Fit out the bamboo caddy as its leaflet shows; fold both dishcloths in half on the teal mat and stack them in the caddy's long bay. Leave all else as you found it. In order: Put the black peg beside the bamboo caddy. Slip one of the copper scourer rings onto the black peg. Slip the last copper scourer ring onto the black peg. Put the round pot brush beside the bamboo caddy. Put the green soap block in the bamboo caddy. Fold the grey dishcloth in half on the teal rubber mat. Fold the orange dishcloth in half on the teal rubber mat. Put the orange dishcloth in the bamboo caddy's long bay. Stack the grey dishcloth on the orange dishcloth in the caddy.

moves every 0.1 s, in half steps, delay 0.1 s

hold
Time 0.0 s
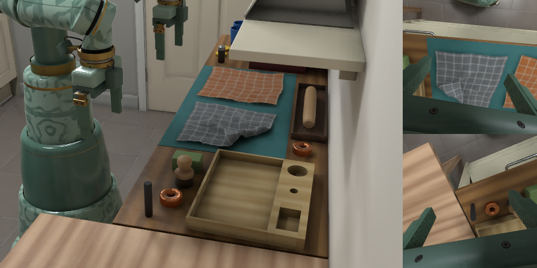C529 R452623474501600500535500594110e395569519 L481619569500600500535500594110e437568627

Le509500507
Le523498516
Le530496521
hold
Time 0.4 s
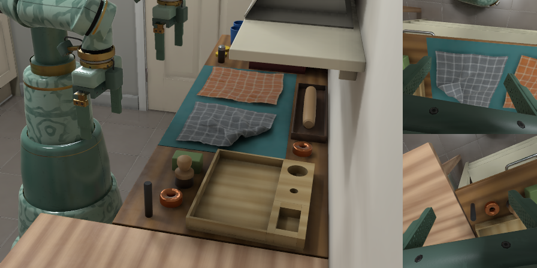C529 R452623474501600500535500594110e396569519 L480619569500600500535500594110e439568629

hold
L498498500
hold
hold
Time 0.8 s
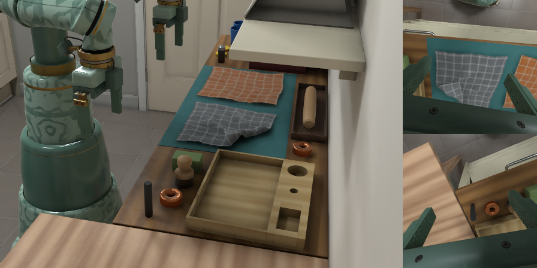C529 R452623474501600500535500594110e396569519 L480619569500600500535500594110e442568630

hold
B502497497
B508490490
B515481482
B520473475
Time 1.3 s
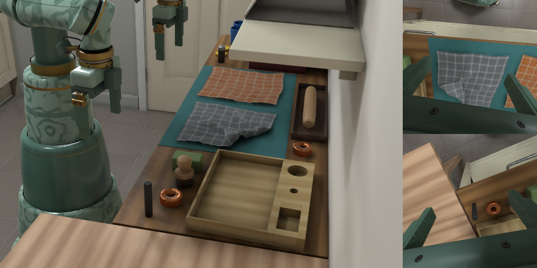C529 R452623472501600500536500593110e395569517 L481618567500600499536501593110e443568628

B524467469
B526465466
B525466468
B523470471
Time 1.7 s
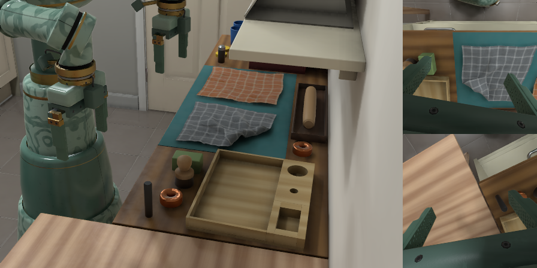C529 R446623451501600500544500590110e394569502 L483619543500600500544500590110e450568608

B518476477
B512484484
hold
hold
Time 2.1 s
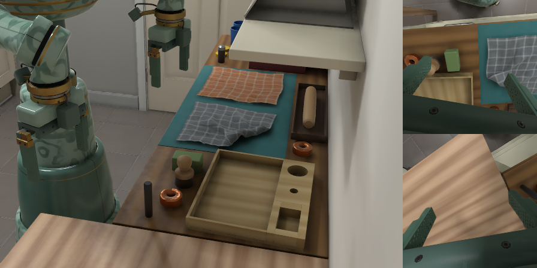C529 R440624435501600500550499587110e391569490 L483619524500600500550500586110e455568592

hold
hold
R500500498
hold
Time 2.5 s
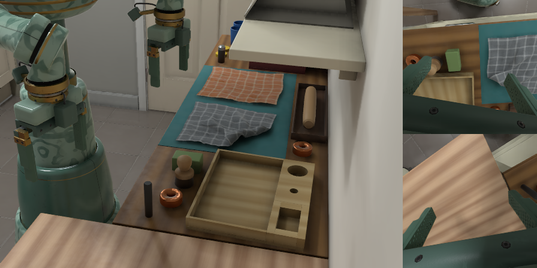C529 R439623436501600500550500587110e391569490 L483619525500600500550500586110e455568592

hold
hold
hold
hold
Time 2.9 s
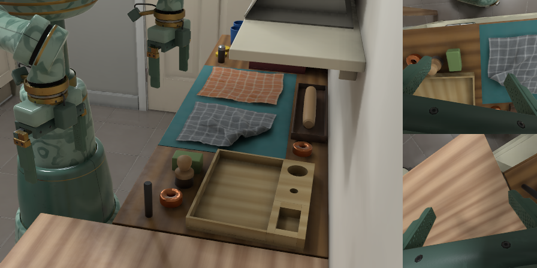C529 R439623435501600500550500587110e391569490 L483619524500600500551500586110e455568592

hold
hold
R500500498498496502500
R501500494494488503500
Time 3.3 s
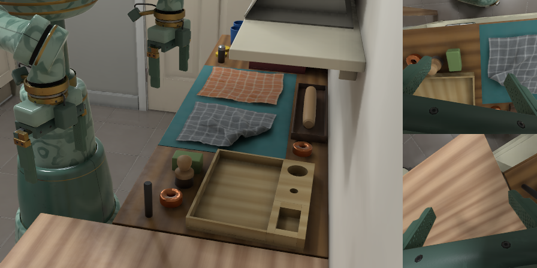C529 R439623435501600500550500587110e391569490 L483619524500600500551500586110e455568592

R499500486491478505500
R500500480487468509500e502498496
R502498474483460512500e506498499
R505498470480450516500e506498497
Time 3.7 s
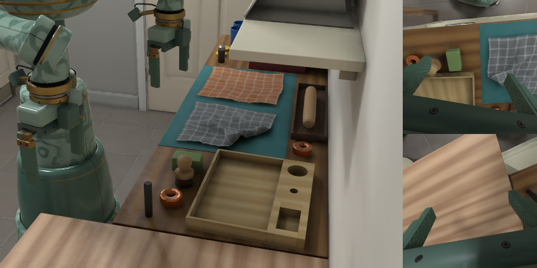C529 R439623432497600493536507593110e391569489 L483619524500600500550500586110e455568592

R505494464478440520500e505498492
R510490459476434524500e505498492
R513486453471426531500e505496490
R519480450470418537500e505496490
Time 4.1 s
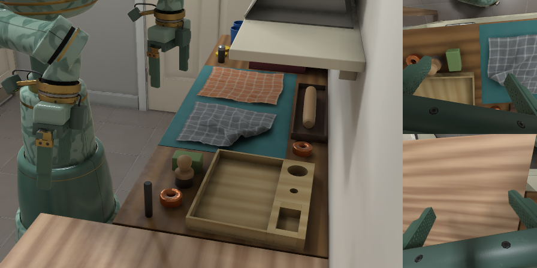C529 R441622425490596475493525597110e392568487 L483619524500600500551500586110e455568592

R525474446468410545500e507496489
R533466445467406553500e507496489
R543458446464402563500e507496487
R553450451461398573500e505494486
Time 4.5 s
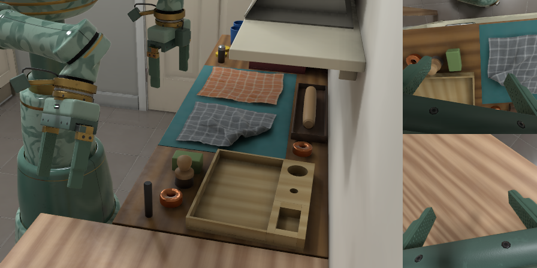C529 R446617414486583445430530564110e394567485 L483619524500600500551500586110e455568592

R564446458458396580500e505494486
R578440467453396592500e505494486
R586440480446398599500e506494484
R595440495441402607500e504494484
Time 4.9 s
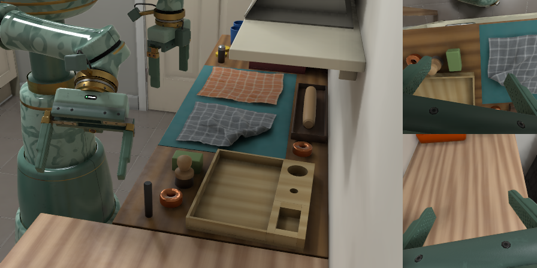C529 R459606404498555417402484492110e396566481 L483619524500600500551500586110e455568592

R601442512433406614500e504492484
R606450530424410619500e504494482
R606462544418416621500e502492482
R601476556412422620500e502492482
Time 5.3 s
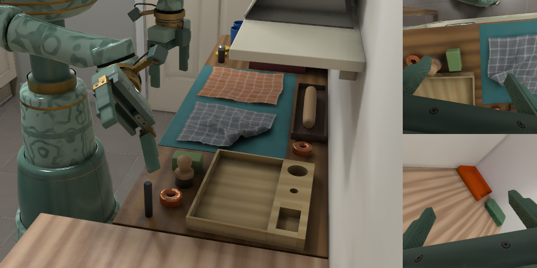C529 R480594406529522407466411469110e397564478 L483619524500600500551500586110e455568592

R591492559406426618500e500492480
R577506558403432613500e498492480
R561520550399438609500e498492478
R546532543402442601500e498490478
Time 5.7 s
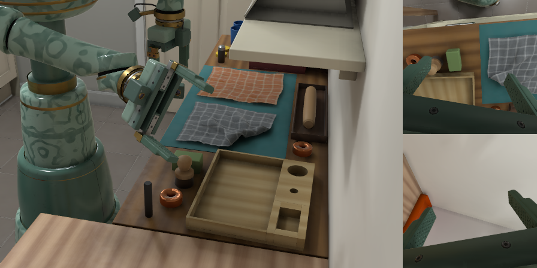C529 R500592418566505425550422538110e398563474 L483619524500600500551500586110e455568592

R533544533400444597500e496490478
R519552528401444591500
R508560525401442585500
R498562522406442577500
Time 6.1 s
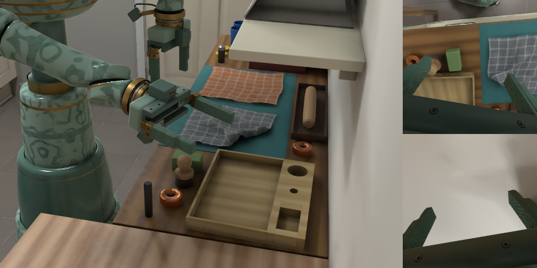C529 R508600425585515450549512587110e398561470 L483619524500600500551500586110e455568592

R486566517411442574500
R477566512415442566500
R469566509422440561500
R464562503428442557500e498488480
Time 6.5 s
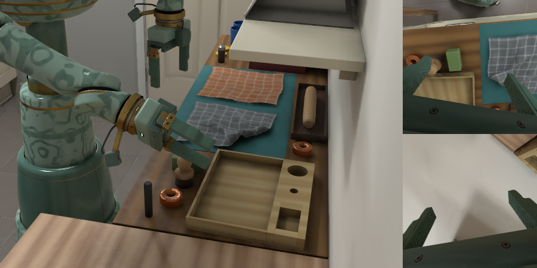C529 R506614429588537471488577563110e397559467 L483619524500600500551500586110e455568592

R458560498435444552500e499494492
R454554498441444547500e499494492
R454548494448446543500e499492488
R455542490454452540500e499494488
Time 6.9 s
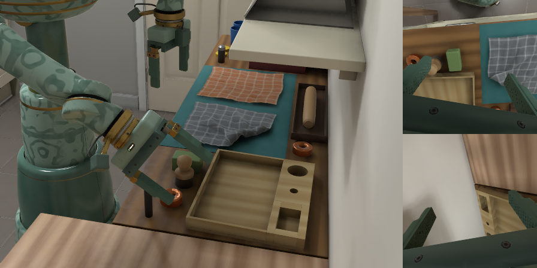C529 R498627429579558483442581507110e397557463 L483619524500600500550500586110e455568592

R457536490461456534500e499494490
R461528490467462529500e499494492
R467524491476468524500e501496494
R473518491482474518500e500496496
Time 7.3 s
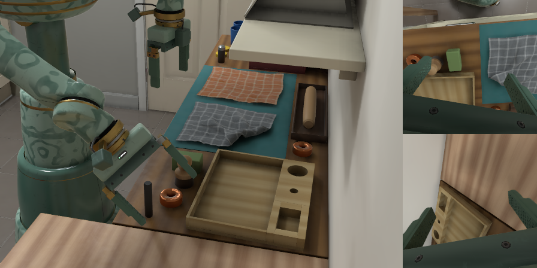C529 R489635428567573487428559463110e396556461 L483619524500600500550500586110e455568592

R478512494487482513500
R486508497491488509500
R494504499
hold
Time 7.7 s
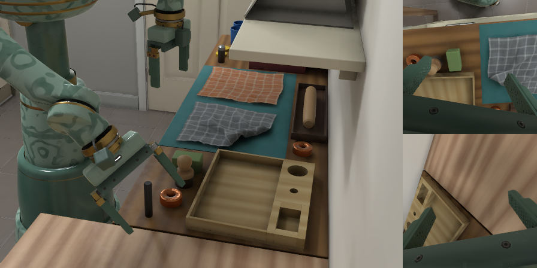C529 R484638426561578488429547447110e396555460 L483619524500600500551500586110e455568592

R500500502500500500500
hold
hold
L498502496500510498460
R500498500 L499504492499524494460
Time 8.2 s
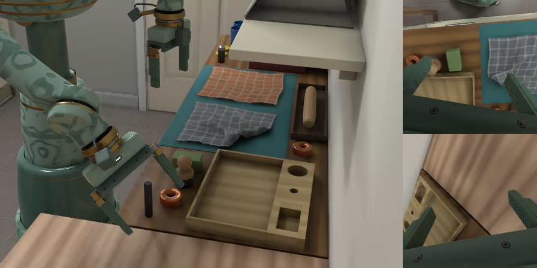C529 R484638426560579488430546446110e396555460 L483619524500600500551500586110e455568592

L500506484499542490460
L498506478499556488460
L496508476499564486469
L497508474497566486500
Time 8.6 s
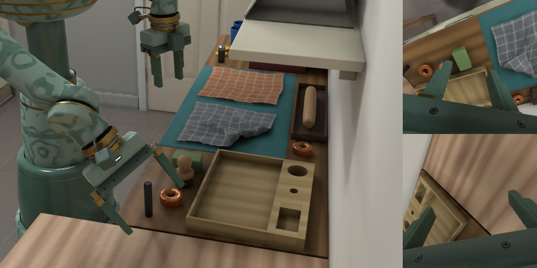C529 R484638426560579488429546446110e396555460 L482620520507600498576496565040e459567592

L497510474497566486500
L495510473497566486500
L495508473499566486500
L495508471499564486500
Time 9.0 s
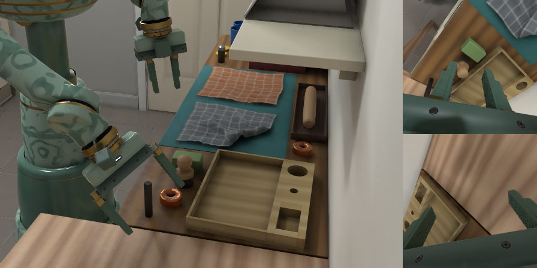C529 R484638426560579488429546446110e396555460 L481622515515598491597487522039e465565592

L495508471497566486500
L495508471497566486500
L495508471497566486500e533482495
L493508471497566486500e533482493
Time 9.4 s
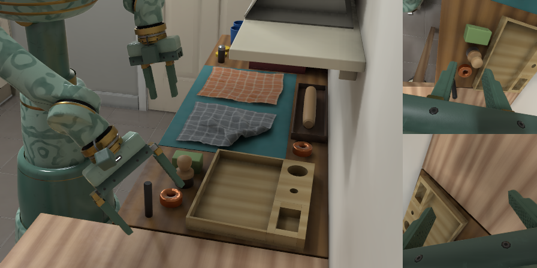C529 R484638426560579488429546446110e396555460 L480624509520596482594476475039e470562591

L493508471499566486500
L493508473500566484500
L493508473504564478500
L494508475509562473500
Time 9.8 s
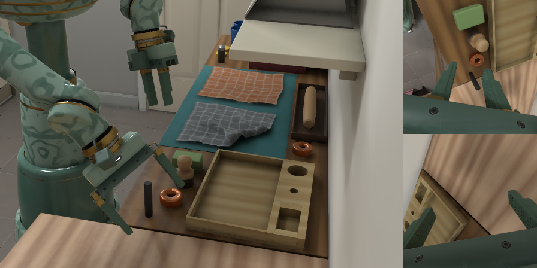C529 R484638426560579488429546446110e396555460 L479626503520594472569466435039e476559589

L495508473509558469500
L495508473509558467500
L497508474511558467500
L495506473511558467500
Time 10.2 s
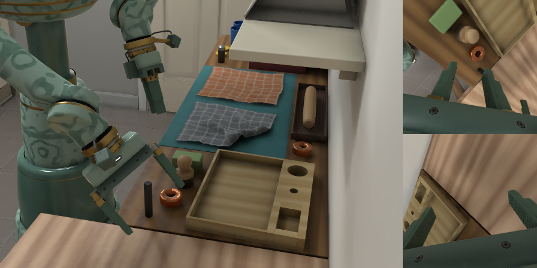C529 R484638426560579488429546446110e396555460 L478628497528590468526461412039e477556583

L495506473509558467500
L495506473509558467500
L495508471511558467500
L495508471511558467500
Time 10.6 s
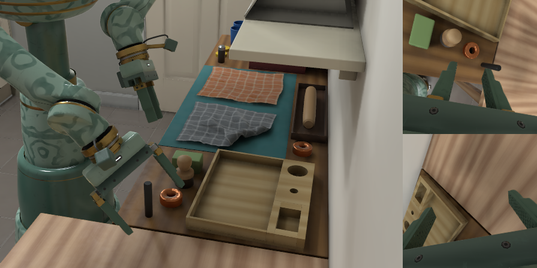C529 R484638426560579488429546446110e396555460 L477630491535585461477467408039e477553576

L491506473511556469500
L493506473509558469500e499480470
L491508473509558469500e497480470
L492506475509554469500
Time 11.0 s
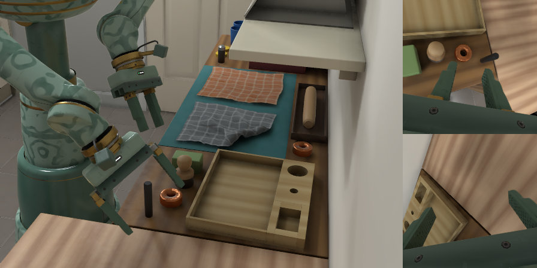C529 R484638426560579488430546446110e396555460 L476632485537580452435485425039e476549570

L494506481508542477500
L495504487506528484500
L497500492503514492500
hold
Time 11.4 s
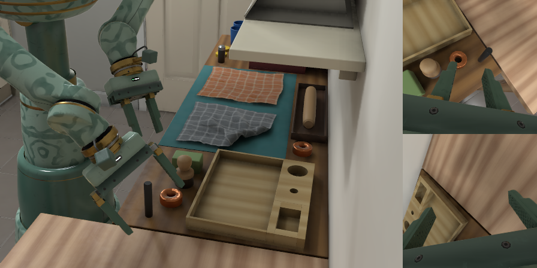C529 R484638426560579488430546446110e396555460 L474633481535577446416500445039e475547565

hold
L500500502
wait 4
Re494506499
hold
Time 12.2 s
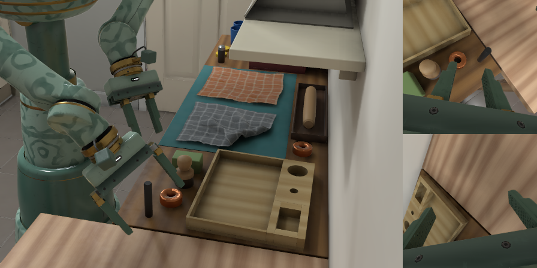C529 R484638426561579488430546446110e396555460 L474633481535577446416500446039e475546565

Re488512495 L500498500e512504501
Le514506501
hold
R500496500e487514493 Le514510503
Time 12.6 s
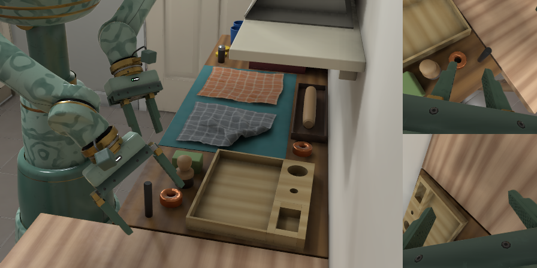C529 R484638426560579488429546446110e394557459 L474633481535577446416500446039e477548565

Re483520492 Le516512504
Re481524490 L500498500e520516506
Re483522490 Le518514504
R500500502e485522490 Le518514504
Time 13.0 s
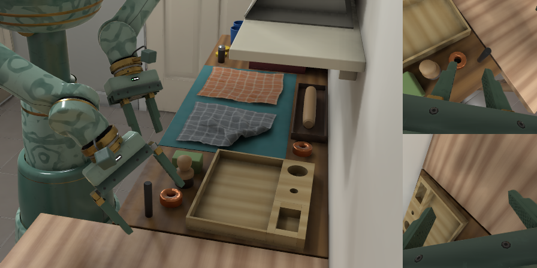C529 R484638426560579488429546446110e391561458 L474633481535577446416500446039e480550566

Re485524490 Le518516504
Re485526490 Le520518504
Re483528490 Le520520504
Re483530488 L500498500e520522504
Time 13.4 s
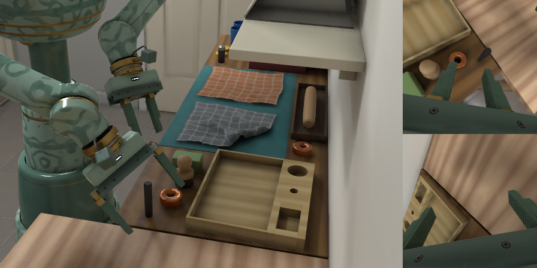C529 R484638426560579488429546446110e388566456 L474633481535577446416500446039e483553567

Re485530489 Le520522504
Re487530487 Le520522502
Re487532487 Le520524502
Re487532487 Le520524502
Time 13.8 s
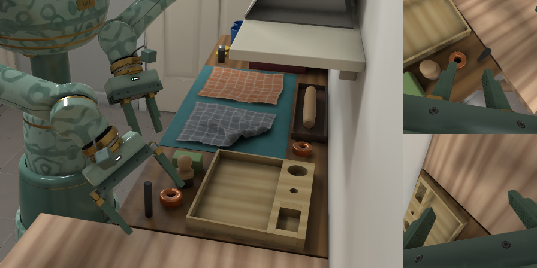C529 R484638426560579488429546446110e384573453 L474633481535577446416500446039e488558567

R502498500e489532485 Le520524502
Re489532485 Le520526502
Re489532485 L500498500e518528502
Re491532485 Le518526500
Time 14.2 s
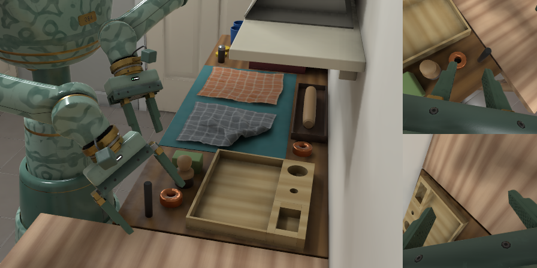C529 R484638426560579488429546446110e382579450 L474633482535577446416500446039e492563568

Re491532485 Le516526500
Re493532485 Le516526498
Re495532485 Le516526498
Re495530485 Le516526498
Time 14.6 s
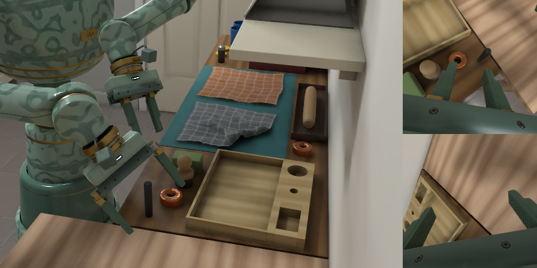C529 R484638426560579488429546446110e380586447 L474633482535577446416500446039e496569568

Re498530484 Le514528497
Re498530484 L500500498e515528495
Re498530484 Le515528495
Re500528484 Le515528495
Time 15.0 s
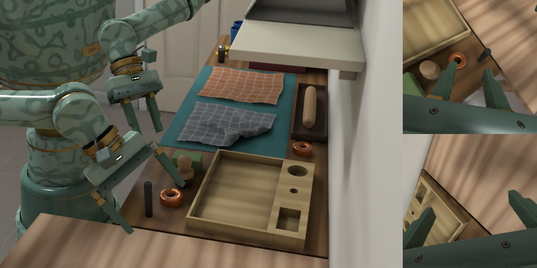C529 R484638426561579488429546446110e379593444 L474633481535577446416500446039e499575567

Re500528484 Le515526495
Re502528484 Le515526493
Re502528484 L500498500e515526493
Re504528484 Le513526493
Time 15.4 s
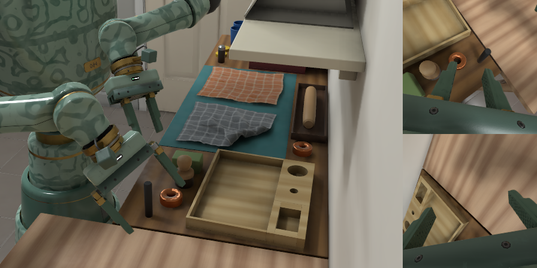C529 R484638426560579488429546446110e378599441 L474633481535577446416500446039e502580566

Re504526484 Le513526491
R502500500e504526482 Le513526491
Re506526482 Le513526489
Re506526482 Le513524489
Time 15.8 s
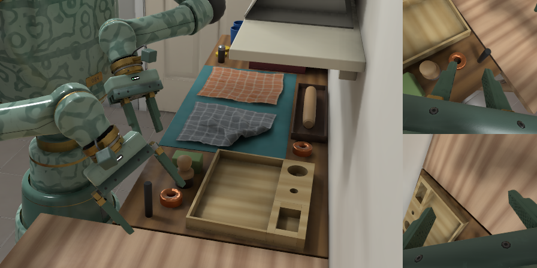C529 R484638426560579488430546446110e379604437 L474633481535577446416500446039e505586564

Re506526482 Le513526489
Re506526482 Le513524487
Re506526482 Le513524487
Re508526483 Le513524485
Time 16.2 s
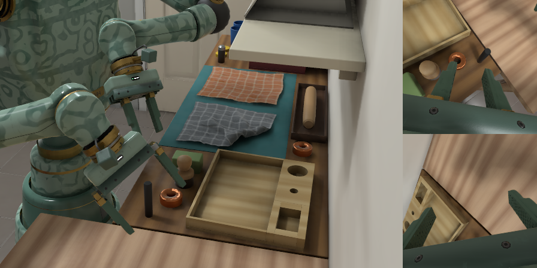C529 R484638426560579488430546446110e379610434 L474633481535577446416500446039e507591562

Re508524483 Le511522485
Re508522483 Le511520485
Re510522483 Le511518485
R500500502502500500500e510522485 Le511516485
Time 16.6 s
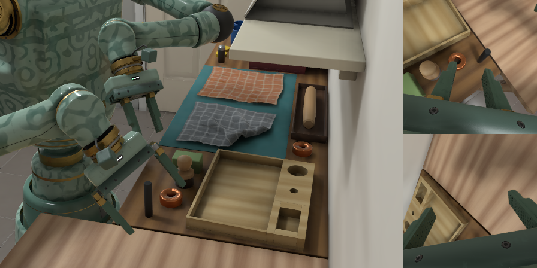C529 R484638426561579488430546446110e381615430 L474633481535577446416500446039e510596559

Re509518487 Le509514487
Re507516487 Le509512487
Re507514489 Le507510489
Re507514489 L498502500e507508489
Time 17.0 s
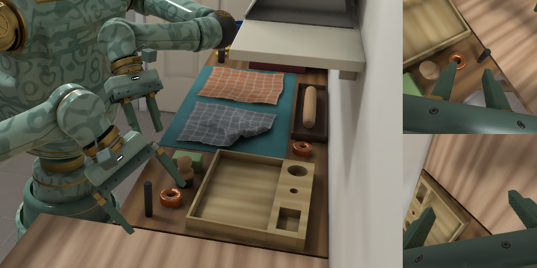C529 R484638426560579488430546446110e382619427 L474633481535577446416500446039e512599556

R500500500e507512491 Le507506491
R500502500e507512491 Le507506493
Re507510493 Le507504495
Re505508494 Le505506494
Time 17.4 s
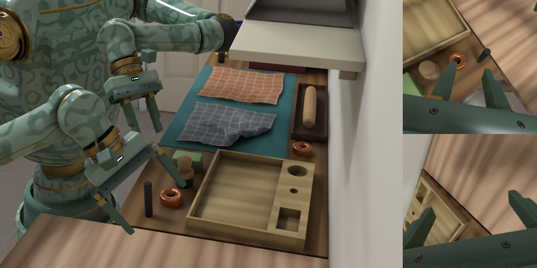C529 R484638426560579488430546446110e384622425 L474633481535577446416501446039e513600553

Re505506494 Le504504496
hold
Re504506496 Le504504496
R500502500
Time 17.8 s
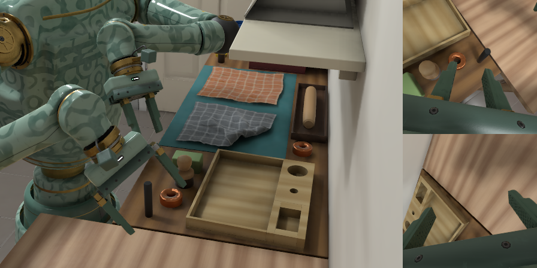C529 R484638426560579489430546446110e384623424 L474633481535577446416501446039e514601552

hold
R500498500
hold
hold
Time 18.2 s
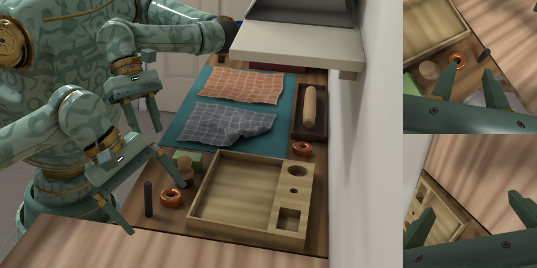C529 R484638426561579489430546446110e385624423 L474633481535577446416501446039e514601552

hold
L499508494
L497518488
L493534473
L490548461498500502500
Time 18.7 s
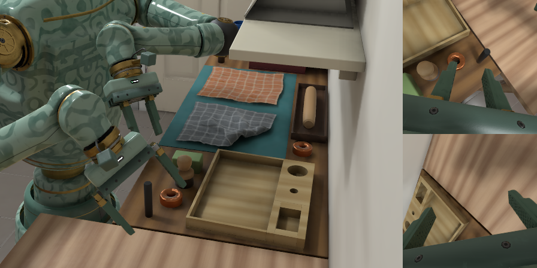C529 R484638426560579489430546446110e385624423 L474635480535577446416501446039e514603551

L488554455
L488552457
L489540467
L492526481
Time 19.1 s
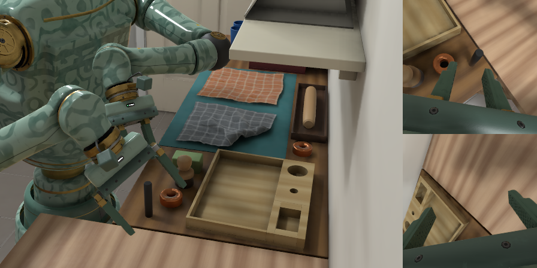C529 R484638426560579489430546446110e385624423 L472645471534577446416500446039e508611547

L497512492
hold
hold
hold
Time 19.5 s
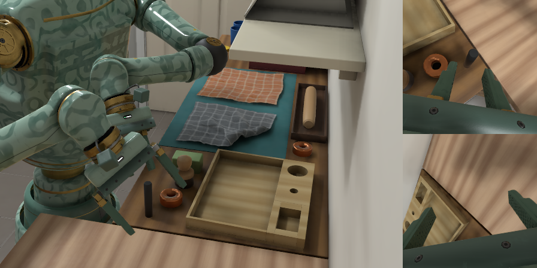C529 R484638426560579489430546446110e385624423 L471649468534577446416499446039e506613546

L502506496500498500489
L505518490
L510530481
L515540473
L519542470
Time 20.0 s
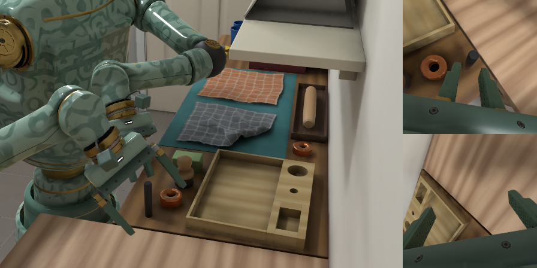C529 R484638426560579489430546446110e385624423 L472652466535577446416499445028e506615546

L519538472
L514530477
L510520485498502500493
L505510492
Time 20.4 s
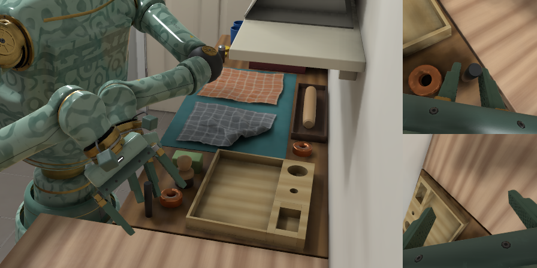C529 R484638426560579489430546446110e385624423 L476661460535577446416500445028e503618545

L502502498500500498479
hold
L498498502500500500500
hold
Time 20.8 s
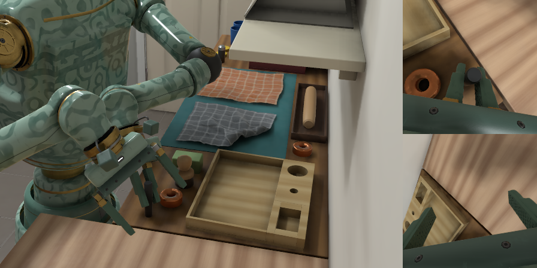C529 R484638426560579489430546446110e385624423 L477662459535576446416500446016e503619545

hold
L500500500
hold
L500496500
L500486502
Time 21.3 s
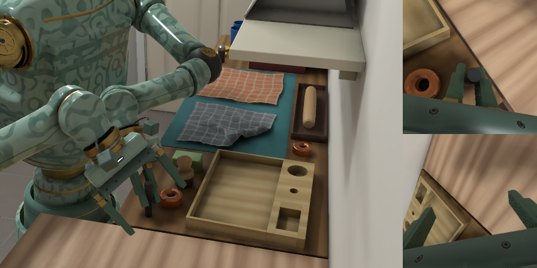C529 R484638426560579489430546446110e385624423 L477662459535577446416500446016e503619545

L500474502
L510460505
L525450508
L551454517
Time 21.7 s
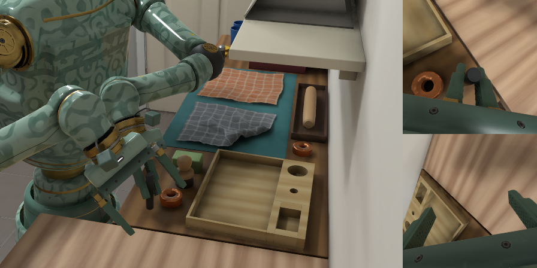C529 R484638426560579489430546446110e385624423 L478656460535576446416500446016e504617545

L576466525500502500500e550490547
L597472533
L611472539500502500500
L615474541
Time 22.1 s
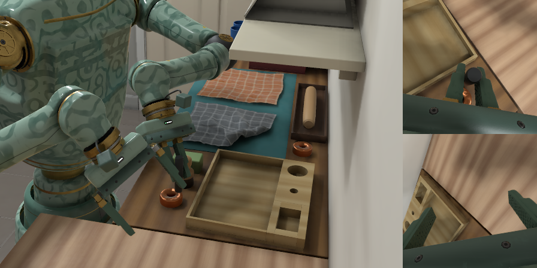C529 R484638426560579489430546446110e385624423 L495649465534577445415500447016e514613554

L615482541500502500500
L617492539
L617502539500502498500
L615510541
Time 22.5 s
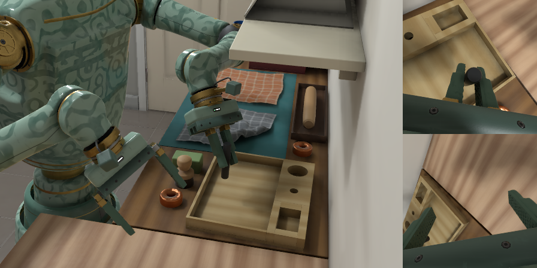C529 R484638426560579489430546446110e385624423 L520646473533577445415499448016e524611570

L613514541
L601514536498502500500
L585512530
L560510522
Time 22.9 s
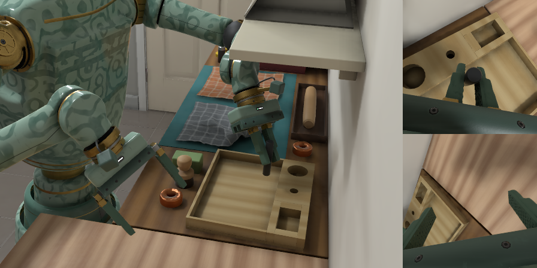C529 R484638426560579489430546446110e385624423 L542649480532577444414499449016e527612583

L537504514
L516500506
hold
hold
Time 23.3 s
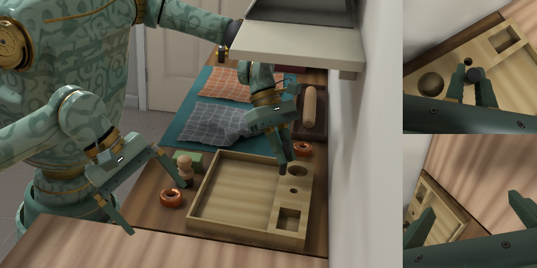C529 R484638426560579489430546446110e385624423 L549650483532576444414499449016e528613586

hold
hold
hold
L496498502
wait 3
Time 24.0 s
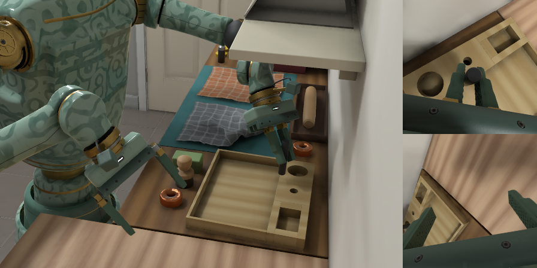C529 R484638426560579489430546446110e385624423 L549650483532576444414499449016e528613586

L507502491
L514504477
L524508462
L528510457
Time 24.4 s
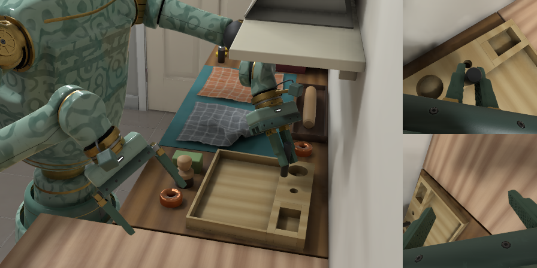C529 R484638426560579489430546446110e385624423 L550650480532576444414499449016e528613584

L521514468
L512514483500500498500
L505510494
hold
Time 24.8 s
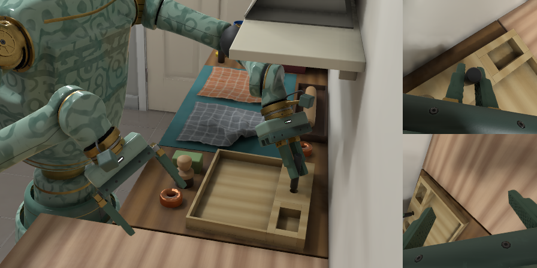C529 R484638426560579489430546446110e385624423 L555653474532577444414499449016e525613576

hold
hold
L498502500
L498506500
L498510500
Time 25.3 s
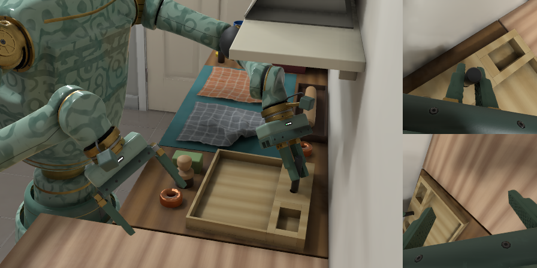C529 R484638426560579489430546446110e385624423 L555654473532576444414500449016e525614576

L500512500
L500514502
L498520502
hold
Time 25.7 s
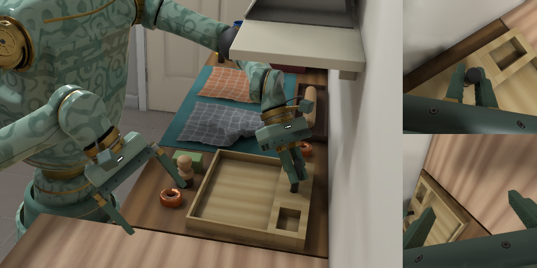C529 R484638426560579489430546446110e385624423 L555656473533576444414500449016e525615576

L500512500
hold
hold
L500518500
L500530500
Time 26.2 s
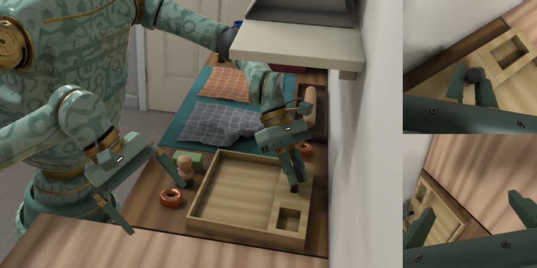C529 R484638426560579489430546446110e385624423 L555657473533576444414500449016e525616576

L500536500
L500534500
L498526500
hold
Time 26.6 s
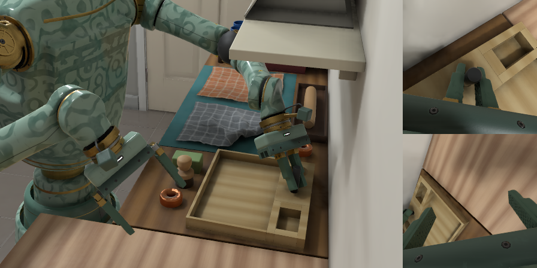C529 R484638426561579488430546446110e385624423 L555660473533576444414500449016e524617576

L500526500
hold
R502500500500500500461 L500524500
R501504508496494502500 L500514500
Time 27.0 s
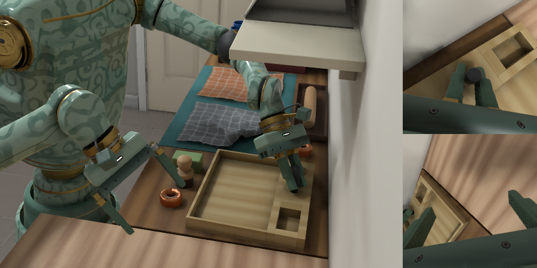C529 R483638426561579488430546446110e385624423 L555660473533576444414500449016e524617576

R500508520494484503500 L500504500502500502518
R498516540487470507500 L500502500
R494522558481456508500
R491526571477446510500
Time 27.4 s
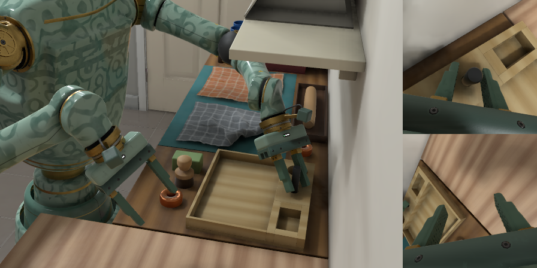C529 R484640430560580491435541436071e385625423 L555661473533576444414500449034e524617575

R489530577475440510500 L498496502
R490532581475436510500 L495488506
R492532582475438508500 L493476513500500502500
R492530582478438504500 L488460525500498502500
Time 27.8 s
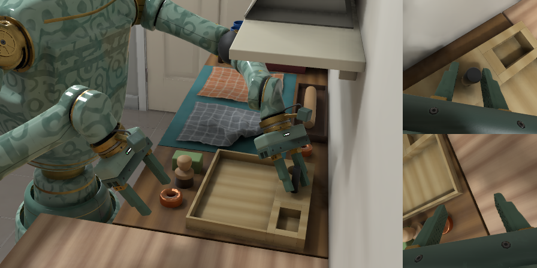C529 R482647446555583501466523409071e387627425 L554660473533576444414500449034e524617576

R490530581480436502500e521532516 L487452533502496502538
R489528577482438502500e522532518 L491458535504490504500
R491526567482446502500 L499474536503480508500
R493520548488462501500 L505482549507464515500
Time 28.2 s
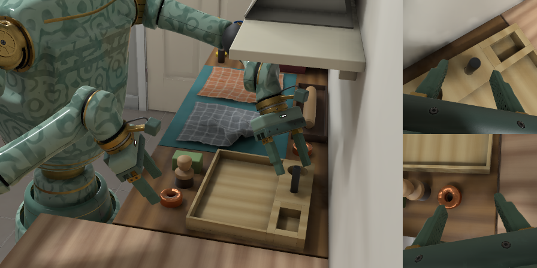C529 R480653463551585511510507401071e392633427 L552651480533578446416499446072e527613581

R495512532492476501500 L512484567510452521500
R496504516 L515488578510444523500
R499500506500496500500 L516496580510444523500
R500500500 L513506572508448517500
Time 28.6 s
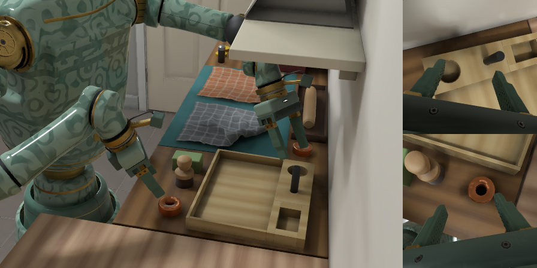C529 R479656470547587514530500405071e395636429 L555648492537584462437493422072e529608586

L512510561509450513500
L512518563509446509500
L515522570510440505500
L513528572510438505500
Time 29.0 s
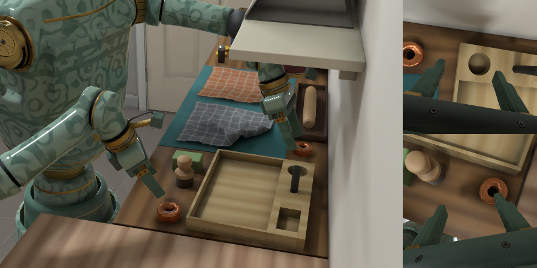C529 R480656470548587515530500405071e395636429 L558650506540590481472493404072e530605589

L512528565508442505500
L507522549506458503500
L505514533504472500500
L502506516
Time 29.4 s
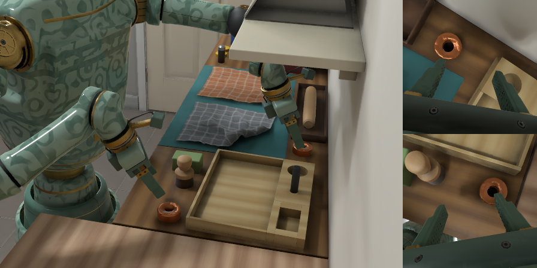C529 R480656470547587515530500405071e395636429 L561656519541591502511498401072e530604591

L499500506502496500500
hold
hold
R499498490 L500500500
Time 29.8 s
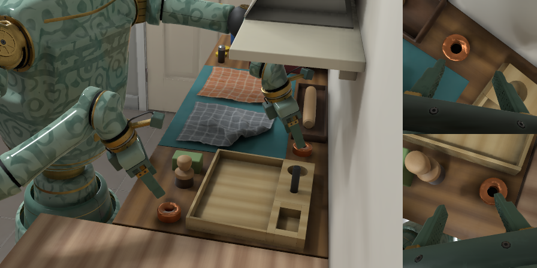C529 R480656470547587515530500405071e395636429 L561656521540591506517499401072e530604590

R498498478
R496500461
R495500449
R496498455
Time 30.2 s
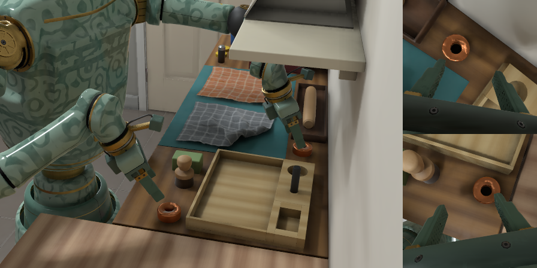C529 R479656466547587515530500405071e392634428 L561656521540591506517499401072e530604590

R497498470
R499498486
hold
hold
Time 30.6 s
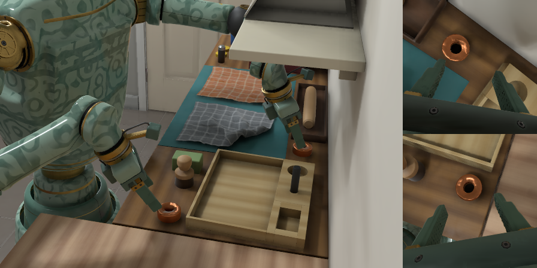C529 R479656459547587515530500405071e388632427 L561656521540591506517499401072e530604590

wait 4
R498498502
hold
hold
hold
R506508503500504500497
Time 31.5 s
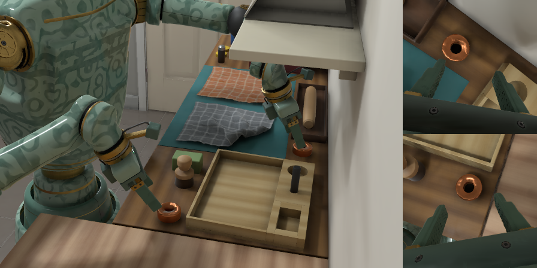C529 R479656459547587515530500405071e388632427 L561656521540591506517499401072e530604590

R512518505500508500500
R519530508498514500497
R523536510498516500500
R527542511500510500497e522540526
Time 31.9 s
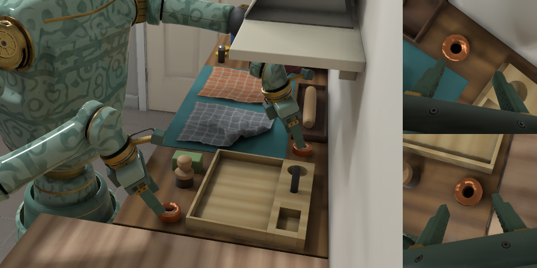C529 R482660460548587512523500403065e390635428 L561656521540591506517499401072e530604590

R529544511
R523536508
R516524506498500500497
R508512503
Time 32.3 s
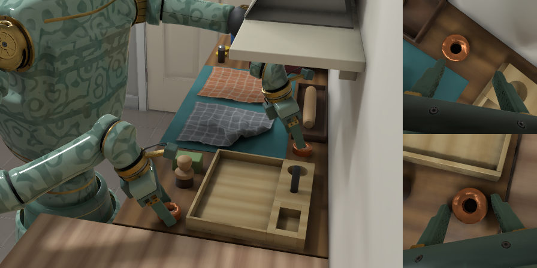C529 R487669461548587510520500402059e395642433 L561656521540591506517499401072e530604590

R504504502500500498497
hold
R502504500502500500497
hold
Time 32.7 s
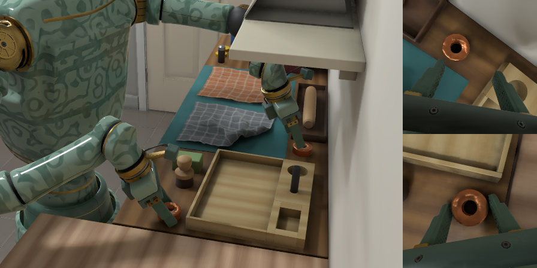C529 R488669461549587510520500402053e395643434 L561656521540591506517499401072e530604590

R502504502502500500497
hold
R502504504502500500497
hold
hold
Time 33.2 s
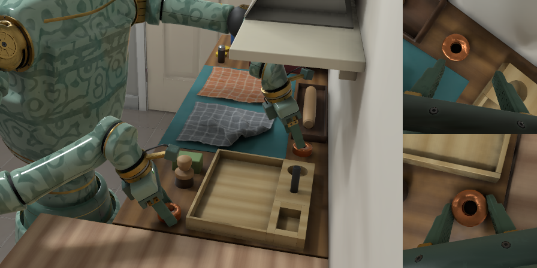C529 R488669461549587509519500402049e395643434 L561656521540591506517499401072e530604590

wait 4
R502494504
R502482504
R502454502
R500428500
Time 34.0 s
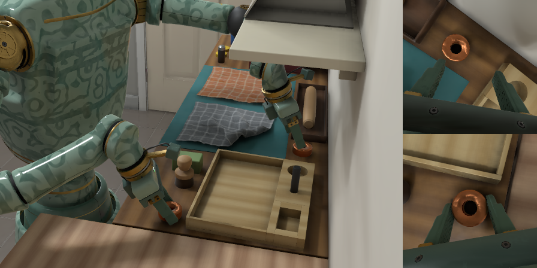C529 R488668462549587510520500402048e396642433 L561656521540591506517499401072e530604590

R514426503500502500500
R533440509500504500500
R565456518500506500500
R592468525500510500500e608496528
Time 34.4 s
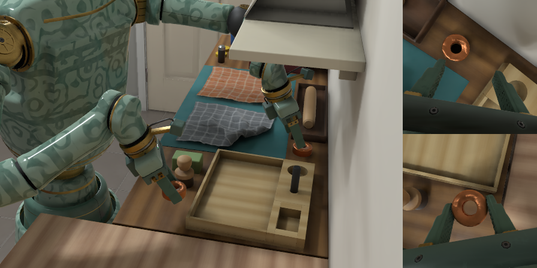C529 R491654463549587510519500402048e404636430 L561656521540591506517499401072e530604590

R612474529498512500500e620494544
R620474532498512500500e620486552
R623470534498512498500
R623472534500514498500
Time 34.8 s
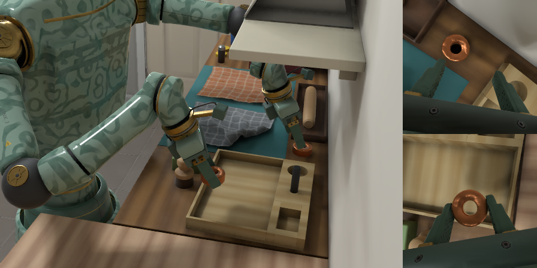C529 R513648468549587506511500401048e428633437 L561656521540591506517499401072e530604590

R614474531500514498500
R600478526498510498500
R574482519498508496500
R549488513
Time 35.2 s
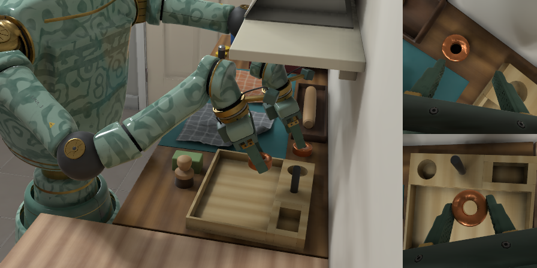C529 R537643474548587502503500400048e449626450 L561656521540591506517499401072e530604590

R524494506500504498500
hold
R500498500
hold
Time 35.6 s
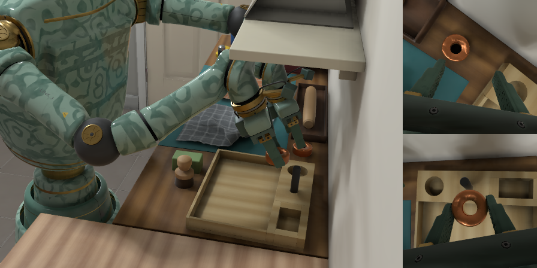C529 R544641476549587500500500400048e454623455 L561656521540591506517499401072e530604590

hold
R508500501
R520502502
R538504504
R552506505
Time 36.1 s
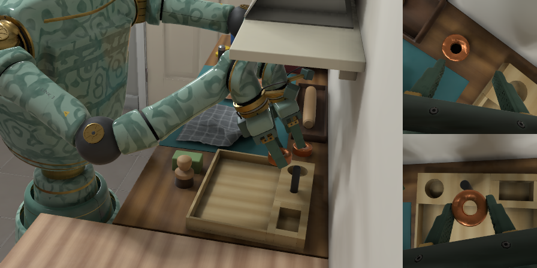C529 R546642476549587500500500400048e455622456 L561656521540591506517499401072e530604590

R546510502498500498500
R528518503
R510520501
R502518500
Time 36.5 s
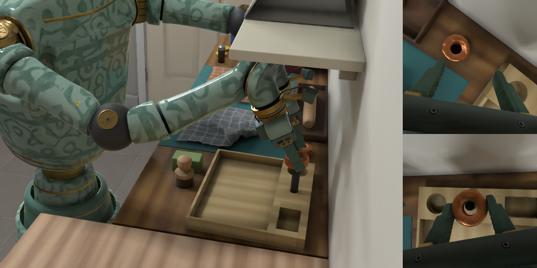C529 R555644477550587500500500400048e460618462 L561656521540591506517499401072e530604590

R500512500
hold
hold
hold
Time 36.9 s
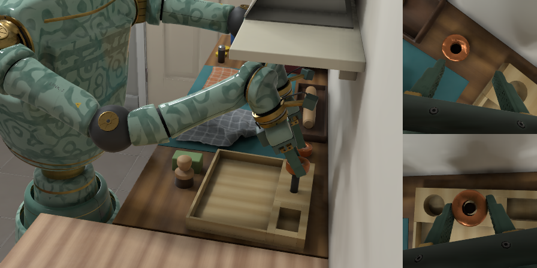C529 R555647477550587500500500400048e459619463 L561656521540591506517499401072e530604590

hold
R498508500
R498518500
R498530500
R500538502
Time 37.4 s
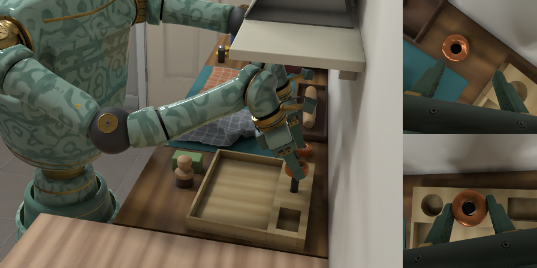C529 R555650477550587500500500400048e459620463 L561656521540591506517499401072e530604590

R498544502
R498544502
R498534500
R498524500500500500515
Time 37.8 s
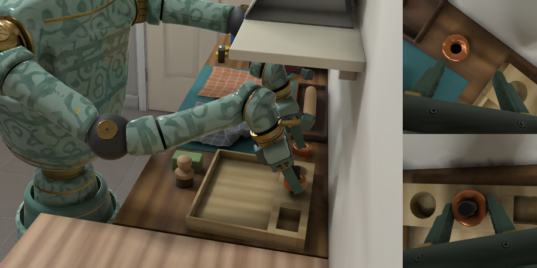C529 R555659477550587500500500400048e458624463 L561656521540591506517499401072e530604590

hold
R500502500
hold
hold
R494486501 L500498502500490498500
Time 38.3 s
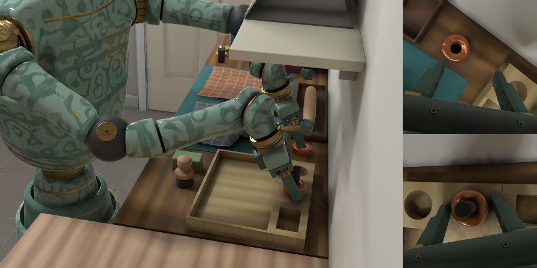C529 R555661477550587500500500400063e457626464 L561656521540591506517499401072e530604590

R486472501 L501498506502476496500
R474454499 L501498508505460492500
R460444502502498500500 L501498508507450491500
R437452506502488498500 L501496508505456490500
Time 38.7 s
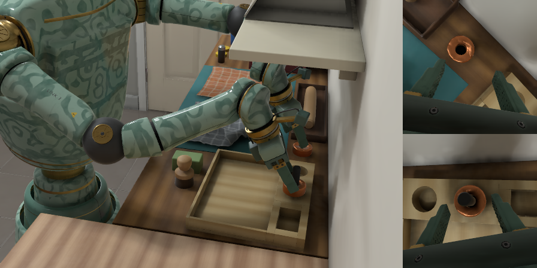C529 R551654477550587500500500400063e456625461 L562656523541590516537500407072e530603587

R414470512502478496500 L501496506505468490500
R392482518504472496500e427544441 L500498504503482494500
R378486518504468496497
R370488520505466494500 L500498502
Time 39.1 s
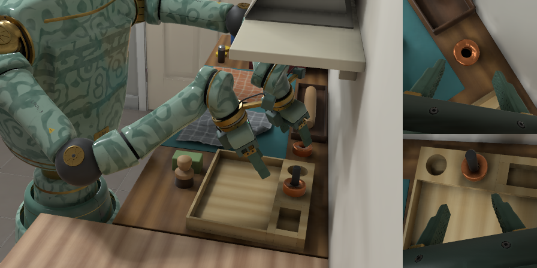C529 R533648479553585509515501401062e445631450 L562656523542587527555500416072e529600580

R368488519505466492497
R366488519505466492500e397522448
R370488520505466492500e396518456
R382488519505470492500e403510465
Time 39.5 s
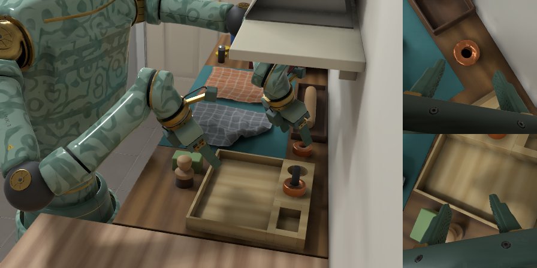C529 R505645483555580523538501407057e424637438 L562656523542587527555500416072e529600580

R400490516503474492500
R429492511503482494500
R457496508502488498497
R480498504502494500497
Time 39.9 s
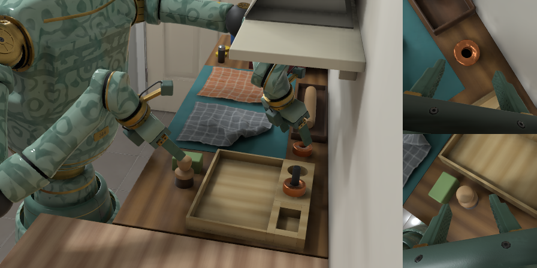C529 R487644485555577533552500415056e407638432 L562656524542587527555500416072e529600580

hold
hold
hold
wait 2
L501508506500500500497
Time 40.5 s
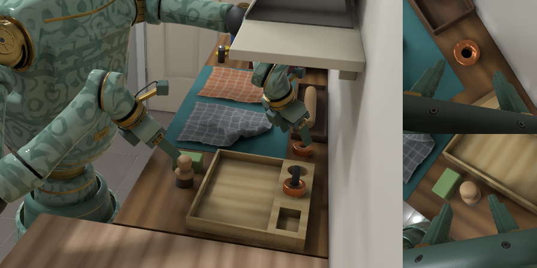C529 R486644486554577535554501416054e404638431 L562656524542587527555500416072e529600580

L505518511500500500496
L512530519
L520540524500500500497
L522546524
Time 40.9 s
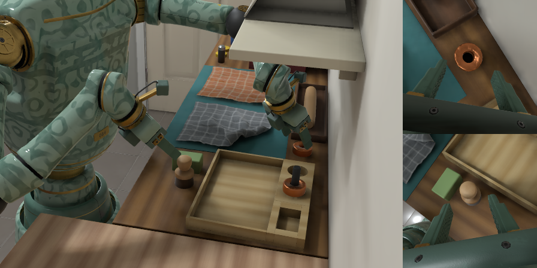C529 R486644486554577535554501416054e404638431 L564661526541587527555500416065e529602582

L522542520500500500497
L519532516
L513520509500500500497
L506508505
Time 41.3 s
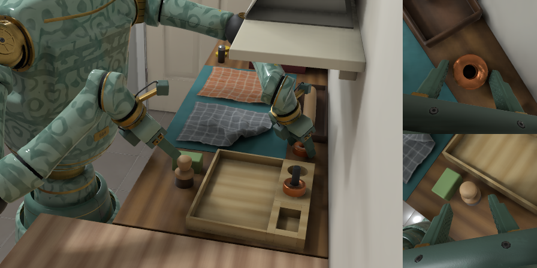C529 R486644486554577535554501416054e404638431 L568669530541587527555500416059e529608585

L500502500500502500497
hold
L500500500500500500497
hold
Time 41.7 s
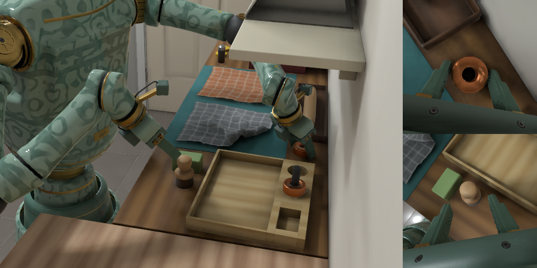C529 R486644486554577535554501416054e404638431 L569670530541587527554501416053e529609585

L500500500500500498497
hold
L500500502500500500497
hold
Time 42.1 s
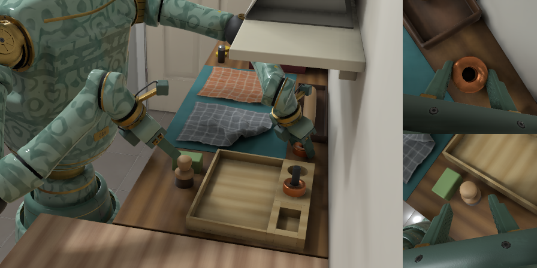C529 R486644486554577535554501416054e404638431 L569670530542587527554500416048e529609585

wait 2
L498498500500502500497
L494490497500502500496
L489478493500502500508
L483464488
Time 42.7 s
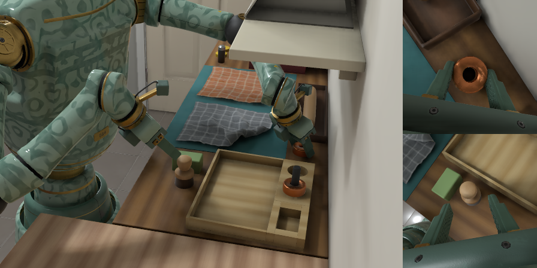C529 R486644486554577535554501416054e404638431 L569669530542587527553500415047e529608585

L481454488500504502500
L485454489499514506500
L491456491499526508500
L495450491499542512500
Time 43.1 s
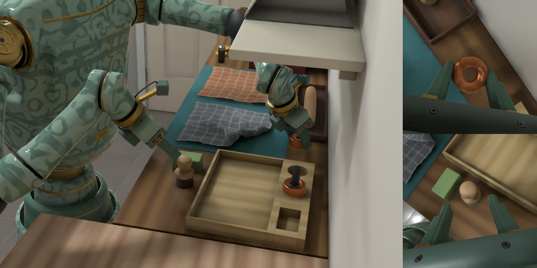C529 R486644486554577535554501416054e404638431 L565661528542588524549501413047e529604585

L495442487497552514500
L492448479497550514500
L489464471497546510500
R498500500 L484474454495552506500
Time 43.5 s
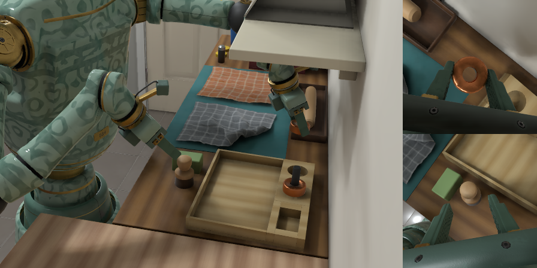C529 R486644486554577535554501416054e404638431 L564650525539592510518503402047e531601591

L478480440496560504500
L473484429494562501500
L471488425494560501500
L474490431494552499500
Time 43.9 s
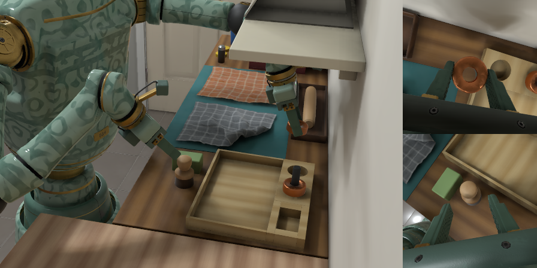C529 R486644486554577535554501416054e404638431 L560646513536593492477500403047e530602589

L478490440494548495500
L476488439493552491500
L474488433491558489500
L472488431489558487500
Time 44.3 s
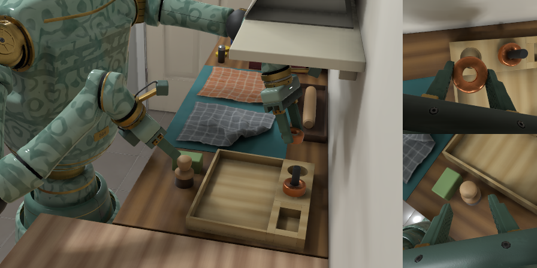C529 R486644486554577535554501416054e404638431 L554644499531592475442498418047e529605584

L476490437491552487500
L480492454493538491500
L487492469495526493500
hold
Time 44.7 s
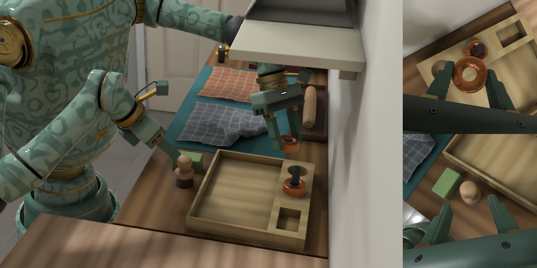C529 R486644486554577535554501416054e404638431 L549642486526587459416499445047e527608580

L498500498
hold
L500498500500500500500
hold
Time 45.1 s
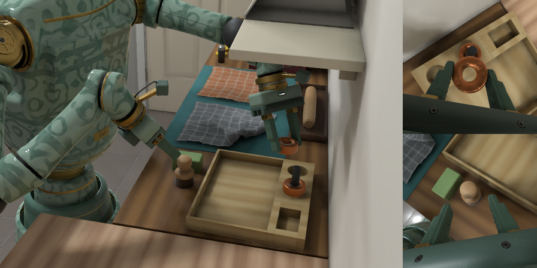C529 R486644486554577535554501416054e404638431 L549642484525586457414500449047e527609579

L498498502
L498500502
L500500500
L505502490
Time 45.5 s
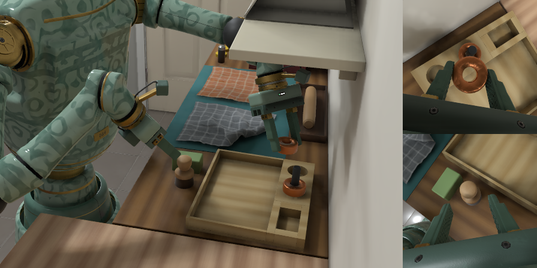C529 R486644486554577535554501416054e404638431 L548642484525586456414500450047e527609579

L512504481
L519508466
L524510458
L517516468
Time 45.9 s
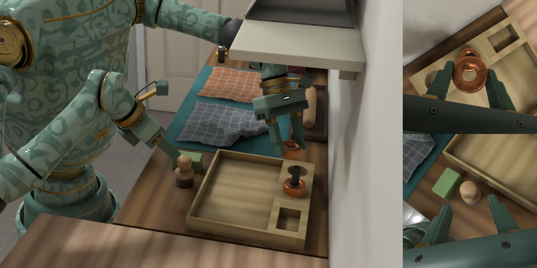C529 R486644486554577534554500416054e404638431 L551643480525587457414500450047e526609575

L510520483
L505522494
L500516500
L498508500
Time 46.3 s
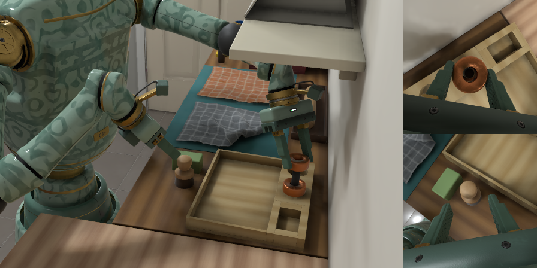C529 R486644486554577535554500416054e404638431 L554647475525587457414499449047e523610569

hold
hold
hold
L498508502
L498516502
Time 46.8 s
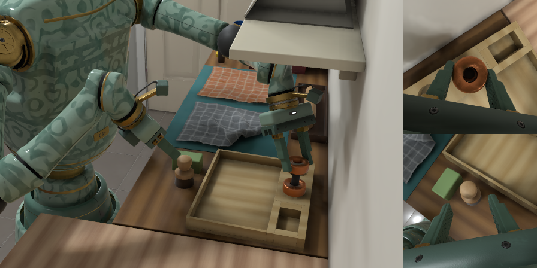C529 R486644486554577535554501416054e404638431 L554648475525586456414500449047e523611569

L500530500
L500536500
L500532500
L498522502500500500516
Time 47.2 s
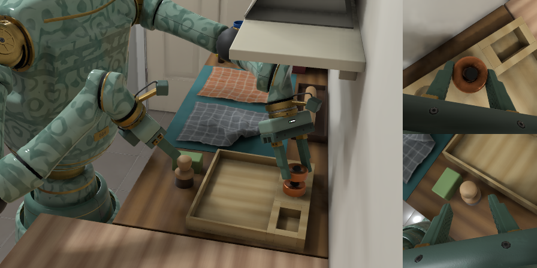C529 R486644486554577535554501416054e404638431 L554654475525587456414499449047e523614570

L498512502
hold
hold
L500498500
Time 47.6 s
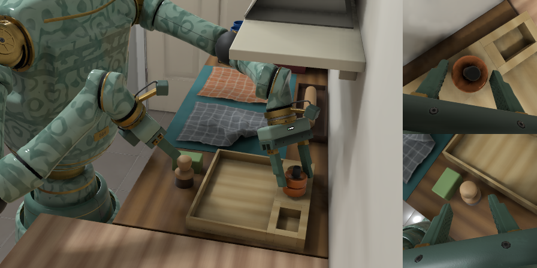C529 R486644486554577535554501416054e404638431 L554658475525587457414499449063e522616570

hold
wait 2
Re496474482
Re491446465
Re490432461
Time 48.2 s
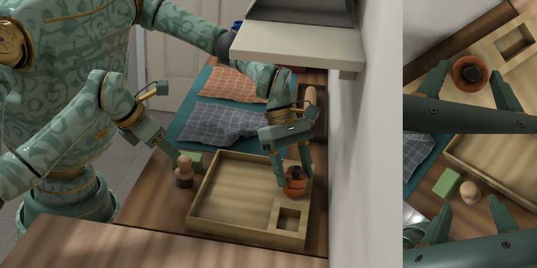C529 R486644486554577534553500416054e404636430 L554657475525587457414499450063e522616570

Re490430463
R498498498e493432469
Re494434475
Re496438480
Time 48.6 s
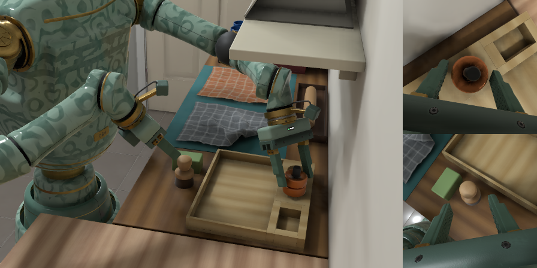C529 R486644486554577534554500416054e402622423 L554658475525587457414499449063e522616570

R500498500500500498500e498438484
Re499450488
hold
hold
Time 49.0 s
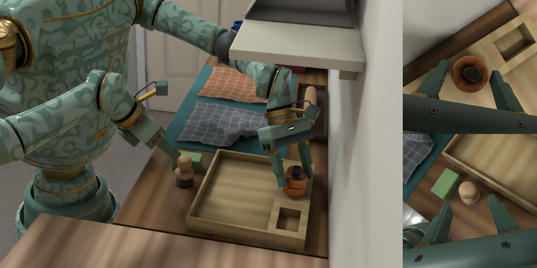C529 R486644486554577534554500416054e402610419 L554657475525587457414499449063e522615570

hold
R503508506500500500495 L497488506
R511518511 L493474511
R520530518500500500495 L488458519e516478522
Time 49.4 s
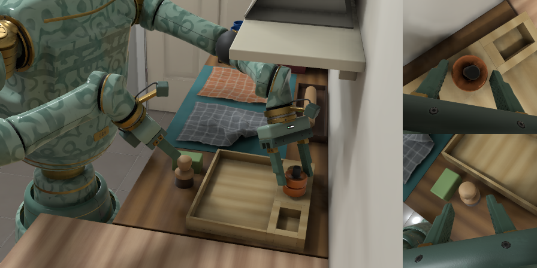C529 R486645487554577535554500416049e402609419 L553656476525587456414499449063e522615570

R528540523 L485448527500498502500
R532546525 L479458534499492506500
R530542523 L474474542499484512500
R524532518 L462492559498472518500
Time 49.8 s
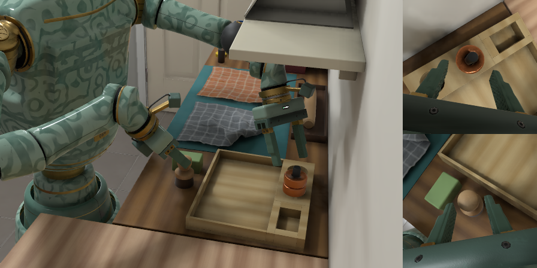C529 R493653491554577535554500416044e409615422 L550647482525587457416497446063e526611576

R517522512500500500495 L452500576496462524500
R507510507 L441506591495454530500
R502502502500500500495 L434508602495448534495
L429508608497446534500
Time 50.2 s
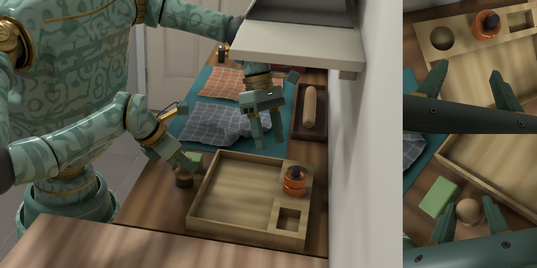C529 R496658493554577535554501416034e413619424 L540647498521589460437482425063e529611589

R498498500500502500495 L429508608499446534500
L432508606501446534495
L434508602501446532500
L441508589501454526495
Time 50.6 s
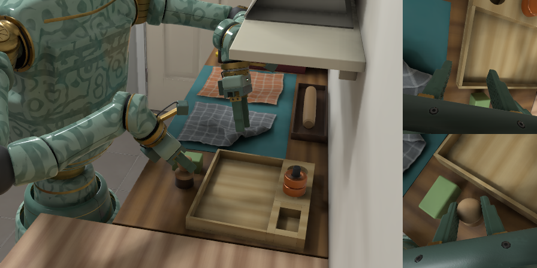C529 R496658493554577535553501415032e413619424 L526649521514593466476470408053e530609609

R500498500500500500495 L451506574502462522500
L467504549500474516495
L479502530501484510500
L489502515502492504497
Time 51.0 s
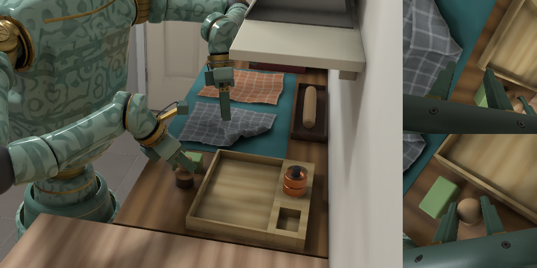C529 R496657493554577535553501415032e413619424 L517650534510594469503468405043e527607621

hold
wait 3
L500498500
L502498500
hold
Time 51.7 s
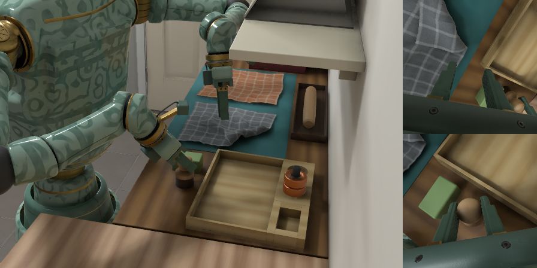C529 R496657493554577535553501415032e413619424 L516650535510595470505469405040e527607623

L500500502
hold
hold
R498488502
R500476502
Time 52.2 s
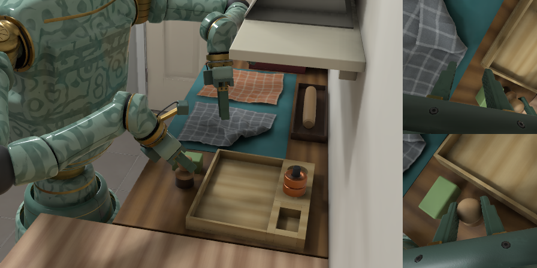C529 R496657493554577535553501415032e413619424 L517650536510595470505469405040e527607623

R506460501500502500500
R516454502500504500500
R538456504498514502500
R560464506498524504500
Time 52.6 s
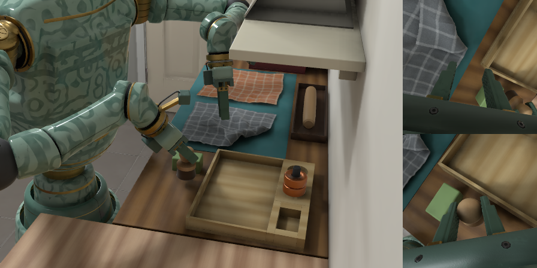C529 R497650493555577534552501415032e416615424 L517650536510595470505469405040e527607623

R585466510498534504500
R603468512498540504500
R613476511496544502500
R617486511496546500500
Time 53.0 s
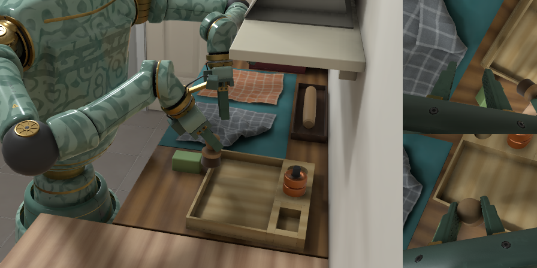C529 R514643495558579520532501405032e434610430 L517650536510595470505469405040e527607623

R617498511498546496500
R613508511499542494500
R598514509499538492500
R578512507499530492500
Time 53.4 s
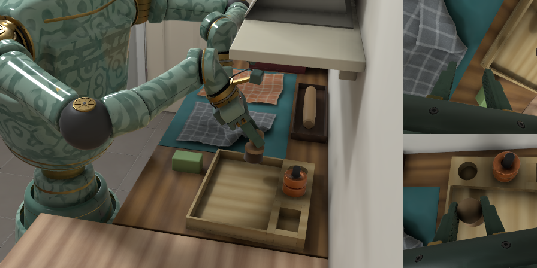C529 R539643497561579500500500400032e453608447 L517650536510595470505469405040e527607623

R554510505499522494500
R532506503498512498500
R516502502500506498500
R504500500
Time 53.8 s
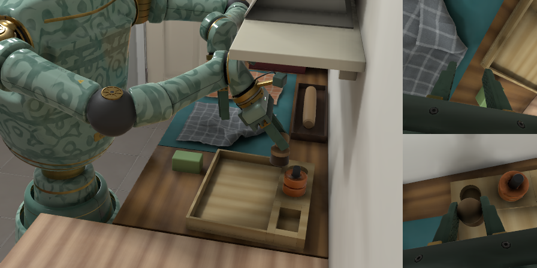C529 R551645498563577489483500401032e461608458 L517650536510595470505469405040e527607623

hold
hold
R510502499
R522504496
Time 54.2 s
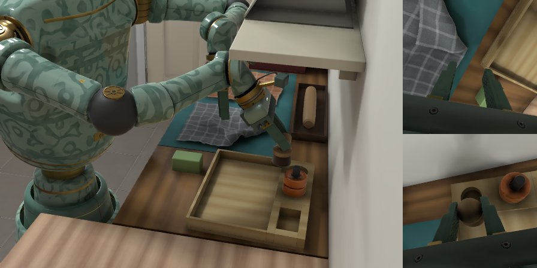C529 R552645498563577489482500402032e461608459 L517650536510595470505469405040e527607623

R539506496
R547510494
R537516495
R518522498
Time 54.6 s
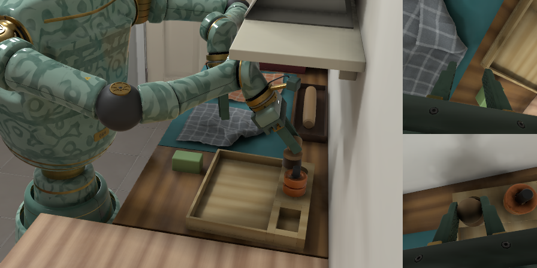C529 R559647498563577489482500402032e464608465 L517650536510595470505469405040e527607623

R506520499
R500516498
R498508500
hold
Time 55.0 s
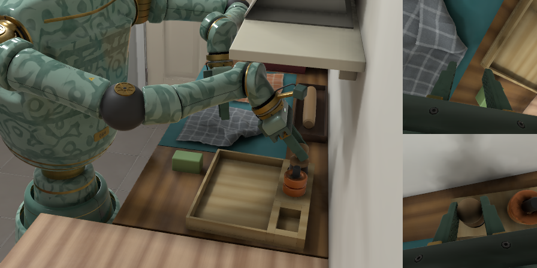C529 R562651497563577489483500402032e464610467 L517650536510595470505469405040e527607623

hold
R498506502
R500516500
R500520500
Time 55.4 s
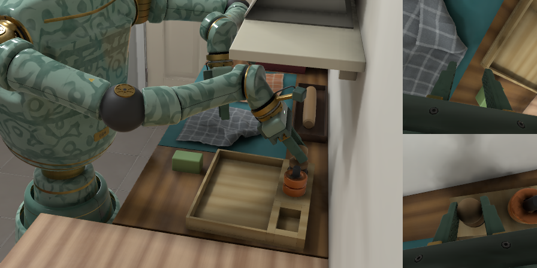C529 R562653497563577489482500402032e464611467 L517650536510595470505469405040e527607623

R498518500498500500515
R498510502
R498502502500500500500
R500498500
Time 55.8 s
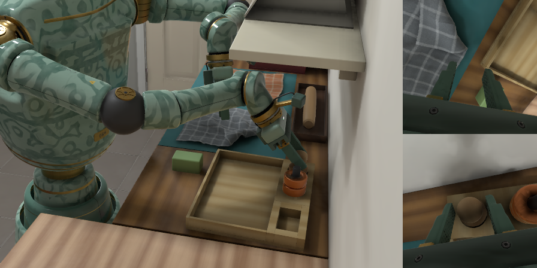C529 R562656497563577488482500402047e464612468 L517650536510595470505469405040e527607623

hold
hold
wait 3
R492490501
R484478502500502500500
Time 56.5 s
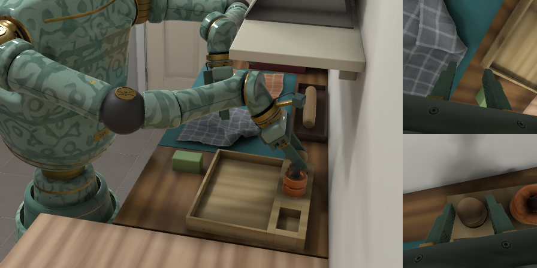C529 R562656497563577489482500402047e464612468 L517650536510595470505469405040e527607623

R472462501
R464452501502504500533
R456460494506512505500
R449476485507522507500
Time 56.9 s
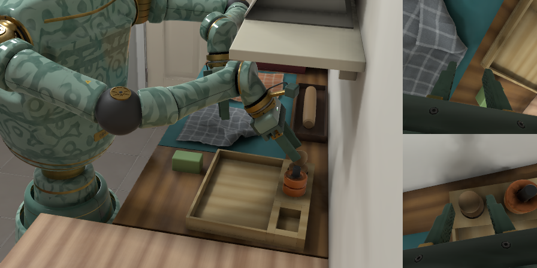C529 R557649497563577488481500402062e462610463 L517650536510595469505469405040e527607623

R431490469511538511500
R414500458515550513500e478488458
R401504448517556516500e474482453
R391504445516560518500
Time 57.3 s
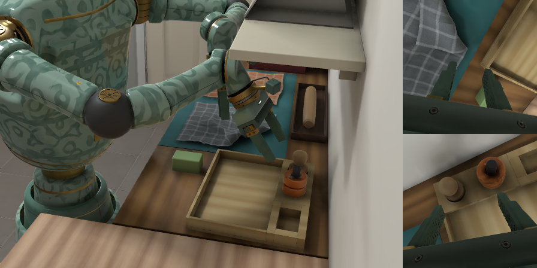C529 R543646492554582480457506410080e459608455 L517650536510595469505469405040e527607623

R389502445516564520500
R387504445516564520500
R387502445514564517500
R385502445513566515500
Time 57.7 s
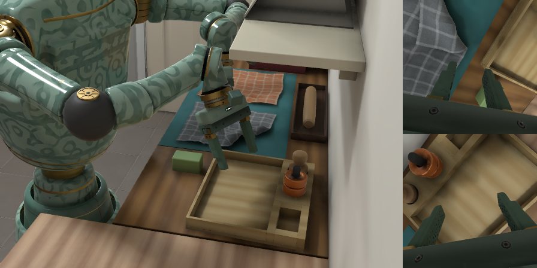C529 R521647481534590472423509437080e452603444 L517650536510595469505469405040e527607623

R387500445503566512500
R389498445493566509500
R389498445489566509500
R387498445487566507500
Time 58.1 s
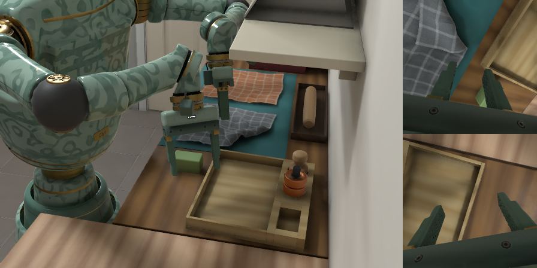C529 R497647469512592464402505479080e442592435 L517650536510595469505469405040e527607623

R387498445487566507500
R391496447487566507500
R404498457489558507500
R421498466491548507500
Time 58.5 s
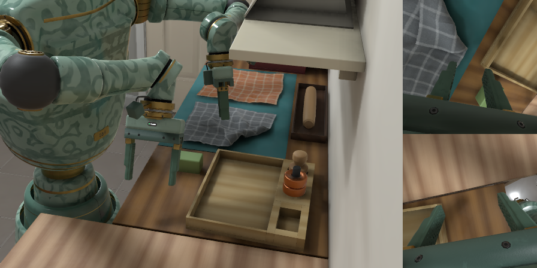C529 R474647458490589456403501525080e433580430 L517650536510595469505469405040e527607623

R444498477495532506500
R465498485498520504500
R482498494498510502500
hold
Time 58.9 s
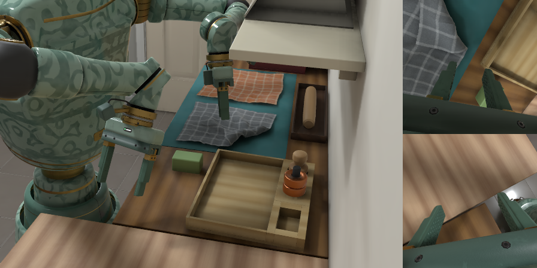C529 R462647452476587457412500548080e427575427 L517650536510595469505469405040e527607623

hold
R500500500
hold
hold
B499503503
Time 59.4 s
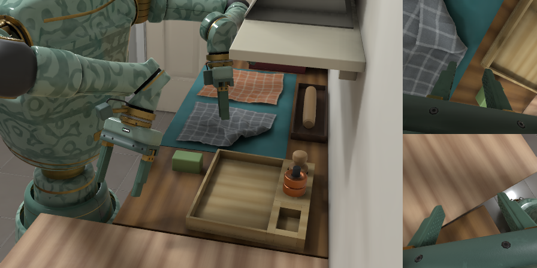C529 R461647452475587456413500550080e427575428 L517650536510595470505469405040e527607623

B498510510
B495521521
B492531532
B489539540
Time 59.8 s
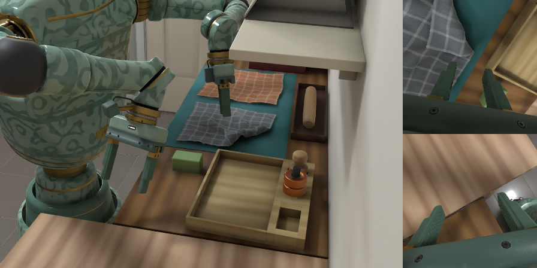C529 R466647457477587456412500547080e432575432 L518650542511595470508469405040e526606630

B487545546
B487548549
B487548549
B487545546
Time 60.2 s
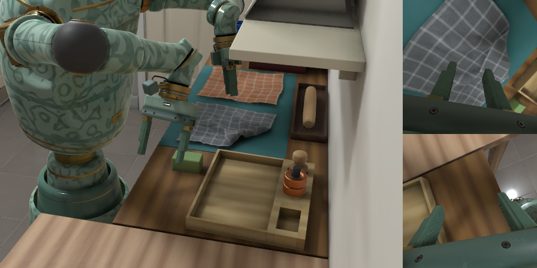C529 R483647485482587453406500535080e453575456 L524650576515595472520469407040e520606664

B489540541
B491532533
B494522523
B497511512
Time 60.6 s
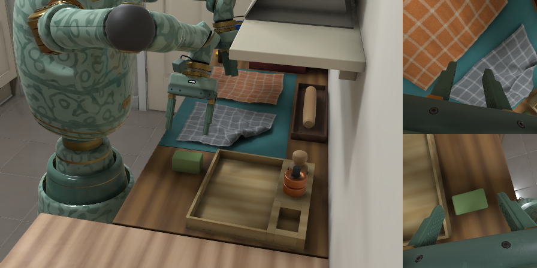C529 R495647513488586451403500523080e469575480 L525650609518595473531469410040e511607695

hold
hold
hold
hold
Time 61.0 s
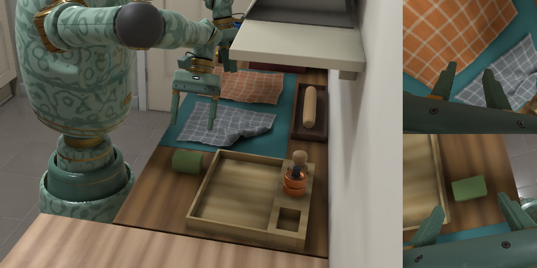C529 R497647517489587451402500521080e471575484 L525650613518595474533469411040e508607700

R498508496 L500500496500492504500
R497520488500498500500 L502502484499484508500
R494534477 L505504470498470516500
R493544471500498500500 L506506460498456522500
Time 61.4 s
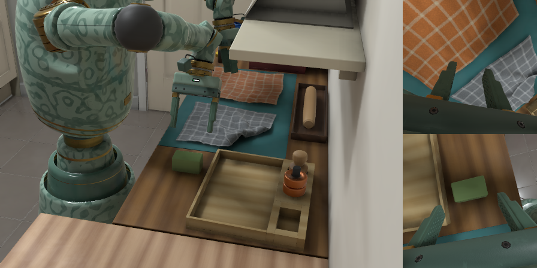C529 R496649516489587451402500521080e471577483 L525651612517595475539470413040e510606698

R493550469500498500500 L506508454498448526500
R493546469 L507508450498446526500
R494536475 L509508449499442526500
R496524483500500498497 L509508451503442526500
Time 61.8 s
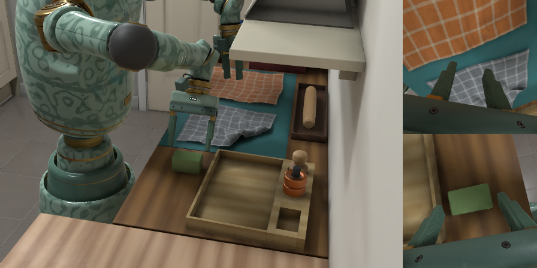C529 R495659510490587451402500520080e468585478 L527652603509597478571479433040e516605687

R497512494 L509506453504446524500
R498502498500500500497 L506506456502450522500
L503504468502462516500
R500498500500500500497 L502504480501476510500
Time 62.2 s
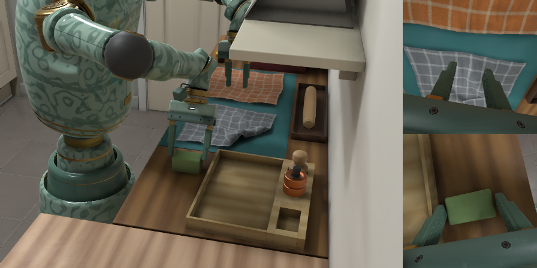C529 R495662508490587451402500520074e466587477 L528654593499598482594495467040e520603675

L501500492500488504500
R498498502500500500497
R498498502
R500498500500500500497
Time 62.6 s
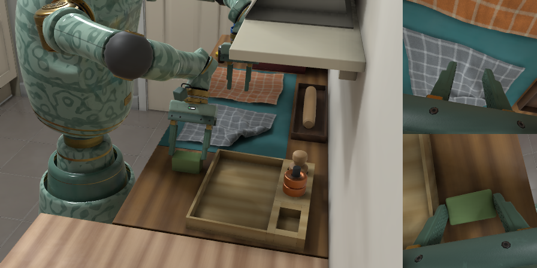C529 R495662508490587451402500520069e466587477 L529655590496598483598500478040e521602672

R500496500
R498486500
R498470502500500500497
R500446502500498500500
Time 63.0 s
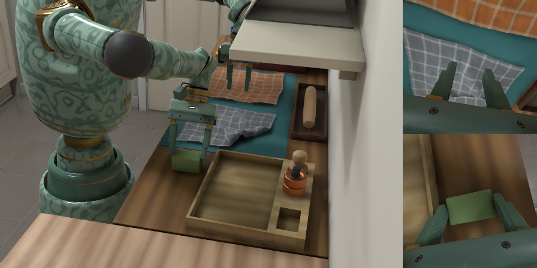C529 R495661508490587451402500520069e466586477 L529655590496598483598500478040e521602672

R502428500
R507436491502492500500
R514458481504486500500
R532480465506470501500
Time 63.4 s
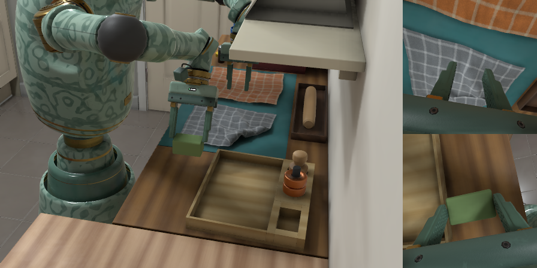C529 R495649507491587451401500517069e463578476 L529655590496598483598500478040e521602672

R547494448508456501500
R559504433510442501500
R566508420512434501500
R571508414512430501500
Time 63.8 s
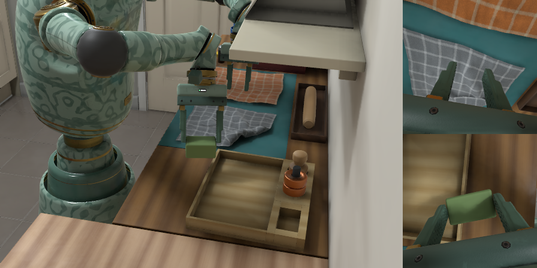C529 R505647497504590456401499488069e454585469 L529655590496598483598500478040e521602672

R571506414510430501500
R573504415502430496500 L500500500
R575504413497428490500
R573504413493428487500
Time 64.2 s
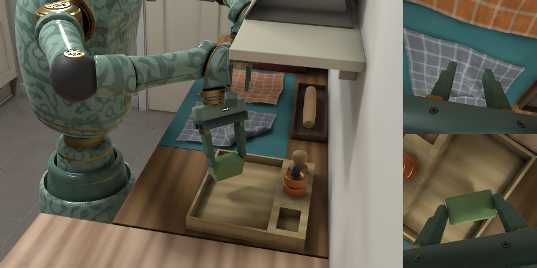C529 R520648480522593469419500442069e442594464 L529655590496598483598500478040e521602672

R573502415491430487500
R566502424491436487500
R556502435493444487500
R539500453495460491500
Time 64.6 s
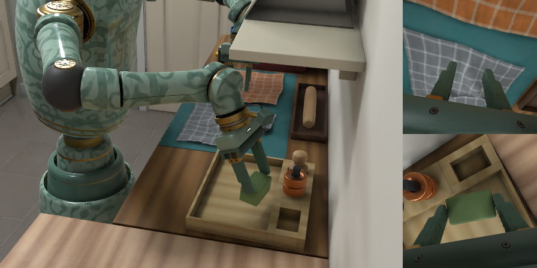C529 R534649462541589481456501410069e439598463 L529655590496598483598500478040e521602672

R525498474497476494500
R513498489
R502500496498496498500
hold
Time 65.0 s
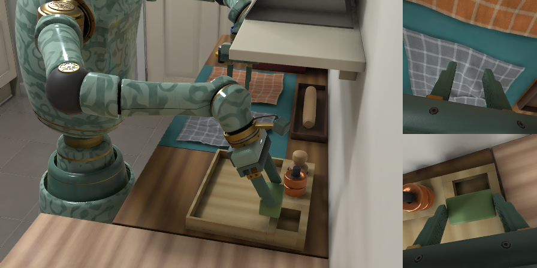C529 R540650455548587488476500403069e441600463 L529655590496598483598500478040e521602672

hold
R510500499
R521502494500502500500
R535504489
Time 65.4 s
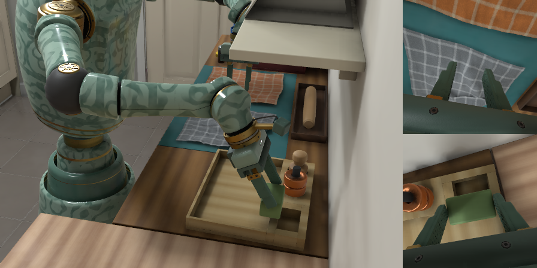C529 R541650455549586488476500403069e441600463 L529655590496598483598500478040e521602672

R542506486
R533514489
R517520494
R504518498
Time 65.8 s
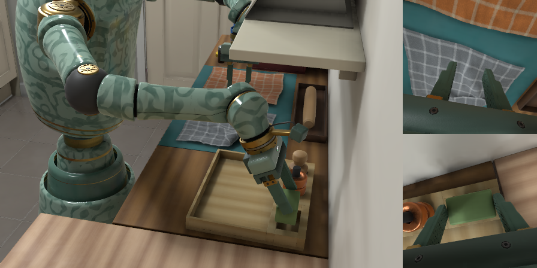C529 R548652453548587488475500403069e449601467 L529655590496598483598500478040e521602672

R498514500
R498508502
hold
R500498500
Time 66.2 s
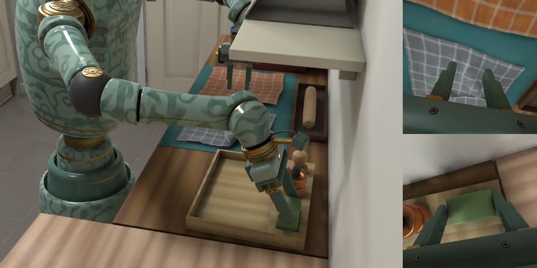C529 R549656452548587488475500403069e450603467 L529655590496598483598500478040e521602672

hold
hold
R498506502
R498514502
R498518500
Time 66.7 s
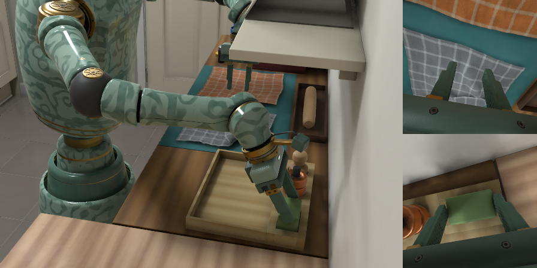C529 R549657452549587488475500403069e450603467 L529655590496598483598500478040e521602672

R498518500500500500514
hold
R500502502
hold
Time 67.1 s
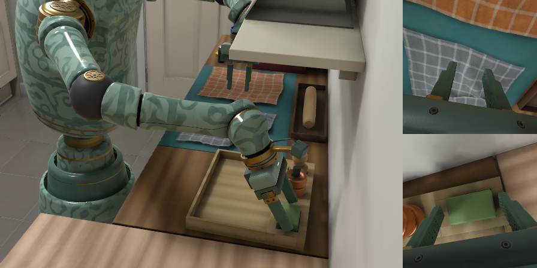C529 R549660452549587488475500403083e450605467 L529655590496598483598500478040e521602672

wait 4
R494488501500502500500 L498498498
R488474503 L499498494
R481456506
R477448514502504500500
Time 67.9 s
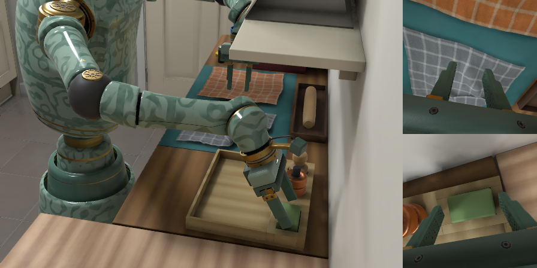C529 R548658453548587487474500403083e449604467 L529655589496598483598500478040e521602671

R478458524508512501500
R480474536514520503500
R482492559520534504500e498484498
R482498579526546504500
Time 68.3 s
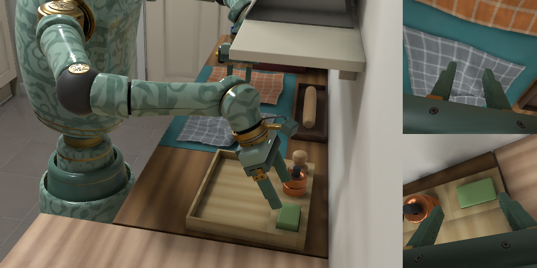C529 R544649457547587488467505406083e445600465 L529655589496598483598500478040e521602671

R481502593530552505500
R478504602531556507497
R478504604531558507500
R480502605533560507497
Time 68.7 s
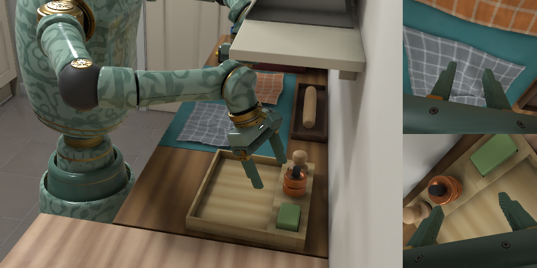C529 R540650475540591490436520426081e447598465 L529655589496598483598500478040e521602671

R480504605533558507497
R480502607531558507497e529488513
R480502603529560507497e534486517
R480502603527562509497e540486522
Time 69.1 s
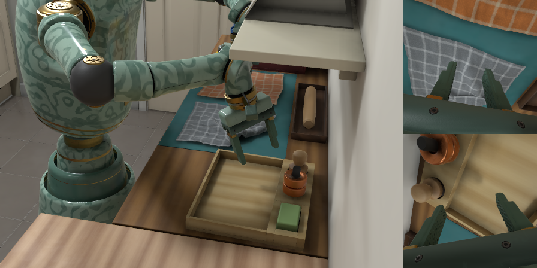C529 R536651497533594496411530465075e452597467 L529655589496598483598500478040e521602671

R478504602523562512497
R478504602521562514497
R478502602521562514497
R478500602523562512497
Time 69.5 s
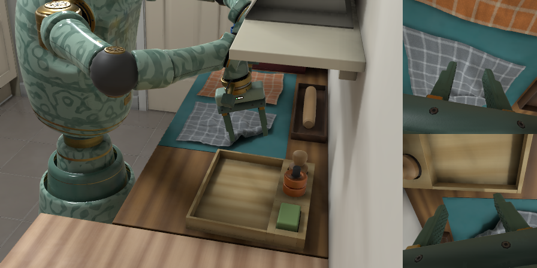C529 R531652519525597500404525513069e462594473 L529655589496598483598500478040e521602671

R478502602521562512497
R480502601521560514497
R481502591519554512497
R485500577517546510497
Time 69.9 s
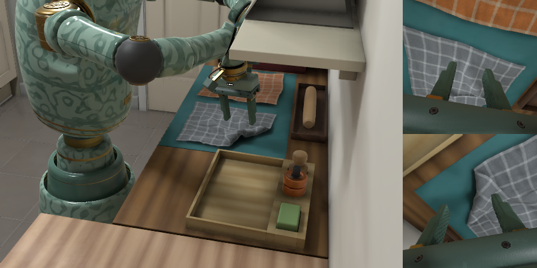C529 R527652540517598506418511556063e472591481 L529655589496598483598500478040e521602671

R489498555511534507497
R493498533508520505497
R496500516504508502497
hold
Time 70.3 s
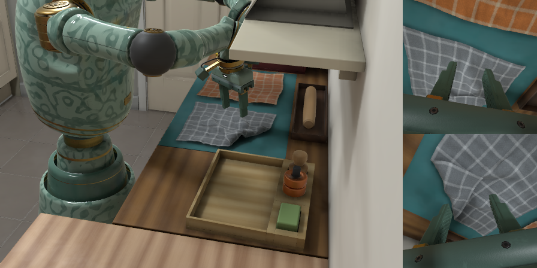C529 R525652553513599510434501576057e477589487 L529655589496598483598500478040e521602671

hold
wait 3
R498498498
hold
hold
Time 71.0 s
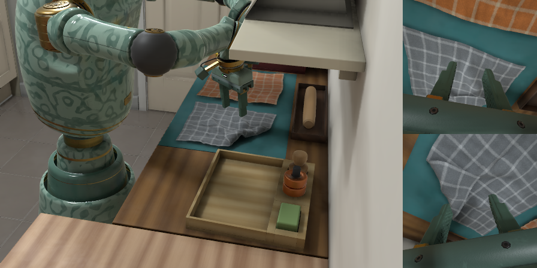C529 R525652553513599511435500576056e477589487 L529655589496598483598500478040e521602671

hold
R498512502
R496526504
R492544503
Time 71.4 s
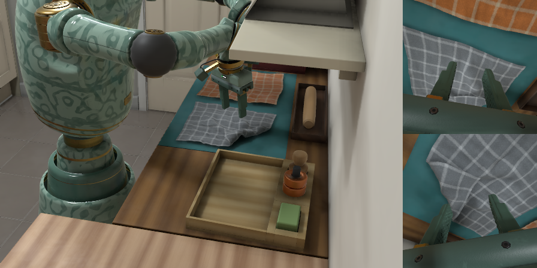C529 R524654553513599511435500576056e477590487 L529655589496598483598500478040e521602671

R489558505
R492554503
R494544503
R496532502
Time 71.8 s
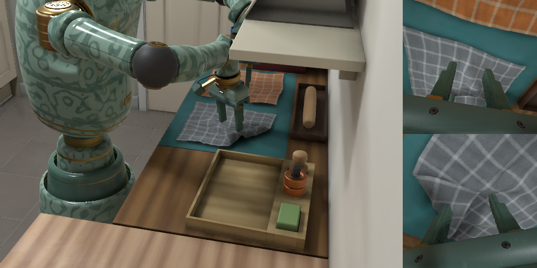C529 R523665554513599511435500576056e478596487 L529655589496598483598500478040e521602671

R498526502
R500514500
hold
hold
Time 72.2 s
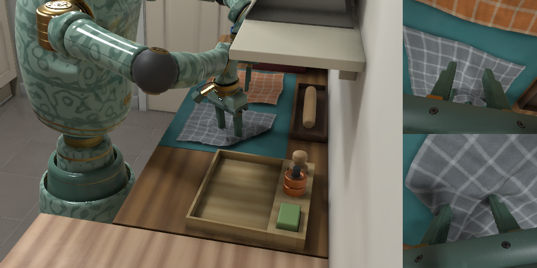C529 R523669554513599511435500576056e478600488 L529654589496598483598500478040e521602671

R500500500500498500490
R500498500500500500490
R498498500502500500490
R498498500502500500490
R498498500500500500490
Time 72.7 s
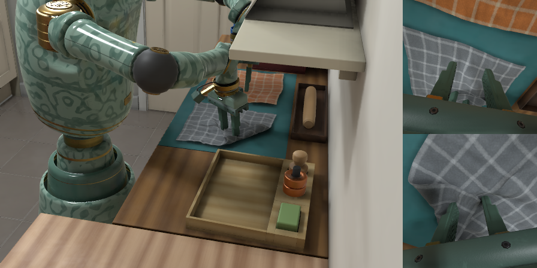C529 R523669554513598511435500576036e478600488 L529655589496598483598500478040e521602671

R500498500500500500490
R500498502500500500490
R500498500500500500490
R498500500500500500490
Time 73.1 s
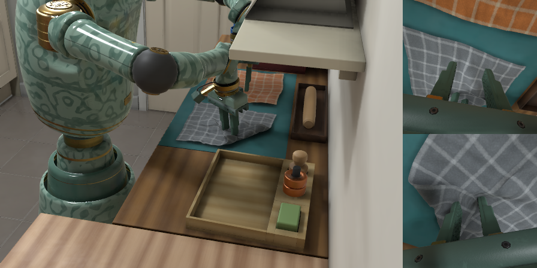C529 R523669554513598511435500576026e478600488 L529655589496598483598500478040e521602671

R498500500500500500492
R498500500500500500492
R500498500500500500495
hold
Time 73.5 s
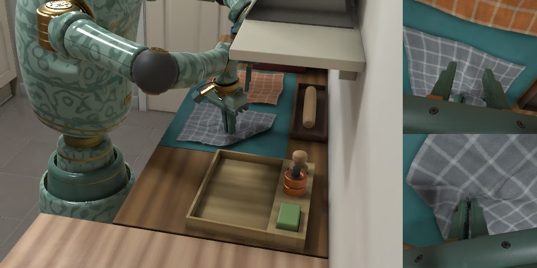C529 R523669554513598511435500576005e478600488 L529655589496598483598500478040e521602671

hold
hold
R502490498
R507478493
R516462481
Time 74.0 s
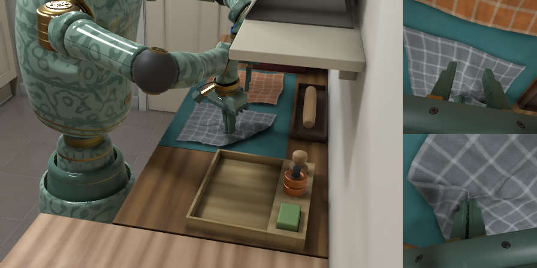C529 R523668554513598511435500576001e478599488 L529655589496598483598500478040e521602671

R525450470
R534450459
R541458450
R543482450
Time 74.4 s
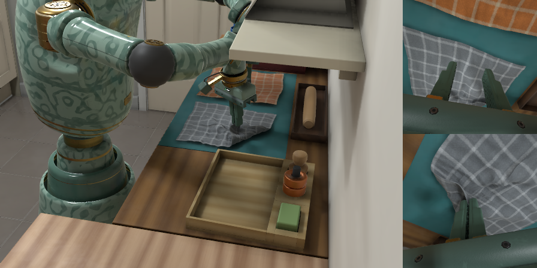C529 R528659548513598511435500576001e476594485 L529655589496598483598500478040e521602671

R541506452
R536528455
R534538459
R525536470e502516502
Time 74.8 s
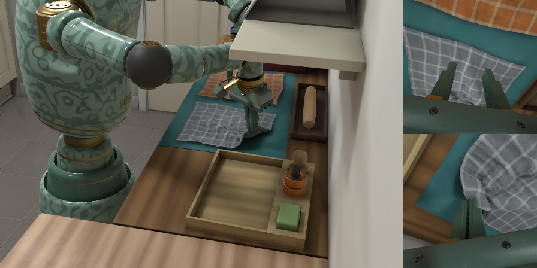C529 R537659538513598512435499576001e475596484 L529655589496598483598500478040e521602671

R516524481498500498538
R507508493
hold
R498498500500502500500
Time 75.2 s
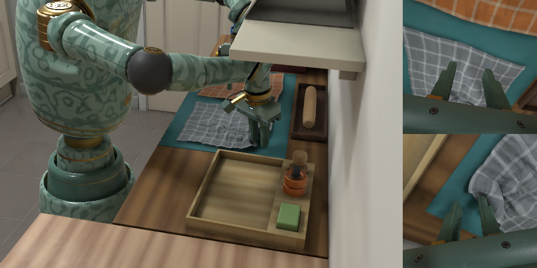C529 R541665533513599511435500576039e476598485 L529655589496598483598500478040e521602671

hold
hold
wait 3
R500488500 L496500502
R498476502500498500500 L494500501
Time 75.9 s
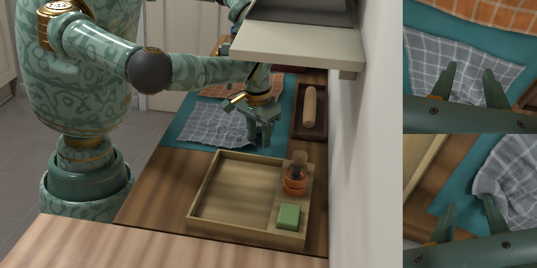C529 R541665533513599511435500576039e476598485 L529655589496598483598500478040e521602671

R494468501
R486468501500494500500
R476472504500482500500
R463480505500470500500
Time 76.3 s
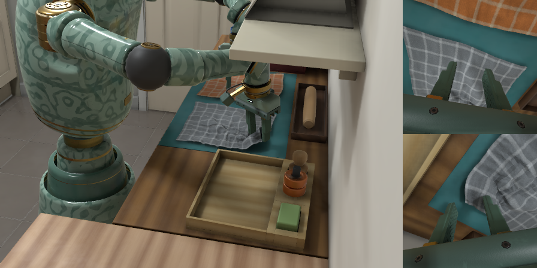C529 R540659533513598511434500575039e475595484 L528655589496598483598500478040e521602671

R449486505500464502500
R441490504500462502500
R445492505500464500500
R453494506500466500500
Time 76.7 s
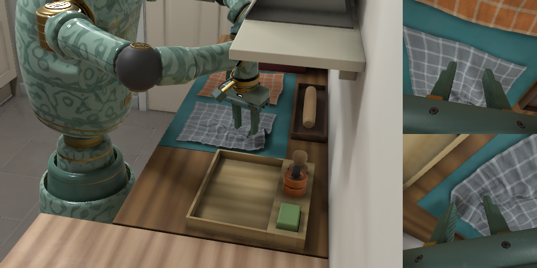C529 R530656534510599514418500557039e470595479 L528655589496598483598500478040e521602671

R451494505500462502500
R445492505502458502500
R455494504502468500500
R470496503502478500500
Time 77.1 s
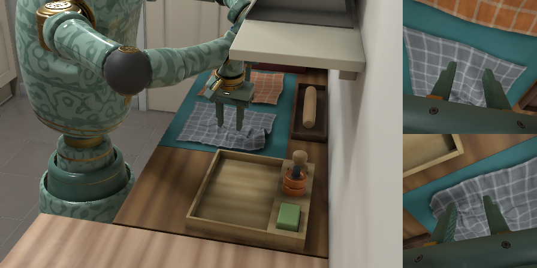C529 R520655535506599516405500532039e465595475 L528655589496598483598500478040e521602671

R486498503
hold
hold
R500510504 L497510494
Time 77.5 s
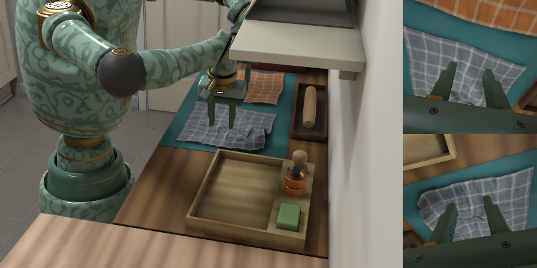C529 R516654535504598517403500523039e463595474 L528655589496598483598500478040e521602671

R501524510498498500500 L493524489
R504544518498496500500 L490542481500496500500
R506556523500496500500 L490554477
R504550518500496500500 L492550481500496500500
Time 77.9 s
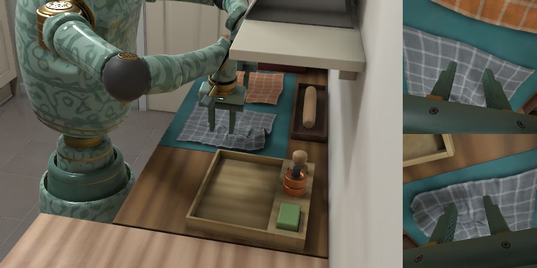C529 R517661538504599517402500521039e465598475 L527661586497598483598500479040e521605669

R501538512 L495540489
R499528506 L496530496
R500522502 L496524498
R500514500
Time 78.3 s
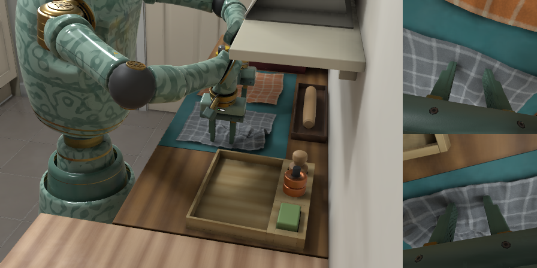C529 R517669540503599517402500520039e467603478 L526670584497598483598500481040e521611666

L498504500
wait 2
R500506500502500500490 L500504500500500500490
R500506500502500500490 L500504500500502500490
R500504500500500500490 L500504500500500500490
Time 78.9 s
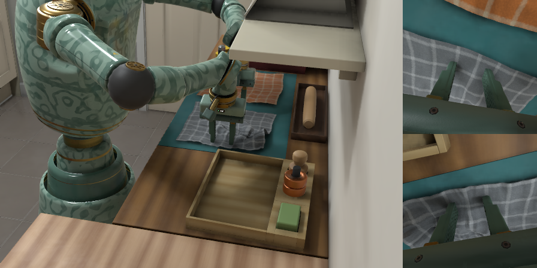C529 R517669540504599517402501520030e467604478 L526670584497598483598500481039e520612666

R500504502500500502490 L500504500500500502490
R500504500500500500490 L500504500500500502490
R500504500500500500490 L500504500500500500490
R498504500500500500495 L500504500500500500490
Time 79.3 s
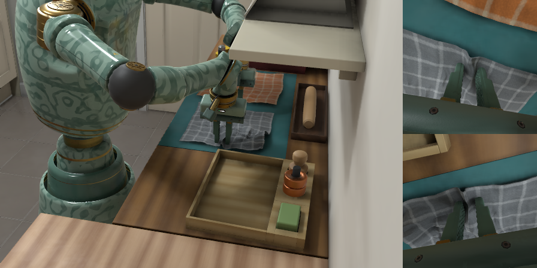C529 R517669540504599517402500520011e467604478 L526670584496598483598500480019e520612666

R498504500500500500495 L498504502500500500494
L498504502500500500495
L498504502
hold
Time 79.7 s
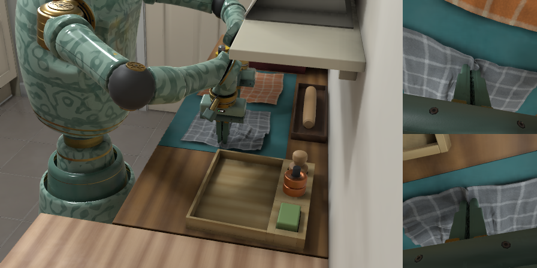C529 R517669540504599517402501520002e467604478 L526670584497598482598499480003e520612666

hold
hold
R494494501 L496494502
R490480503 L490480503
R483454504 L484452502
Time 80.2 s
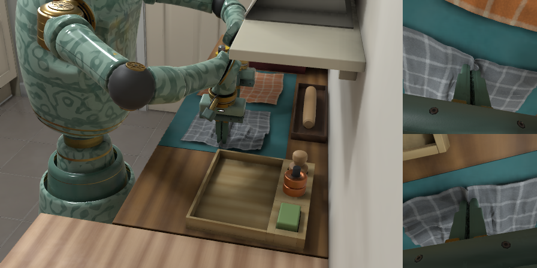C529 R517668541504599517402500520002e467604478 L525669584497598483598500480003e521612666

R475432508 L473430505
R463418510 L463418506
R453414512502500502500 L453416510
R445412513502502502500 L445412513
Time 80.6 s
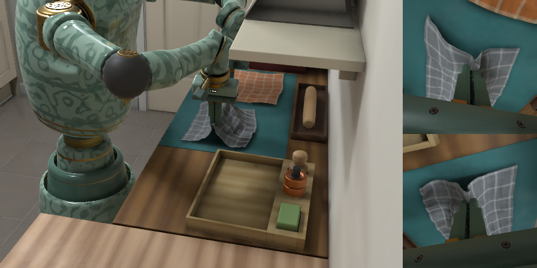C529 R511654542504599517402501520002e465597475 L520655585497598482598499480003e522603668

R440416514 L440414514500502502500
R449430511 L449430513
R461448508 L463448510502502502500
R486476503500500504500 L487476505502502504500
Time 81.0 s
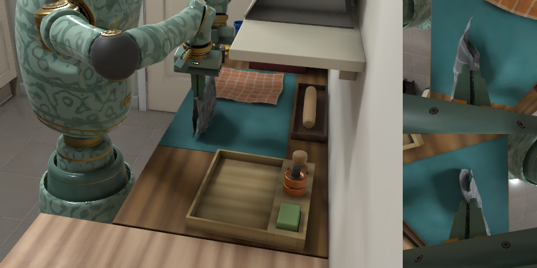C529 R500638544504598517402501520002e461586473 L509639588497598482598499480003e522590670

R508500499501500506500 L508502497501500506500
R533528493501500508500 L535528493501500508500
R553544489501500508500 L555542489501500508500
R574544485501500506500e532522521 L576544485501500506500
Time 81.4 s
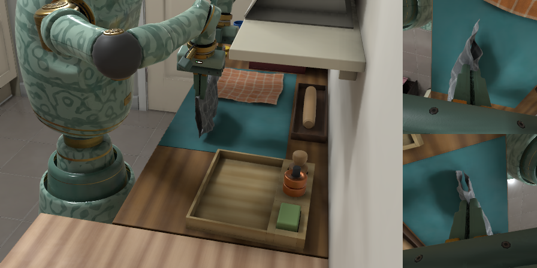C529 R503640544500598518402496521002e462586473 L512641587492598483598504479003e522590669

R588538480502500504500 L588540482502500504500
R592538479500500502500 L590538483502500502500
R588544480 L588544484
R580550484498500496500 L580550486498500496500
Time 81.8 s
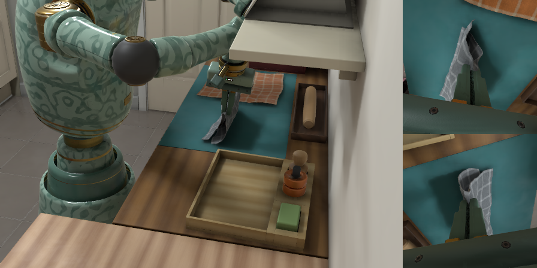C529 R521649540496598519402492520002e469591479 L530650584488598485597508479003e523597664

R570554485499500492500 L572556487497500492500
R562558486497500490500 L561558488497500490500
R553556487497502488500 L553556489499500488500
R539544492 L539542492499500490500
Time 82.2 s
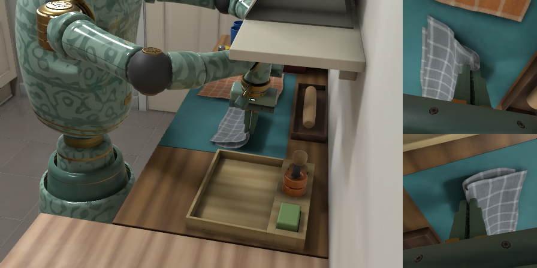C529 R535661537499598518402496520002e476599485 L545661581492598484598504479003e522605658

R525526494499500494537 L525526494499500494537
R512512499 L512512497498500496500
hold
R498500500500502498500
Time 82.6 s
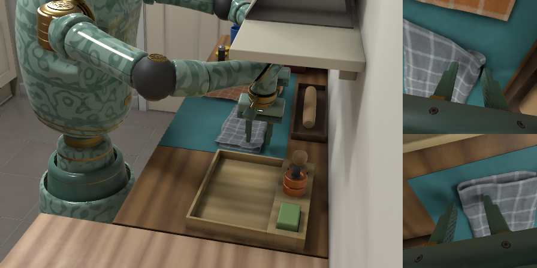C529 R540666536503598517402499521039e478603488 L549667580496598483598501479040e521610655

R498498500
hold
hold
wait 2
R498488502 L498486502
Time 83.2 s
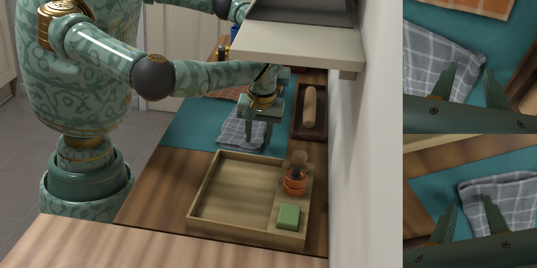C529 R540666536504598517402500522039e477603487 L549667580496598483598500479040e522610655

R498478504 L497472508
R492468515 L494464525
R487464533 L487466547
R476470560 L481474576
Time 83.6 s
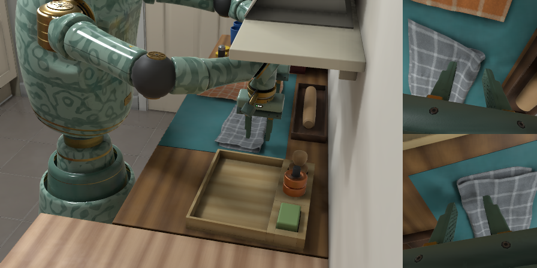C529 R540662537504598517402500522039e477601487 L549662582496598483598500479040e522607658

R468478581 L474480604500502500500
R463482597500502500500 L470484620
R462482599 L470484622
R463484591 L471486614500502502500
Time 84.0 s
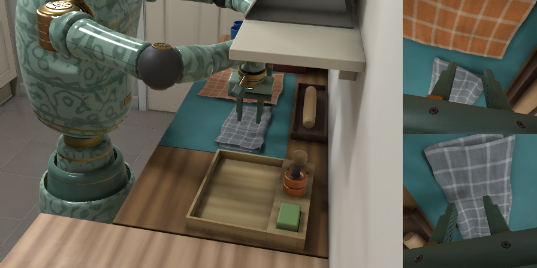C529 R534657553504599517402500522039e481598491 L545658601497598483598499478040e519605679

R469488575 L474488598
R479490552 L483492569
R487494531 L490494541
R493496513 L494496520
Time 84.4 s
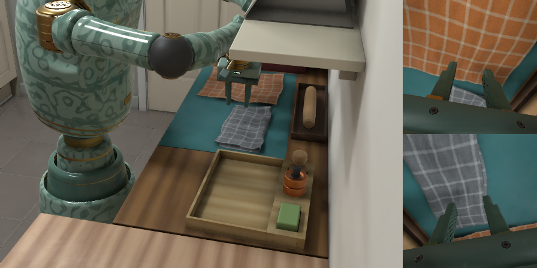C529 R527654569504599517403500523039e486595498 L540655622496598482597499477040e511603697

R498498504500502500500
hold
hold
hold
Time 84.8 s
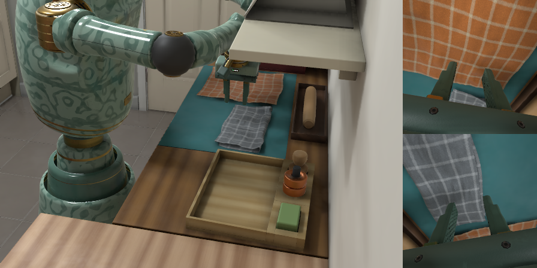C529 R527654570504599517403500523039e486595499 L539655624496598482597500477040e510603699

B499507500
B498518501
L500500504 B498531501
B497541502
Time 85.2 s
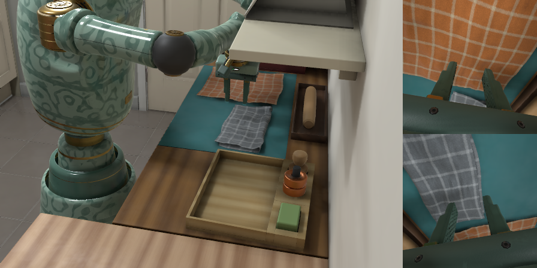C529 R527654575504598517403500523039e487595503 L540655628496598483597500477040e510603702

B496548501
B495549501
B496546502
B497541502
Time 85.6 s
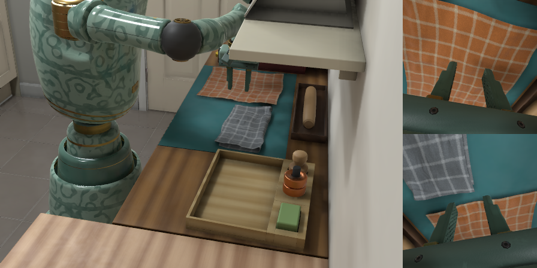C529 R530654596504599517403500523039e490595522 L542655649496598482598500478040e512603721

B498531501
B498519501
hold
hold
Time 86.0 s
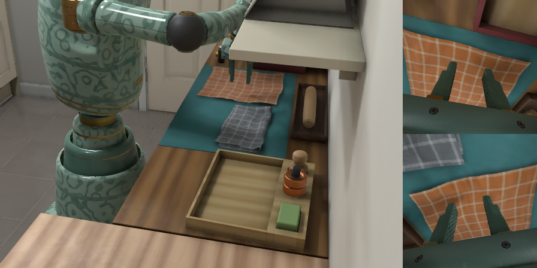C529 R532654608504599516403500522039e492595536 L544655662496598482598500478040e513603735

hold
hold
hold
hold
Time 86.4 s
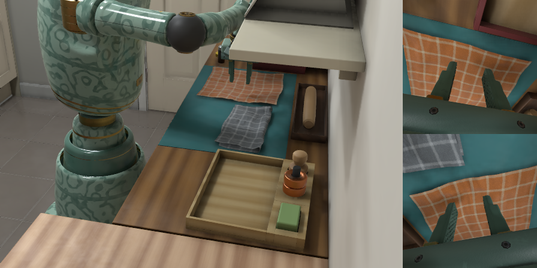C529 R532654607504599517403500522039e492595536 L544655661496598482598500478040e513603735

hold
R498510504 L496510496
R497524510 L493524491
R494544516 L490542483
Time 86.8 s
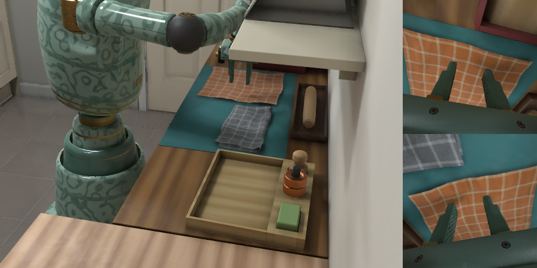C529 R532656608504599517403500522039e492595536 L544656660496598483598500478040e513603735

R494556520 L486554479502502500500
R494550516 L487550485
R495538510 L493540491
R495528506 L496530496
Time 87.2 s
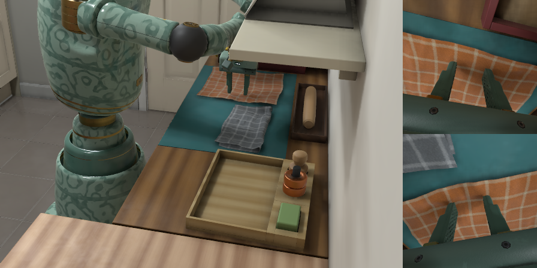C529 R531666611504599517403500523039e493601539 L541667657496599484597501477040e514608733

R498524502500500500480 L496524498500500500480
R500512500 L498512500
R498506500500500500490 L498506502500500500490
R498506500500500500490 L498506500500500500490
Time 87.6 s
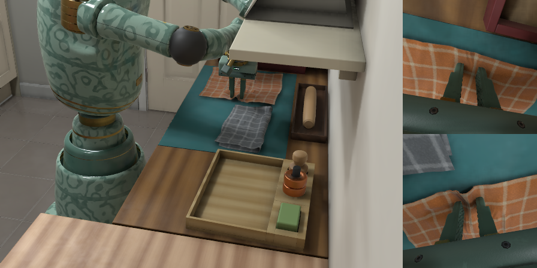C529 R531669611504598517403500523019e493604540 L541670656496599483597500477011e514611732

R498506500500500500491 L500506500500500500495
R500506500500500500495 L500506500500500500495
R500506500500500500495
hold
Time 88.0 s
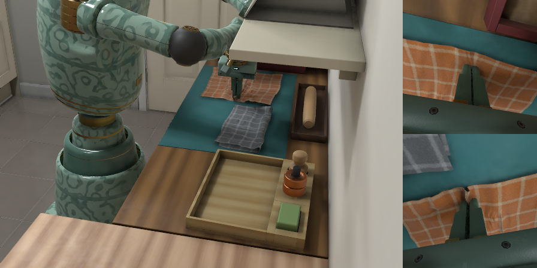C529 R530669612504598517403500522002e493604539 L541670656497599483597500477000e514611732

hold
L500498502
L500490502
L500484500
R500506498 L500482500500500500540
L500488500500500500540
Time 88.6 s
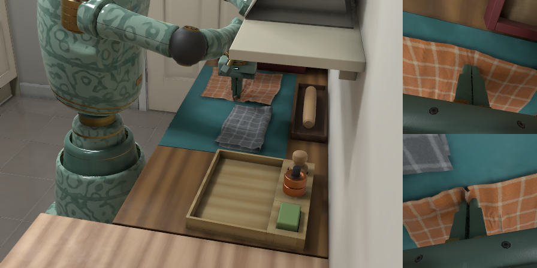C529 R530669612504598517403500522002e493604539 L541668656496599483597500477000e514610732

L500494500500500500540
L500498500500500500520
hold
hold
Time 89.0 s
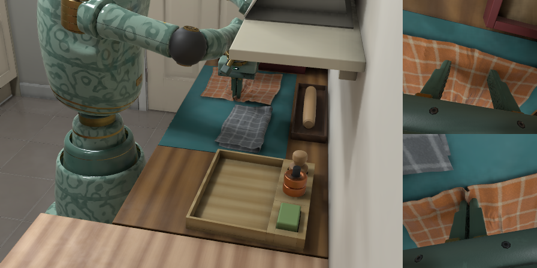C529 R530669612504598517403500522002e493604539 L541667657496599483597500477056e514609732

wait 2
L499506494
L497512490
L499518492
L500520496
L500512498
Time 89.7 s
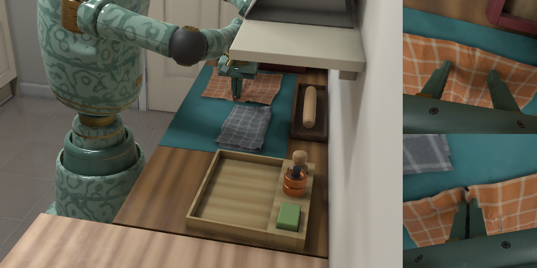C529 R530669612504598517403500522002e493604539 L541669655496599484597500477056e515610731

hold
hold
L500506500498500500490
L500506500498500500490
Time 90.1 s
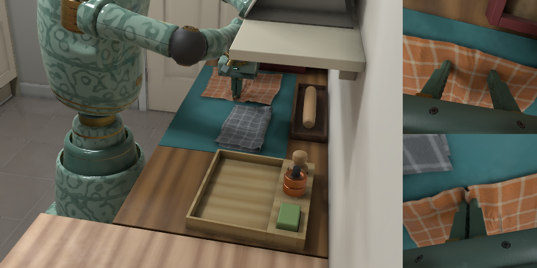C529 R530669612504598517403500522002e493604539 L541670655496599484597500477056e515611731

L500504500500500500490
L502504498500500500490
L502504498500500500490
L500504500500500500490
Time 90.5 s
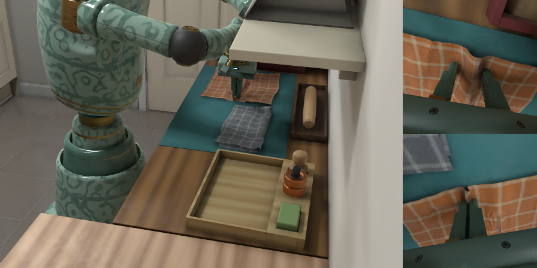C529 R530669612504598517403500522002e493604539 L541670655496598483597500477032e515611731

L500504500500500500490
L500504500500500500490
L500504500500500500490
L500504500500500500491
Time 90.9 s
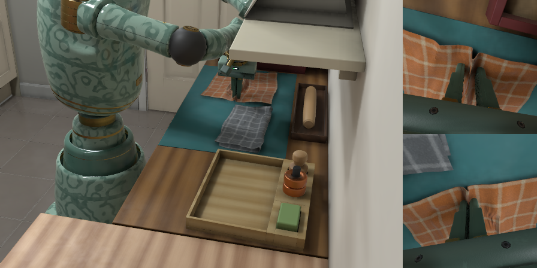C529 R530669612504598517403500522002e493604539 L541670655496599483597500477013e515611731

L500504500500500500494
hold
L500504500500500500495
R500504498
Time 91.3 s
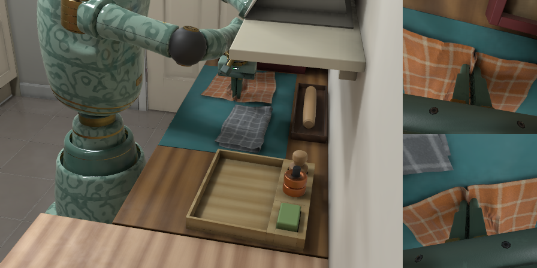C529 R530669612504598517403500522002e493604539 L541670655496599483597500477002e515611731

R498494500 L496494500
R494480501 L490480501
R486454503 L484454502
R475432506 L474432503
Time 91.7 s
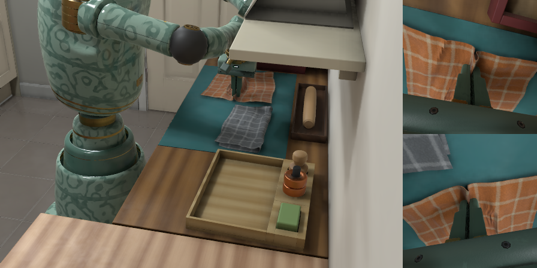C529 R530666612504598517403500522002e493603539 L540667655496599483597500477002e515610732

R465418509 L463418505500498500500
R457414510 L453414508
R449412511502498502500 L445414511
R445416513 L441418510500498502500
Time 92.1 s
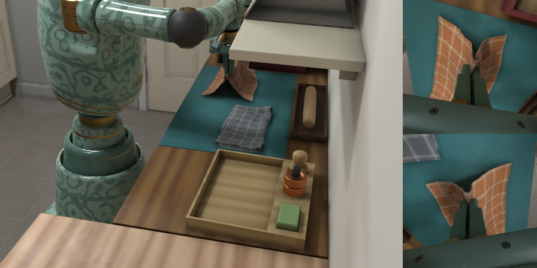C529 R522650613505598517403501522002e493592537 L532650657497599483598499478002e514601735

R451428511500498502500 L449430509
R465448507 L463448508
R488478503500498504500 L486476503502500504500
R508504497501500506500 L508502497501500506500
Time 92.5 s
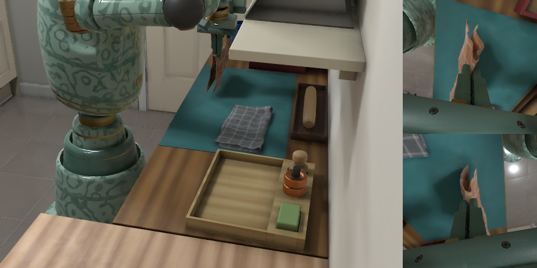C529 R513636615504598517402500521002e491581536 L522637659497599483598500479002e512592739

R535528491501500508500 L535528491501500508500
R555542487501500508500 L555544489501500508500
R574544485501500506500 L576544487501500506500
R588540482502500504500 L590538485500500504500
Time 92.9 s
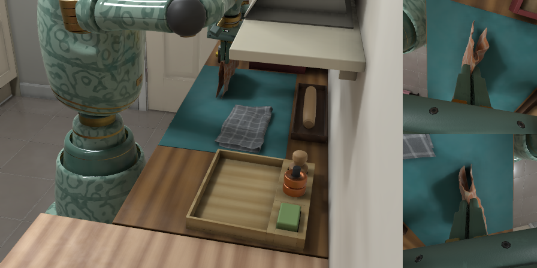C529 R522642613498598518402494521002e492585537 L531644657490598484598506479002e514595735

R592538481502500502500 L592538483500500502500
R586542482 L588544482
R578550483498500496500 L580550486501498494500
R570556485497500492500 L572556487499498490500
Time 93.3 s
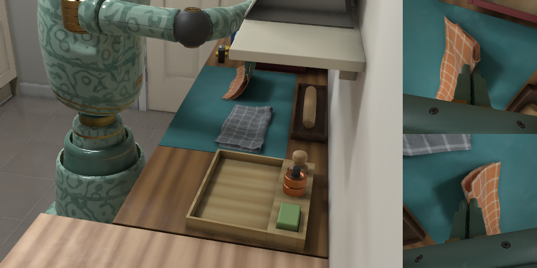C529 R540651610496598519402492521002e495594543 L549652653488598485597509479002e519600726

R562560486497500490500 L561558488499500488500
R553558489499500488500 L553556489497500490500
R539544492499500490500 L539544492499500490500
R525526494499500494538 L524528496499500494538
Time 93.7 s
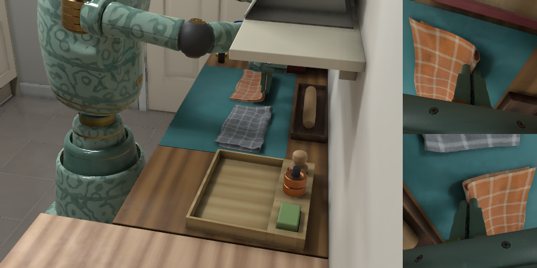C529 R553663607501598518402497520002e497602549 L562664650494598483598503479002e521608718

R512510497498502496500 L512510499498500496500
R502504500 L504502500
L500500500500500498500
hold
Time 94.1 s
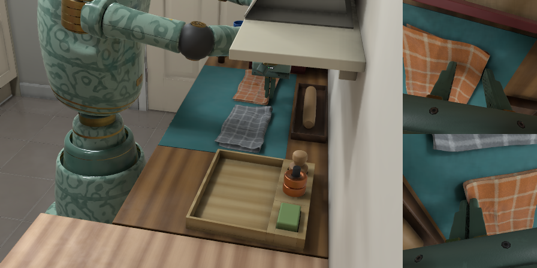C529 R555666607503598517402500521011e498605551 L564667650496598483598500479040e521610717

L498498500
hold
R500498500
hold
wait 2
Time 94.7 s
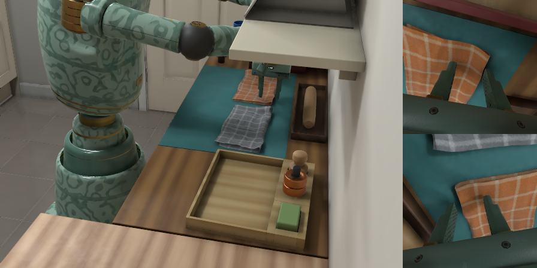C529 R555666606503598517402500521040e498605551 L564667650496598483598500479040e521610717

R498492498 L500492502
R498482496 L500482504
R497466494 L499466506
R497456492 L499458508
R499462492 L501462506
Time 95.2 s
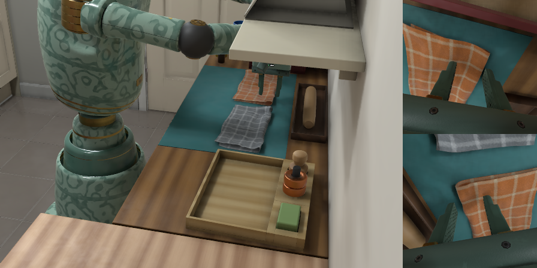C529 R555662606503598517402500521040e498603549 L564663651496598483598500479040e522608717

R498476496 L500474504
R498488498500498500500
R498494500
hold
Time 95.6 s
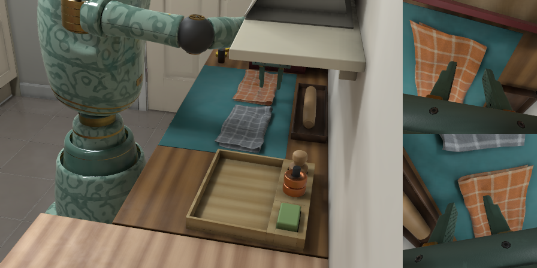C529 R555657604504598517402500521040e497600548 L565657652497599483598500479040e522605718

hold
R502512504500502500500 L504510496
R505526507500504500500 L509524493500502500500
R507542509500506500500 L513540491500504500500
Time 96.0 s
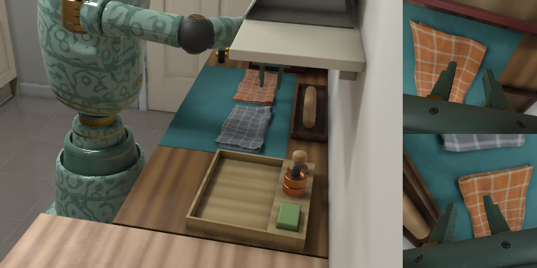C529 R555657605504598517402500521040e497600548 L565658651497599483598500479040e522606718

R509548509 L513546493500506500500
R505542507 L506542497
R502530502500502498480 L502532498500502498480
R498516500 L500516500
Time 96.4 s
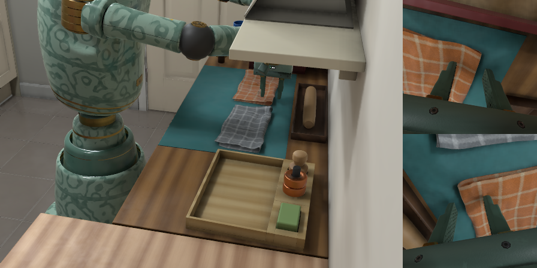C529 R557666607504598517403499523040e498605552 L567667650495598483597501476040e522611714

R498506500500502500477 L500504500500500500462
hold
L498500500
R498498500500498500500
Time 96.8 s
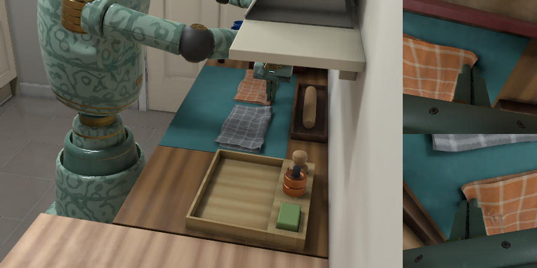C529 R557669607504598517403500525002e498607552 L568669650495598483597500476002e522612714

hold
hold
R496490502500500498500 L494490499500500498500
R490478503499500494500 L488478501498500496500
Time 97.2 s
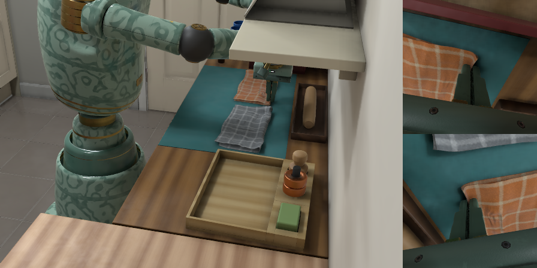C529 R556669607504598517403500524002e498607552 L567669650496599483597500476002e522612714

R479456506497500490500e497466474 L480456504497500490500
R471436511497500488500e495452467 L469436505495500485500
R463418512497500486500 L461418506496500483500
R459406512496500483500 L457406506496500483500
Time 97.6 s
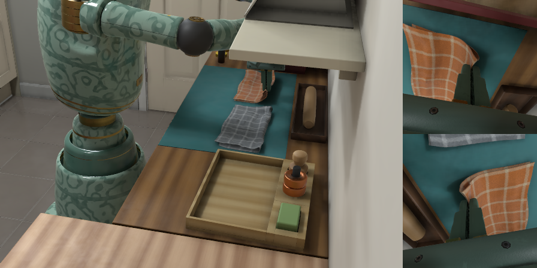C529 R552658608512598515403508524002e497600547 L563659651504598481597491476002e520608720

R455400512496500483500 L455400508496500483500
R455402512496500483500 L453402510496500483500
R461412510495500485500 L457410510497500486500
R467426509497500488500 L465424507497500488500
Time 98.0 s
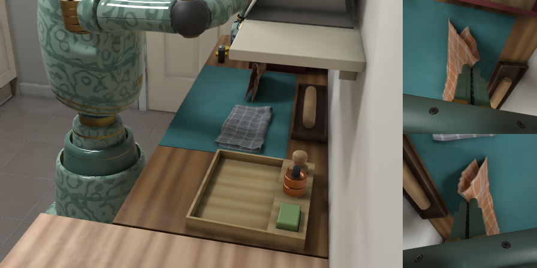C529 R543638611525596512405522524002e494587541 L553639653517596478595478477002e517599730

R477446506499500492500 L478448504499500492500
R486466503499500494500 L486468503498500496500
R494484501 L494484501
hold
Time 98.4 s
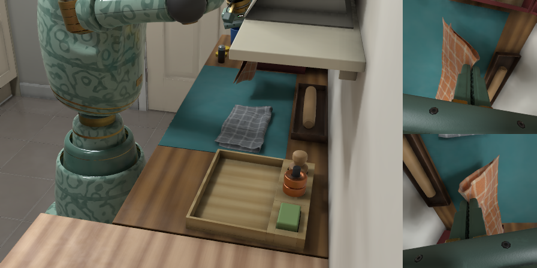C529 R539629611531595511407528523002e492578539 L549630654522595477593473477002e515593734

hold
hold
hold
hold
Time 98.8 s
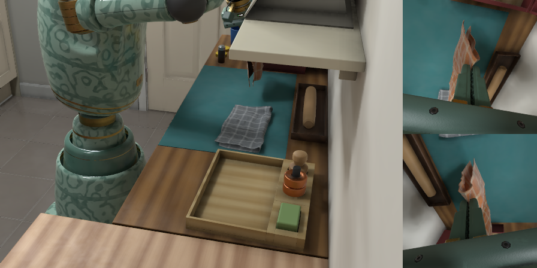C529 R539628612530595511407527523002e492578539 L549629654522595477593473477002e515593734

B500495500
B500486500
B501476501
R497498494 B501466501
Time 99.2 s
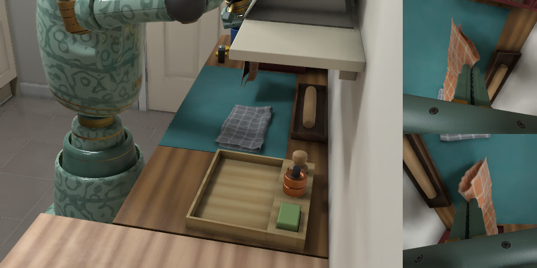C529 R538629609530595510407527523002e492578537 L548629651522595476594473477002e514593732

L498498498 B501457501
B501450501
B501444501
B501439501
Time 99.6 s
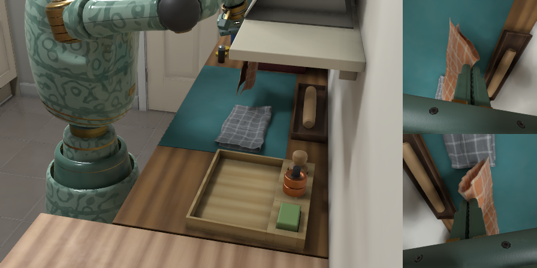C529 R534628590530595511407527523002e489578520 L545629632522595477594473477002e511593715

B501435501
B502432501
B502433501
B501434501
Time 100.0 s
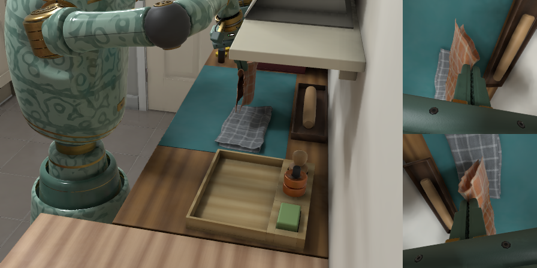C529 R529628563530595511407527523002e484578494 L540629605522595477594473478002e506593689

B501437501
L498498500500500498500 B501442501
B501447501
B501454501
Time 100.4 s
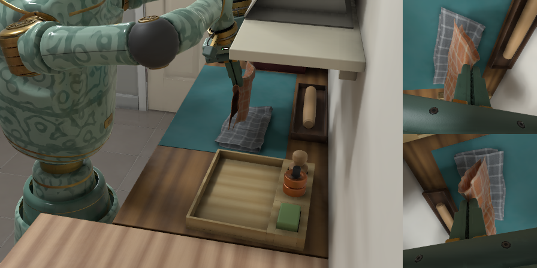C529 R525628538530595511407527523002e479578468 L535629580523595477594472478002e501593663

B501463501
B501472501
B500481500
hold
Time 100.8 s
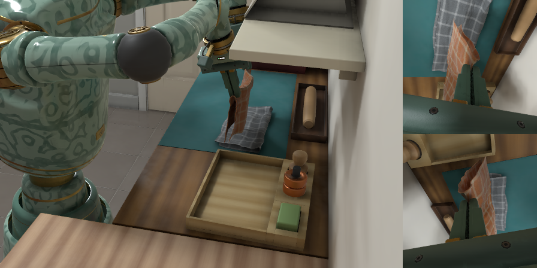C529 R522628524530595511406527522002e477578452 L532629566523595477594472478002e497593647

hold
hold
hold
hold
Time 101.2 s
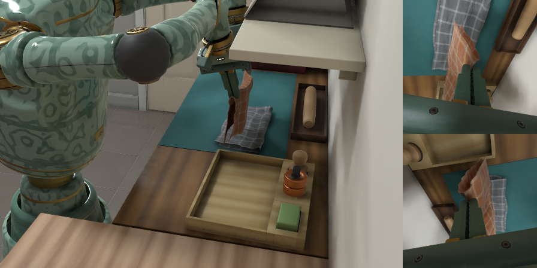C529 R522628524530595511406527522002e476578450 L532629566523595477594472478002e497593645

hold
hold
hold
R495498489 L495498489
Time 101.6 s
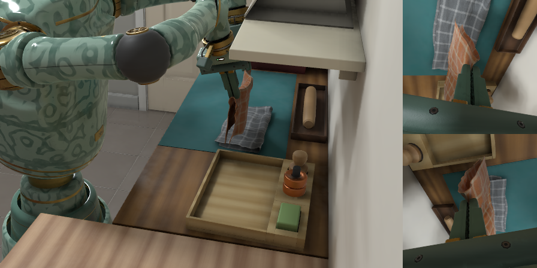C529 R522628523530595511406527522002e476578450 L532629565523595477594472478002e497593645

R490498475 L490498475
R485498452 L485498450
R476500431 L479500430
R469500407 L471500407500502500500
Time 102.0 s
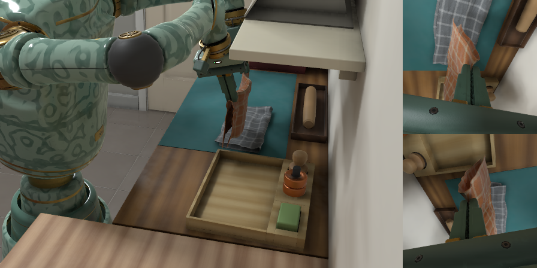C529 R520628516531595511407528522002e474578446 L530629558523595477594472478002e499592641

R464500392 L466498392
R461498386500502502500 L463498384
R461498388 L463498386498502500500
R463498388 L463498388
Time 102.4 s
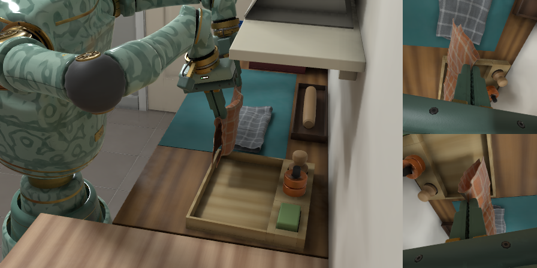C529 R512628494531595511407527523002e460580428 L523629536522595478593473477002e507589623

R462500390 L465498388
R467500400 L467498400
R472500417498502500500 L472498417
R481498444 L481498444
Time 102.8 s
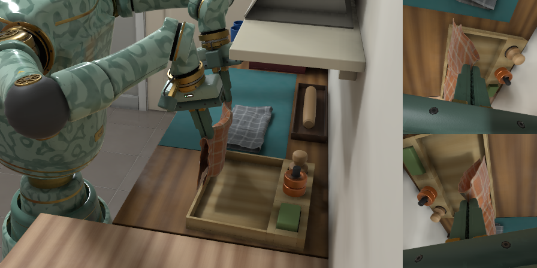C529 R505628472530595511407527523002e441585414 L516629514522595477593473477002e509586601

R489498467 L489498467
R495498485 L495500485
hold
hold
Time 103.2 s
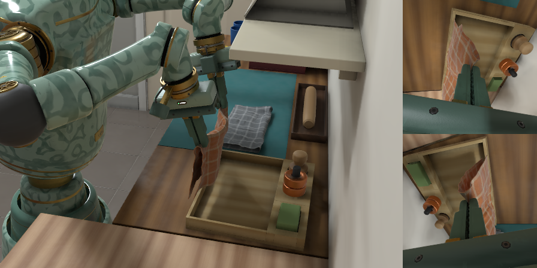C529 R503628466531595510407528524002e434586411 L514629507522595477593472477002e509585592

hold
hold
hold
hold
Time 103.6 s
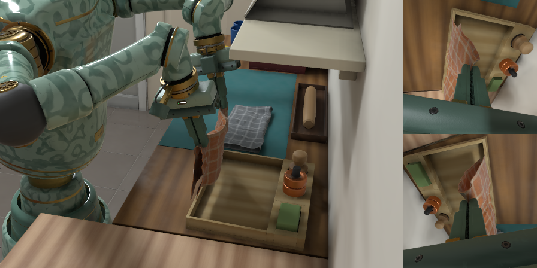C529 R503628466531595510407528524002e434586411 L514630507522595477593472477002e509585592

hold
hold
hold
hold
hold
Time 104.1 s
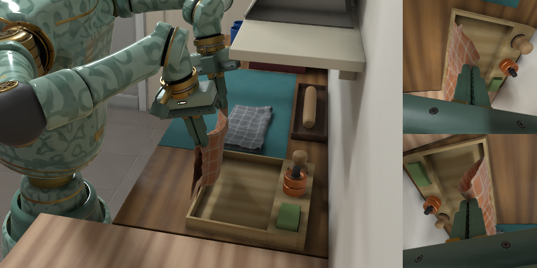C529 R503628466531595510407528524002e434586411 L514630508522595477593472477002e509585592

R505506494 L506504497
R511516489500500502500 L513514491500502502500
R517536488502500504500 L519536488502502504500
R523554488501500506500 L523554486501500506500
R533562487501500506500 L533560487501498506500
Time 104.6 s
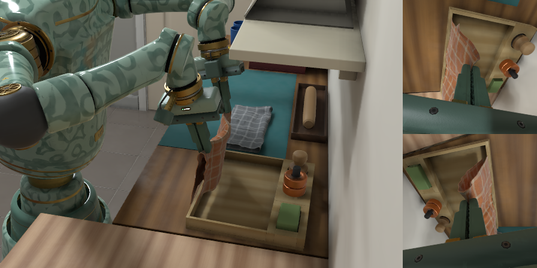C529 R505632464529595510406526524002e435588411 L516633506520595477593474476002e509588591

R546560486502500504500 L545560488502500504500
R556556485502500502500 L557556487500500504500
R562554484 L564554486
R560554486 L559554488500500498500
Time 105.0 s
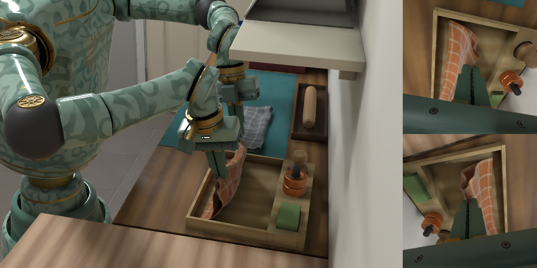C529 R515645461525596512405521524002e441594413 L525646503516596478595479476002e508598587

R553554487498500496500 L553556489499500494500
R545554488497500494500 L545554490
R539552490 L541552492499500494500
R529540493498500496500 L529540493
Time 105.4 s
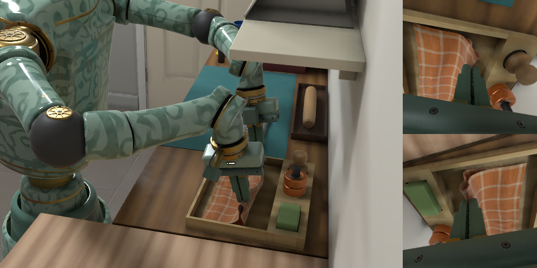C529 R526657458526596512405522524002e448600417 L537658500517596478594478476002e506606582

R518524496500500496524 L518526496498500496524
R508510499 L508510499
hold
R498498502500502500500 L500498500500500500500
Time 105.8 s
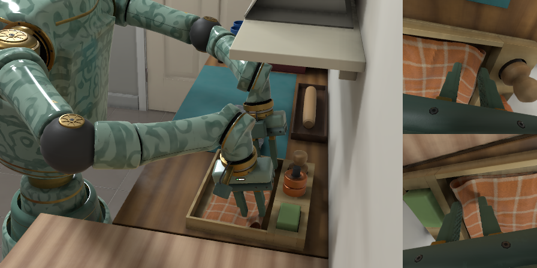C529 R531663457527595512406524524026e450603419 L541664499519595477594476476026e505610580

hold
R500498500
hold
hold
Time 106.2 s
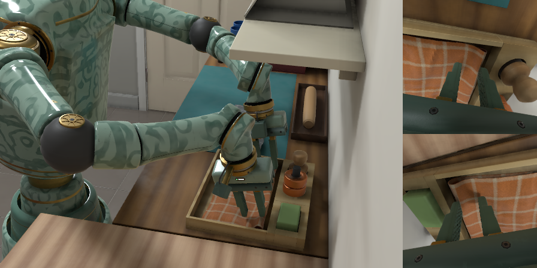C529 R531663457527596511406524525026e450603419 L541664499519596477594476476026e505610579

hold
hold
R498498502
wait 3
R496486500 L496486504
R492472499500500500514e495480493 L493472507500500500514
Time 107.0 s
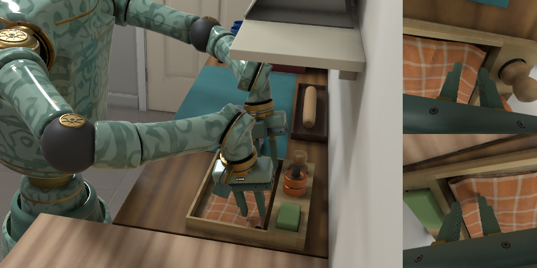C529 R531663457527596511406524525026e450603419 L541664499519596477594476476026e505610579

R487458505 L492456519
R488454517500500502500 L491454533500500502500
R496468542500498504500 L498466560502500504500
R505486571501498506500 L506488587503498508500
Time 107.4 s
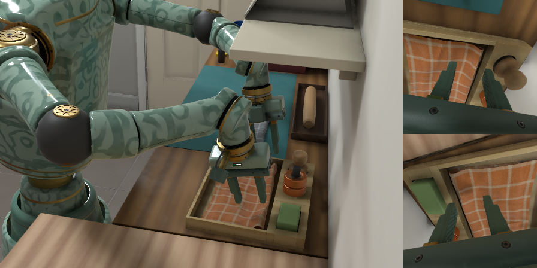C529 R529655459527596511406524524040e450599418 L540656504518596477594476476040e507606585

R513498598501498510500 L511500612503498510500
R517502618503498510500 L512504626503498512500
R516502628503498510500 L511506632503498512500
R516504630503498510500 L511506634503498512500
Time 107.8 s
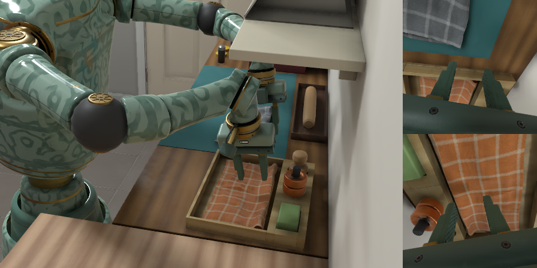C529 R532655481520597513404517523040e461598427 L543655528512597479596483477040e509606604

R516502628501498510500 L511506634503498512500
R516504630503498510500e563492598 L513504634503498512500
R516502630503498510500 L513504634503498512500
R518502628503498510500 L512506630503498512500
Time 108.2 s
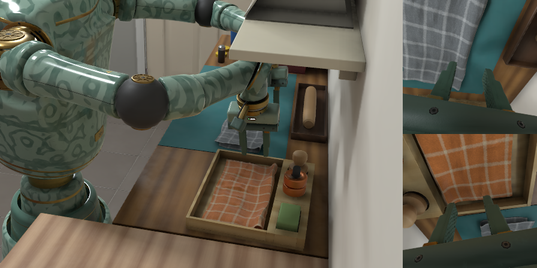C529 R535656508512598515403508522040e476597445 L546656555505598481597491478040e506606625

R515502614503498508500 L511506618503498510500
R513502598503498506500 L510502601503498508500
R508502567502498504500 L505500569503498506500
R504500543 L502500542
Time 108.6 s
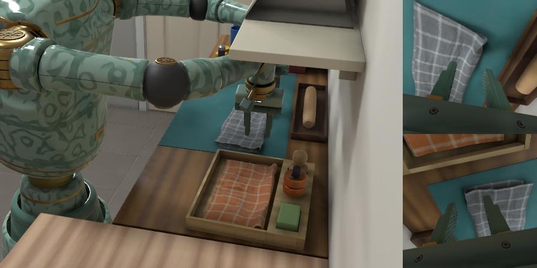C529 R538656531505599517402501521040e484597468 L549657578498598482598498479040e500606639

R502498518502500500500 L500500518502500502500
L499500506
R500500500
R500500500500500500500
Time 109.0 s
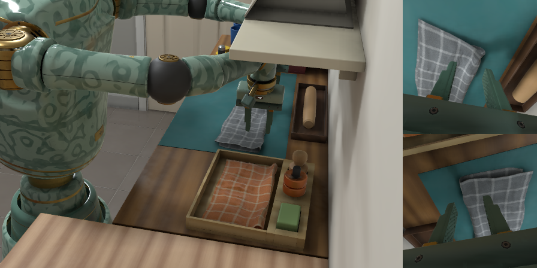C529 R539657534504598517402500520040e485598474 L549657582496598483598500480040e498605642

hold
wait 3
R500498498
hold
R498498498
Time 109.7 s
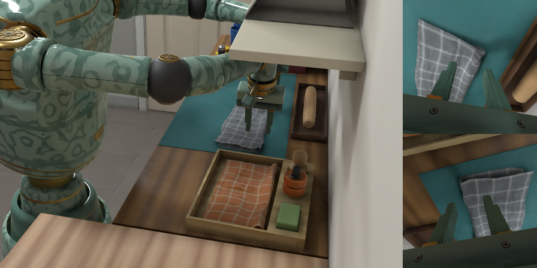C529 R539657534504598517402500520040e485598474 L549657582496598483598500480040e498605642

hold
hold
hold
R502506502500502500500 L500504496
R503514506 L503514490500502500500
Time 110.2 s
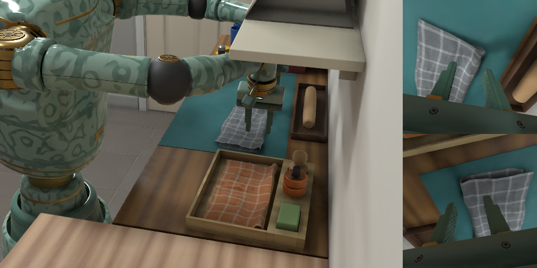C529 R539657534504598517402500520040e485598474 L549657582496598483598500480040e498605642

R505528511500504500500 L506526484500506500500
R507536513500506500500 L508536481500506500500
R505538511 L506538482
R503534508 L503534488500502500500
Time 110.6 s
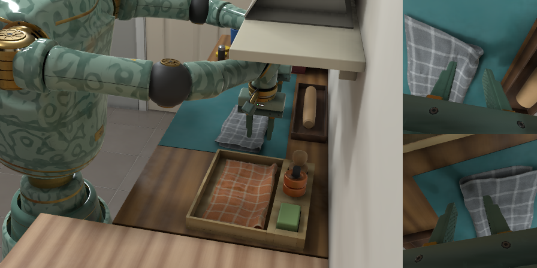C529 R540663536504598517403500524040e485601477 L550664578495598483597500476040e500608638

R500528504 L501526494
R500520502500500498480 L500520498500500498480
L500510500
R498502500500502500472 L498502500500500500472
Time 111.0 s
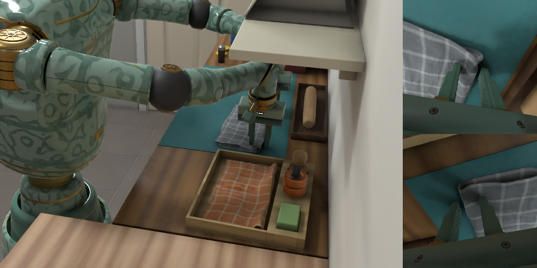C529 R541669537504598517403500524020e485605479 L551669577496599483597500476020e500612636

hold
hold
hold
R494488501498498498500 L494488499498500496500
R488472503499498494500 L486472501499500494500
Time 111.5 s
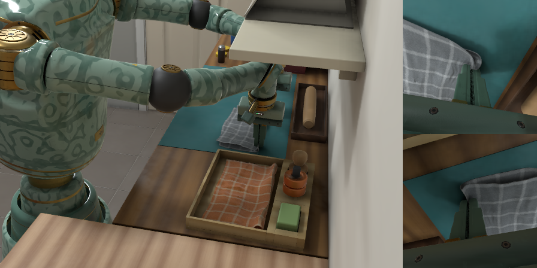C529 R541669537504598517403500525002e485605479 L551669577496598483597500476002e500612636

R475446508497500488500e503456468 L476446504497500490500
R465424511496500483500 L463424506495500485500
R454402514496500482500 L453402510496500482500
R448388515496500482500 L447388509496500480500
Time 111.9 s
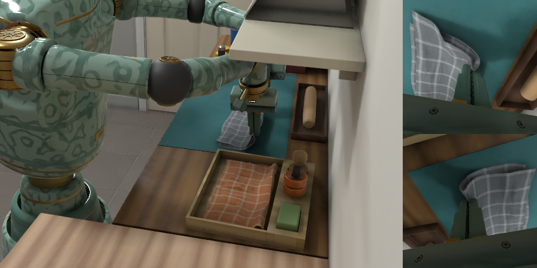C529 R536659538513598515403509524002e485597473 L546660578503598481597492476002e497608644

R447386505496500480500 L446388501494500479500
R449394491494500479500 L447394489494502479500
R451418465495500487500 L451418463497502486500
R456442437499500494500 L456444435499500492500
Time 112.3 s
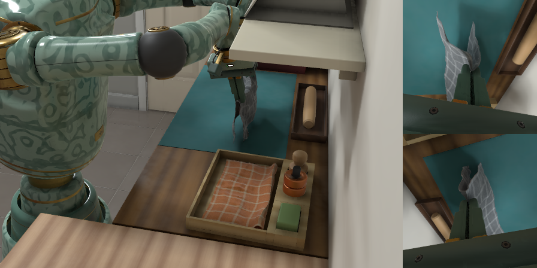C529 R526636539528595511406525524002e482580466 L535637578519595477594476477002e491598653

R461468406500500498500 L461470402
R463488384 L463488382
R464496374 L466496374
R464498370 L466498372
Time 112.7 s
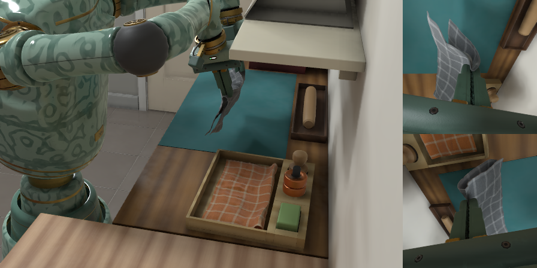C529 R517628522531594511407528523002e474574448 L527629560522595477593472477002e499593642

R464500370 L466498372498502500500
R464500372 L466498372
R464500372 L466498372
R466500372 L466498374498500500500
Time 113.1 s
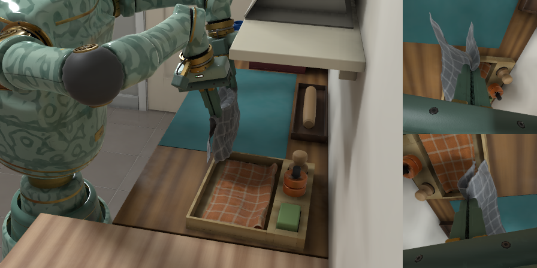C529 R510628495531594511407528523002e457578426 L520629534522595477593472476002e508589618

R469500384 L469498386
R473500401 L475498403
R481498428 L482498432
R488500457 L490498457
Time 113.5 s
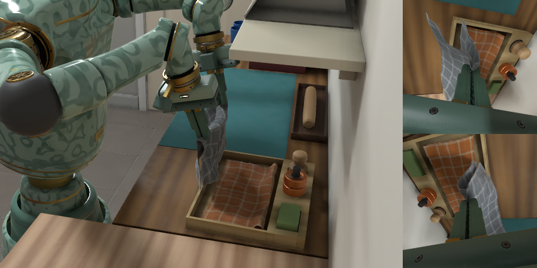C529 R503628471531594511407528523002e437584412 L513629510522595477593472476002e509586594

R494500481 L496498482
hold
hold
hold
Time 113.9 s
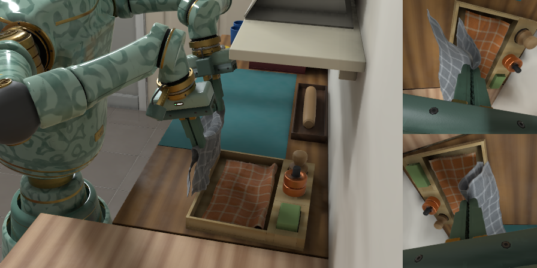C529 R502629465531595510407528523002e432585410 L511629504522595477593472476002e508586589

R500498500
hold
hold
hold
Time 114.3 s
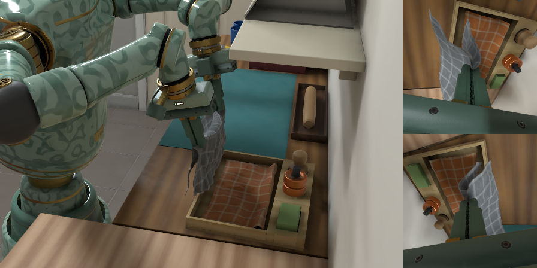C529 R502628465531595510407528523002e432585410 L511629504522595476593472476002e508586589

hold
hold
hold
hold
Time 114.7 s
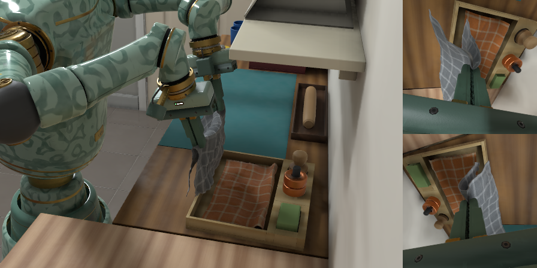C529 R502628465531595510407528523002e432585410 L511629504522595476593472476002e508586589

hold
hold
hold
hold
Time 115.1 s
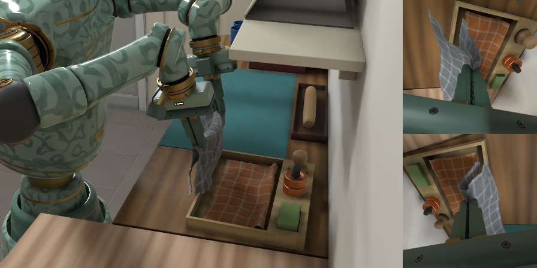C529 R502628465531595510407528523002e432585410 L511629504522595476593472476002e508586589

hold
hold
hold
hold
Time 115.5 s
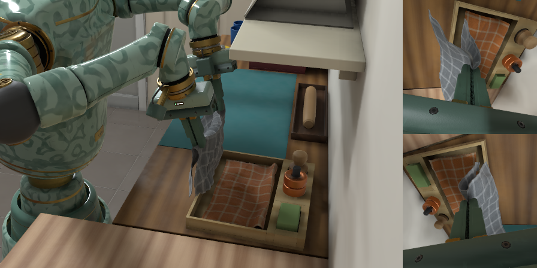C529 R502628465531595510407528523002e432585410 L511629504522595476593472476002e508586589

hold
hold
R502508498 L504508500500500502500
R506520497502500502500 L508520499
R515538495501500506500 L516538498502500504500
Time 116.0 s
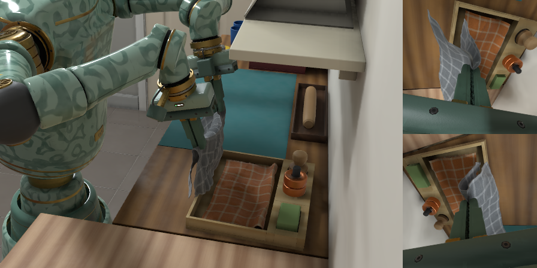C529 R502630465531595510407528523002e432585410 L512630504521595476593473476002e508586589

R525550492501502508500 L526550497503500506500
R543552488501502506500 L545552492501500506500
R562548484502500504500e541512516 L562550486500500504500
R568546482 L568548484500500504500
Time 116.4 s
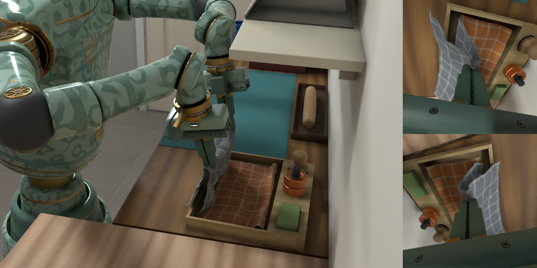C529 R509640463525596512405522524002e437589412 L519640502517596478594478476002e508593587

R568548482 L570548485
R560550484 L562550486498500498500
R553550487498500496500 L553552487499500494500
R545552488499500494500 L545554488
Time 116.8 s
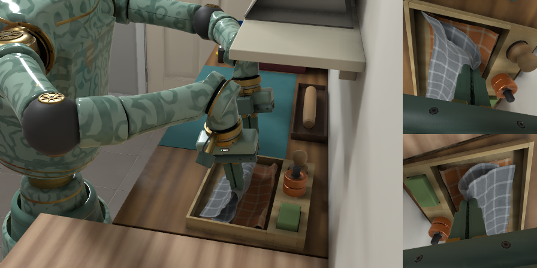C529 R523650459524596512405521524002e446593416 L533651499516596478595479476002e507602582

R539550490499500494500 L541552490499500494500
R529540493 L529540493
R518524496498500498524 L518524496500500496524
R508510499 L508510499
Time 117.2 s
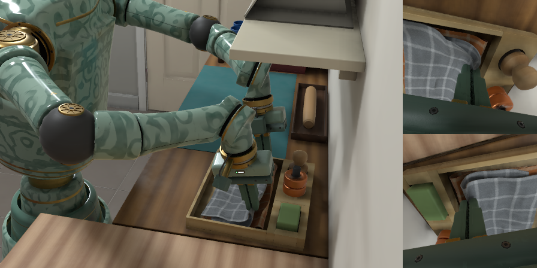C529 R530660457527596512406523524003e451598419 L541661497518596477594476476002e505608578

R502502500500502498500
hold
hold
hold
hold
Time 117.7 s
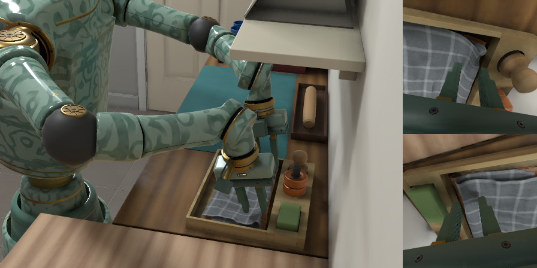C529 R531661457528595511406524525026e451599419 L541662497519596478594476476026e504609577

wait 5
R496490500 L498490502
R492478499 L493478505
R484458498 L487458511
R472442497 L478442516
R454434498 L460434522
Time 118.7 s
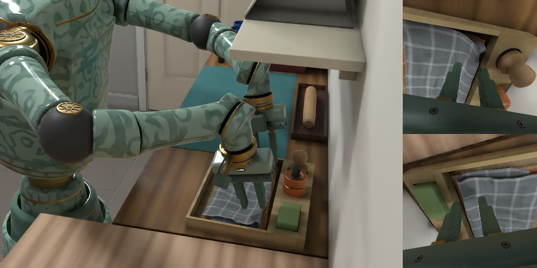C529 R530657457528595511406524525026e450597418 L540658498519596478594476476026e505607579

R438438502 L443438529
R433448506 L441446530
R439456504 L445454527500502502500
R455470504 L460470518
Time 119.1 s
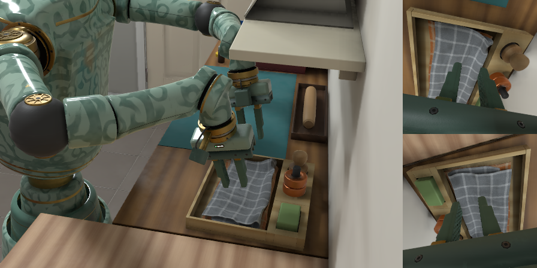C529 R518644457528595511406525524026e441592413 L530645503520595477594475476026e508600587

R474480501 L475482512
R488492503 L487492505
hold
L498500500500500500500
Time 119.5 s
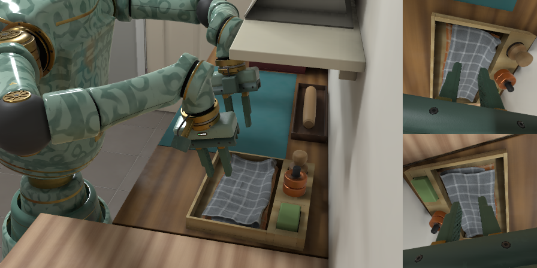C529 R512640457528595511406525524026e436590411 L525641506519596477594476475026e509597591

R498498500
R498498500
hold
hold
L500498502
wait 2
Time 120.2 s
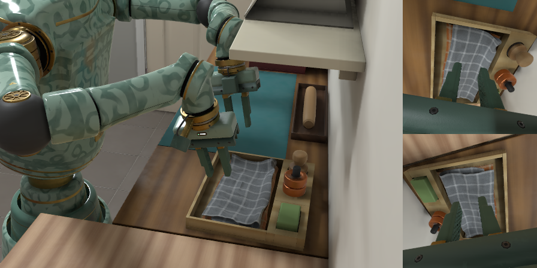C529 R512640457528595511406524524026e436590411 L525641506519596477594476475026e509597591

hold
hold
hold
hold
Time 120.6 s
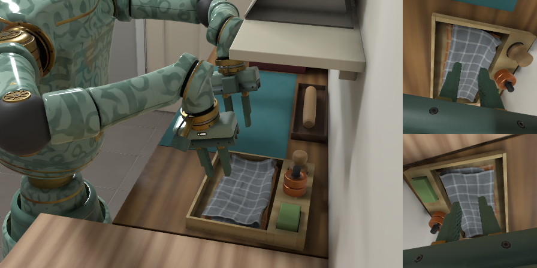C529 R512640457528595511406524524026e436590411 L525641506519596477594476475026e509597591

hold
hold
hold
hold
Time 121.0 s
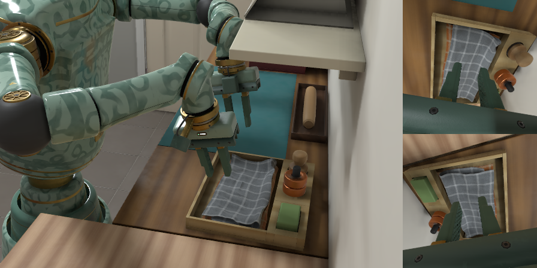C529 R512640457528595511406524524026e436590411 L525641506519596477594476475026e509597591

done
